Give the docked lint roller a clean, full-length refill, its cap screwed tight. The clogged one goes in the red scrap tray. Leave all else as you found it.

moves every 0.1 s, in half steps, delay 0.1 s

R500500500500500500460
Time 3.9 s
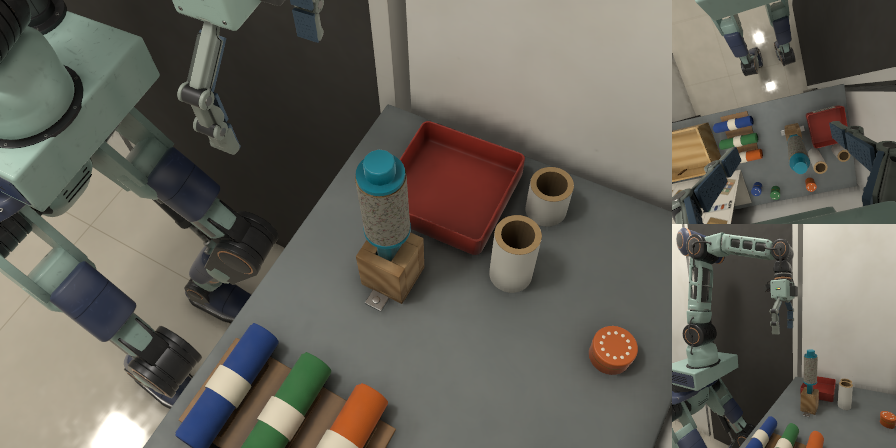C558 R469620357500600500549500587138e390538394

R504500497500510500460
R508502497500526500460
R513504494500548500460
R519506491500568500460
R523508491500582500460
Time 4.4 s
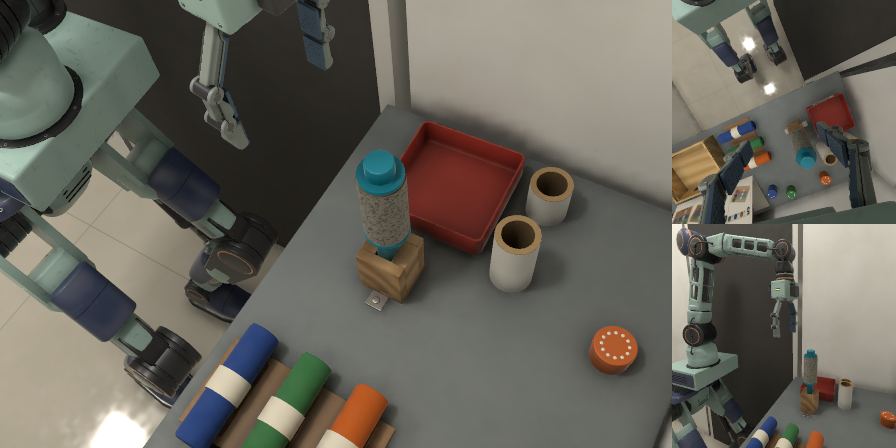C558 R472620356500600500575500566092e393538394

R525508490500588500468
R523506491498590500500
R523506489498592500500
R525508490500588500500
R525508490500590498500
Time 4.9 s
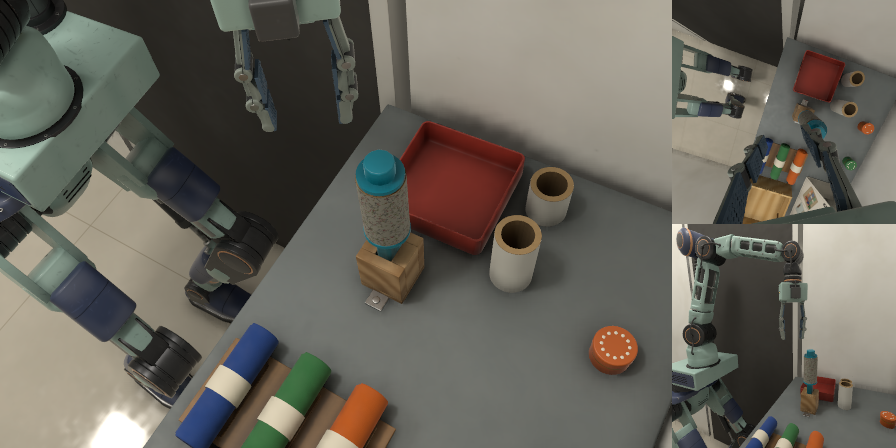C558 R479622353500600500599500488060e401540392

R525508490500592498500
R523504489500590500500
R525506489500590500500
R525508489498590500500
R525508490498592500500
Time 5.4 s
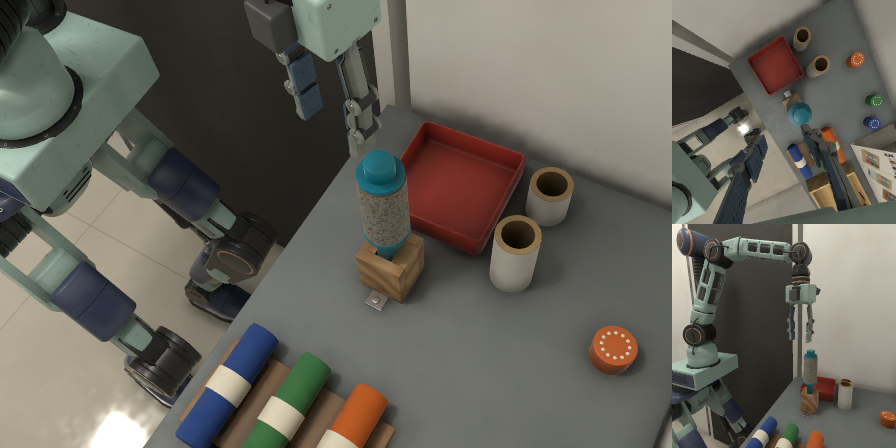C558 R486624350499600500549500413060e409543391

R523508491500590498500
R525506490500590498500
R523506489498588500500
R523506491498580500500
R517506494500566498500
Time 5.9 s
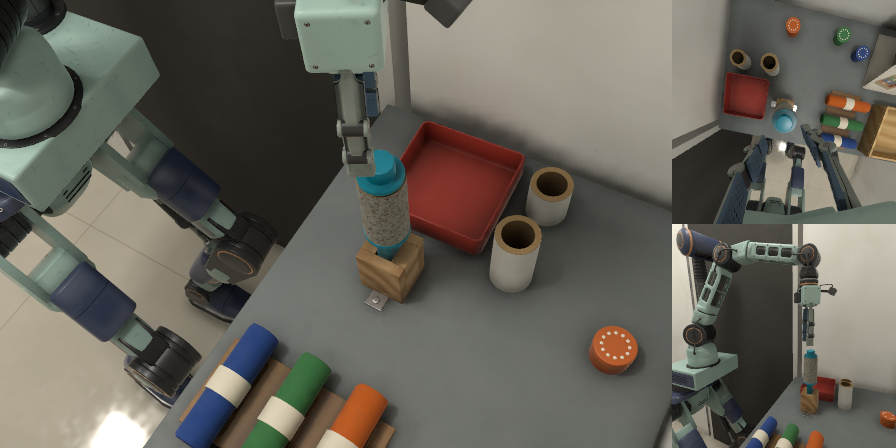C558 R492626348499600500478500403060e417547392

R511504494500548498500e520510513
R507502495500532500500e526512527
R506500499500518500500e524512529
R504500499500510500500
hold
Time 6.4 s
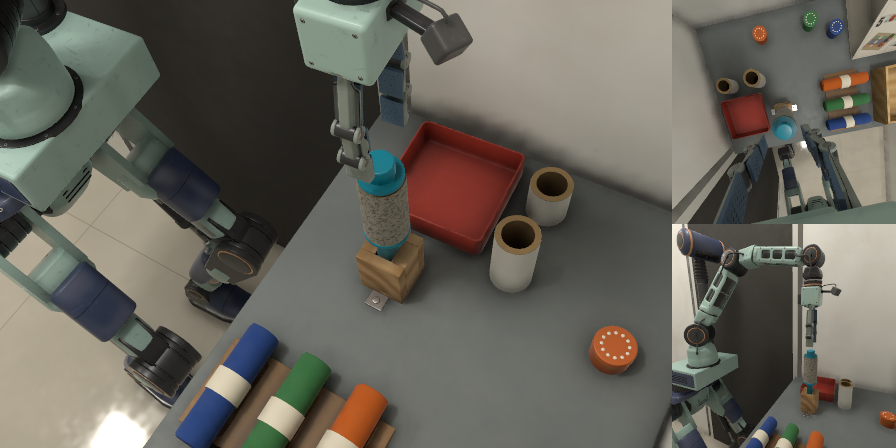C558 R494627347500600500451500413060e422549397

hold
hold
R498520500498500500490
R498540500
R500544500
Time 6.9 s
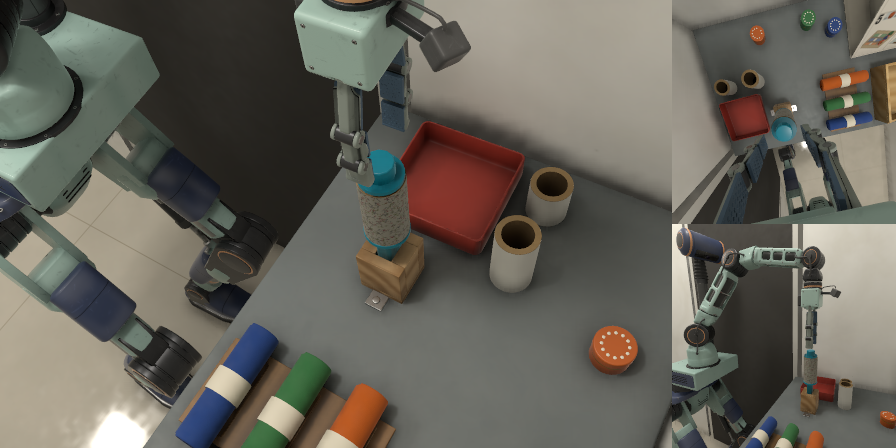C558 R494631347500600500451500413053e423550397

R500532500
R500518500
hold
hold
R500500500500498500460
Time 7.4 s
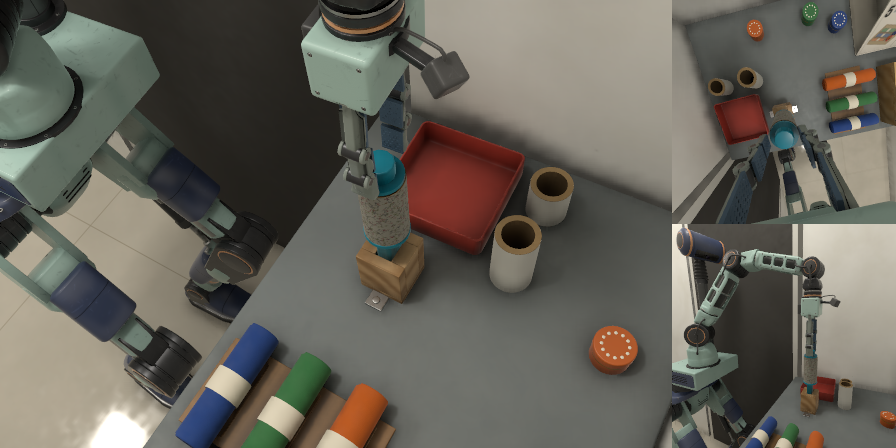C558 R494635347500600500451500413050e423550397

R500500500500498500460
R500500500500500500460
R500498500500500500460
R500498500500500500467
hold
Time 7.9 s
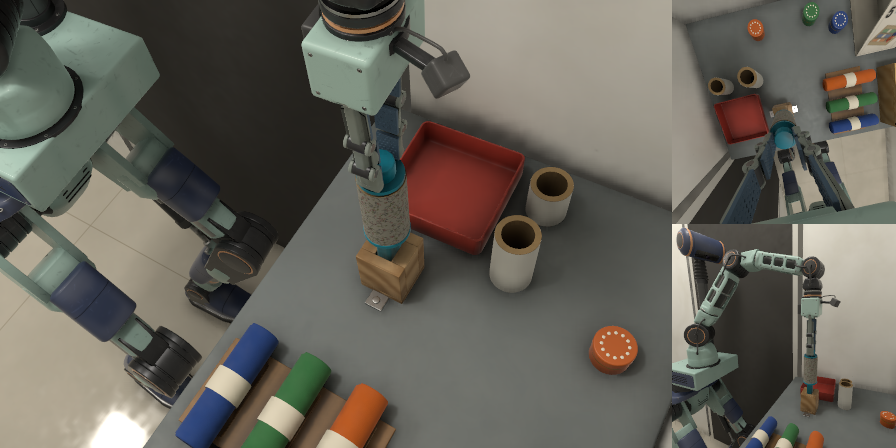C558 R494635347500600500452500413031e423550397

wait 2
R500500500500462500500
R500500500500420500500
R498498498502396500500
R500498498502384500500
R500498500500380500500
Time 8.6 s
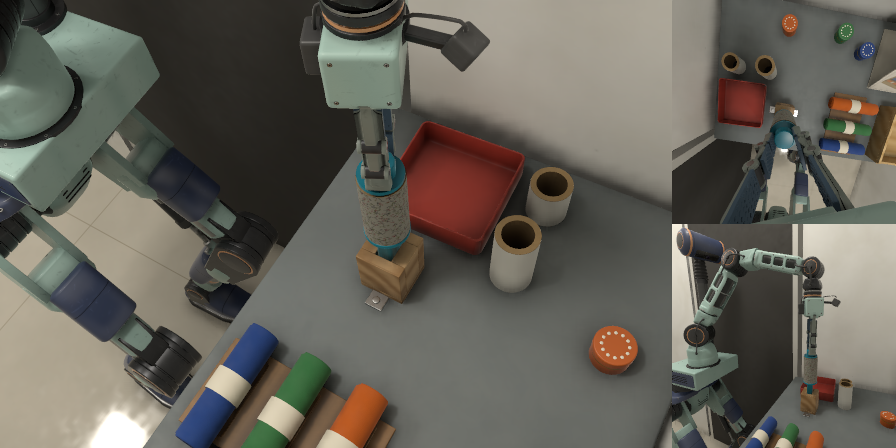C558 R494635347500600500509500400030e421549394

R500498500500378500500
R500498500500382500500
R500498498502380500500
R500500500500378500500
R500500500500378500500
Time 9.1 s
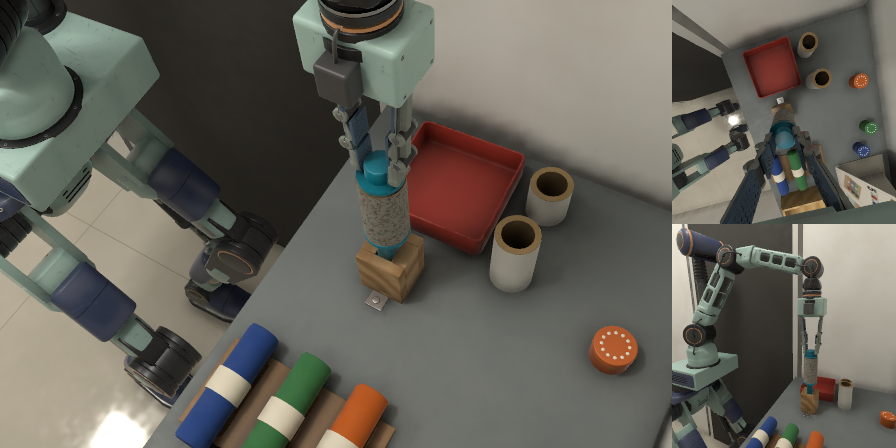C558 R494635347500600500594500466030e418548389

R500500500500382500500
R500500500500380502500
R500500500500380502500
R500500500500382502500
R500500500500380502500
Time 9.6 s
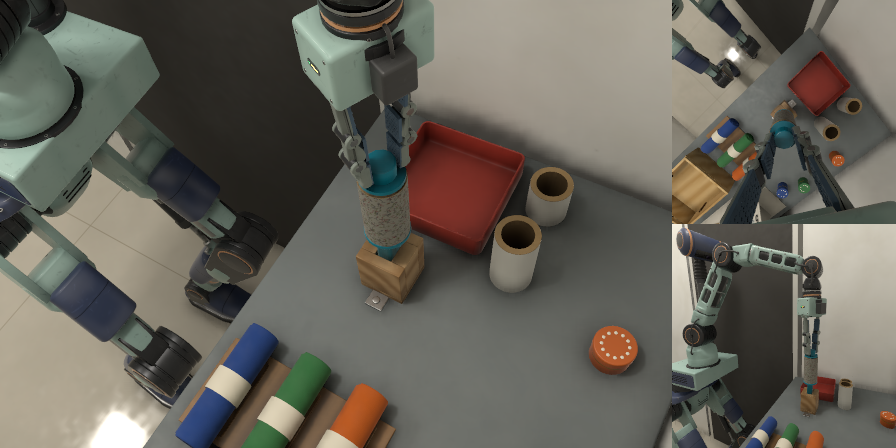C558 R494635347500600500572500569030e416547385

R500500498500380502500
R500500498500380500500
R500500498500378500500
R500500500500380500500
R500500500500382500500
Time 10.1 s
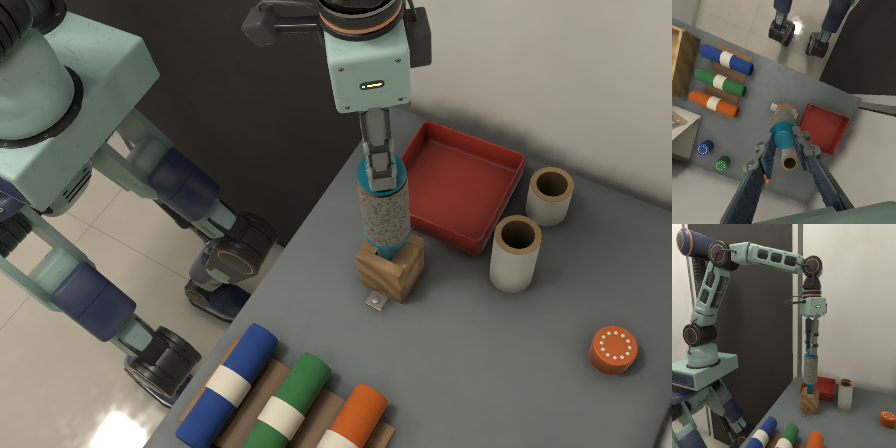C558 R494635347500600500469500595030e414548380

R500500500500378500500
R500500500500380500500
R500500500500382500500e497500492
R500500500500380500500
R500500502500380500500
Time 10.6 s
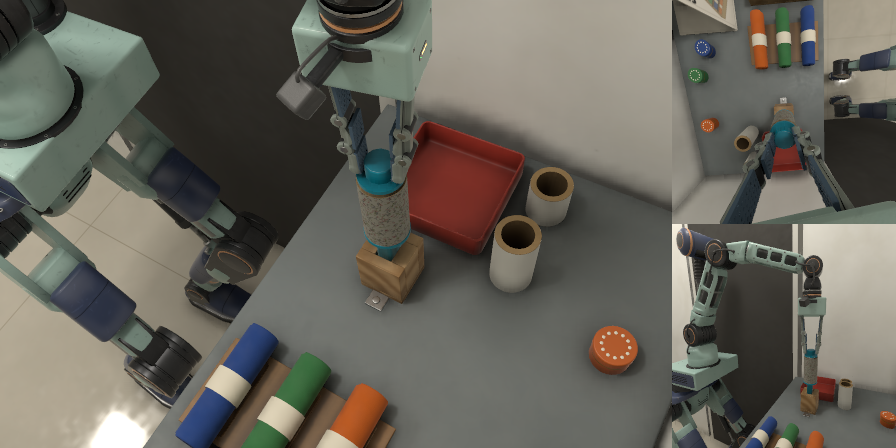C558 R494635347500600500401500514030e413548377

R500500500500378500500
R500500500500378500500
R500500500500386500500
R500500500500416502500
R500500500500446502500
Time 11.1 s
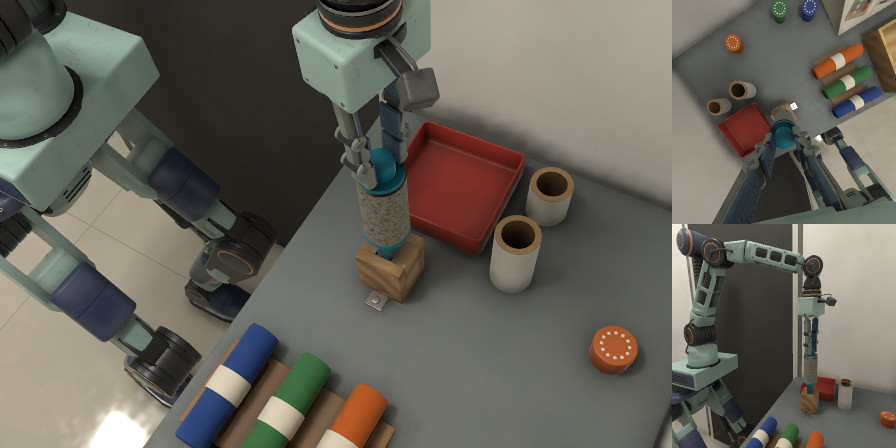C558 R494635347500600500441500419030e411548373

R500500500500462500500e496504486
R500502500500466500500e489510461
R500502500500466500500e482522430
R500500498500474500500e483522436
hold
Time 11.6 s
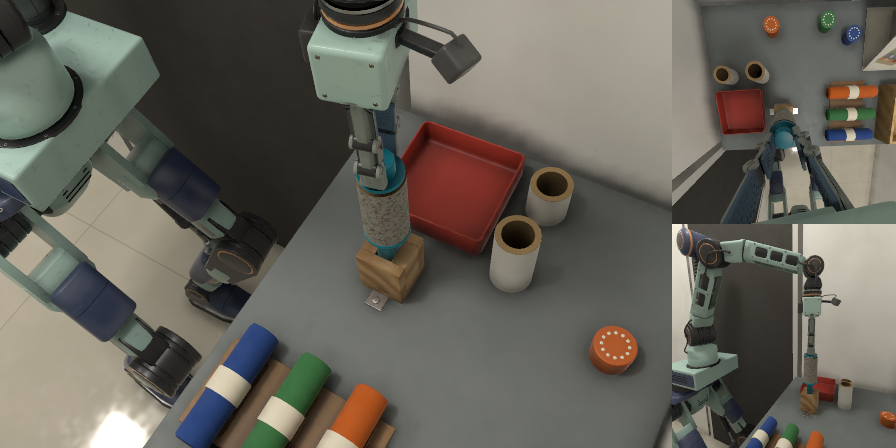C558 R494634347500600499473499404030e408552362

hold
R500500500500500500520
R500500500
hold
hold
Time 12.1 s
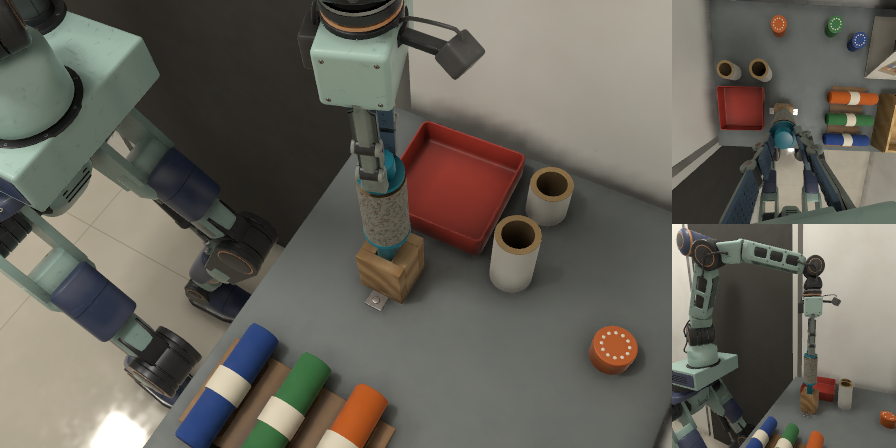C558 R494634347500600500476500403048e408552361

hold
R500500500500526500500
R500500500500564500500
R500500500500594500500
R500500500500608500500
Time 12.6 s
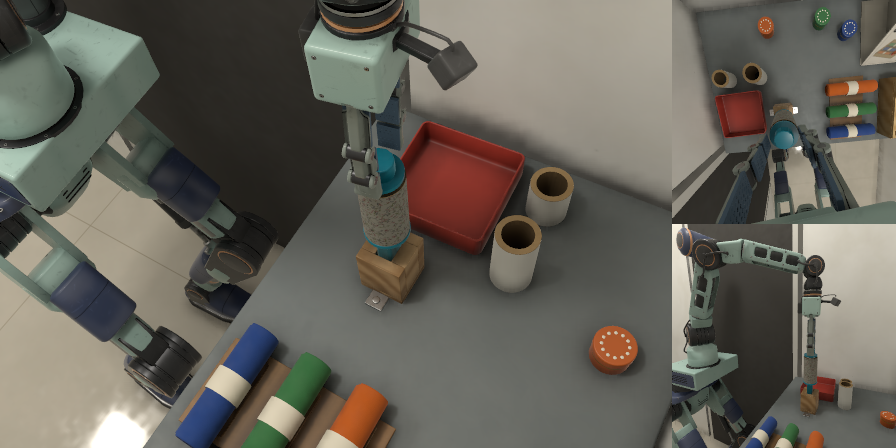C558 R494635347500600500447500415050e408551363

R500500500498616500500
R500500500498618500500
R500500502500618500500
R500500500500620500500
R500498500498622500500
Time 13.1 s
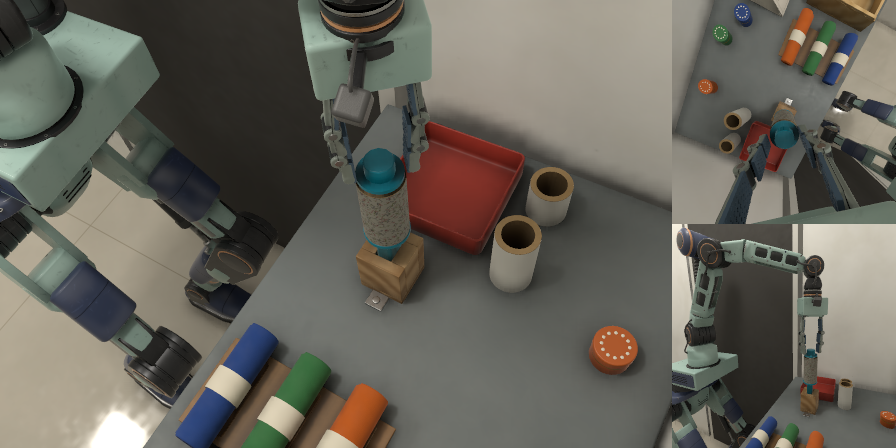C558 R494635347500600500400500509050e410549370

R500500500498618500500
R500500500500618498500
R500500500500622498500
R500500500500618500500
R500500500500618500500
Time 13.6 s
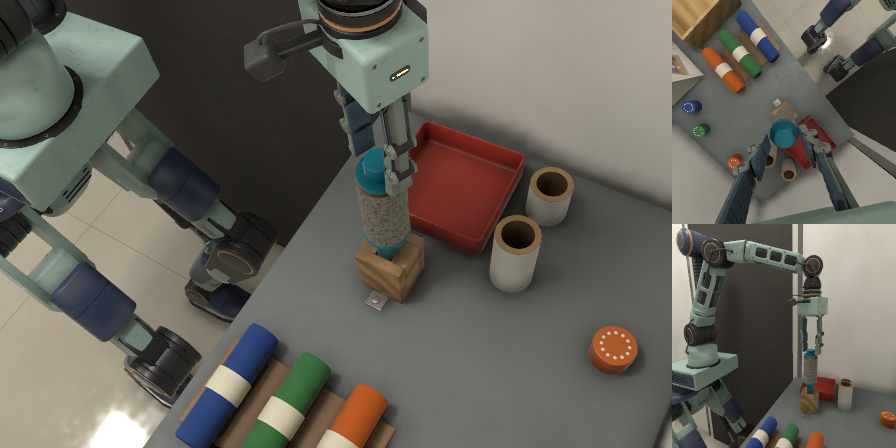C558 R494635347500600500475500597050e412548375

R500500500500620500500
R500500500500620500500
R500500500500622500500
R500500500500620500500
R500500500500618500500
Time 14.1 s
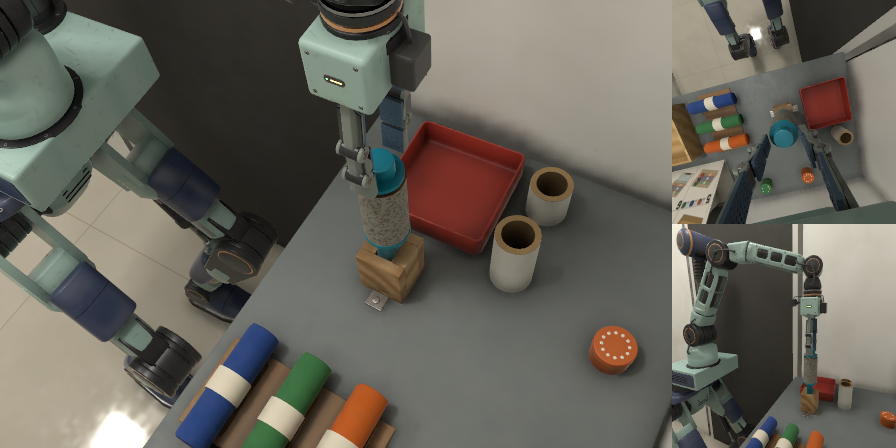C558 R494635347500600500569500572050e414547380

R500500500500620500500
R500500500500620500500
R500498500498620500500e503500510
R500500500498620500500
R500500500500620500500
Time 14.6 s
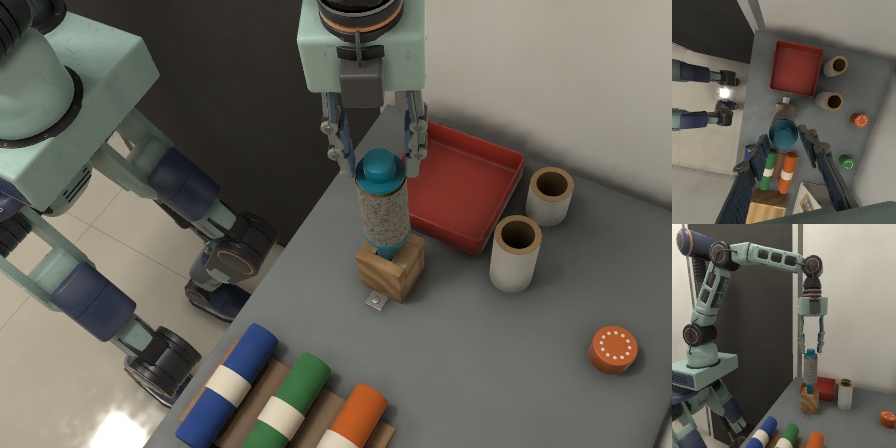C558 R494634347500600500595500470050e415548383

R500500500500620500500
R500500500500620500500
R500500500498620500500
R500500500498620500500
R500500500500594498500
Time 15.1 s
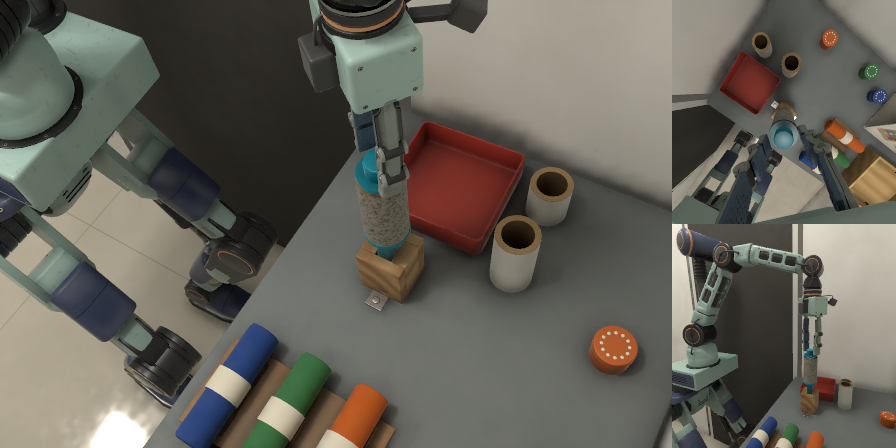C558 R494634347500600500513500401050e418548388

R500500500500560498500
R500500500500538500500
R500500500500530500500
R500502500500530500500e510502517
R498502502500530502500e526510545
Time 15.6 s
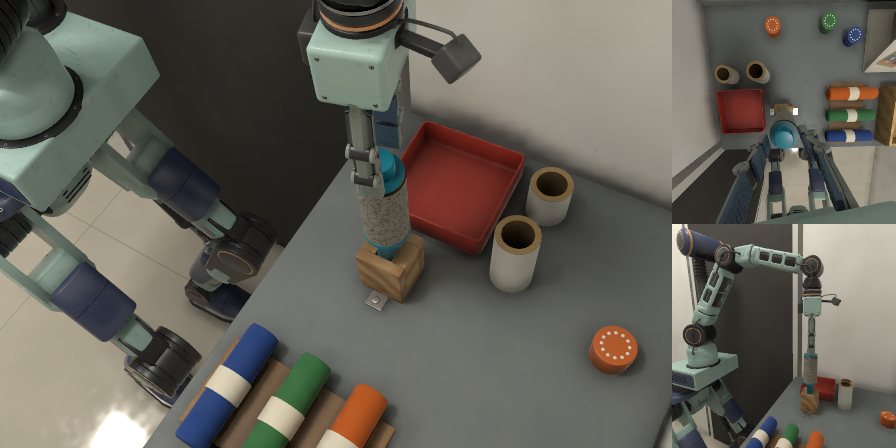C558 R494634347500600500464500407050e419548390

R500500502500524500500e531514552
hold
hold
hold
hold
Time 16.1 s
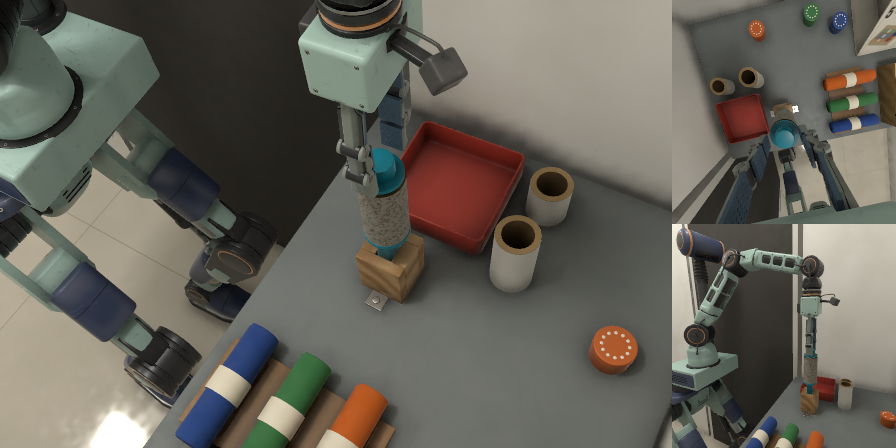C558 R494635347500600500451500413050e423550397

R500500500500500500460
R500500500500500500460
R500500500500500500460
R500500500500500500460
R500500500500500500468
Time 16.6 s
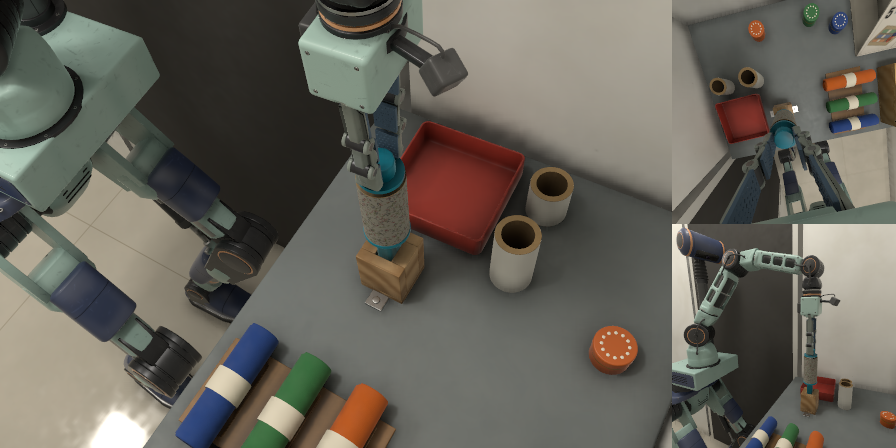C558 R494635347500600500452500413031e423550397

hold
R500500500500482500500
R500500500500446500500
R500500500500412500500
R500500500500394500500
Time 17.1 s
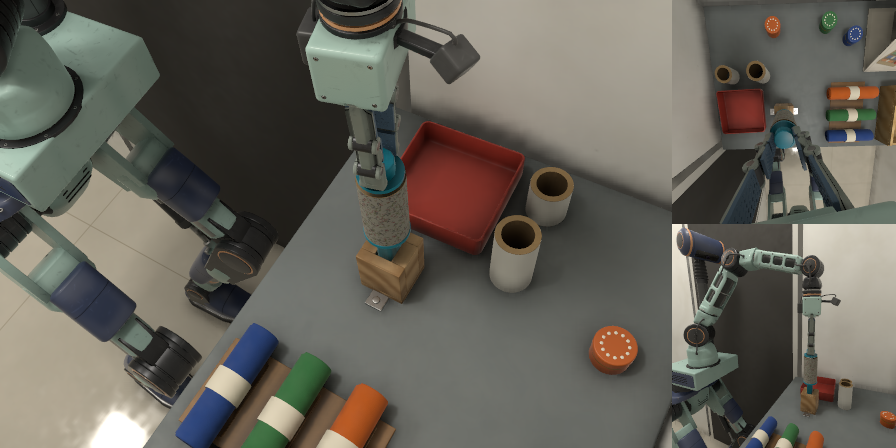C558 R494635347500600500487500401031e421549395

R500500500500384500500
R500500500500380500500
R500500500500382500500
R500500500500380500500
R500500498500382500500
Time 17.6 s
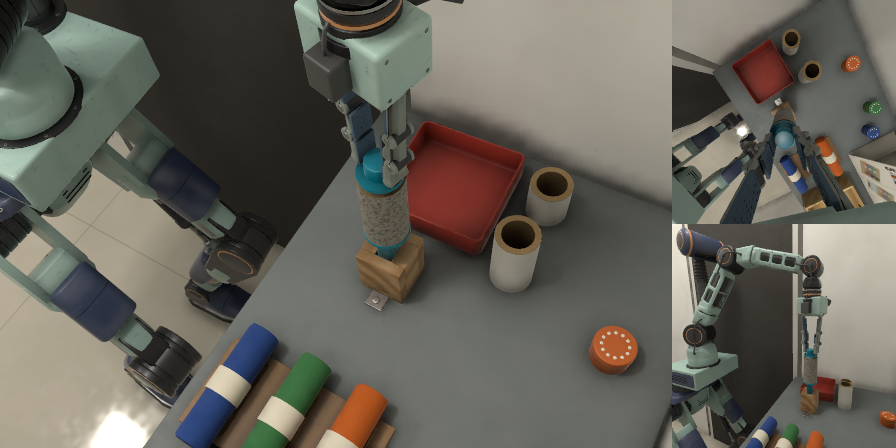C558 R494634347500600500583500444031e419548390

R502500498500380500500
R502500500500380500500
R500500500500380500500
R500500500500382500500
R500500500500382500500
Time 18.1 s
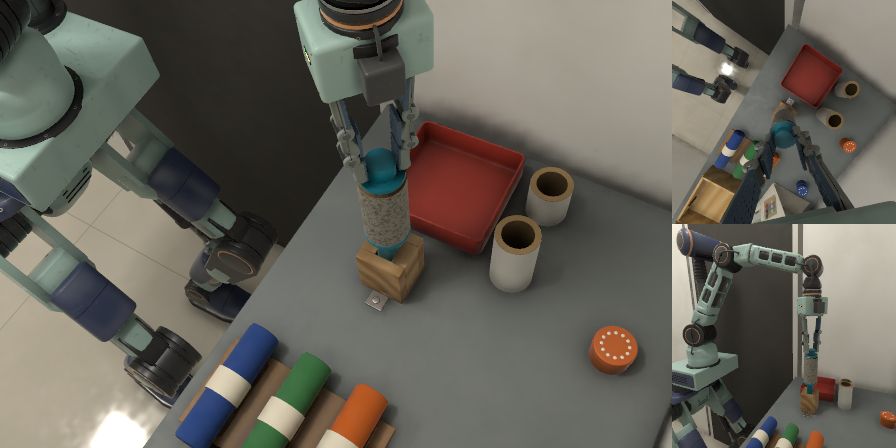C558 R494634347500600500587500549031e417548386

R500500500500378500500
R500500500500380500500
R500500500500380502500
R500500500500382502500
R500500500500380502500
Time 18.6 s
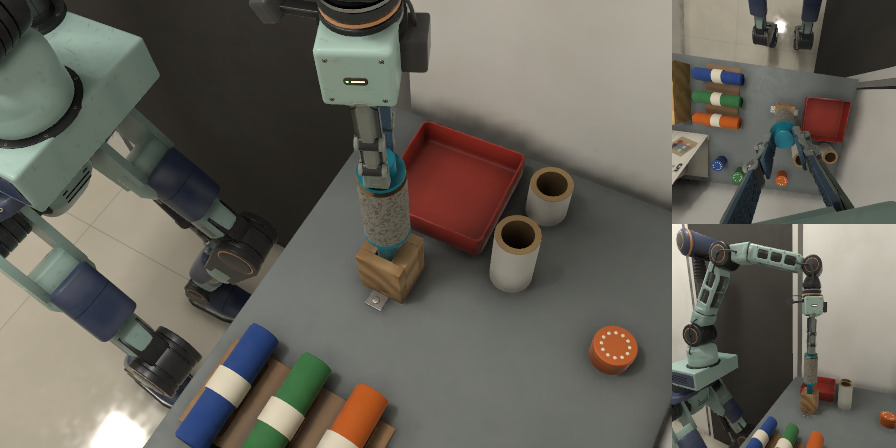C558 R494634347500600500494500600031e415547382

R500500500500378500500
R500500500500382500500
R500500500500380500500
R502500500502380500500
R500500500502382502500
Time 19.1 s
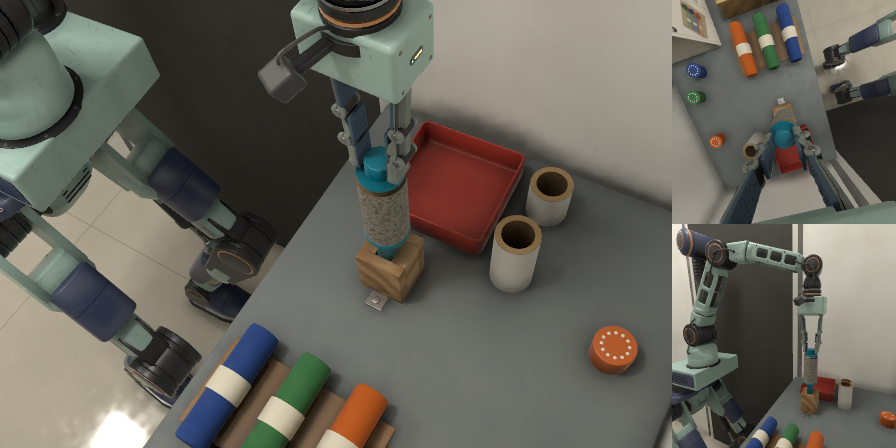C558 R494634347500600500407500537031e413548377

R500500500500382500500
R500500500500378500500
R500500500500378500500
R500500498500380500500
R500500500500396500500
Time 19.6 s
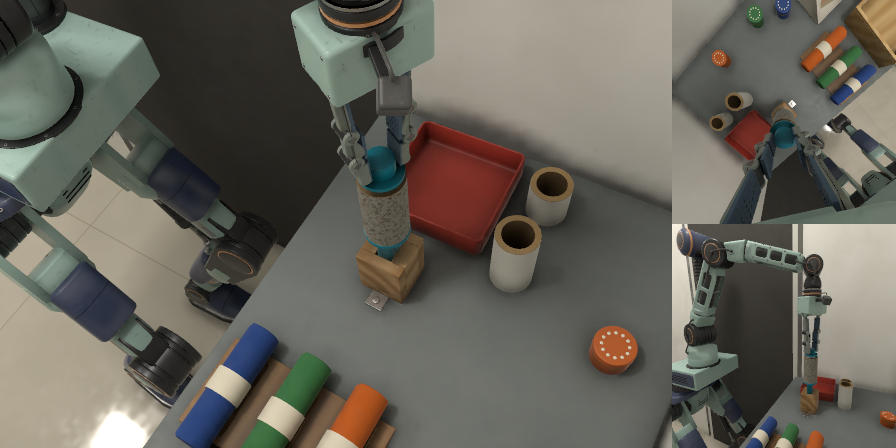C558 R494634347500600500427500432031e411548373

R500500500500430500500
R500500500500454502500
R500502500500464502500
R500504500500466500500e490512457
R500502500500468500500e480522426
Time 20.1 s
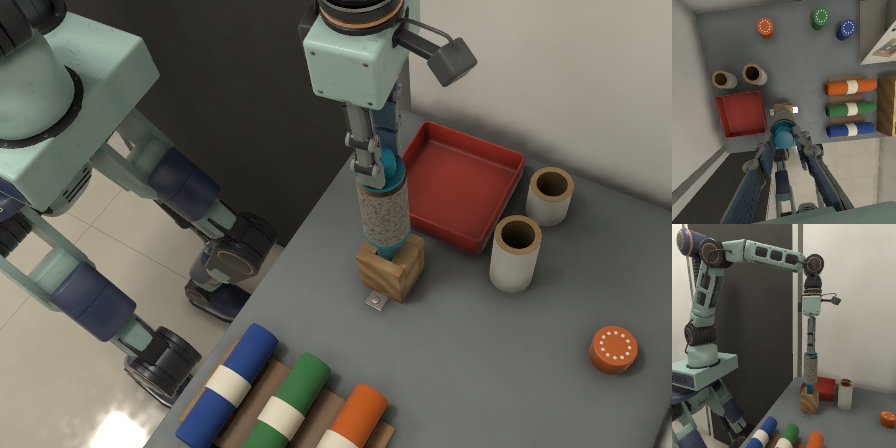C558 R494634347500600499467499406031e410550368

R500502498500480500500e484520442
R500502498
hold
R500502500500500500500
hold
R500502500500500500519
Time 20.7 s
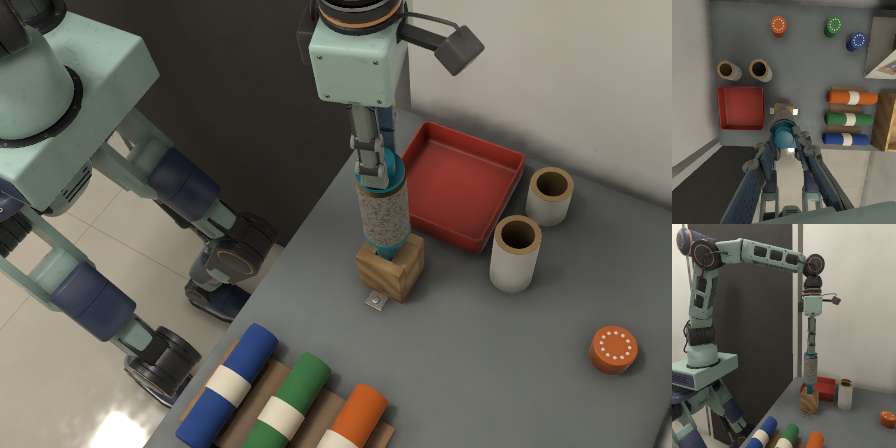C558 R494634347500600500476500403031e407552360

hold
hold
hold
R500498500500504500500
R500498500500536500500
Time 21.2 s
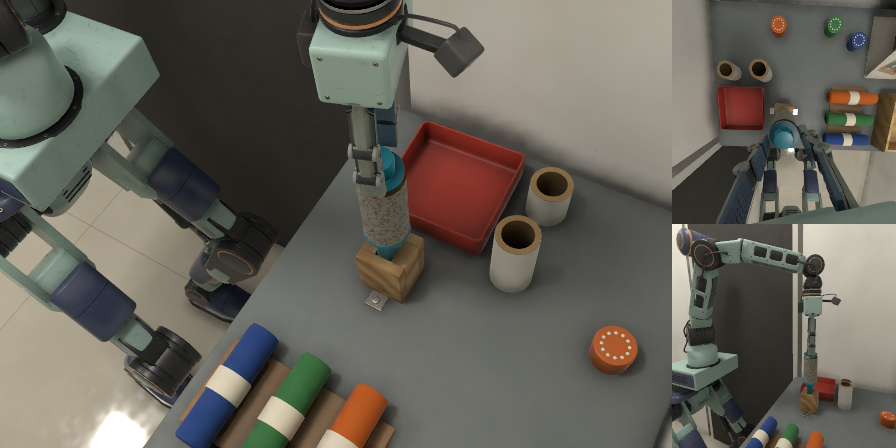C558 R494634347500600500475500403050e407552360

R500500500500574500500
R500500502500600500500
R500500500500612500500
R502500500498616500500
R502500500498620500500
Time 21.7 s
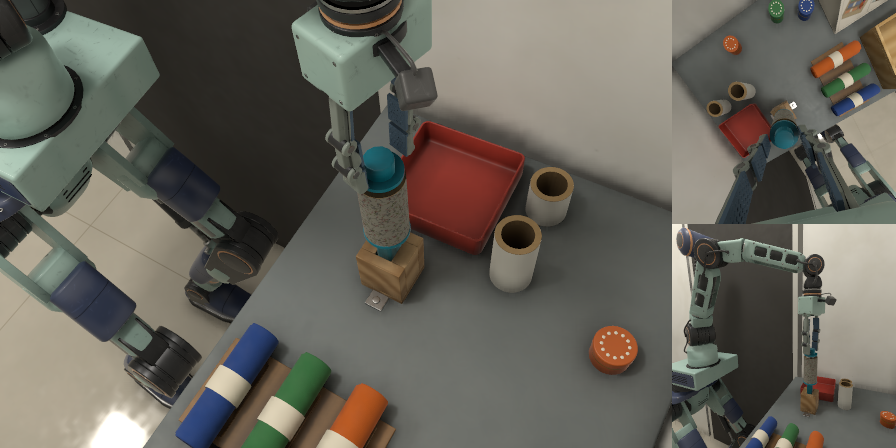C558 R494634347500600500413500450050e409550366

R500500500500622500500
R498500498500618500500
R500500500500618500500
R500500502498618500500
R500500500498618500500
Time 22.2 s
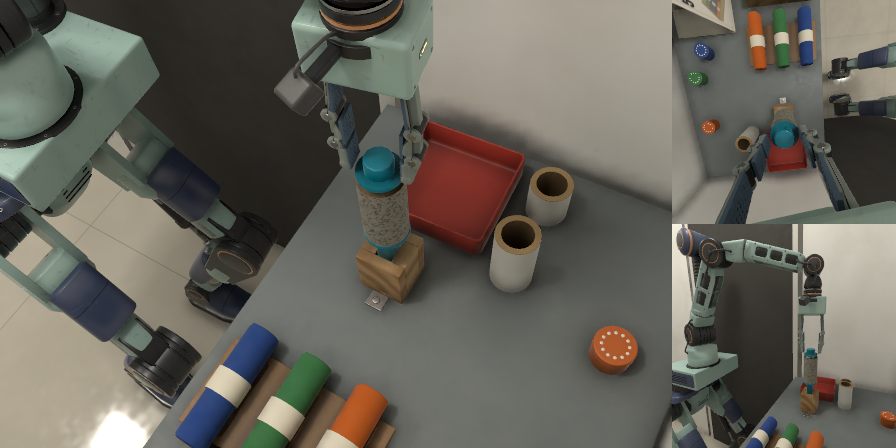C558 R494634347500600500418500557050e411548372

R500500500500620500500
R500500500500620498500
R500500500498618500500
R500500500500620500500
R502500500500622500500
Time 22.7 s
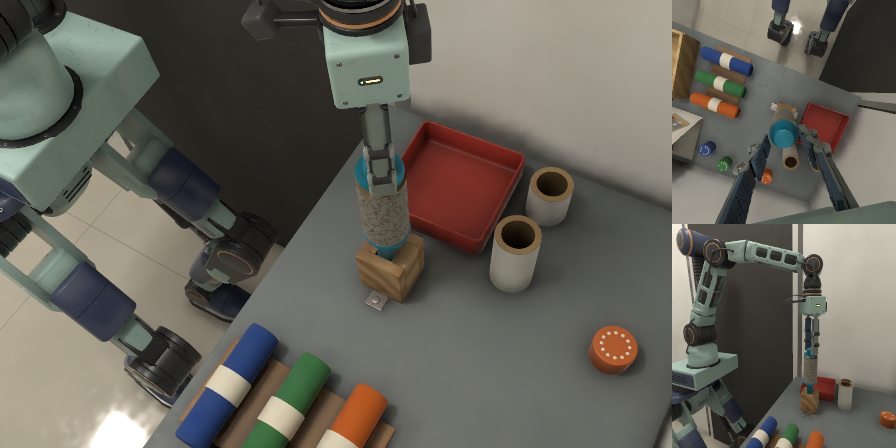C558 R494634347500600500515500599050e413548377

R500500500500620500500
R500500502500618500500
R498500500498620500500
R500498500498620500500
R500500500500622498500
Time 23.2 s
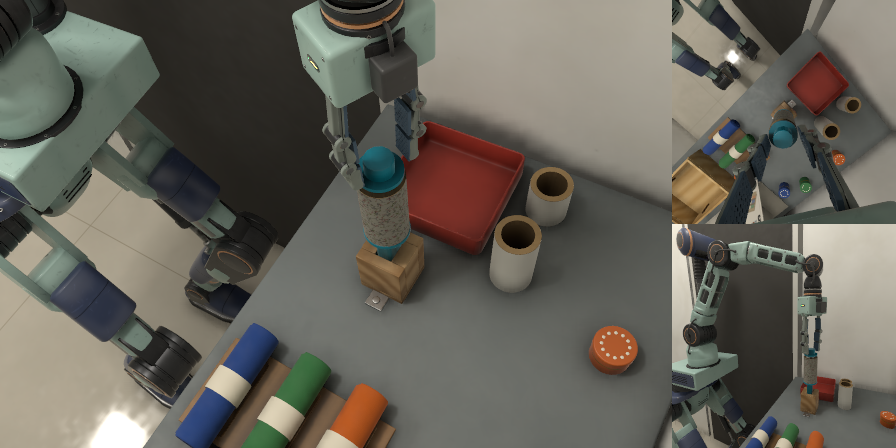C558 R494634347500600500596500530050e415547382

R500500500500620498500
R500500500500620500500
R500500500500622500500e505502507
R500500500500620500500
R498498498498618500500
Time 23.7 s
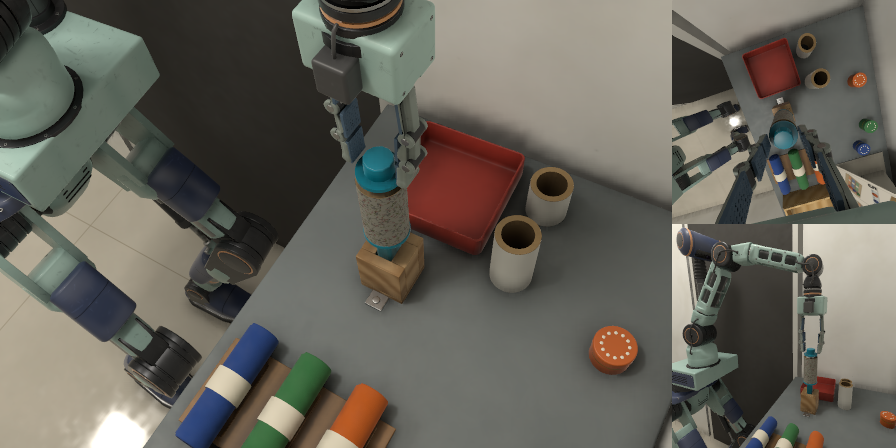C558 R494634347500600500568500427050e416548385

R500500500498620500500
R500502502500616500500
R500500500500588500500
R500500500500552500500
R500500500500534500500
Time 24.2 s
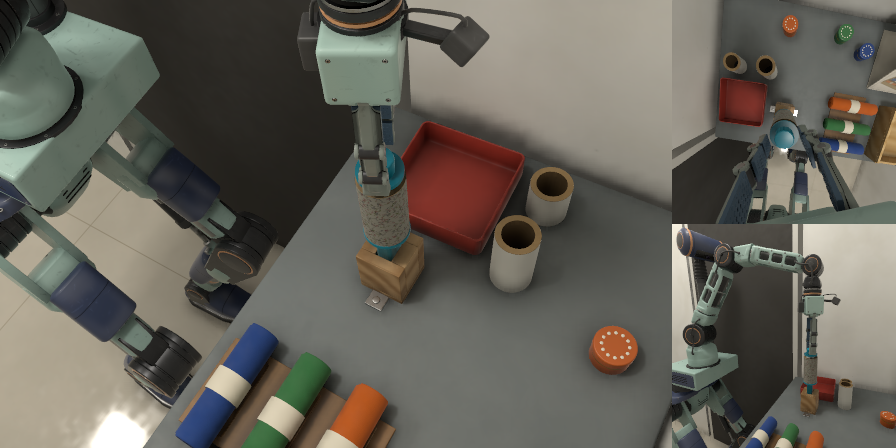C558 R494634347500600500479500402050e418548388

R500500500500530500500
R500502500500530500500e516504528
R500502500500530500500e532512554
R502500502498520500500e527512549
hold
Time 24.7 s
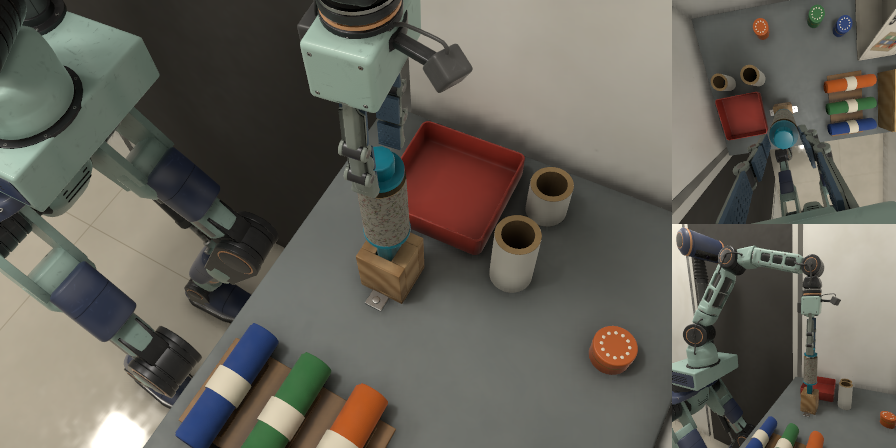C558 R494634347500600500452500412050e423550396

hold
R500498498500500500500
R500498500500500500460
R500500500500500500460
R500502500500500500460
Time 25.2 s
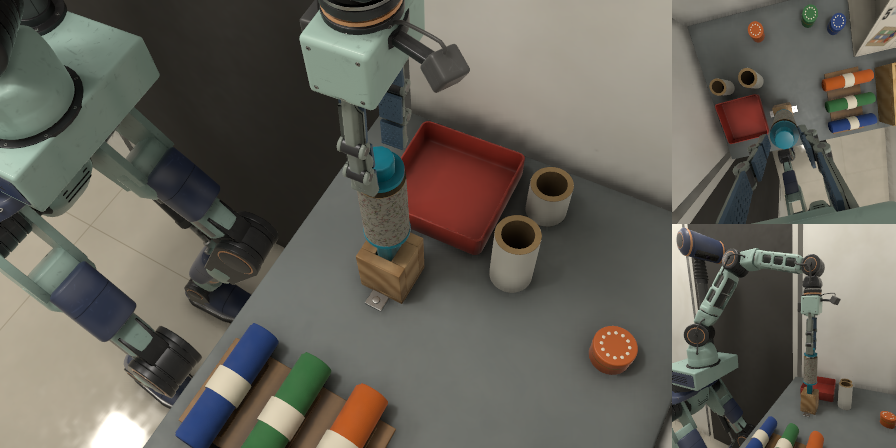C558 R494634347500600500451500413047e423550397

R500500500500500500460
R500500500500500500490
R500500500500500500490
R500500500500498500490
R500500500500472500500
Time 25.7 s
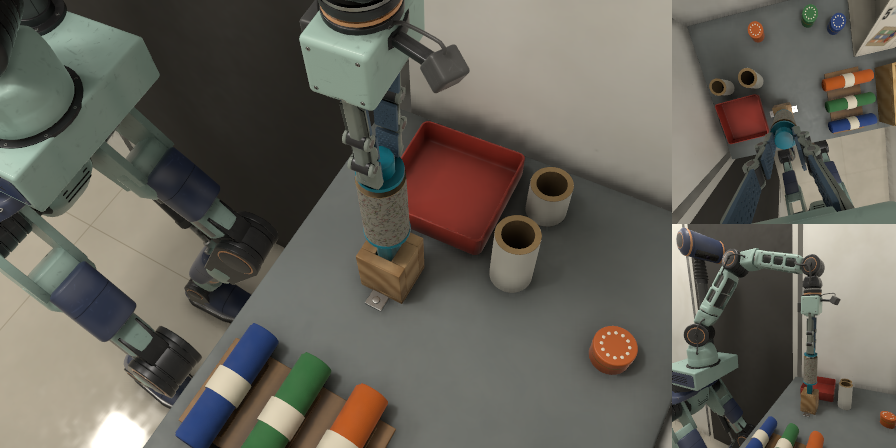C558 R494634347500600500451500413030e423550397

R500500500500434500500
R500500500500404500500
R500500500502388500500
R500500500500382500500
R500500500500380500500
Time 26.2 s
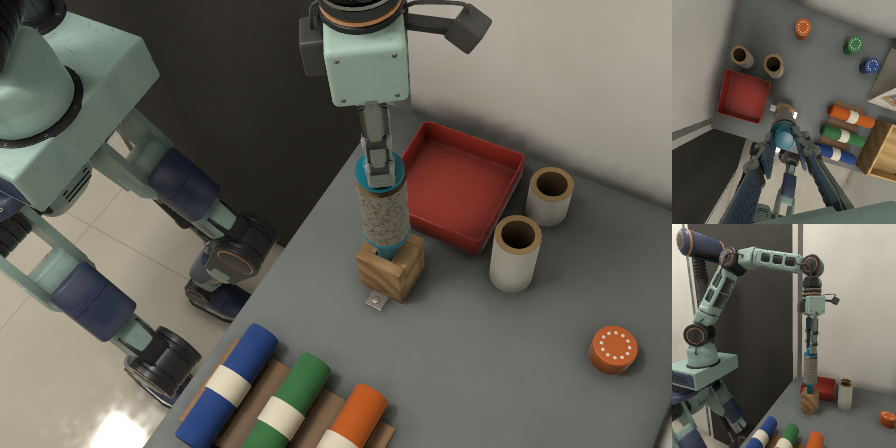C558 R494634347500600500525500403030e420548393

R500500500500380502500
R500500498500382502500
R500500498500380500500
R500500500502378500500
R500500500500382502500
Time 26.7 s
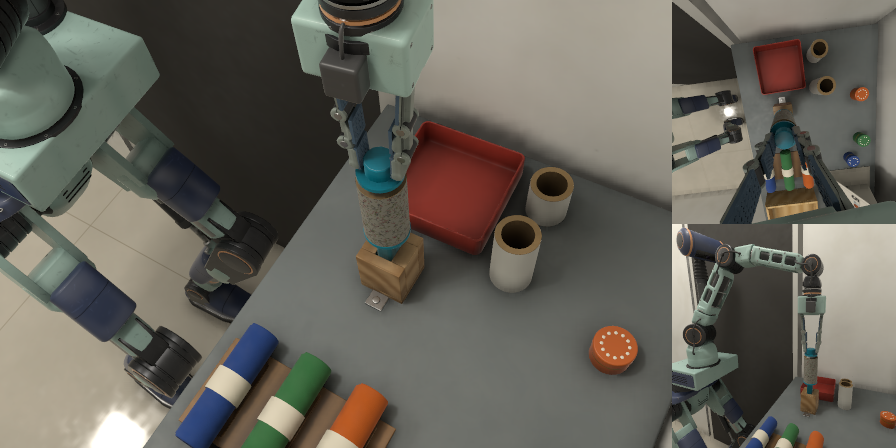C558 R494633347501600499598499480030e417548388

R500500500500380502500
R500500500500382502500
R500500498500378502500
R500500500500378500500
R500500500500380500500
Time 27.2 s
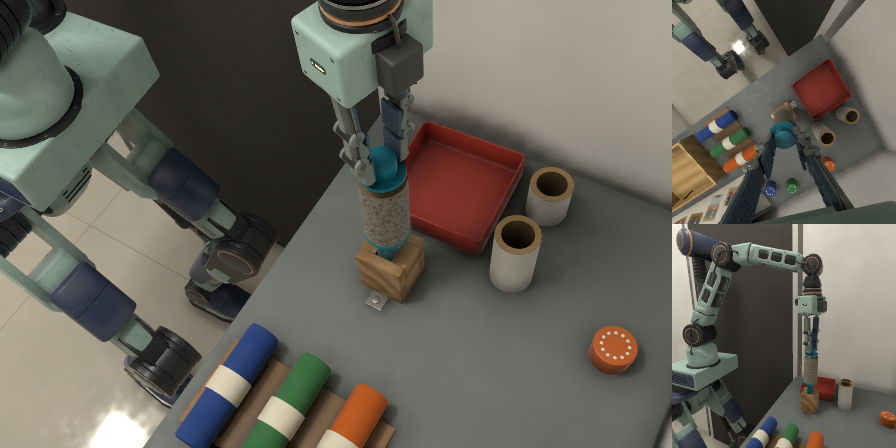C558 R494633347500600500560500580030e415547384

R500500500500382502500
R500498500500378502500
R500498500500382500500
R500498500500380500500
R500498500500380500500
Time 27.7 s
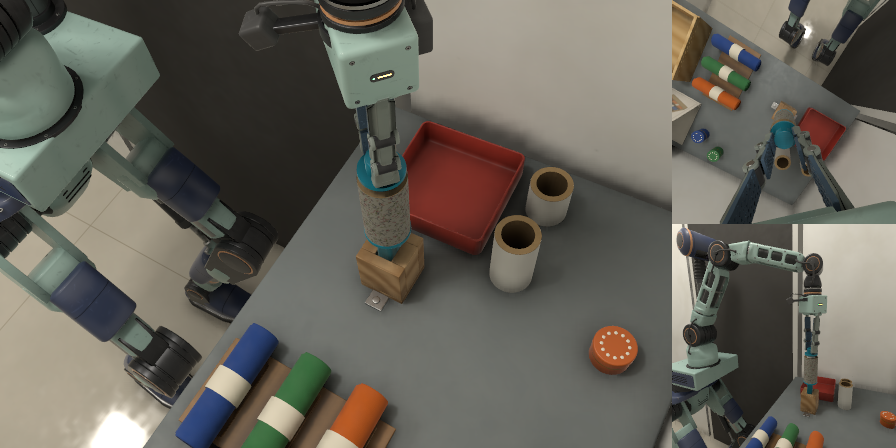C558 R494633347500600500454500589030e414547380

R500498500500380500500
R500498500500380500500
R500500500500380500500
R500500500500380500500
R500498500502380500500
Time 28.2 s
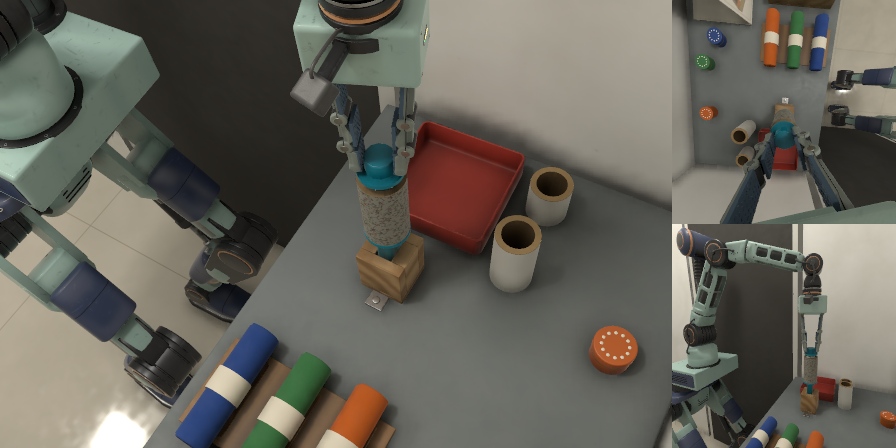C558 R494633347500600499400500498030e412548376

R500498500502380502500
R500498500500384500500e499502490
R500500500500406500500
R500498500500440500500
R500500500500458500500
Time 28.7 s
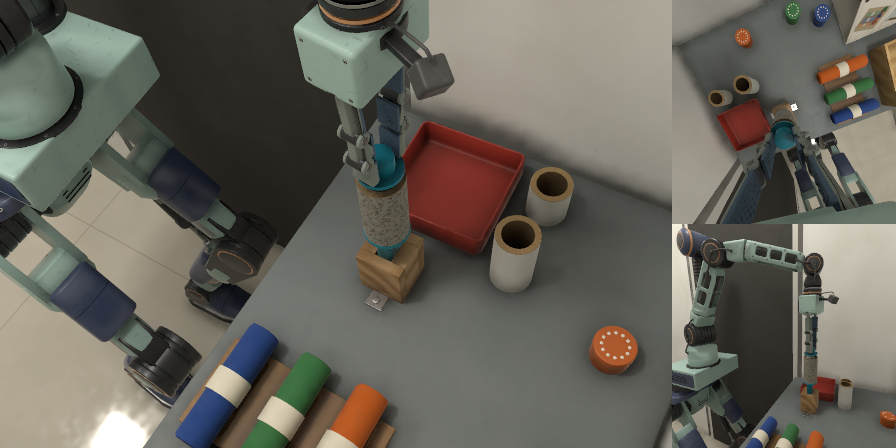C558 R494633347500600500447500415030e411548373

R498502502500464500500e492506471
R498502500500466502500e483518438
R499496496500472500500e482524428
R502484498502484500500
R500476502e494504487
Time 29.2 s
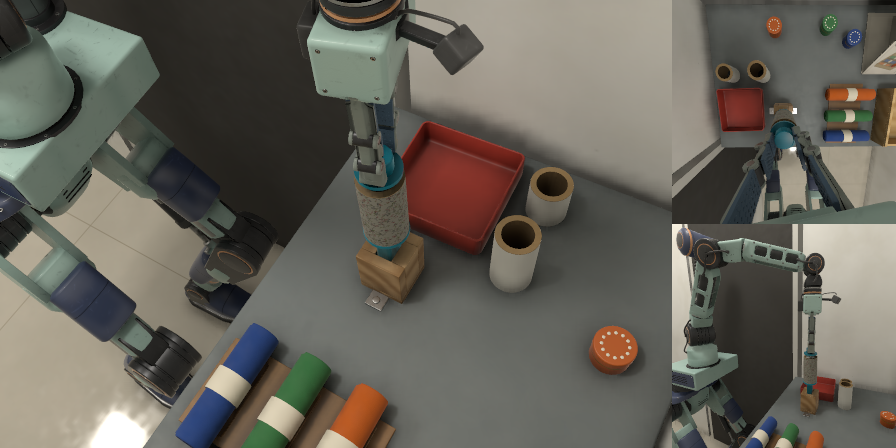C558 R494632347500600499475499403030e407552361

R501478504e497500496
R500486500e498500498
R500492498500500500500
R500496500
hold
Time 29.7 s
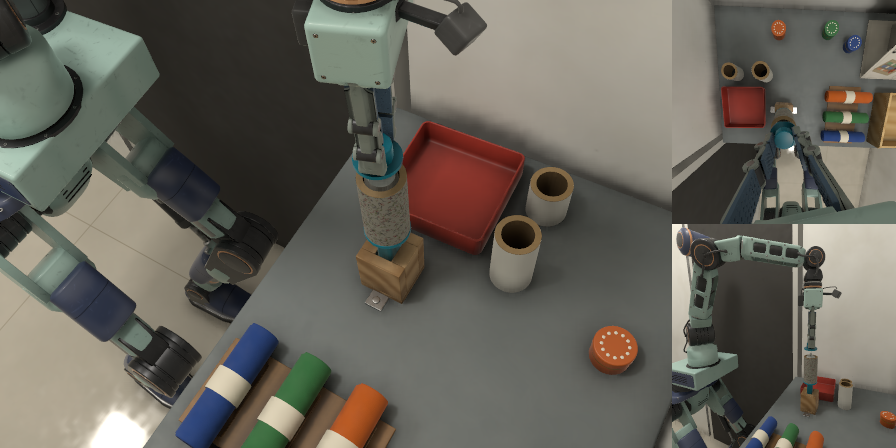C558 R494628347500600500475500403030e407552361

hold
hold
hold
hold
hold
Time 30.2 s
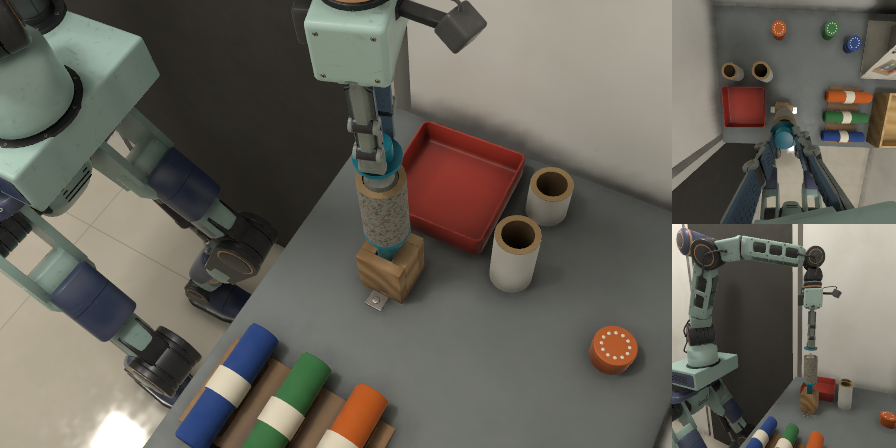C558 R494628347500600500475500403030e407552361

R498482500500518500500
R490470499500536500500
R469480496500554500500
R444504492500570500500
R424528488500580500500
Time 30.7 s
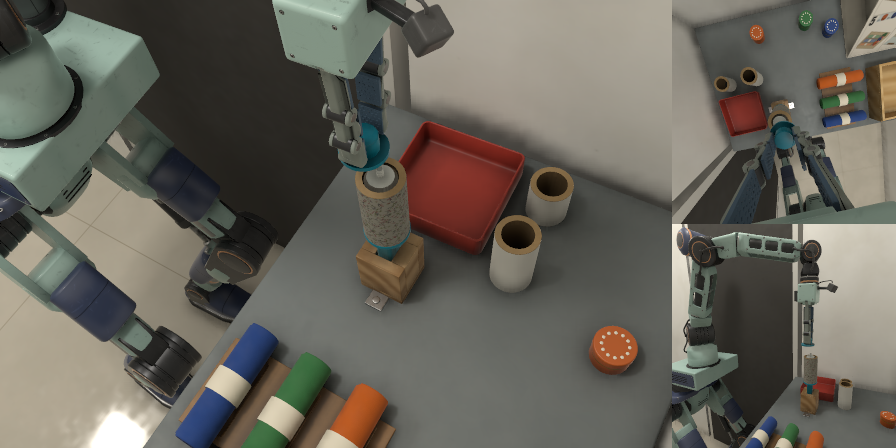C558 R487625346500600500441500420030e402547366

R410548488500588500500
R414564490500592500500
R426574490500594502500
R446586491500594502500
R465598495500594502500
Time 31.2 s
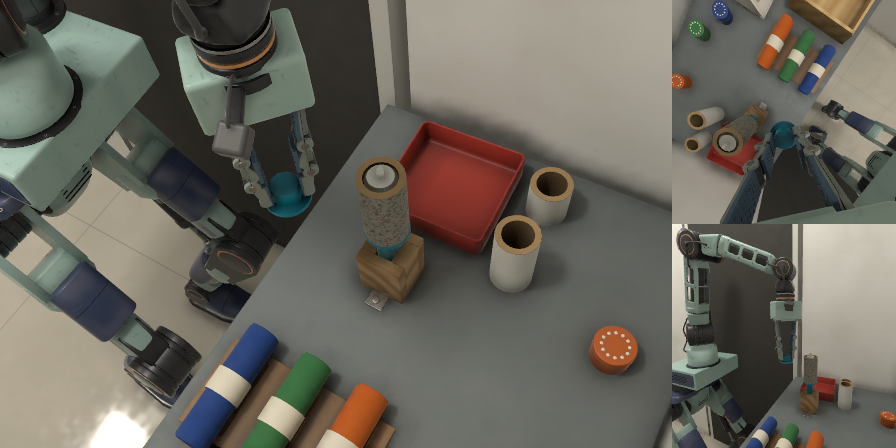C558 R467643343500600500400500493030e392541376

R484606498498592500500
R494614499498594500500
R498618500500594500500
R500616500500592500500
R502602500498580498500
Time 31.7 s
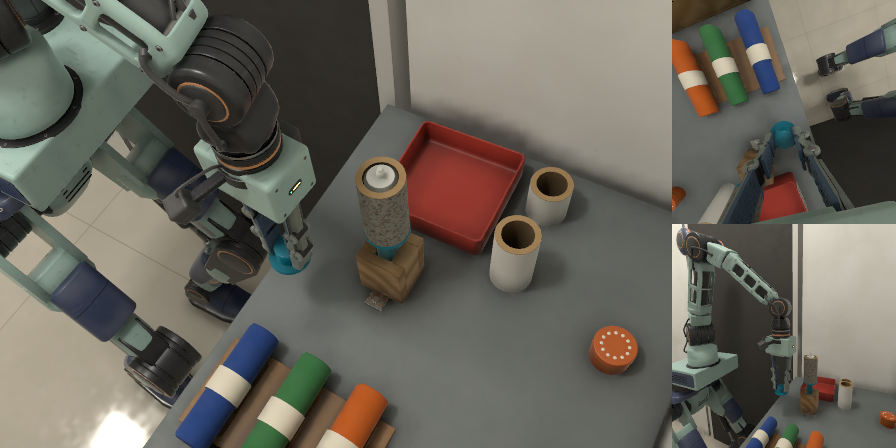C558 R464673343500600501430499571030e402547368

R500588502498570498500
R500562500498552500500
R500544500500534500500
R500530500500516500500
R498520500
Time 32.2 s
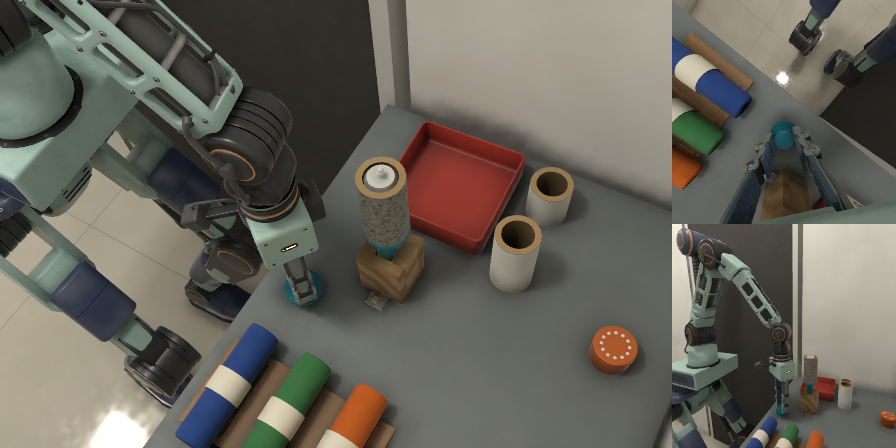C558 R465690343500600500465500594030e412553364

R500510500
hold
hold
R500500500500500500524
hold
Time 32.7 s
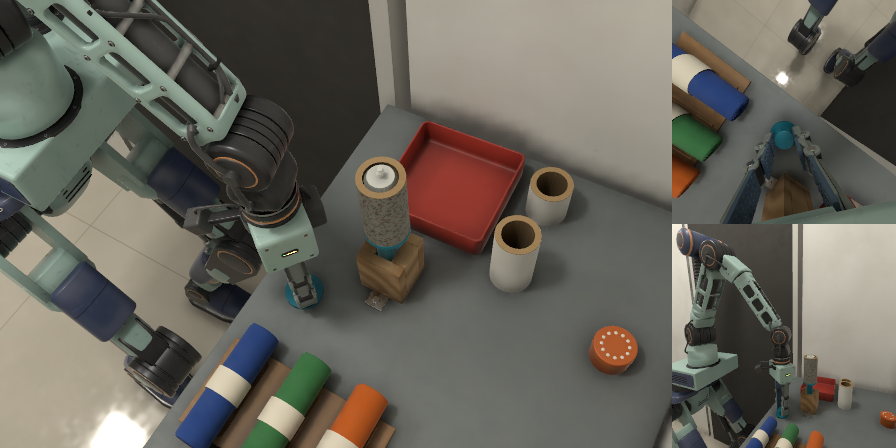C558 R465691343500600500466500594032e413553363

hold
hold
hold
hold
R500496500
R500476500500502500500
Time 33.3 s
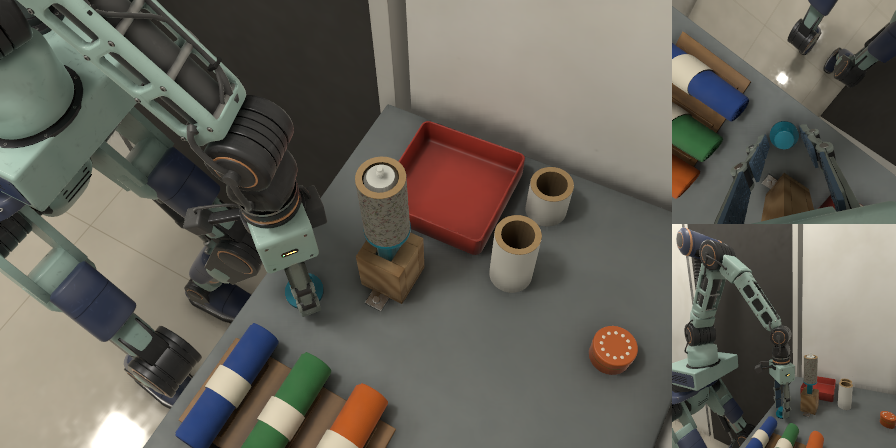C558 R464691343500600500466500594055e413553363

R500448500500504500500
R500414500500504500500
R502388500500506500500
R504374501500508500500
R508374503500508500500
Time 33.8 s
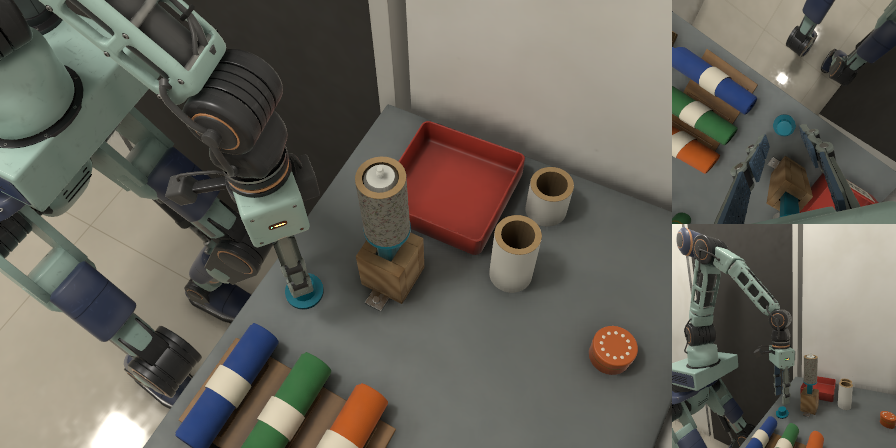C558 R465670343500600499470501595055e401544374

R525376505500508500500
R543384506502508502520
R570400508502508502500
R588416510500508502500
R592440511500508500500
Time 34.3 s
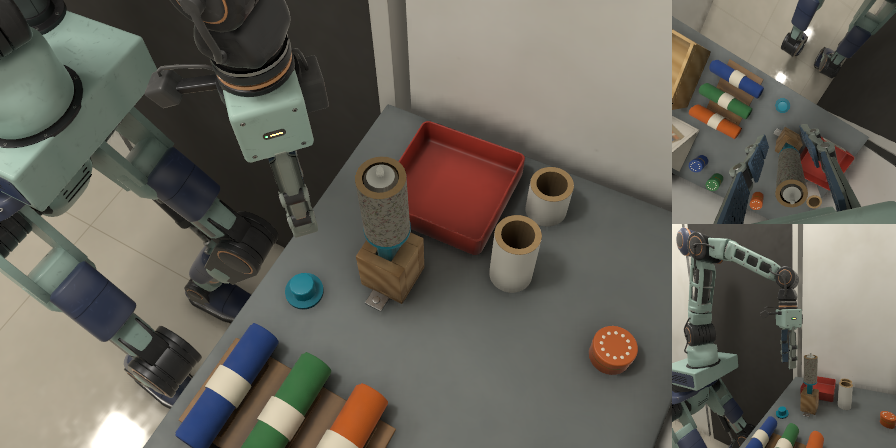C558 R476639345500600500477500597067e401543378

R582466511500506500500
R562482508500504500500
R541492504
R521496503500502498500
hold
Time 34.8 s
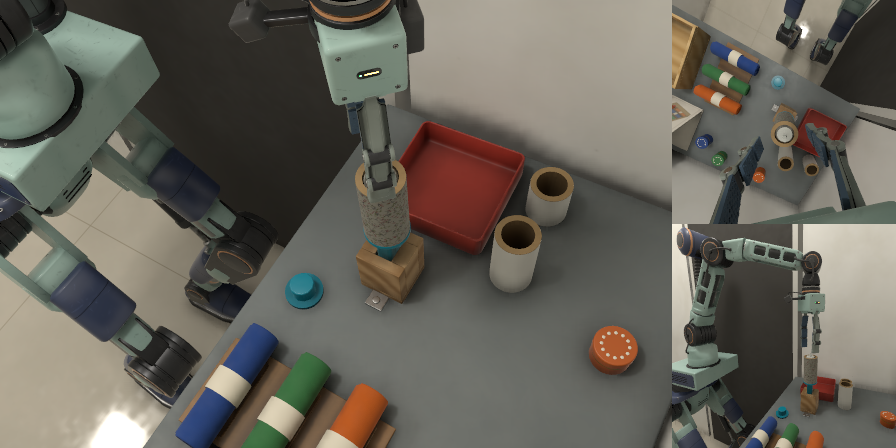C558 R493631347500600500481500598075e411548374

R502500500
hold
hold
hold
R502520500500500500495
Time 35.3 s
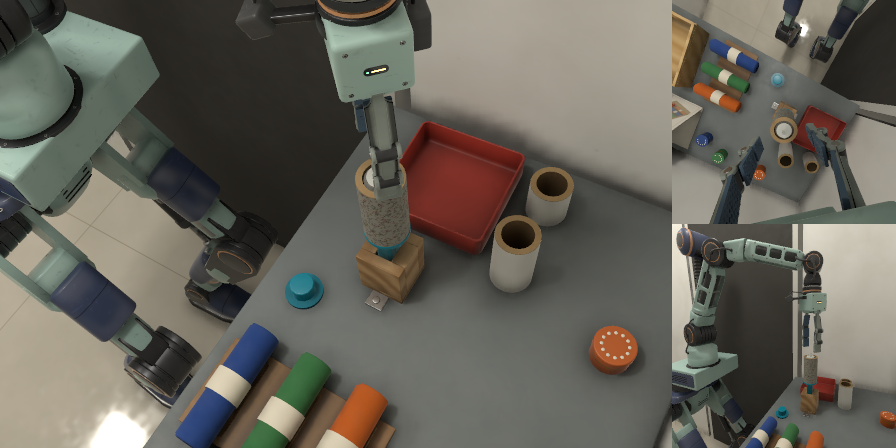C558 R494631347500600500481500598075e411548374

R502540500
R502556500
R500560498e508510485
R498548498
R498534500500500500478
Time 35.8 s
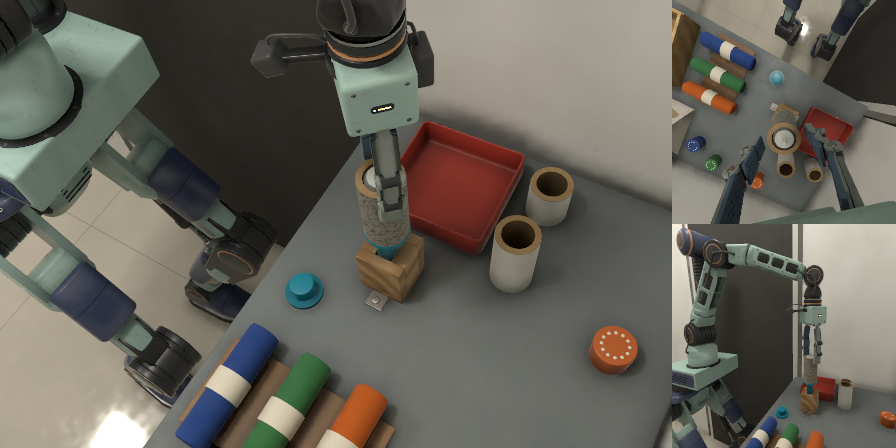C558 R494645347500600500481500598070e413550372

R500516502
hold
R500500498
hold
hold
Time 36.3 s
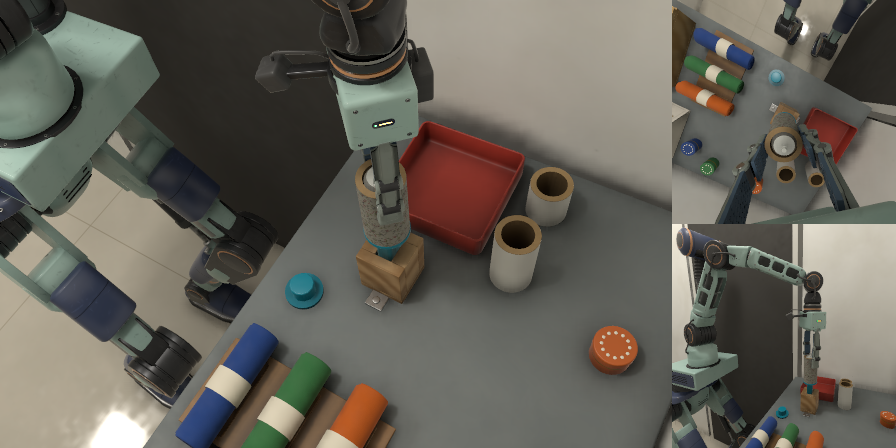C558 R494647347500600500481500598051e414550371

R500500500500500500496
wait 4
R500484500
R500466500
R500444500
R500430500
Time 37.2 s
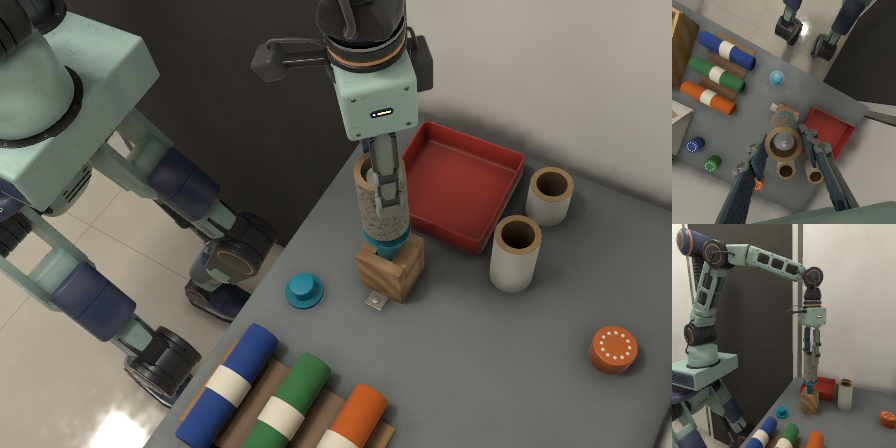C558 R494640347500600500481501598051e412549373

R500418500
R500414500
R500422500
R502436500
R500458502
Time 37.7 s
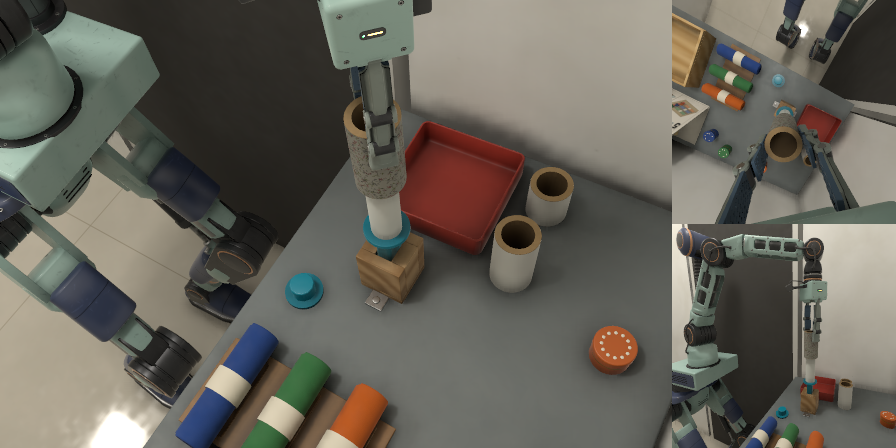C558 R494619347500600500481500598051e410547375

R500474502
R500486500
hold
hold
R500500500
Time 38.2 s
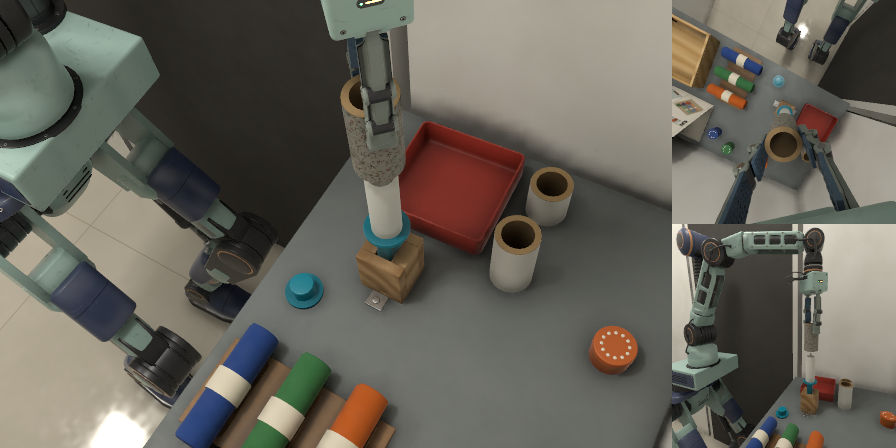C558 R494615347500600500481500598051e411547375

hold
hold
R503480506500506500500
R510466517500510500500
R528482539500514500500
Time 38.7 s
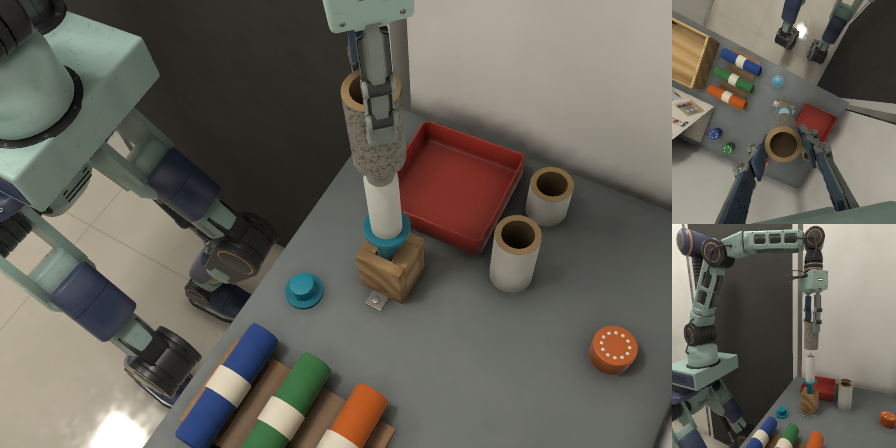C558 R495611348500600500485500599051e411547376

R543514561500516500500
R557538577500518500500
R560550585500518500500
R558566583500520500500
R553578573500522498500
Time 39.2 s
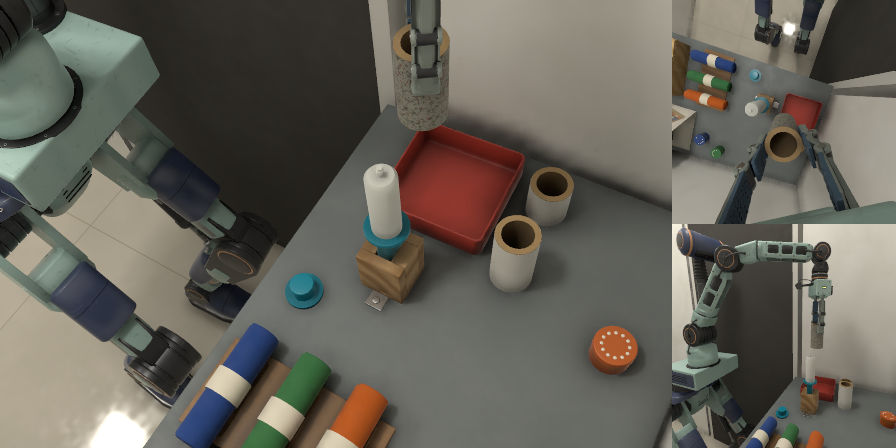C558 R509622368499600499502501600051e422552380

R540592557502522498500
R528604539502520498500
R513612518502520498500
R505612507500518498500
R500596502500516498500
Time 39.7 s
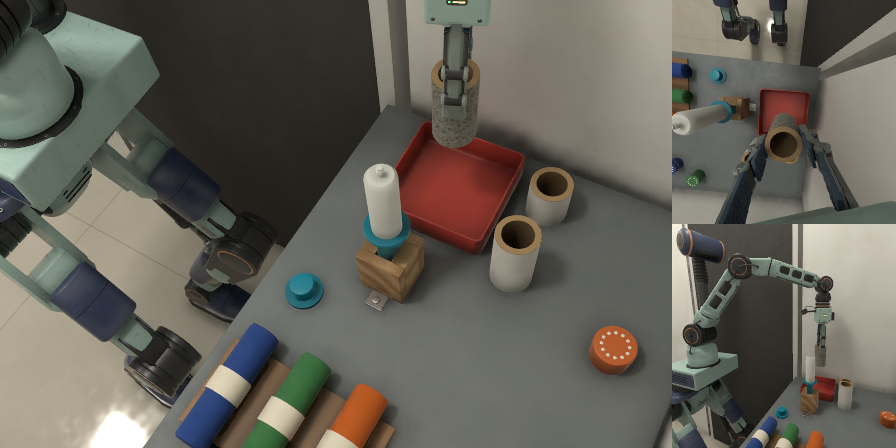C558 R516650378500600500521500598051e431558381

R500578500500514500500e517518490
R500554500500508500500
R500534498500504500500
R498516498
R500506500500502500500
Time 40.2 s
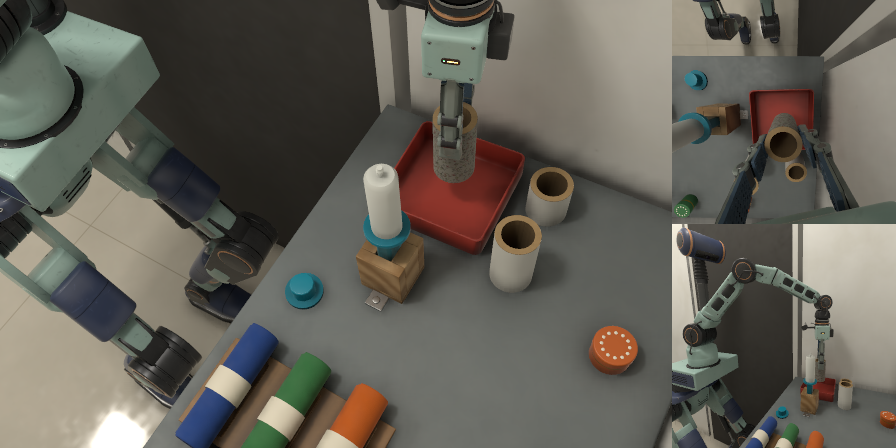C558 R515664378500600500528500596051e434561380

R500502500
hold
hold
hold
R500520500
R500542500
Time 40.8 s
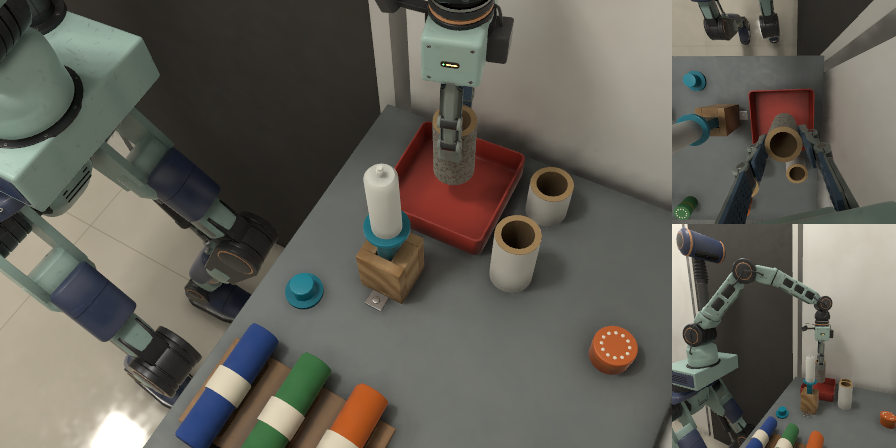C558 R516664378500600500529500596051e435562380

R500554500
R500548500
R500534500
R500524500
hold
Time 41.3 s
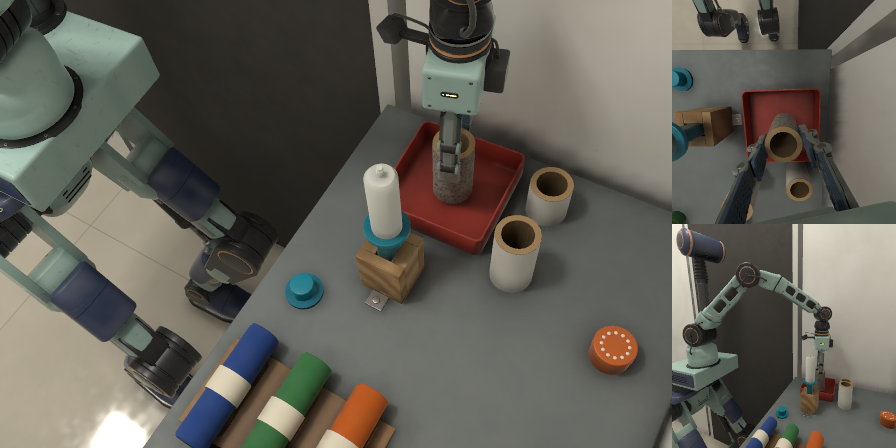C558 R516676377500600500529500596051e438565379

hold
hold
R500502500500500500521
hold
hold
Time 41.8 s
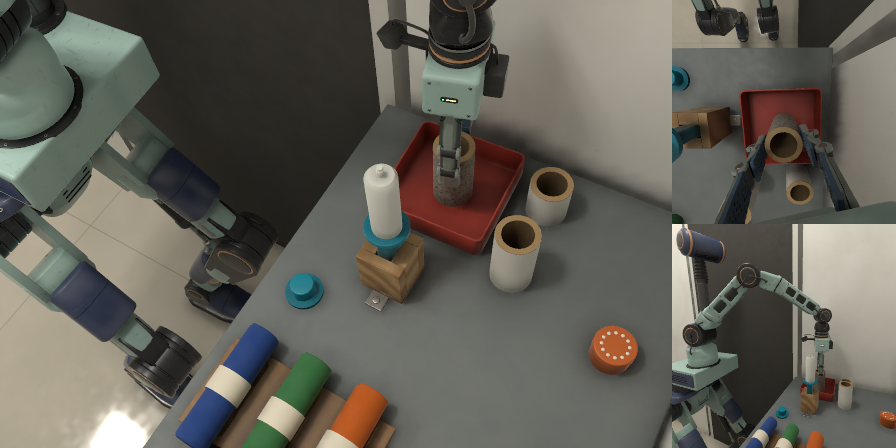C558 R515677378500600500529500596063e438565379

hold
hold
hold
R500488500500506500500
R500468500500514500500
R503450494500526500500
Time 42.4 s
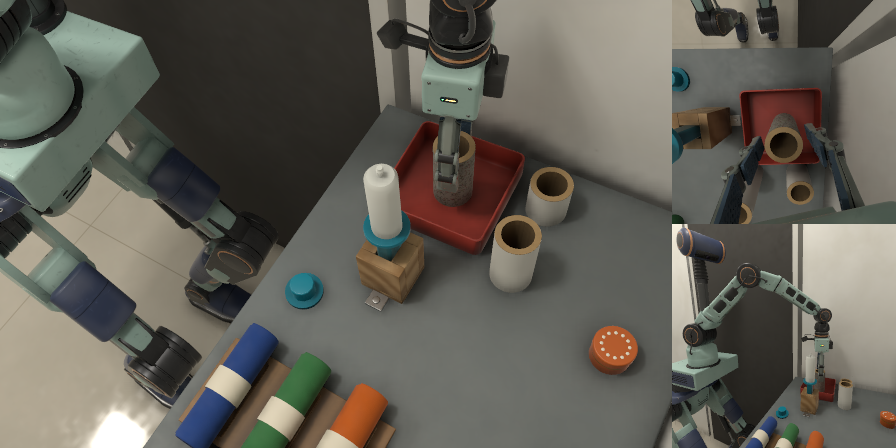C558 R516675377500600500532500595072e437564380

R509440481500536500500
R519450459500544500508
R533466431500548500500
R542484413500548500500
R547490401500550500500
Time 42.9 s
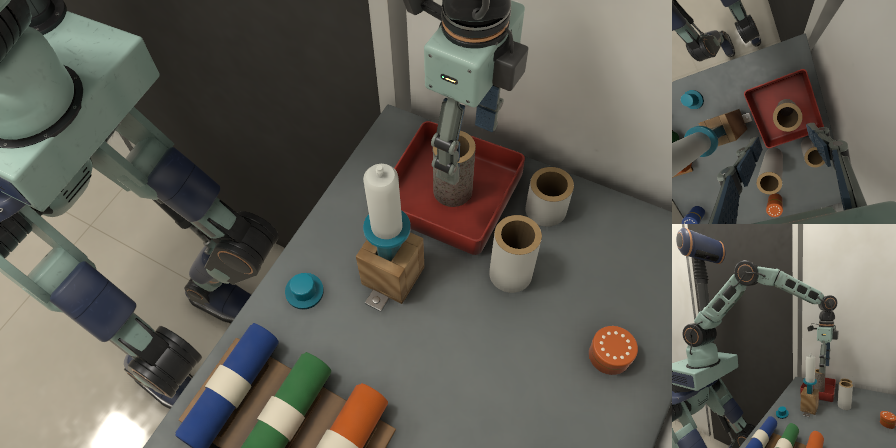C558 R522663364500600500568500573080e439567378

R542490409500548500500
R536490422498542500500
R527498446498530498500
R516508470498522498500
R506512487500514498500
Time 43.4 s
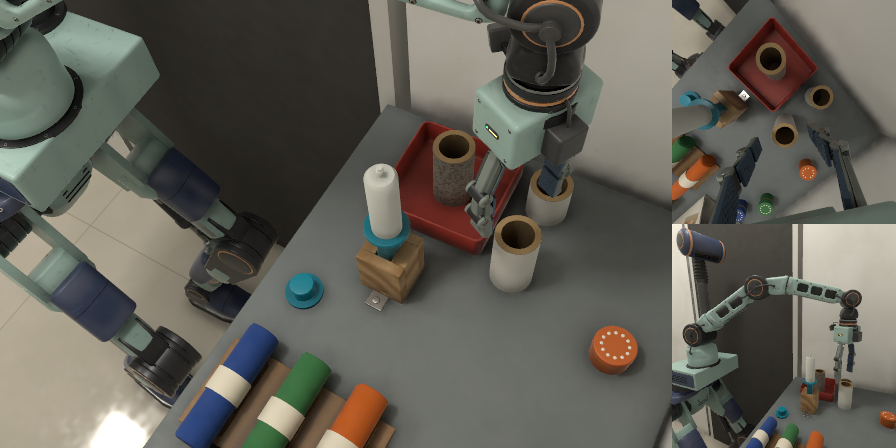C558 R530661346500600500588500548080e447580372

R503510495
R502504498500502500500
hold
hold
hold
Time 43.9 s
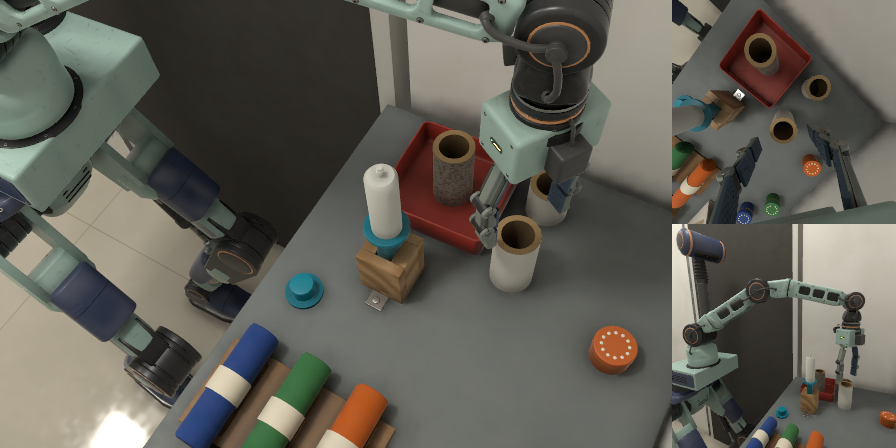C558 R531663345500600500590500543080e448581371

R500518500500500500490
R500538500
R500554500
R500558500
R500548500
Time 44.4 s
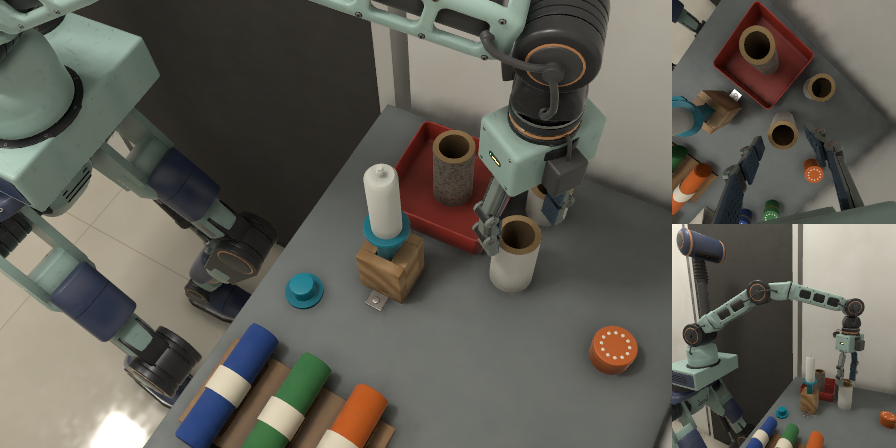C558 R531672345500600500590500543070e449584371

R500530500
R500514500
hold
R500500500
R500500500500500500478
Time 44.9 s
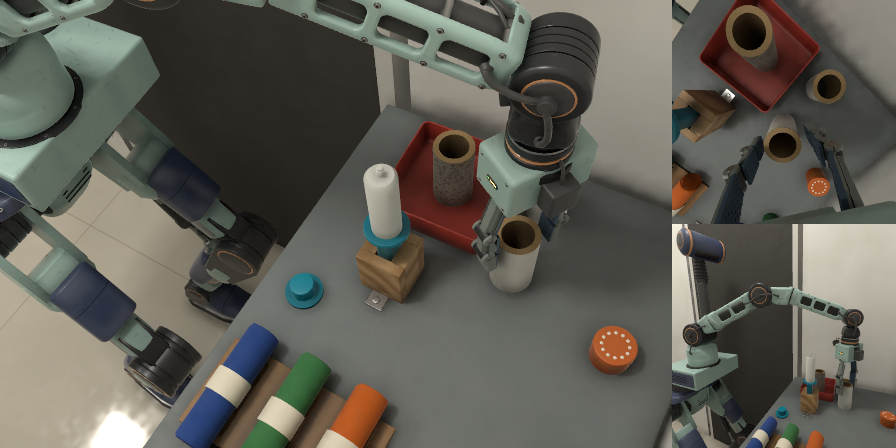C558 R531677345500600500590500543070e450585371

hold
R500502500
hold
hold
hold
R500500500498500500495
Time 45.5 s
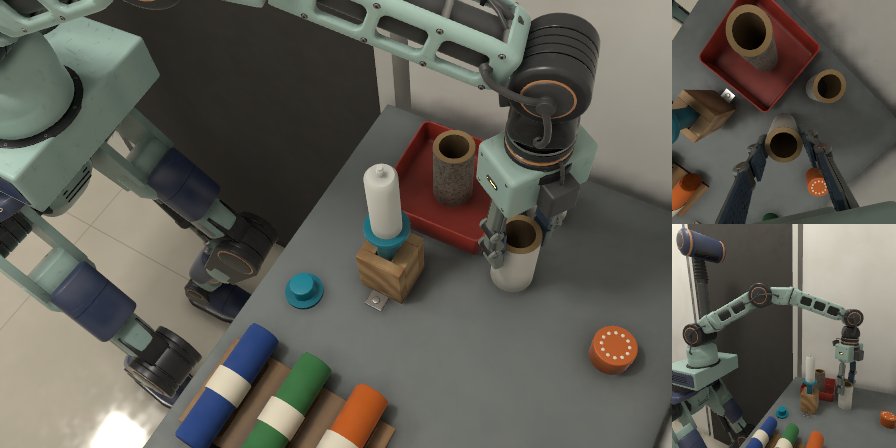C558 R531678345500600500590500543051e450585370

hold
R500500500500500500500
hold
hold
hold
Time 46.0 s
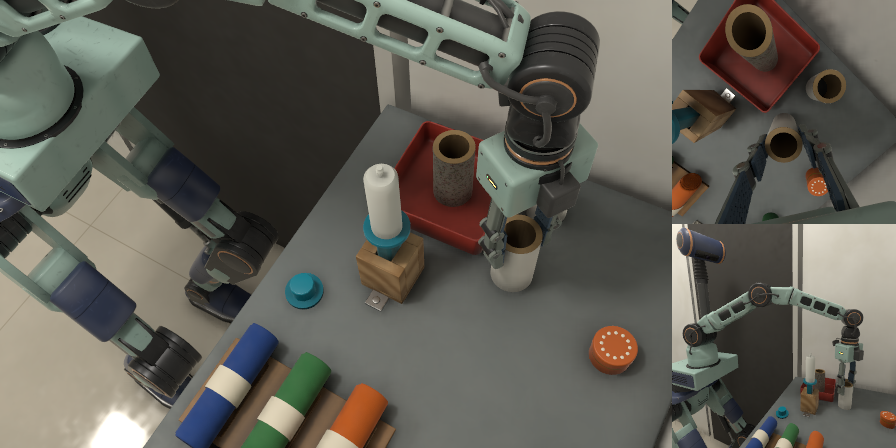C558 R531678345500600500590500543051e450585371

R500498500
R500488500
R500474500
R500462500
R500460500
R500468502
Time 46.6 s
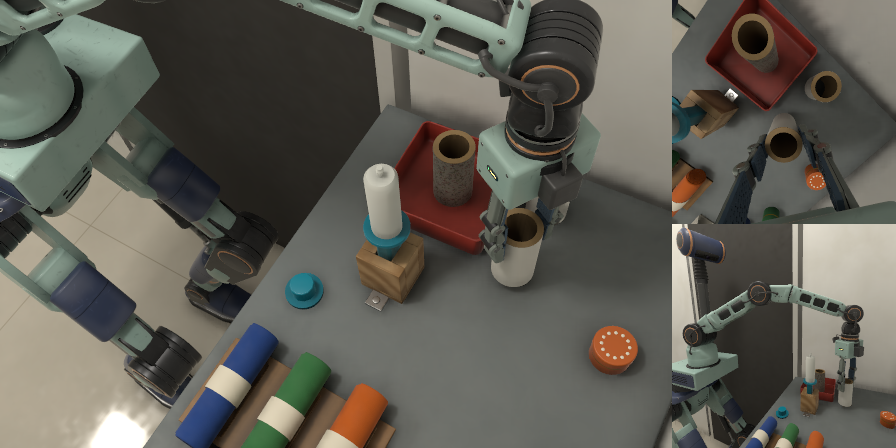C558 R531671345500600500590500543051e449583371

R500480502
R500490500
hold
hold
hold
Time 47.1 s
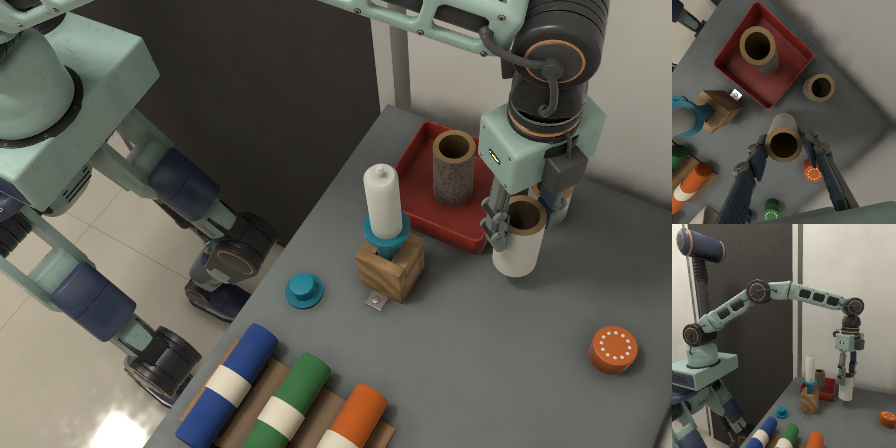C558 R531668345500600500590500543051e449582371

hold
R500476500
R500446500500498500500
R498412500
R496392501500496500500
R486380502
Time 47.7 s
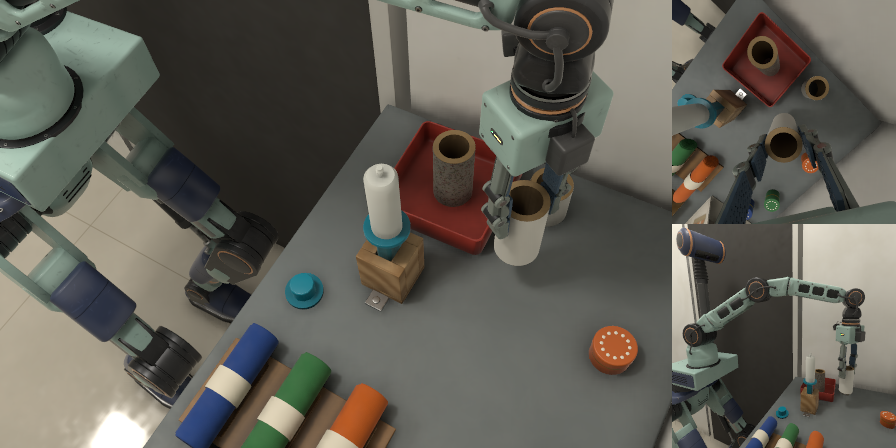C558 R531654345500600500590500544051e447579372

R474378502500496500500
R456380502
R438386503500496502500
R424398503
R413408502500496502500
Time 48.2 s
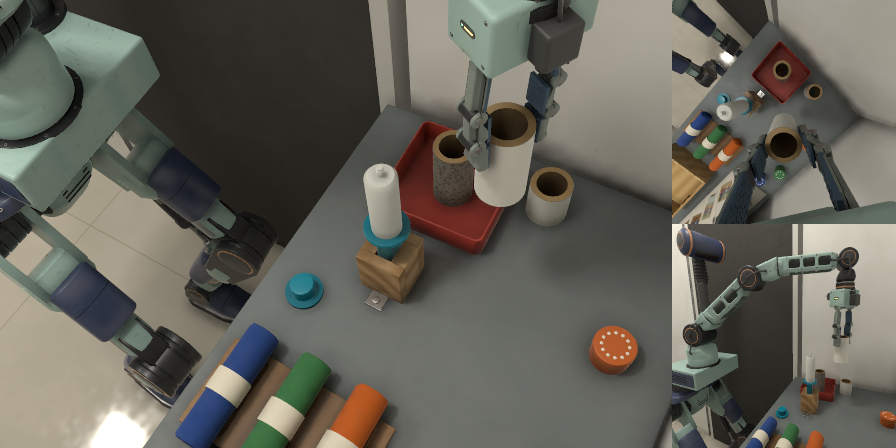C558 R520622346501600500588500547051e435564375

R404418503
R404434505502496502500
R420480503502496502500e423448513
R442526502500496502500e441464508
R470542500e469484506
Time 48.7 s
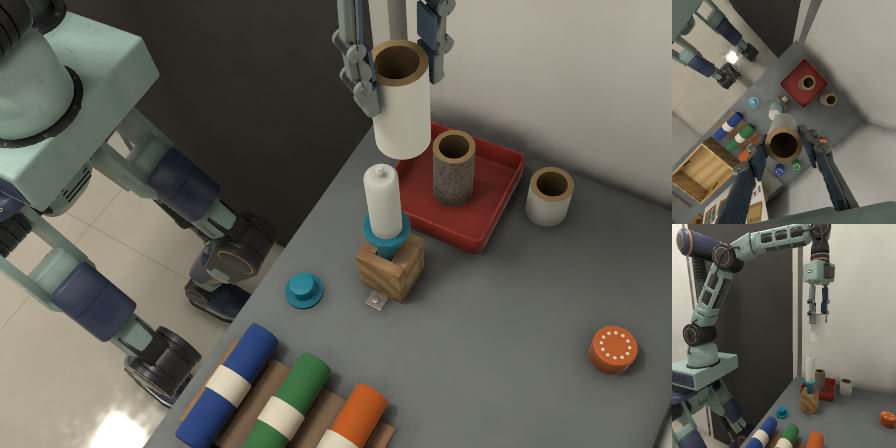C558 R496608347501600500586499550051e414547379

R490534501
R500520500
hold
R500502498
hold
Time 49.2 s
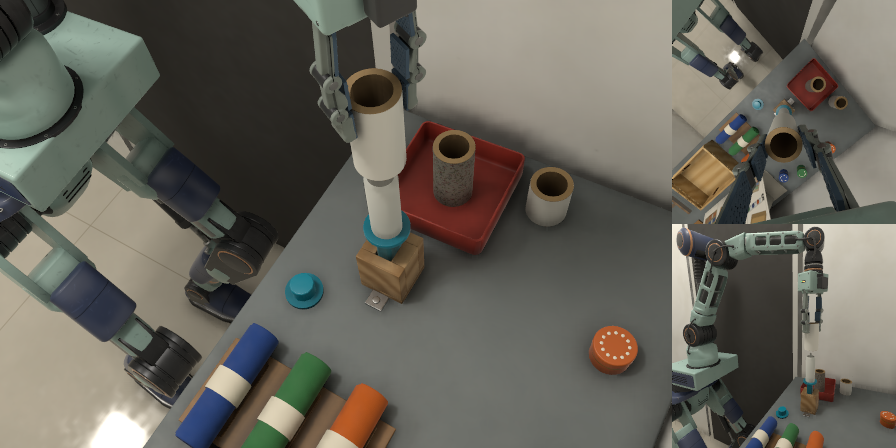C558 R494615347500600500586500551051e413547380

hold
hold
R498518502
R499536504
R501544504
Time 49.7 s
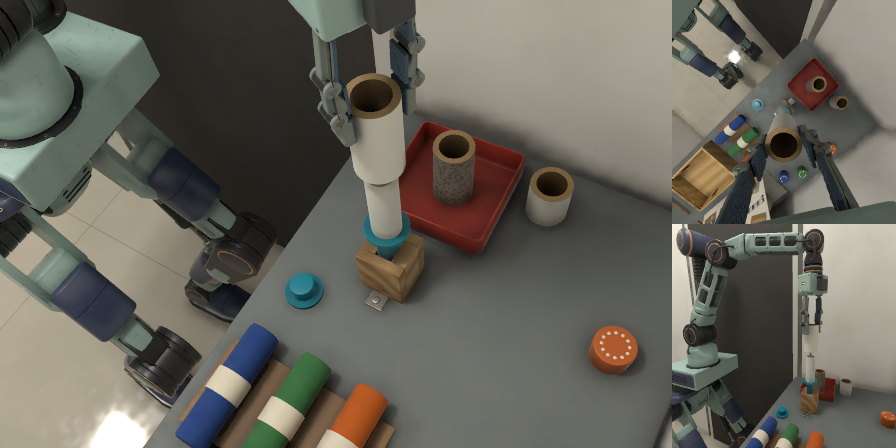C558 R494619347500600500586500551051e412547380

R500542502
R498552500
R500564498
R500574498
R500576500
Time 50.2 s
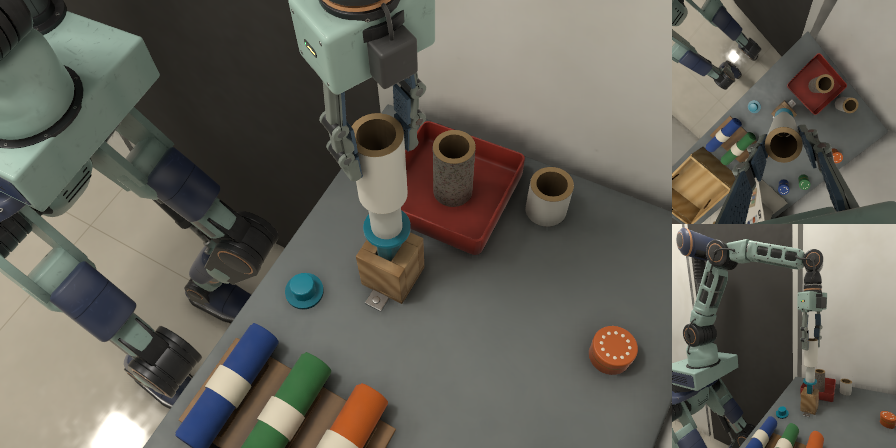C558 R494634347500600500586500551051e414548379

R500562500
R500544500
R500530500
R500520500
R500510500
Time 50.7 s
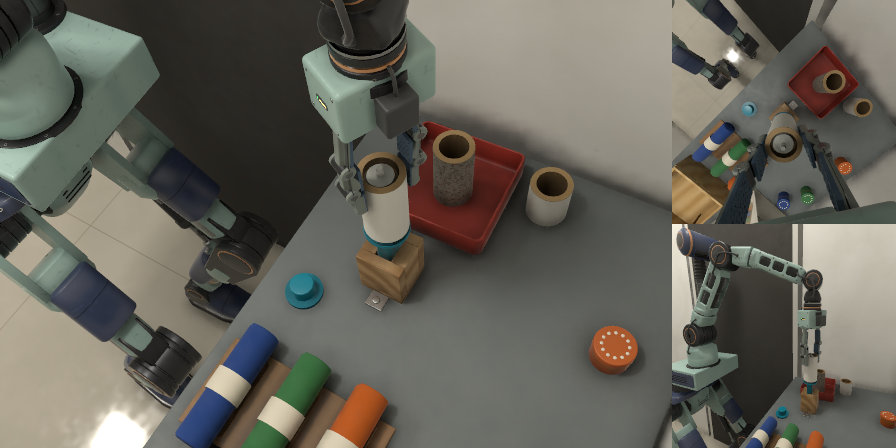C558 R494646347500600500586500551051e416549378

hold
hold
hold
R500500500500500500519
hold
hold
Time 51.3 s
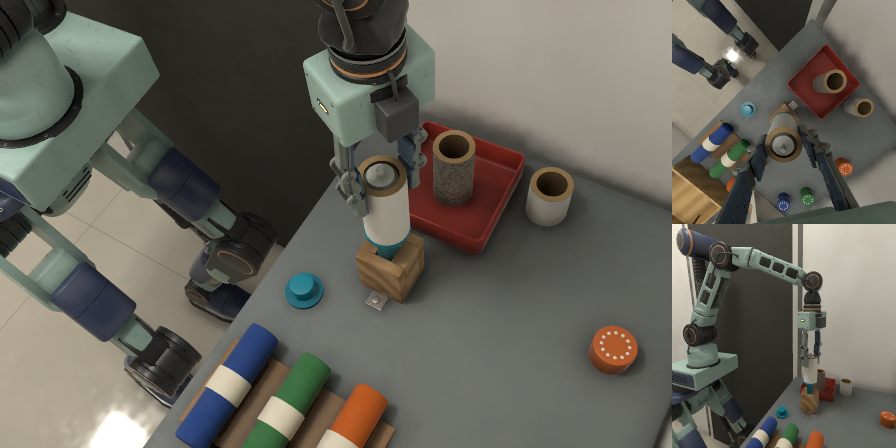C558 R494647347500600500586500551059e416549378

hold
hold
hold
R500496500500498500500
R500476500500490500500
R498448500500478500500
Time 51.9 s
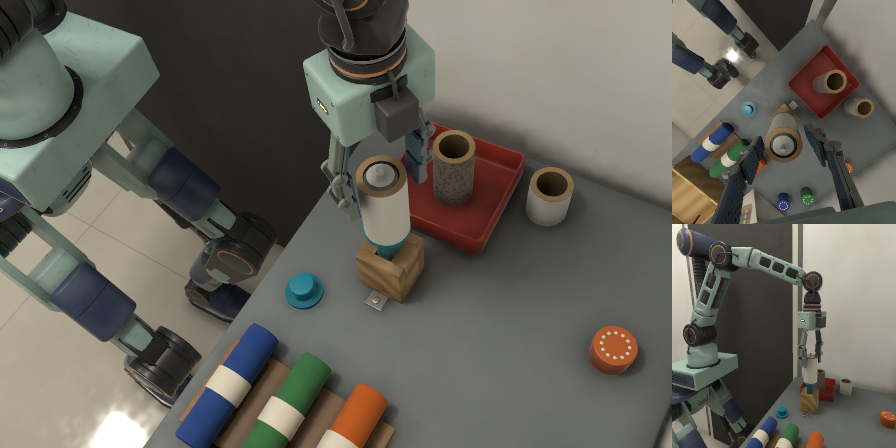C558 R494646347500600500585500552070e416549378

R492416499500462500500
R477406497500446500490
R444444492500432500500
R411504486500426500500
R403556485502432502500
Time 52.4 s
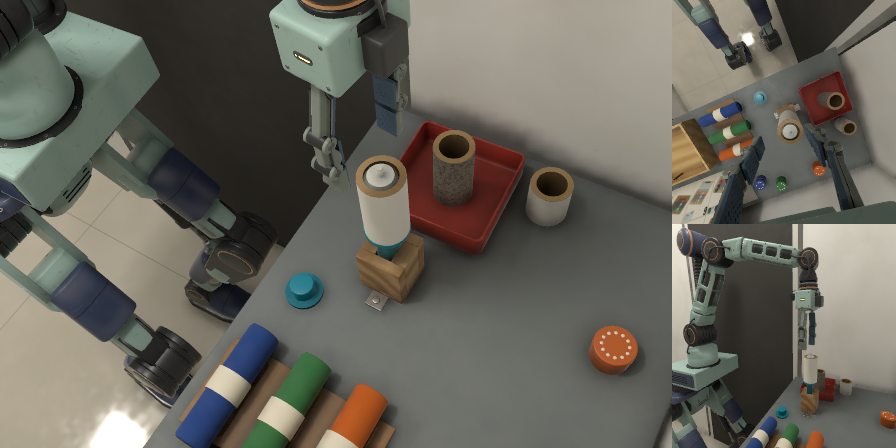C558 R485629346501600499553500585070e403543381

R412586488502440502500
R432608491500446502500
R449616493500446502500
R469624496500448502500
R486624498500450500500
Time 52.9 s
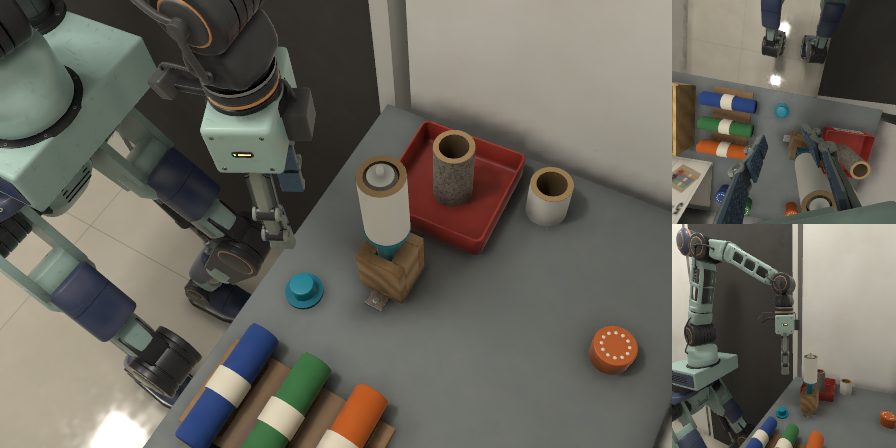C558 R466655343500600500501500600060e400543378

R494610499498456500500
R498590500498464500500
R502562502500476498500
R502538500500486498500
R500516498500492500500
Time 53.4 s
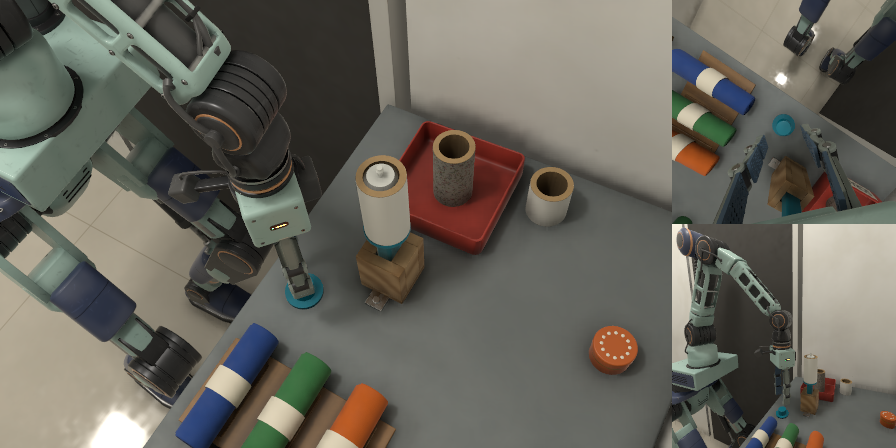C558 R465680343500600500468500595060e408548369

R500508500
R500502500
hold
hold
R500514500500500500490
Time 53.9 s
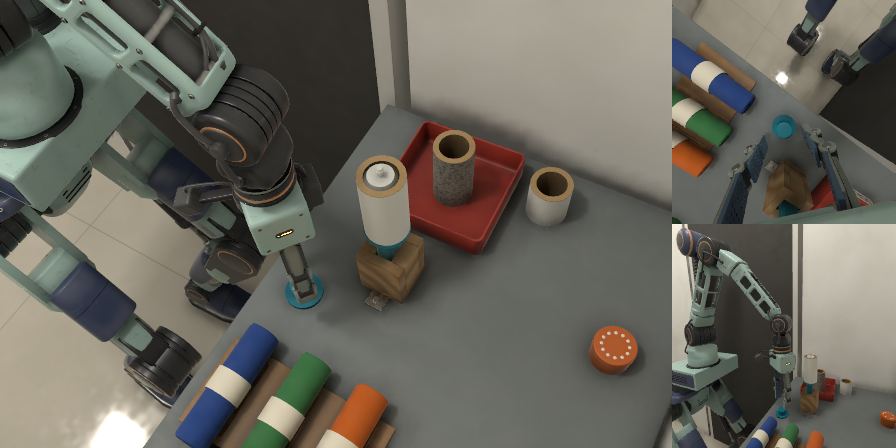C558 R465681343500600500466500594060e409549369

R500528500
R500538500
R500538500
R500532500
R500520500
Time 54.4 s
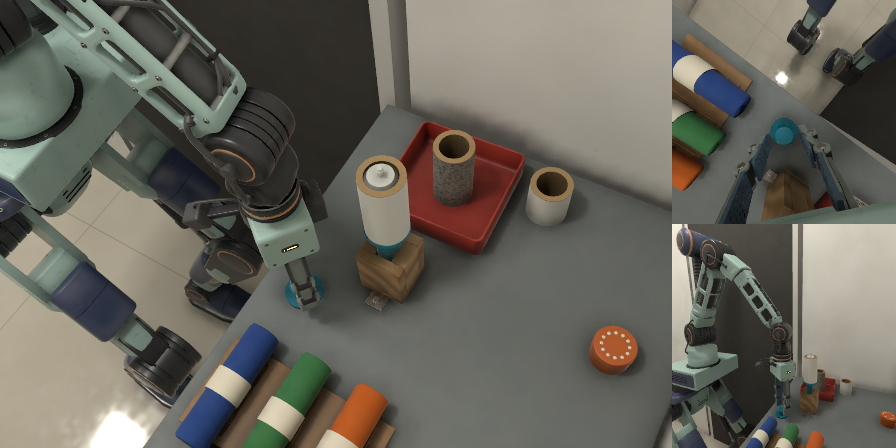C558 R465690343500600500466500594050e414553365

R500510500
hold
hold
R500500500500500500460
R500500500500500500460
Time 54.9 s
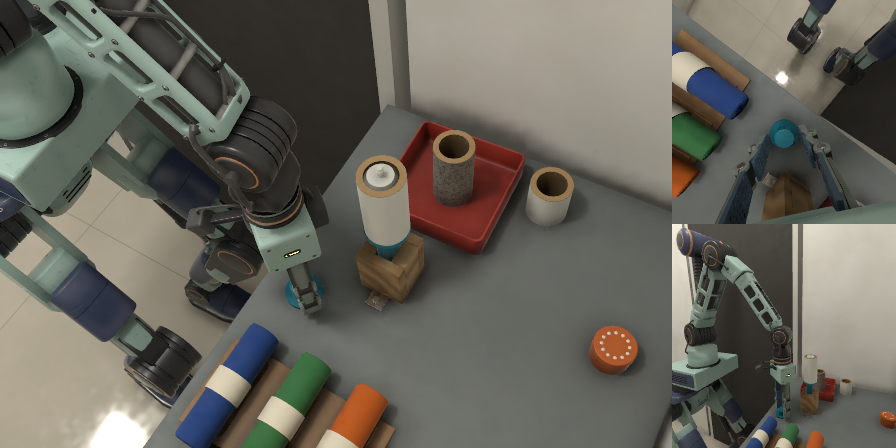C558 R465691343500600500466500594047e414553365

R500500500500500500460
R500500500500500500460
R500500500500500500469
hold
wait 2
R500478500500484500500
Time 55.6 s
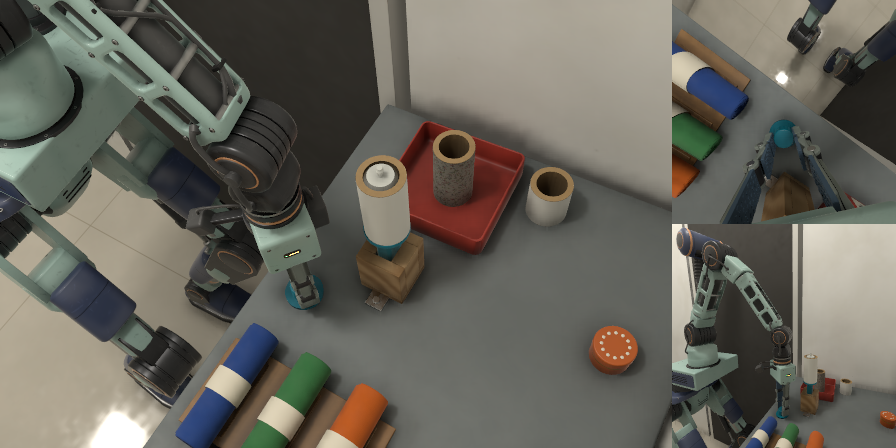C558 R465691343500600500466500594030e414553365

R500454500500466500500
R500428500500446500500
R500408500500430500500
R500396500500420500500
R502392502500414500500
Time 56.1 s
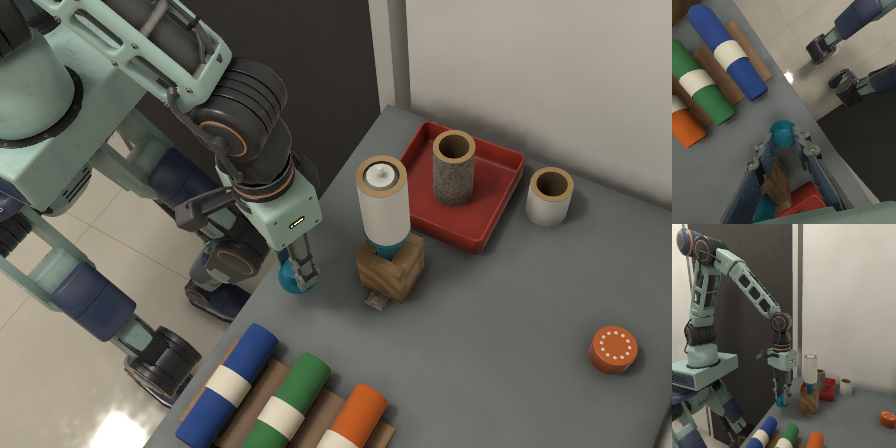C558 R465674343500600500428501569030e402546370

R508392503502412502500
R517394506502414502500
R529398508500412500500
R540400513500410500500
R551404517500412502500
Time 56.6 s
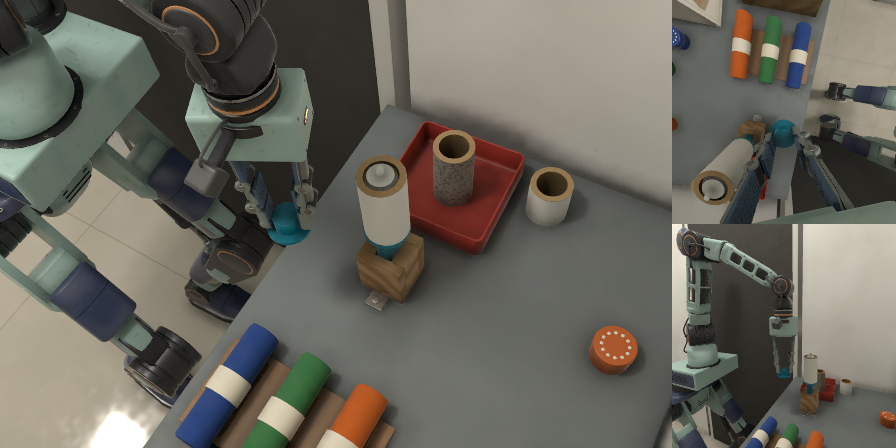C558 R470645345501600499400501494030e394542376

R557412518502414502500
R559420520502416500500e520514471
R551438517502426500500
R538470511500436500500
R527500508500444500500
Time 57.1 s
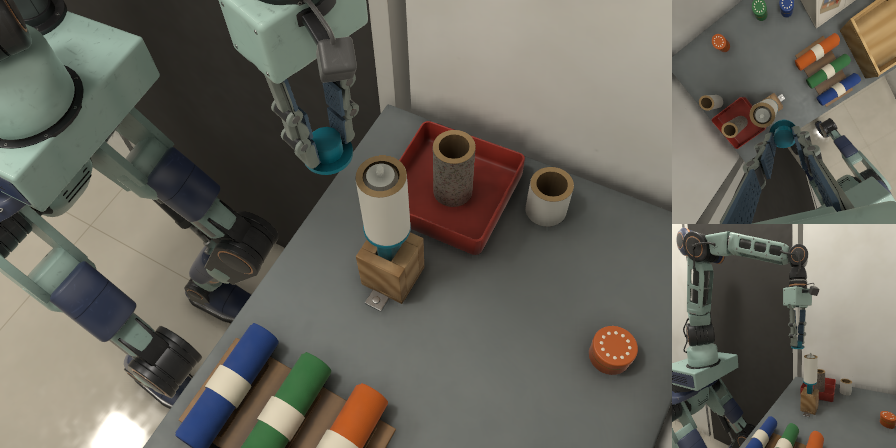C558 R483624349500600500432500427030e399545370

R515516504502460500500
R504520501502476500500
R500514500500488498500
R500508500500494498500
hold
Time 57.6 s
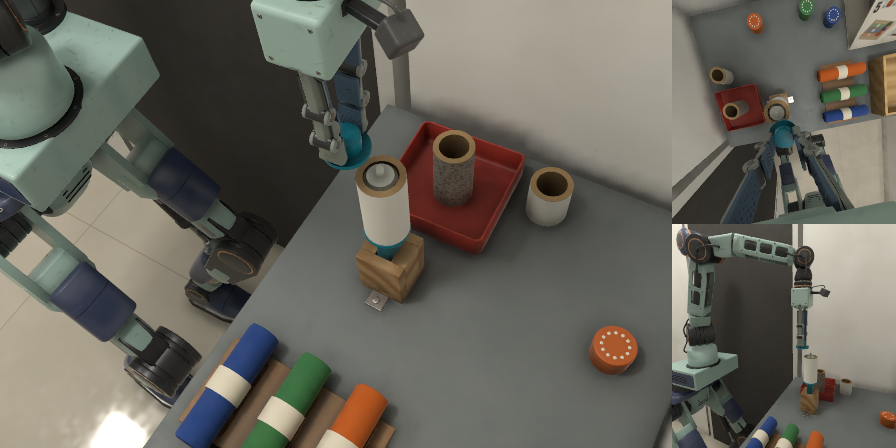C558 R486627350500600500454500411030e400546368

hold
hold
hold
hold
R519504493500490500500
R537508489500480500500
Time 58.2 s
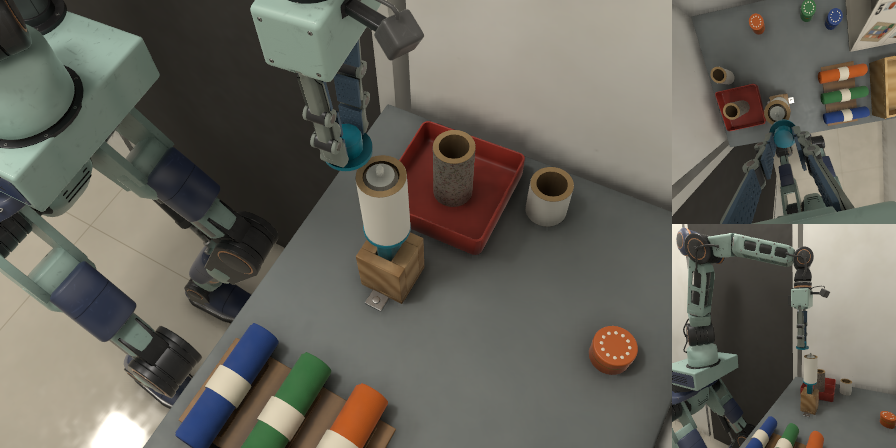C558 R487628350500600500457500410030e401547367

R539512487500480502500
R529512490500486500500
R515514494
R506516499498498498500
R500516500
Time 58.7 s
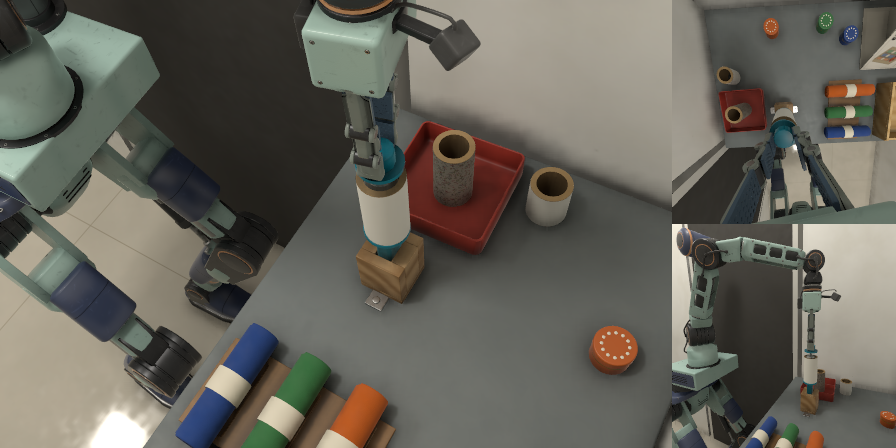C558 R493632347500600500467500406030e407551362

R498512500
R498508500
hold
hold
hold
R502502500502534500500
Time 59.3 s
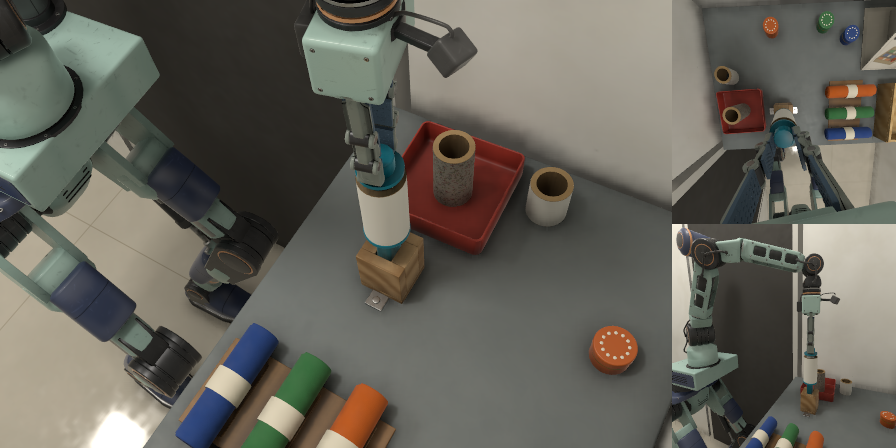C558 R493633347500600499467499406030e407551362

R500502500502572500500
R500502500500598500500
R500502500500612500500
R500502500500618500500
R500502500500618500500
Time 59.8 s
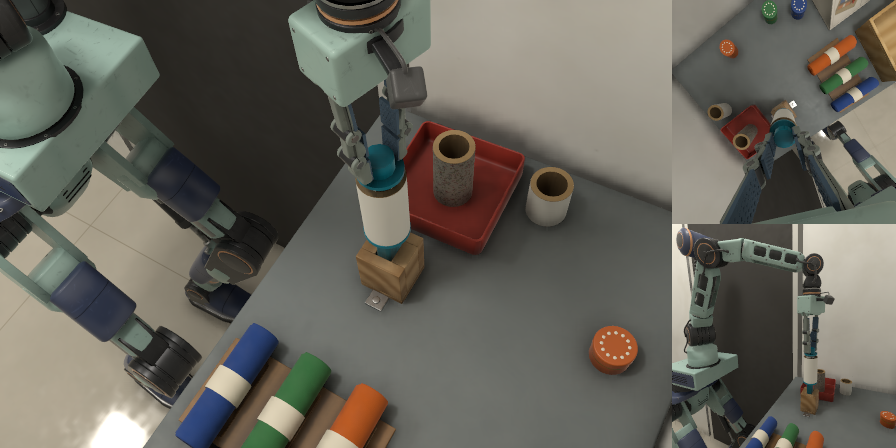C558 R493633347500600500410500456030e409549367

R500502500498622500500
R500502500498620500500
R500502500500618500500
R500502500500622500500
R500502500500620500500
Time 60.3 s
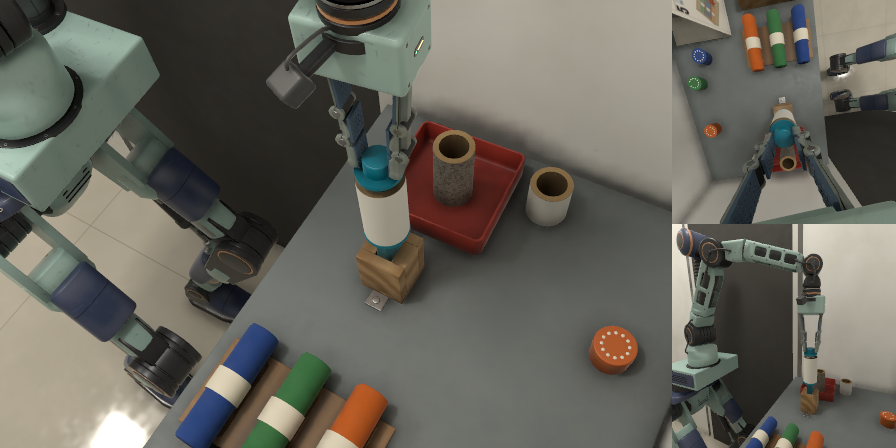C558 R493633347501600500422501562030e410548373

R500502500500618500500
R500502500500620500500
R500502500500620502500
R500502500500620502500
R500502500500618500500
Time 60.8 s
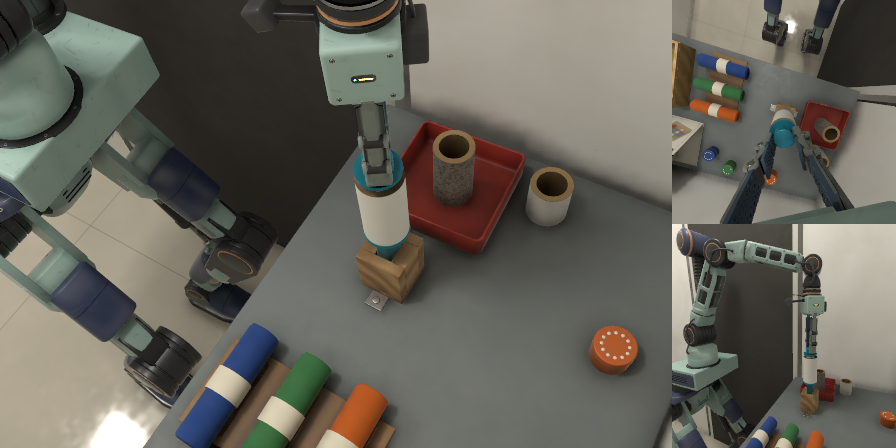C558 R493634347500600500522500598030e413547378

R498502500500620500500
R500502500498620500500
R500502500498622500500
R500502500498622500500
R500502500500618500500
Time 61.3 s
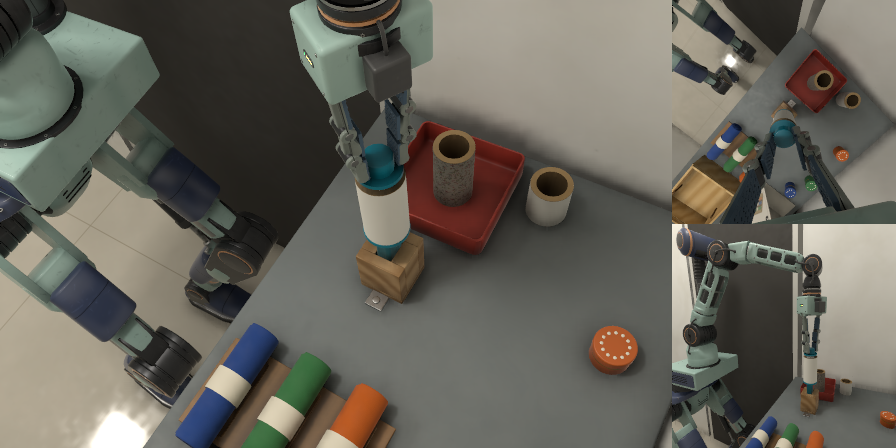C558 R493634347500600500597500522030e414547382

R500502500500620500500
R500500500500620500500
R500500500500620500500e505500507
R500500500500620500500
R500500500500620502500
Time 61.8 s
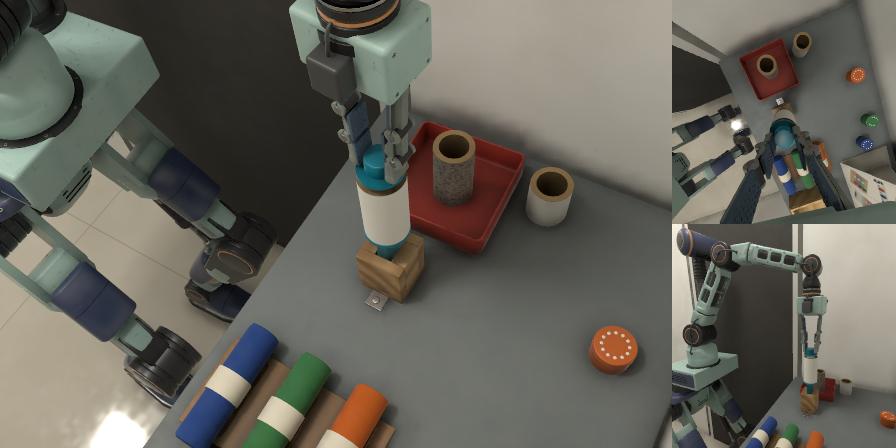C558 R493634347501600500562500422030e416547385

R500500502500618502500
R500500502500612500500
R498500500500582500500
R500500500500548500500
R500500500500532502500
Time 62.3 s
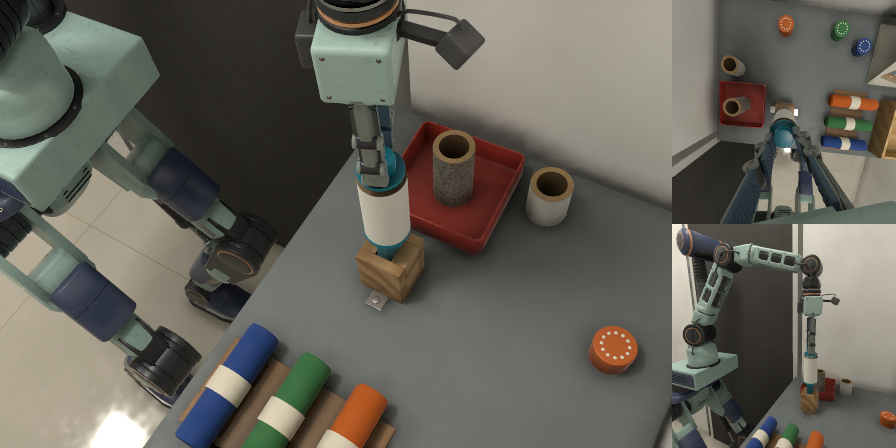C558 R493634347500600500474500403030e417547389

R500502500500530502500e515506522
R500502500500530500500e529510550
R500500502498522500500e528512553
R500500502498510500500
hold
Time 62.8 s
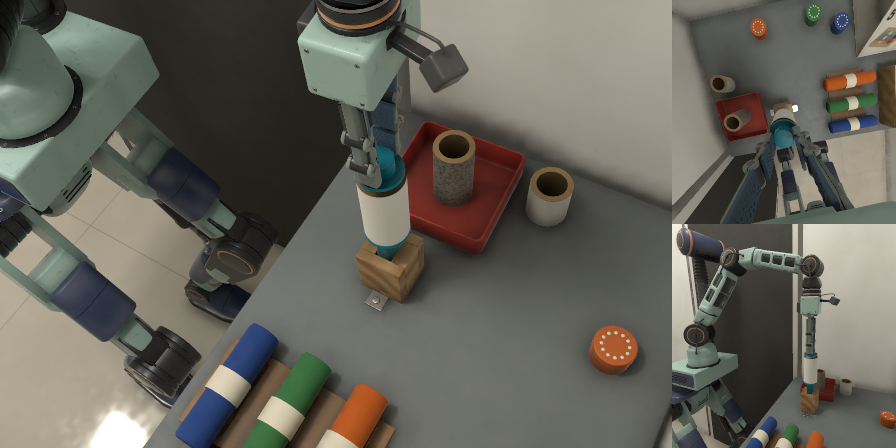C558 R493634348500600500452500412030e422549397

R500500498
hold
R500500500500500500519
hold
hold
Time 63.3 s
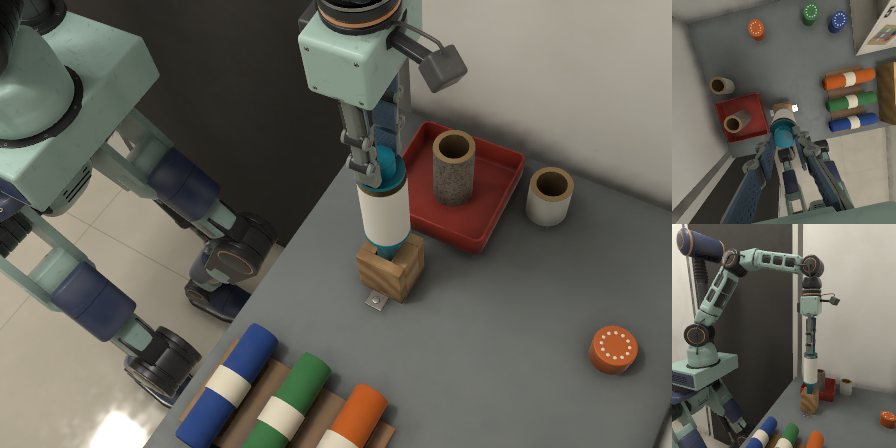C558 R493634347500600500451500413037e422549397

hold
hold
R500500500500476500500
R500500500500440500500
R500500500500410500500
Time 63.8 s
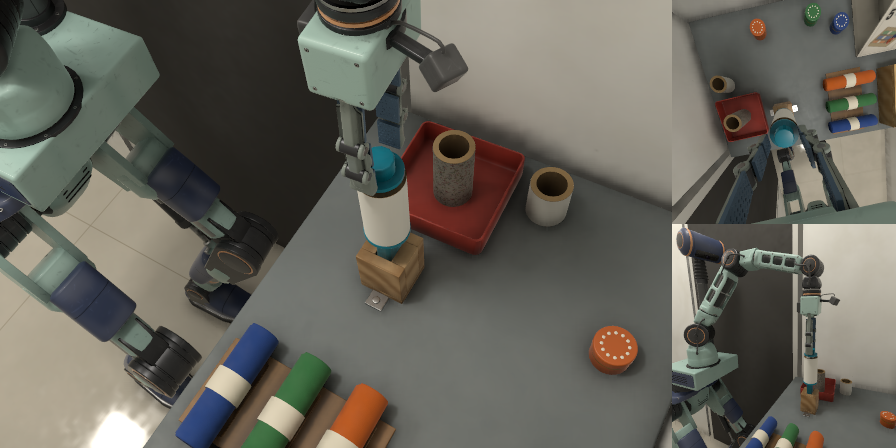C558 R493634347500600500463500407050e422549396

R500500500500392500500
R500500500500384500500
R500500498500382500500
R500500498500380500500
R500500500502380500500
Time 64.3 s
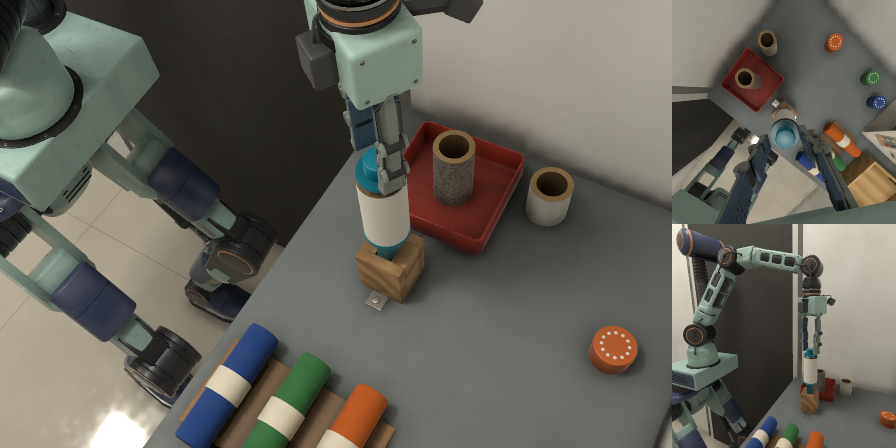C558 R493634347500600499561500421050e419548391

R500500500502380500500
R500500500500378500500
R500500500500380500500
R500500500500380502500
R500500500500380502500
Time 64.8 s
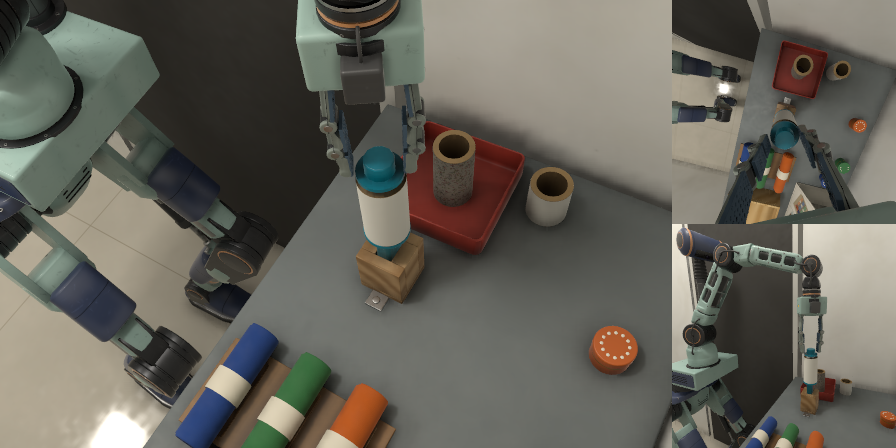C558 R493634347500600500598500520050e417547387

R500500500500380500500
R500500500502380500500
R500500500502380500500
R502500500500380500500
R500500500500382500500
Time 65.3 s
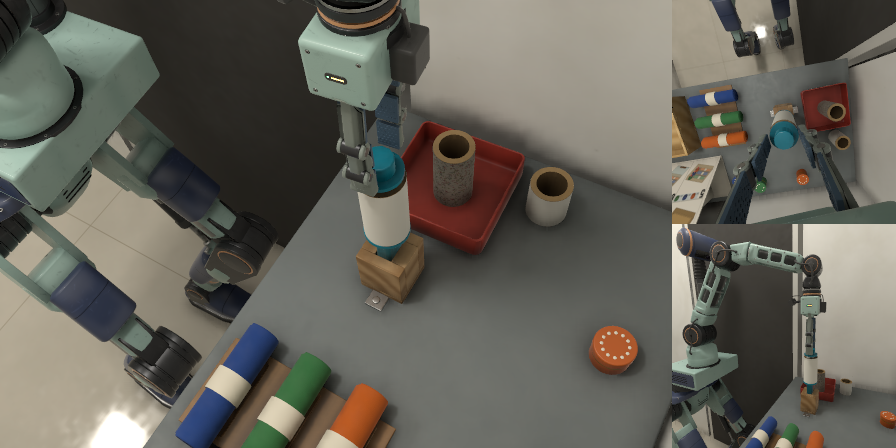C558 R493634347500600500523500597050e415547383

R500500500500382500500
R500500500500380500500
R500500500500380500500
R500500500500380502500
R500500500500382502500
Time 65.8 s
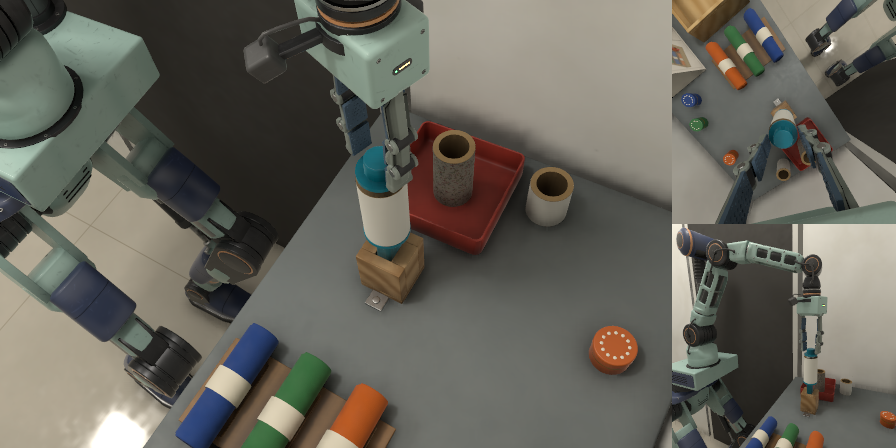C558 R493634347500600500423500564050e413547378

R500500500500380500500
R498500500502382500500
R500500500502380500500e497502490
R502502500500380500500
R500502502500382500500
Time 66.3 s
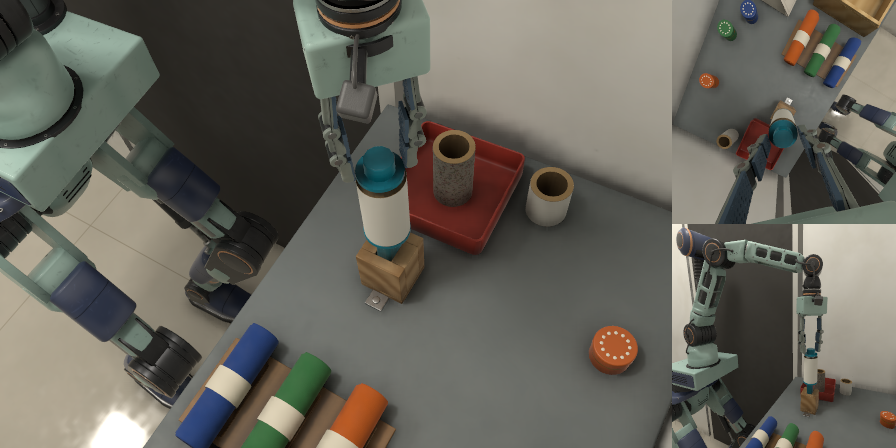C558 R493634347500600500414500449050e412548375

R498500500500406500500
R500500498500442500500
R500500500500462500500
R500500500500468500500
R500502500500468500500e492508469
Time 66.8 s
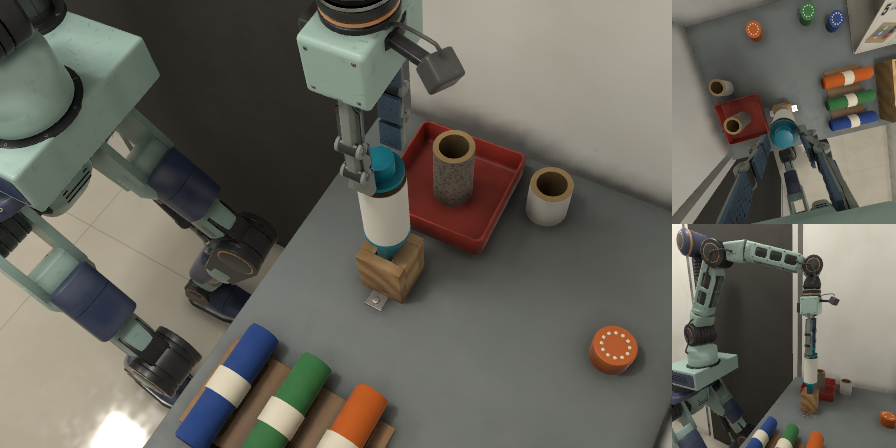C558 R493634347500600500454500411050e410548373

R500500500500476500500e488510457
hold
hold
hold
R500500500500500500460
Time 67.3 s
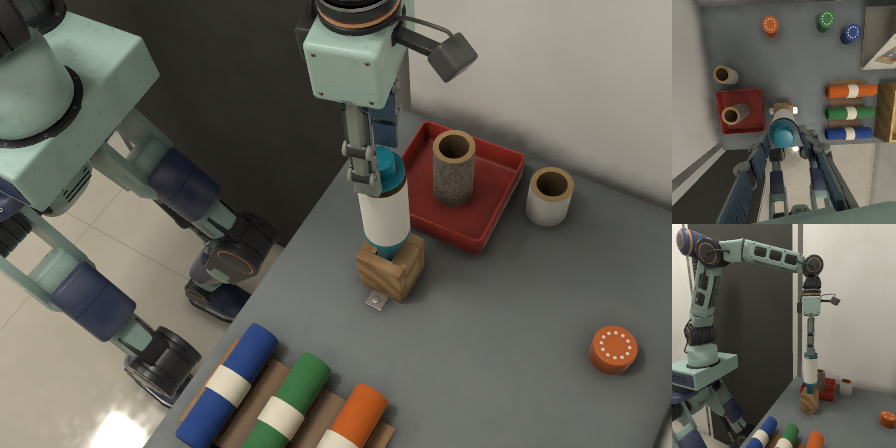C558 R493634347500600499467499406050e409549367

R500500500500500500460
R500500500500500500460
R500500500500500500462
hold
R500500500500522500500
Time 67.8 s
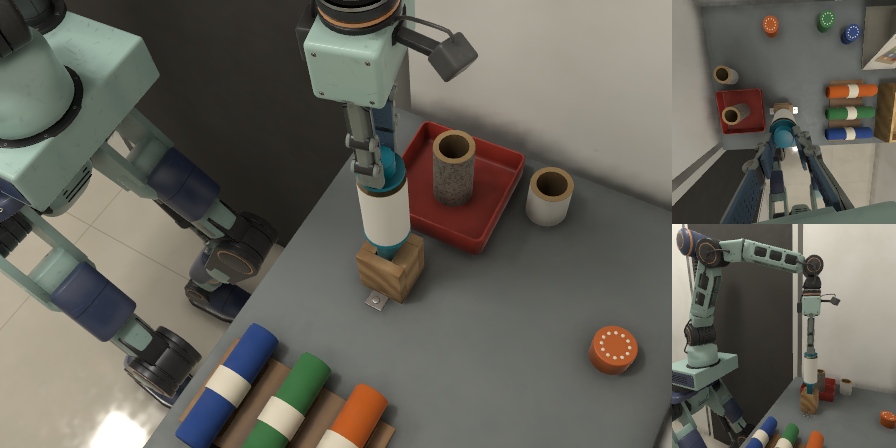C558 R493634347500600500467500406031e409549367

R500500500500556500500
R500500500500586500500
R500500500500606500500
R500500500500616500500
R500500500498618500500
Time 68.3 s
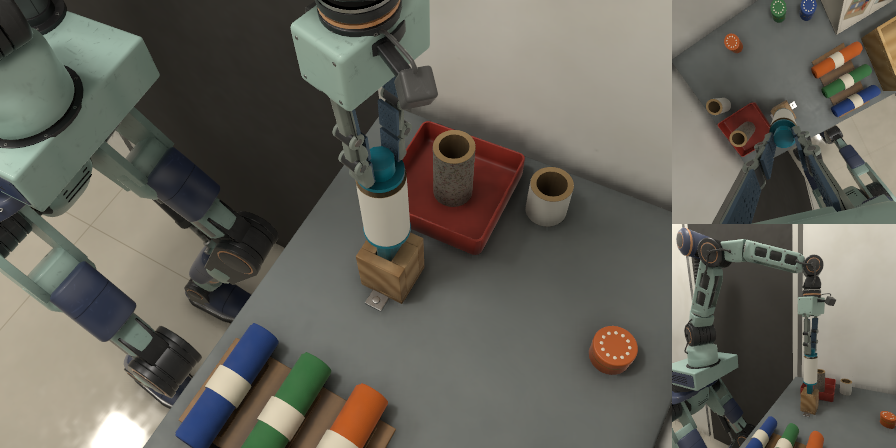C558 R493634347500600500414500449031e410548371

R500500500498620500500
R500500500500618500500
R500500500500620500500
R500500500500620500500
R498500500500620500500
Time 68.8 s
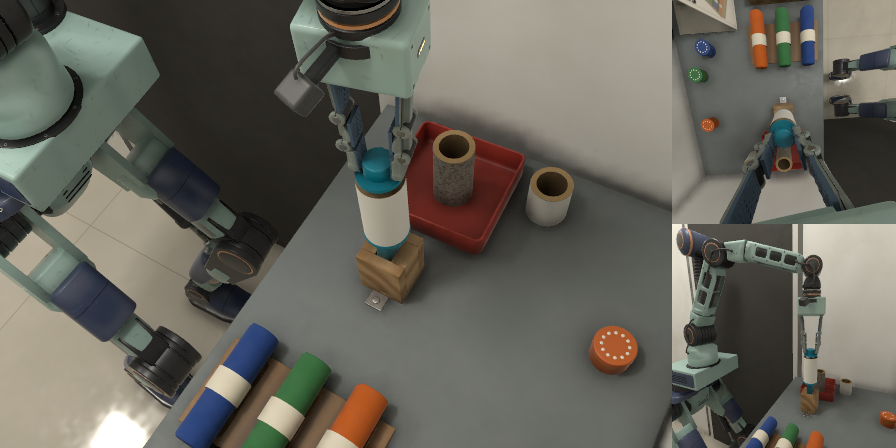C558 R493634347500600500416500554031e412547376

R498500500500622500500
R500500500500618502500
R500500500500620502500
R500500500500622500500
R498500502500622500500
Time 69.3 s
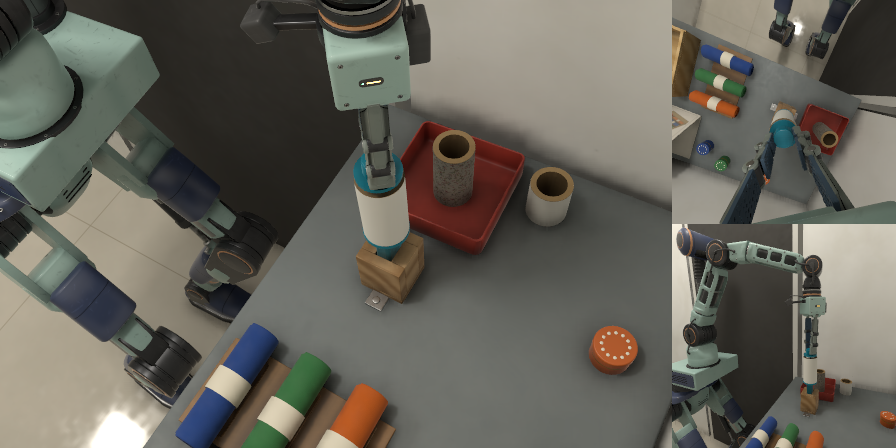C558 R493634347500600500513500599031e414547380

R500500500500620500500
R500500500500620500500
R500500500498618500500
R500500500498618500500
R500500500500618500500
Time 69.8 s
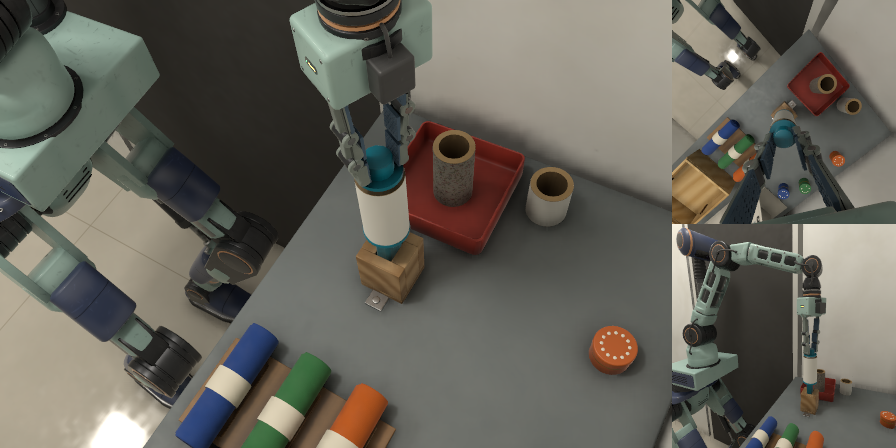C558 R493635347500600500595500532031e415547385

R500500500500620500500
R500500500500622500500
R498500500500622500500
R498500500500622502500
R500500500500620502500
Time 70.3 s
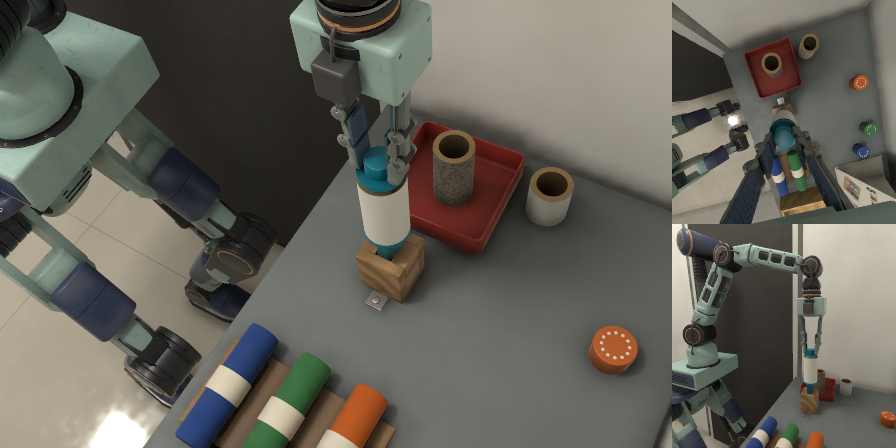C558 R493635347501600500569499428031e417547389

R500500502500618502500
R500498502500620500500
R500498500500596500500
R500498500500562500500
R500500500500540500500
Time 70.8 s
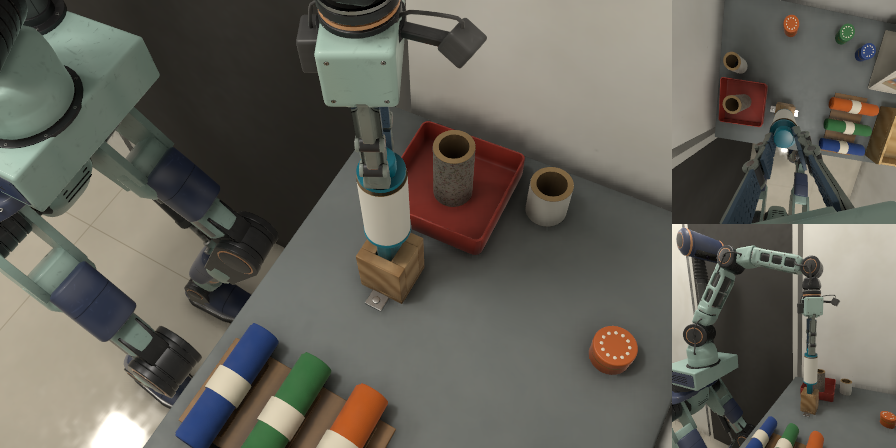C558 R493635347500600500474500404031e420548392

R500500500500534500500
R498500500500532502500e513506520
R500500500500524500500e519510532
hold
R500498500
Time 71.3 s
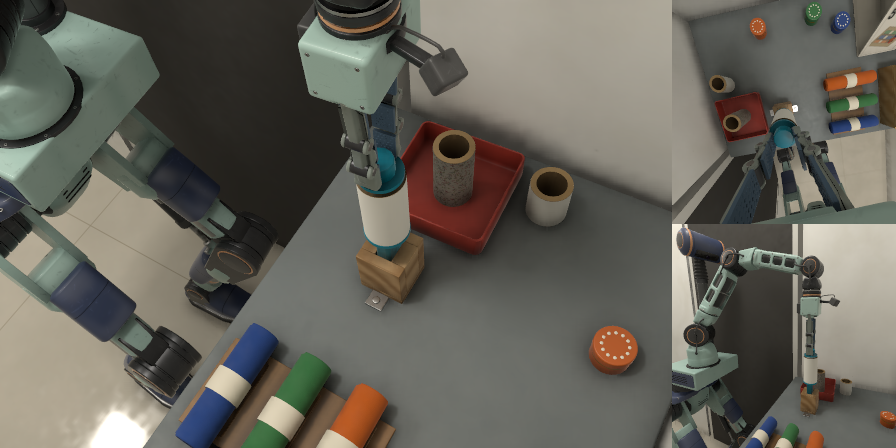C558 R493635347500600500451500413031e422550397

R500498498500500500500
R500498500
hold
R500498500500500500519
hold
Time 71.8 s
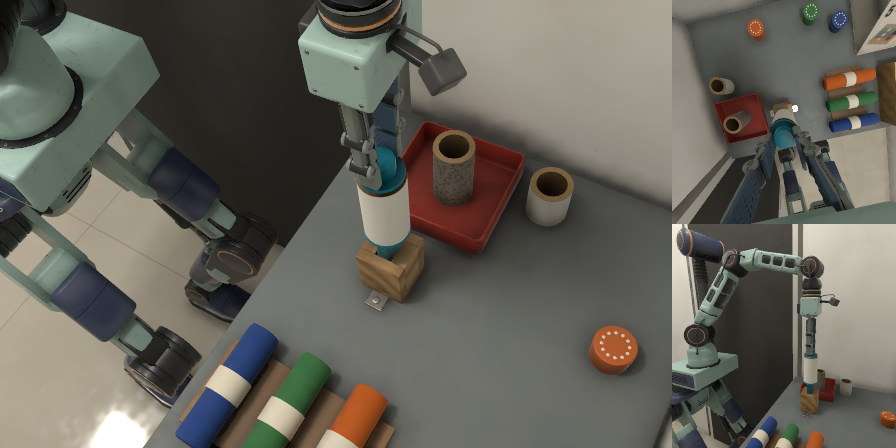C558 R493635347500600500451500413035e422550397

R500500500
hold
R500502500500482500500
R500500500500448500500
R500500500500416500500
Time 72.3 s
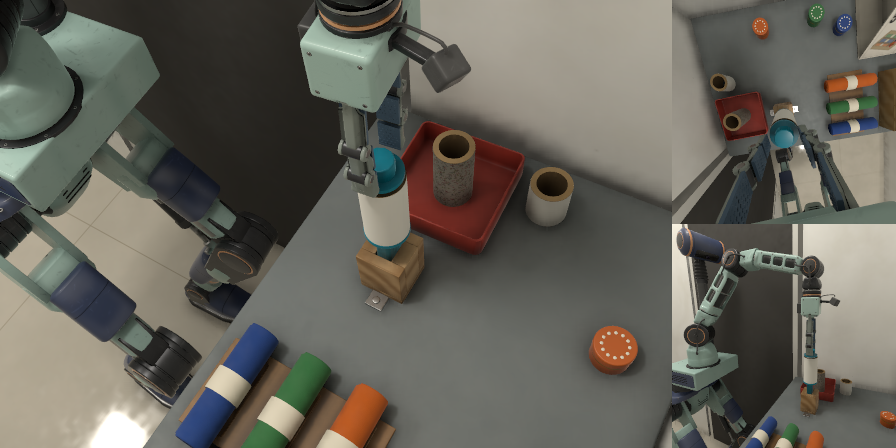C558 R493635347500600500468500405050e422549396

R500500500500396500500
R500500500500386500500
R500500500500382500500
R500500500500378500500
R500500500500380500500
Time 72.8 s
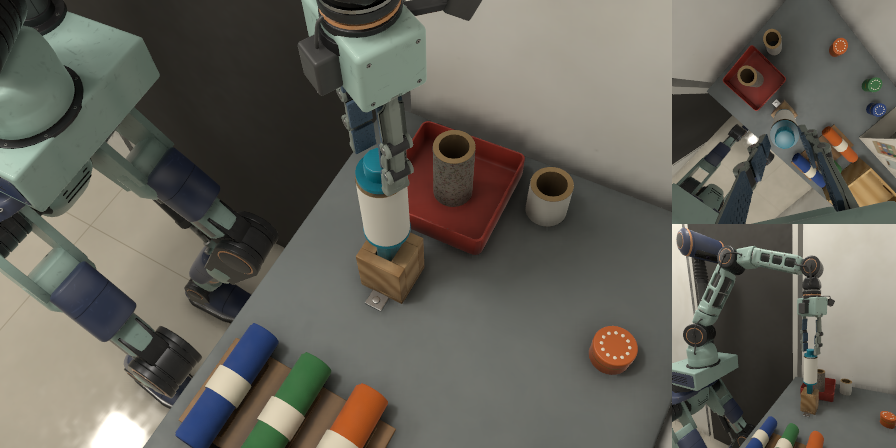C558 R493635347500600500566500425050e419548391

R498500500500380502500
R498500500502382502500
R500500500502382500500
R500500498500382500500
R500500500500382500500
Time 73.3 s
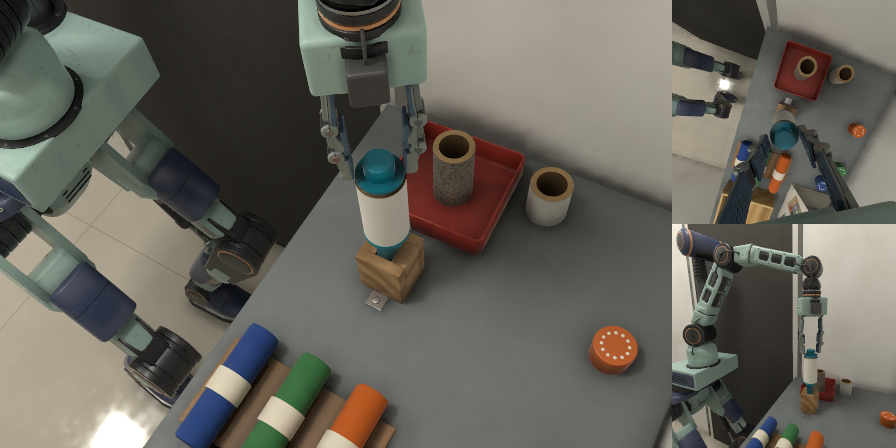C558 R493635347500600500596500527050e417547387

R502500500500380500500
R500500500502382500500
R500500500500380502500
R500500500500378500500
R500500500500380500500
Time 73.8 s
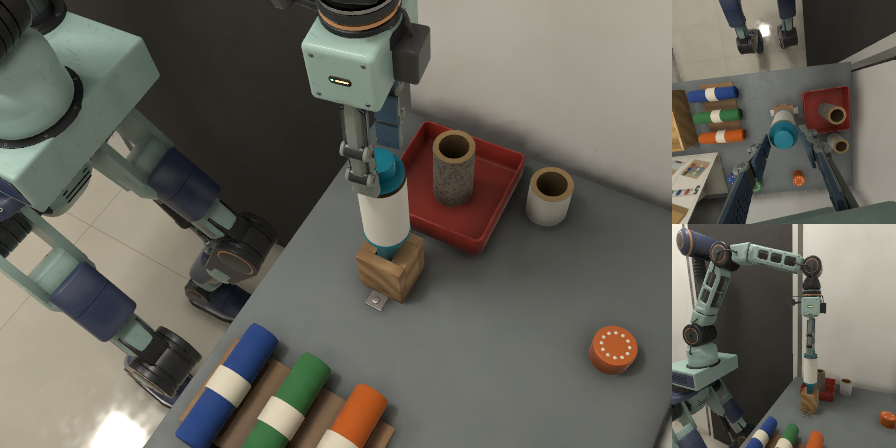C558 R493635347500600500517500599050e415547383

R500500500500382500500
R500500500500380502500
R500500500500380502500
R500500500502380500500
R500500500502380500500
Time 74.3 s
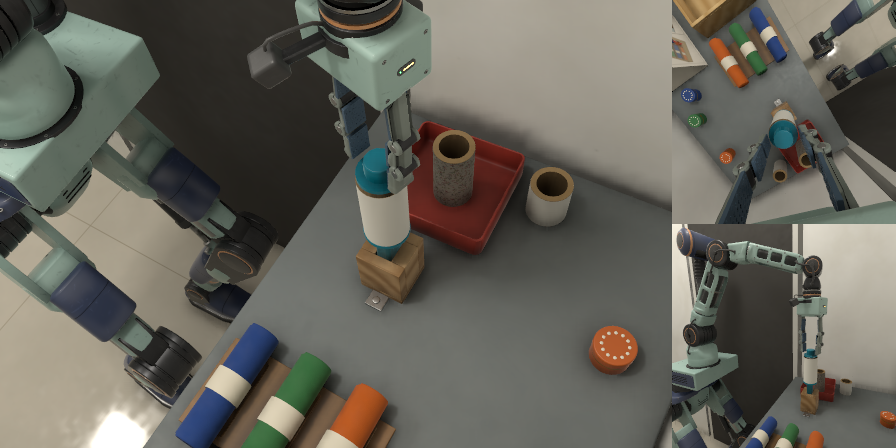C558 R493635347500600500419500559050e413547379

R500500498500378500500
R500500500500380500500
R500500500500382500500
R500502500500380500500
R500502500500380500500
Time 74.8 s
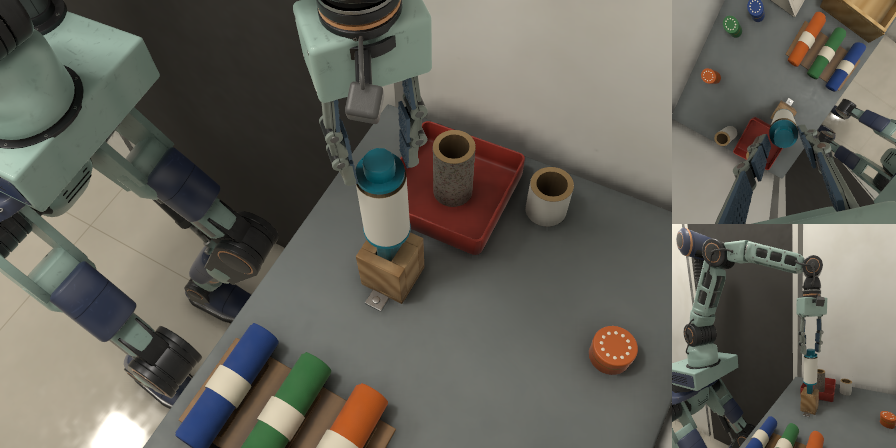C558 R493635347500600500412500452050e411548374

R500500500500400500500e499500492
R500500500500436500500
R500500502500458500500
R498500500500468500500
R500502500500468502500e495508477
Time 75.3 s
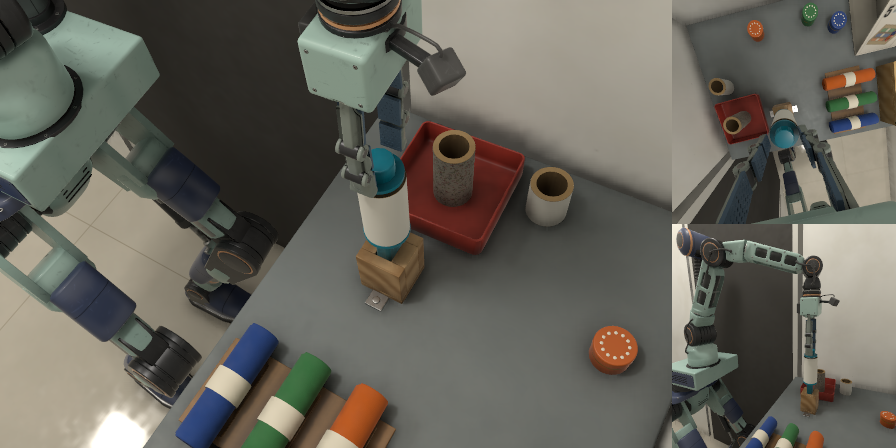C558 R493635347500600500456500410050e410548372

R500500500500474502500e491512461
R500500498502486500500
hold
hold
hold
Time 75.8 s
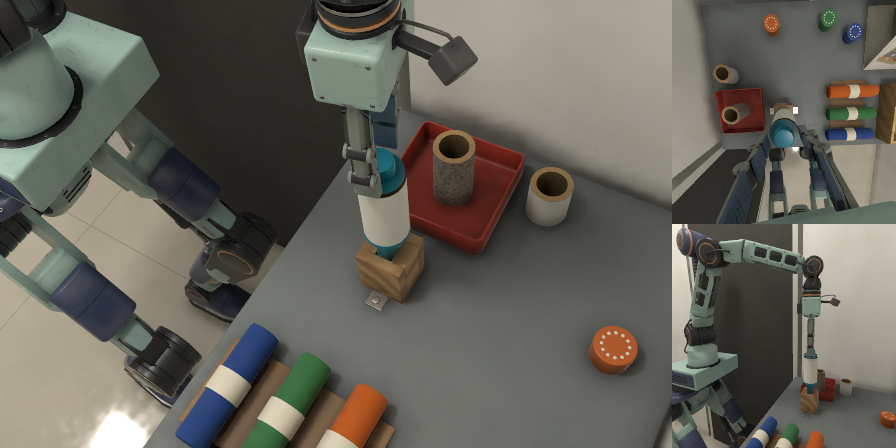C558 R493635347500600500468500405050e409549367

R500500500500502500460
R500498500500502500460
R500500500500500500460
R500500500500500500460
R500500500500500500468
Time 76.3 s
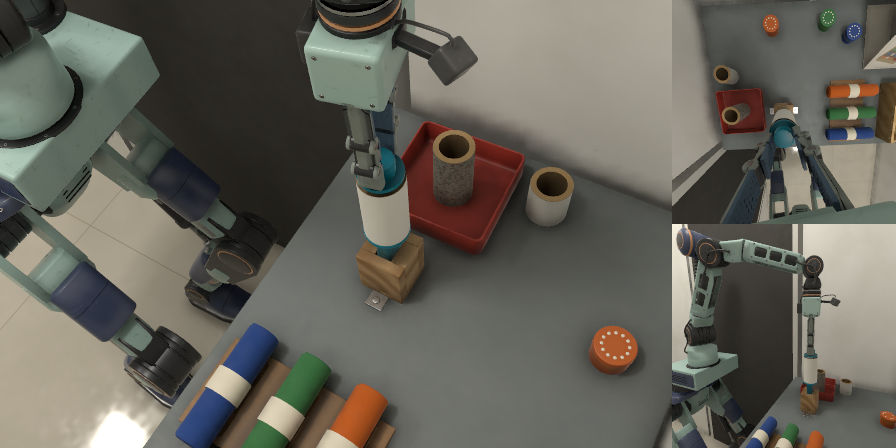C558 R493635347500600500467500406031e409549367

hold
R500500500500516500500
R500500500500548500500
R500500500500580500500
R500500500498604500500
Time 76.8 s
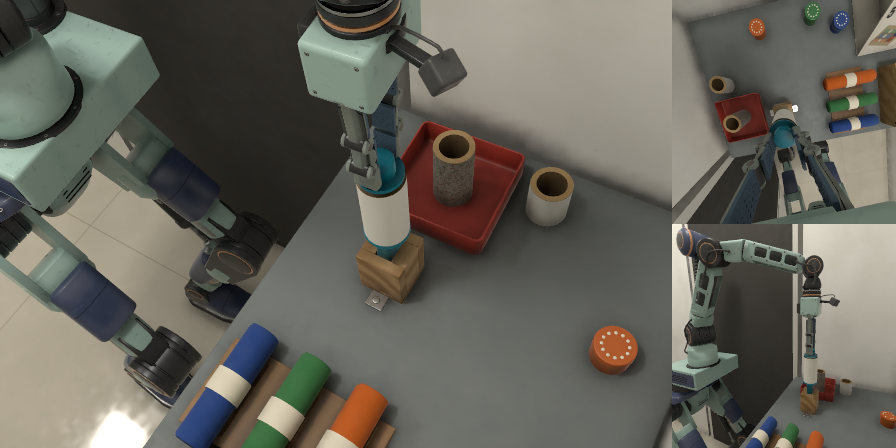C558 R493635347500600500438500422031e409549369

R500500500498614500500
R500500500498618500500
R500500500500620500500
R500500500500622500500
R500500500500620502500
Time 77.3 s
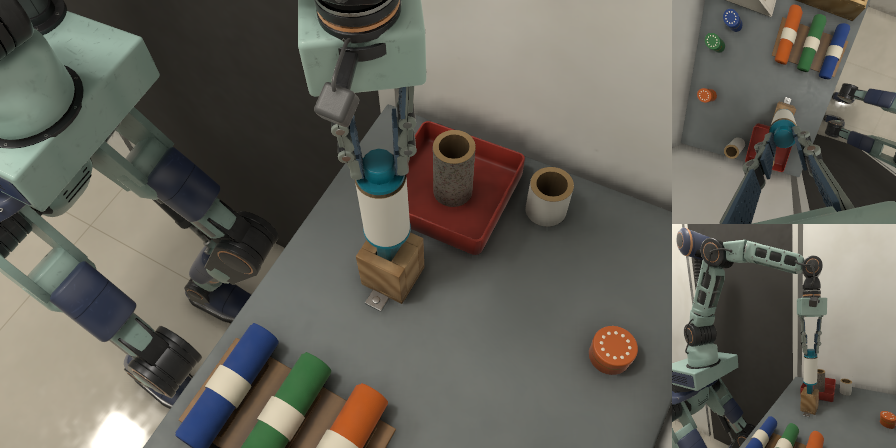C558 R493635347501600500402501521031e411548374

R500500500500618502500
R498500500500618500500
R498500502500620500500
R500500502500620500500
R500500500500622502500
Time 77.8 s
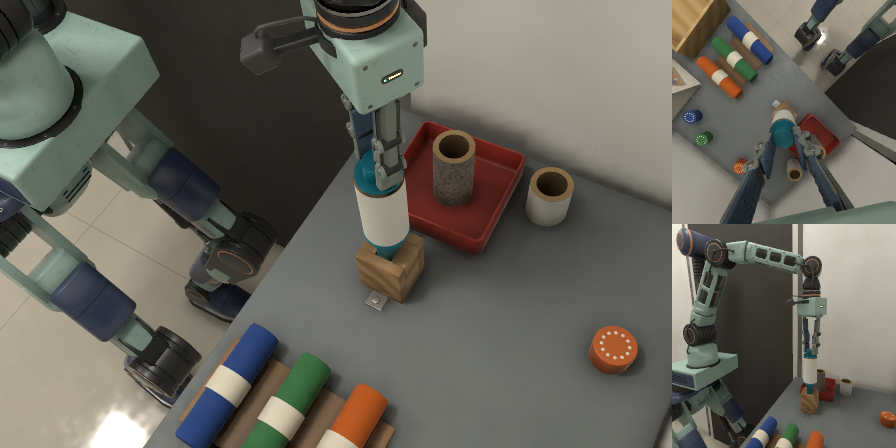C558 R493635347501600500475501597031e413547379

R500500500500622500500
R500500500500622500500
R500500500500620500500
R500500500500620500500
R500500500498618500500
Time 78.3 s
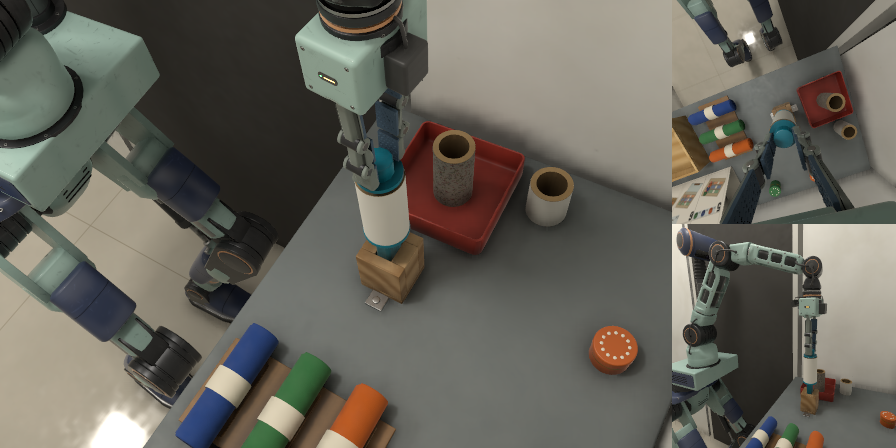C558 R493635347500600500576500565031e415547383

R500500500498622500500
R498500500500618500500
R498500500500620500500
R498500500500618500500
R500500500500620502500
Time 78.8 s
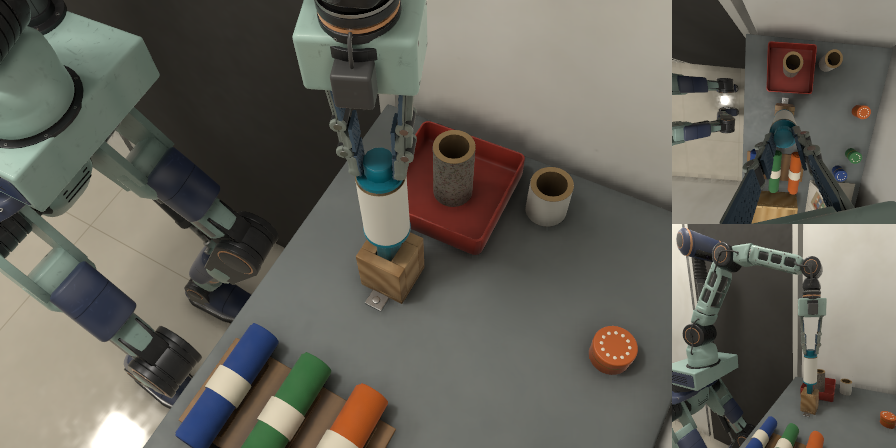C558 R493635347501600500591499460031e417547387

R500500500500620502500
R500500500500622500500
R498500502498618500500
R500500500500622500500
R500500500500604500500
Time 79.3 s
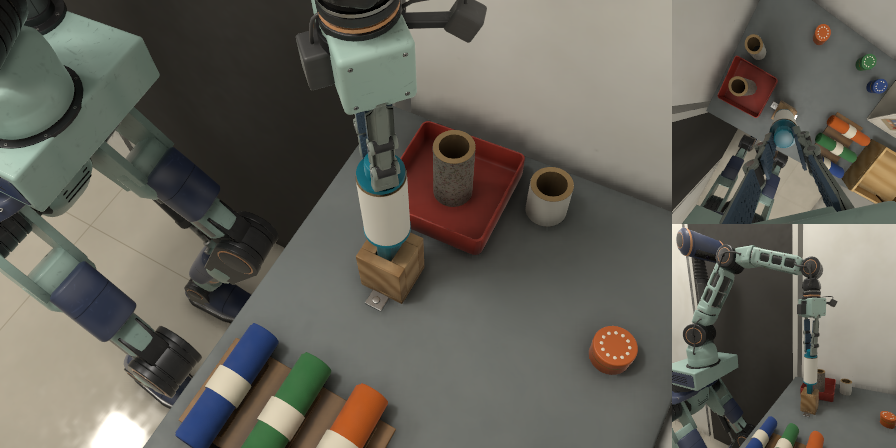C558 R493635347500600500504500400031e419548391

R500500500500572500500
R500500500500544500500
R500500500500534500500
R498500500500532502500e508504513
R500500500500528500500e518508530
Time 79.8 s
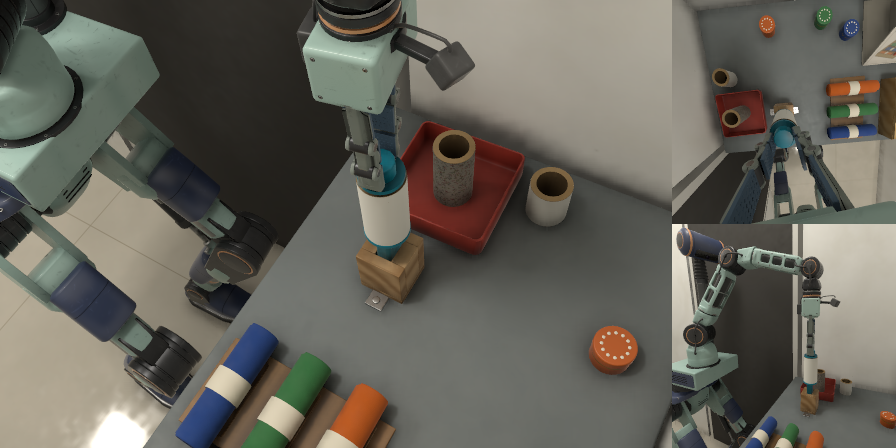C558 R493635347500600500458500409031e421549394

R500500500498516500500
hold
hold
R500500498500500500519
hold
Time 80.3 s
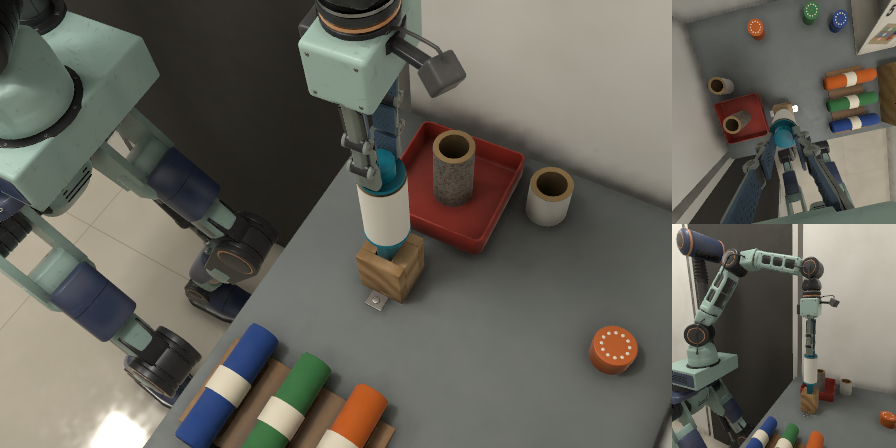C558 R493636347500600500451500413030e422549397

hold
hold
R500498502500500500540
R500486500500500500540
R500470500500500500540
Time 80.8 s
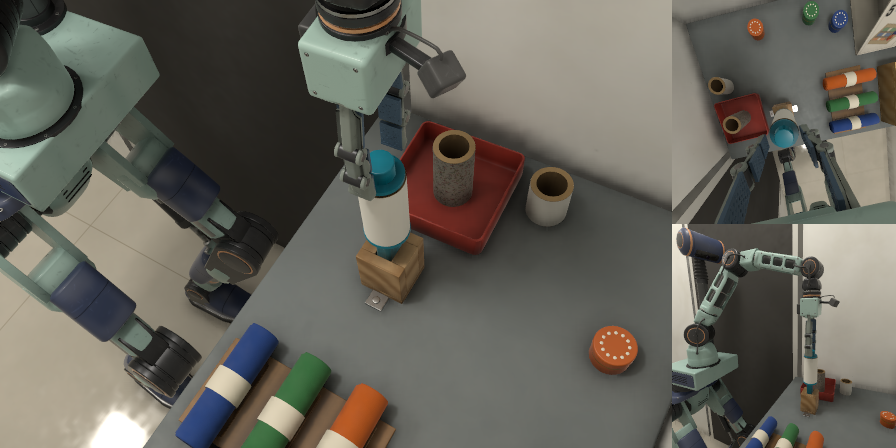C558 R493634347500600500451500413067e422549397

R494452503500500500540e491496507
R487440506500500500540e486492512
R479442511500500500540e478486513
R471454512500500500530e472484514
R473470512e477488511
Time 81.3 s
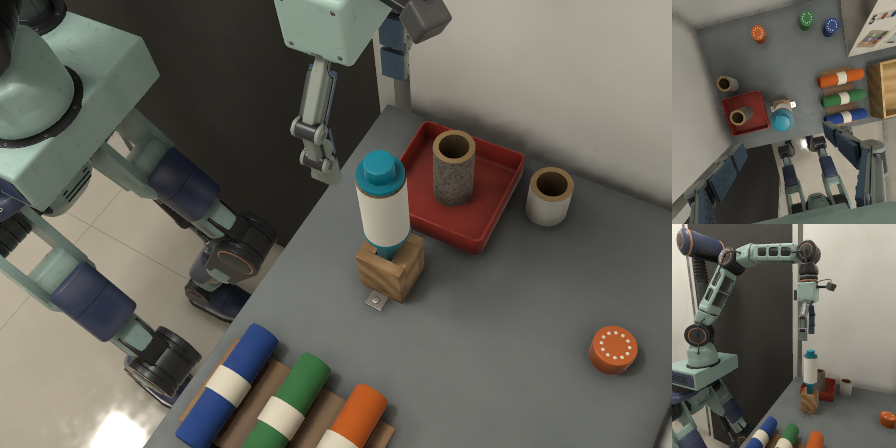C558 R489621349501600500451500413136e417546400

R483482508e485492508
R492490503
R496496503
hold
hold
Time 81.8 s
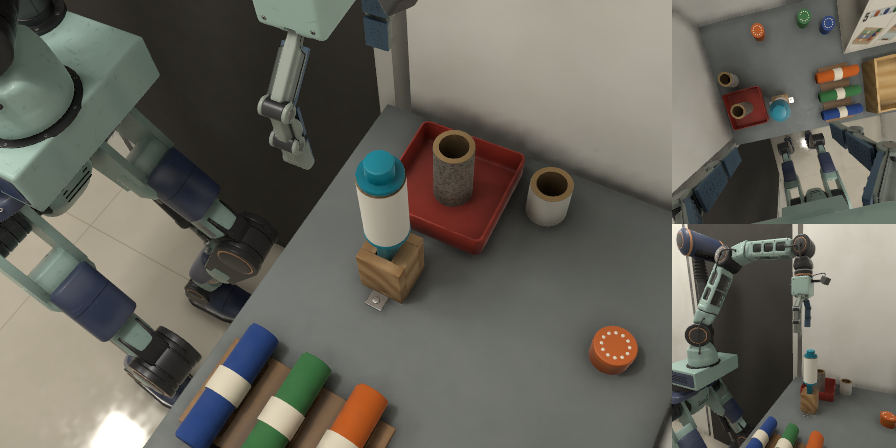C558 R486618351500600500451500413138e414545401

hold
hold
hold
hold
hold
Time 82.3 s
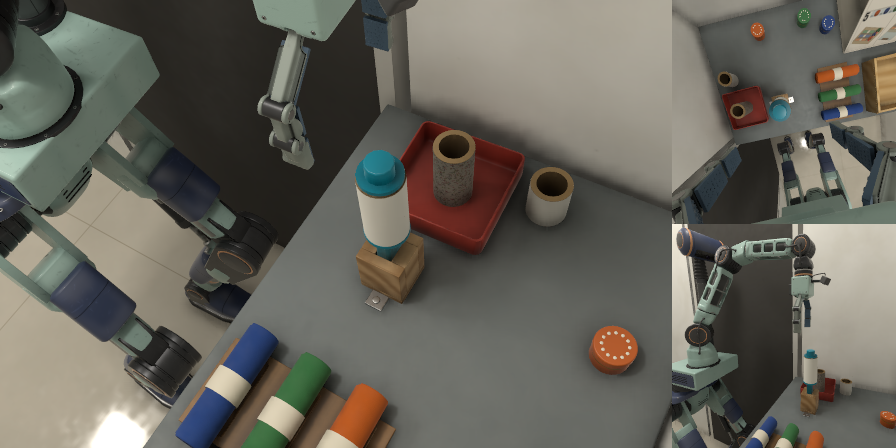C558 R487618350500600500451500413138e414545401

hold
hold
hold
hold
hold
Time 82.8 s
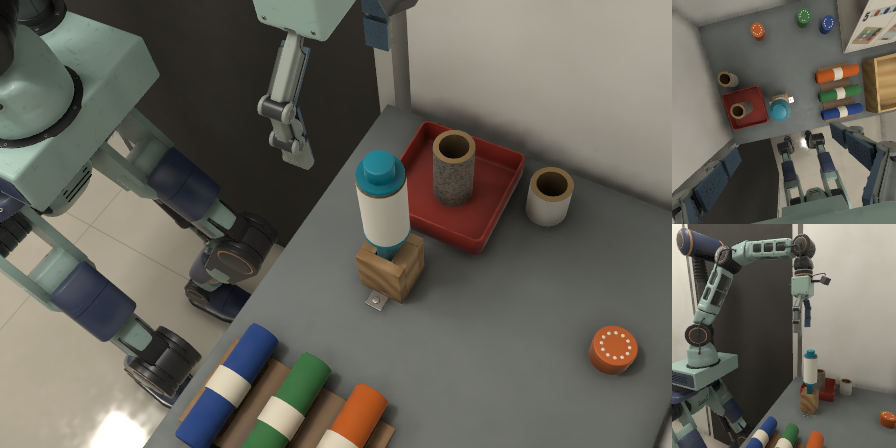C558 R487618350500600500451500413138e414545401

done
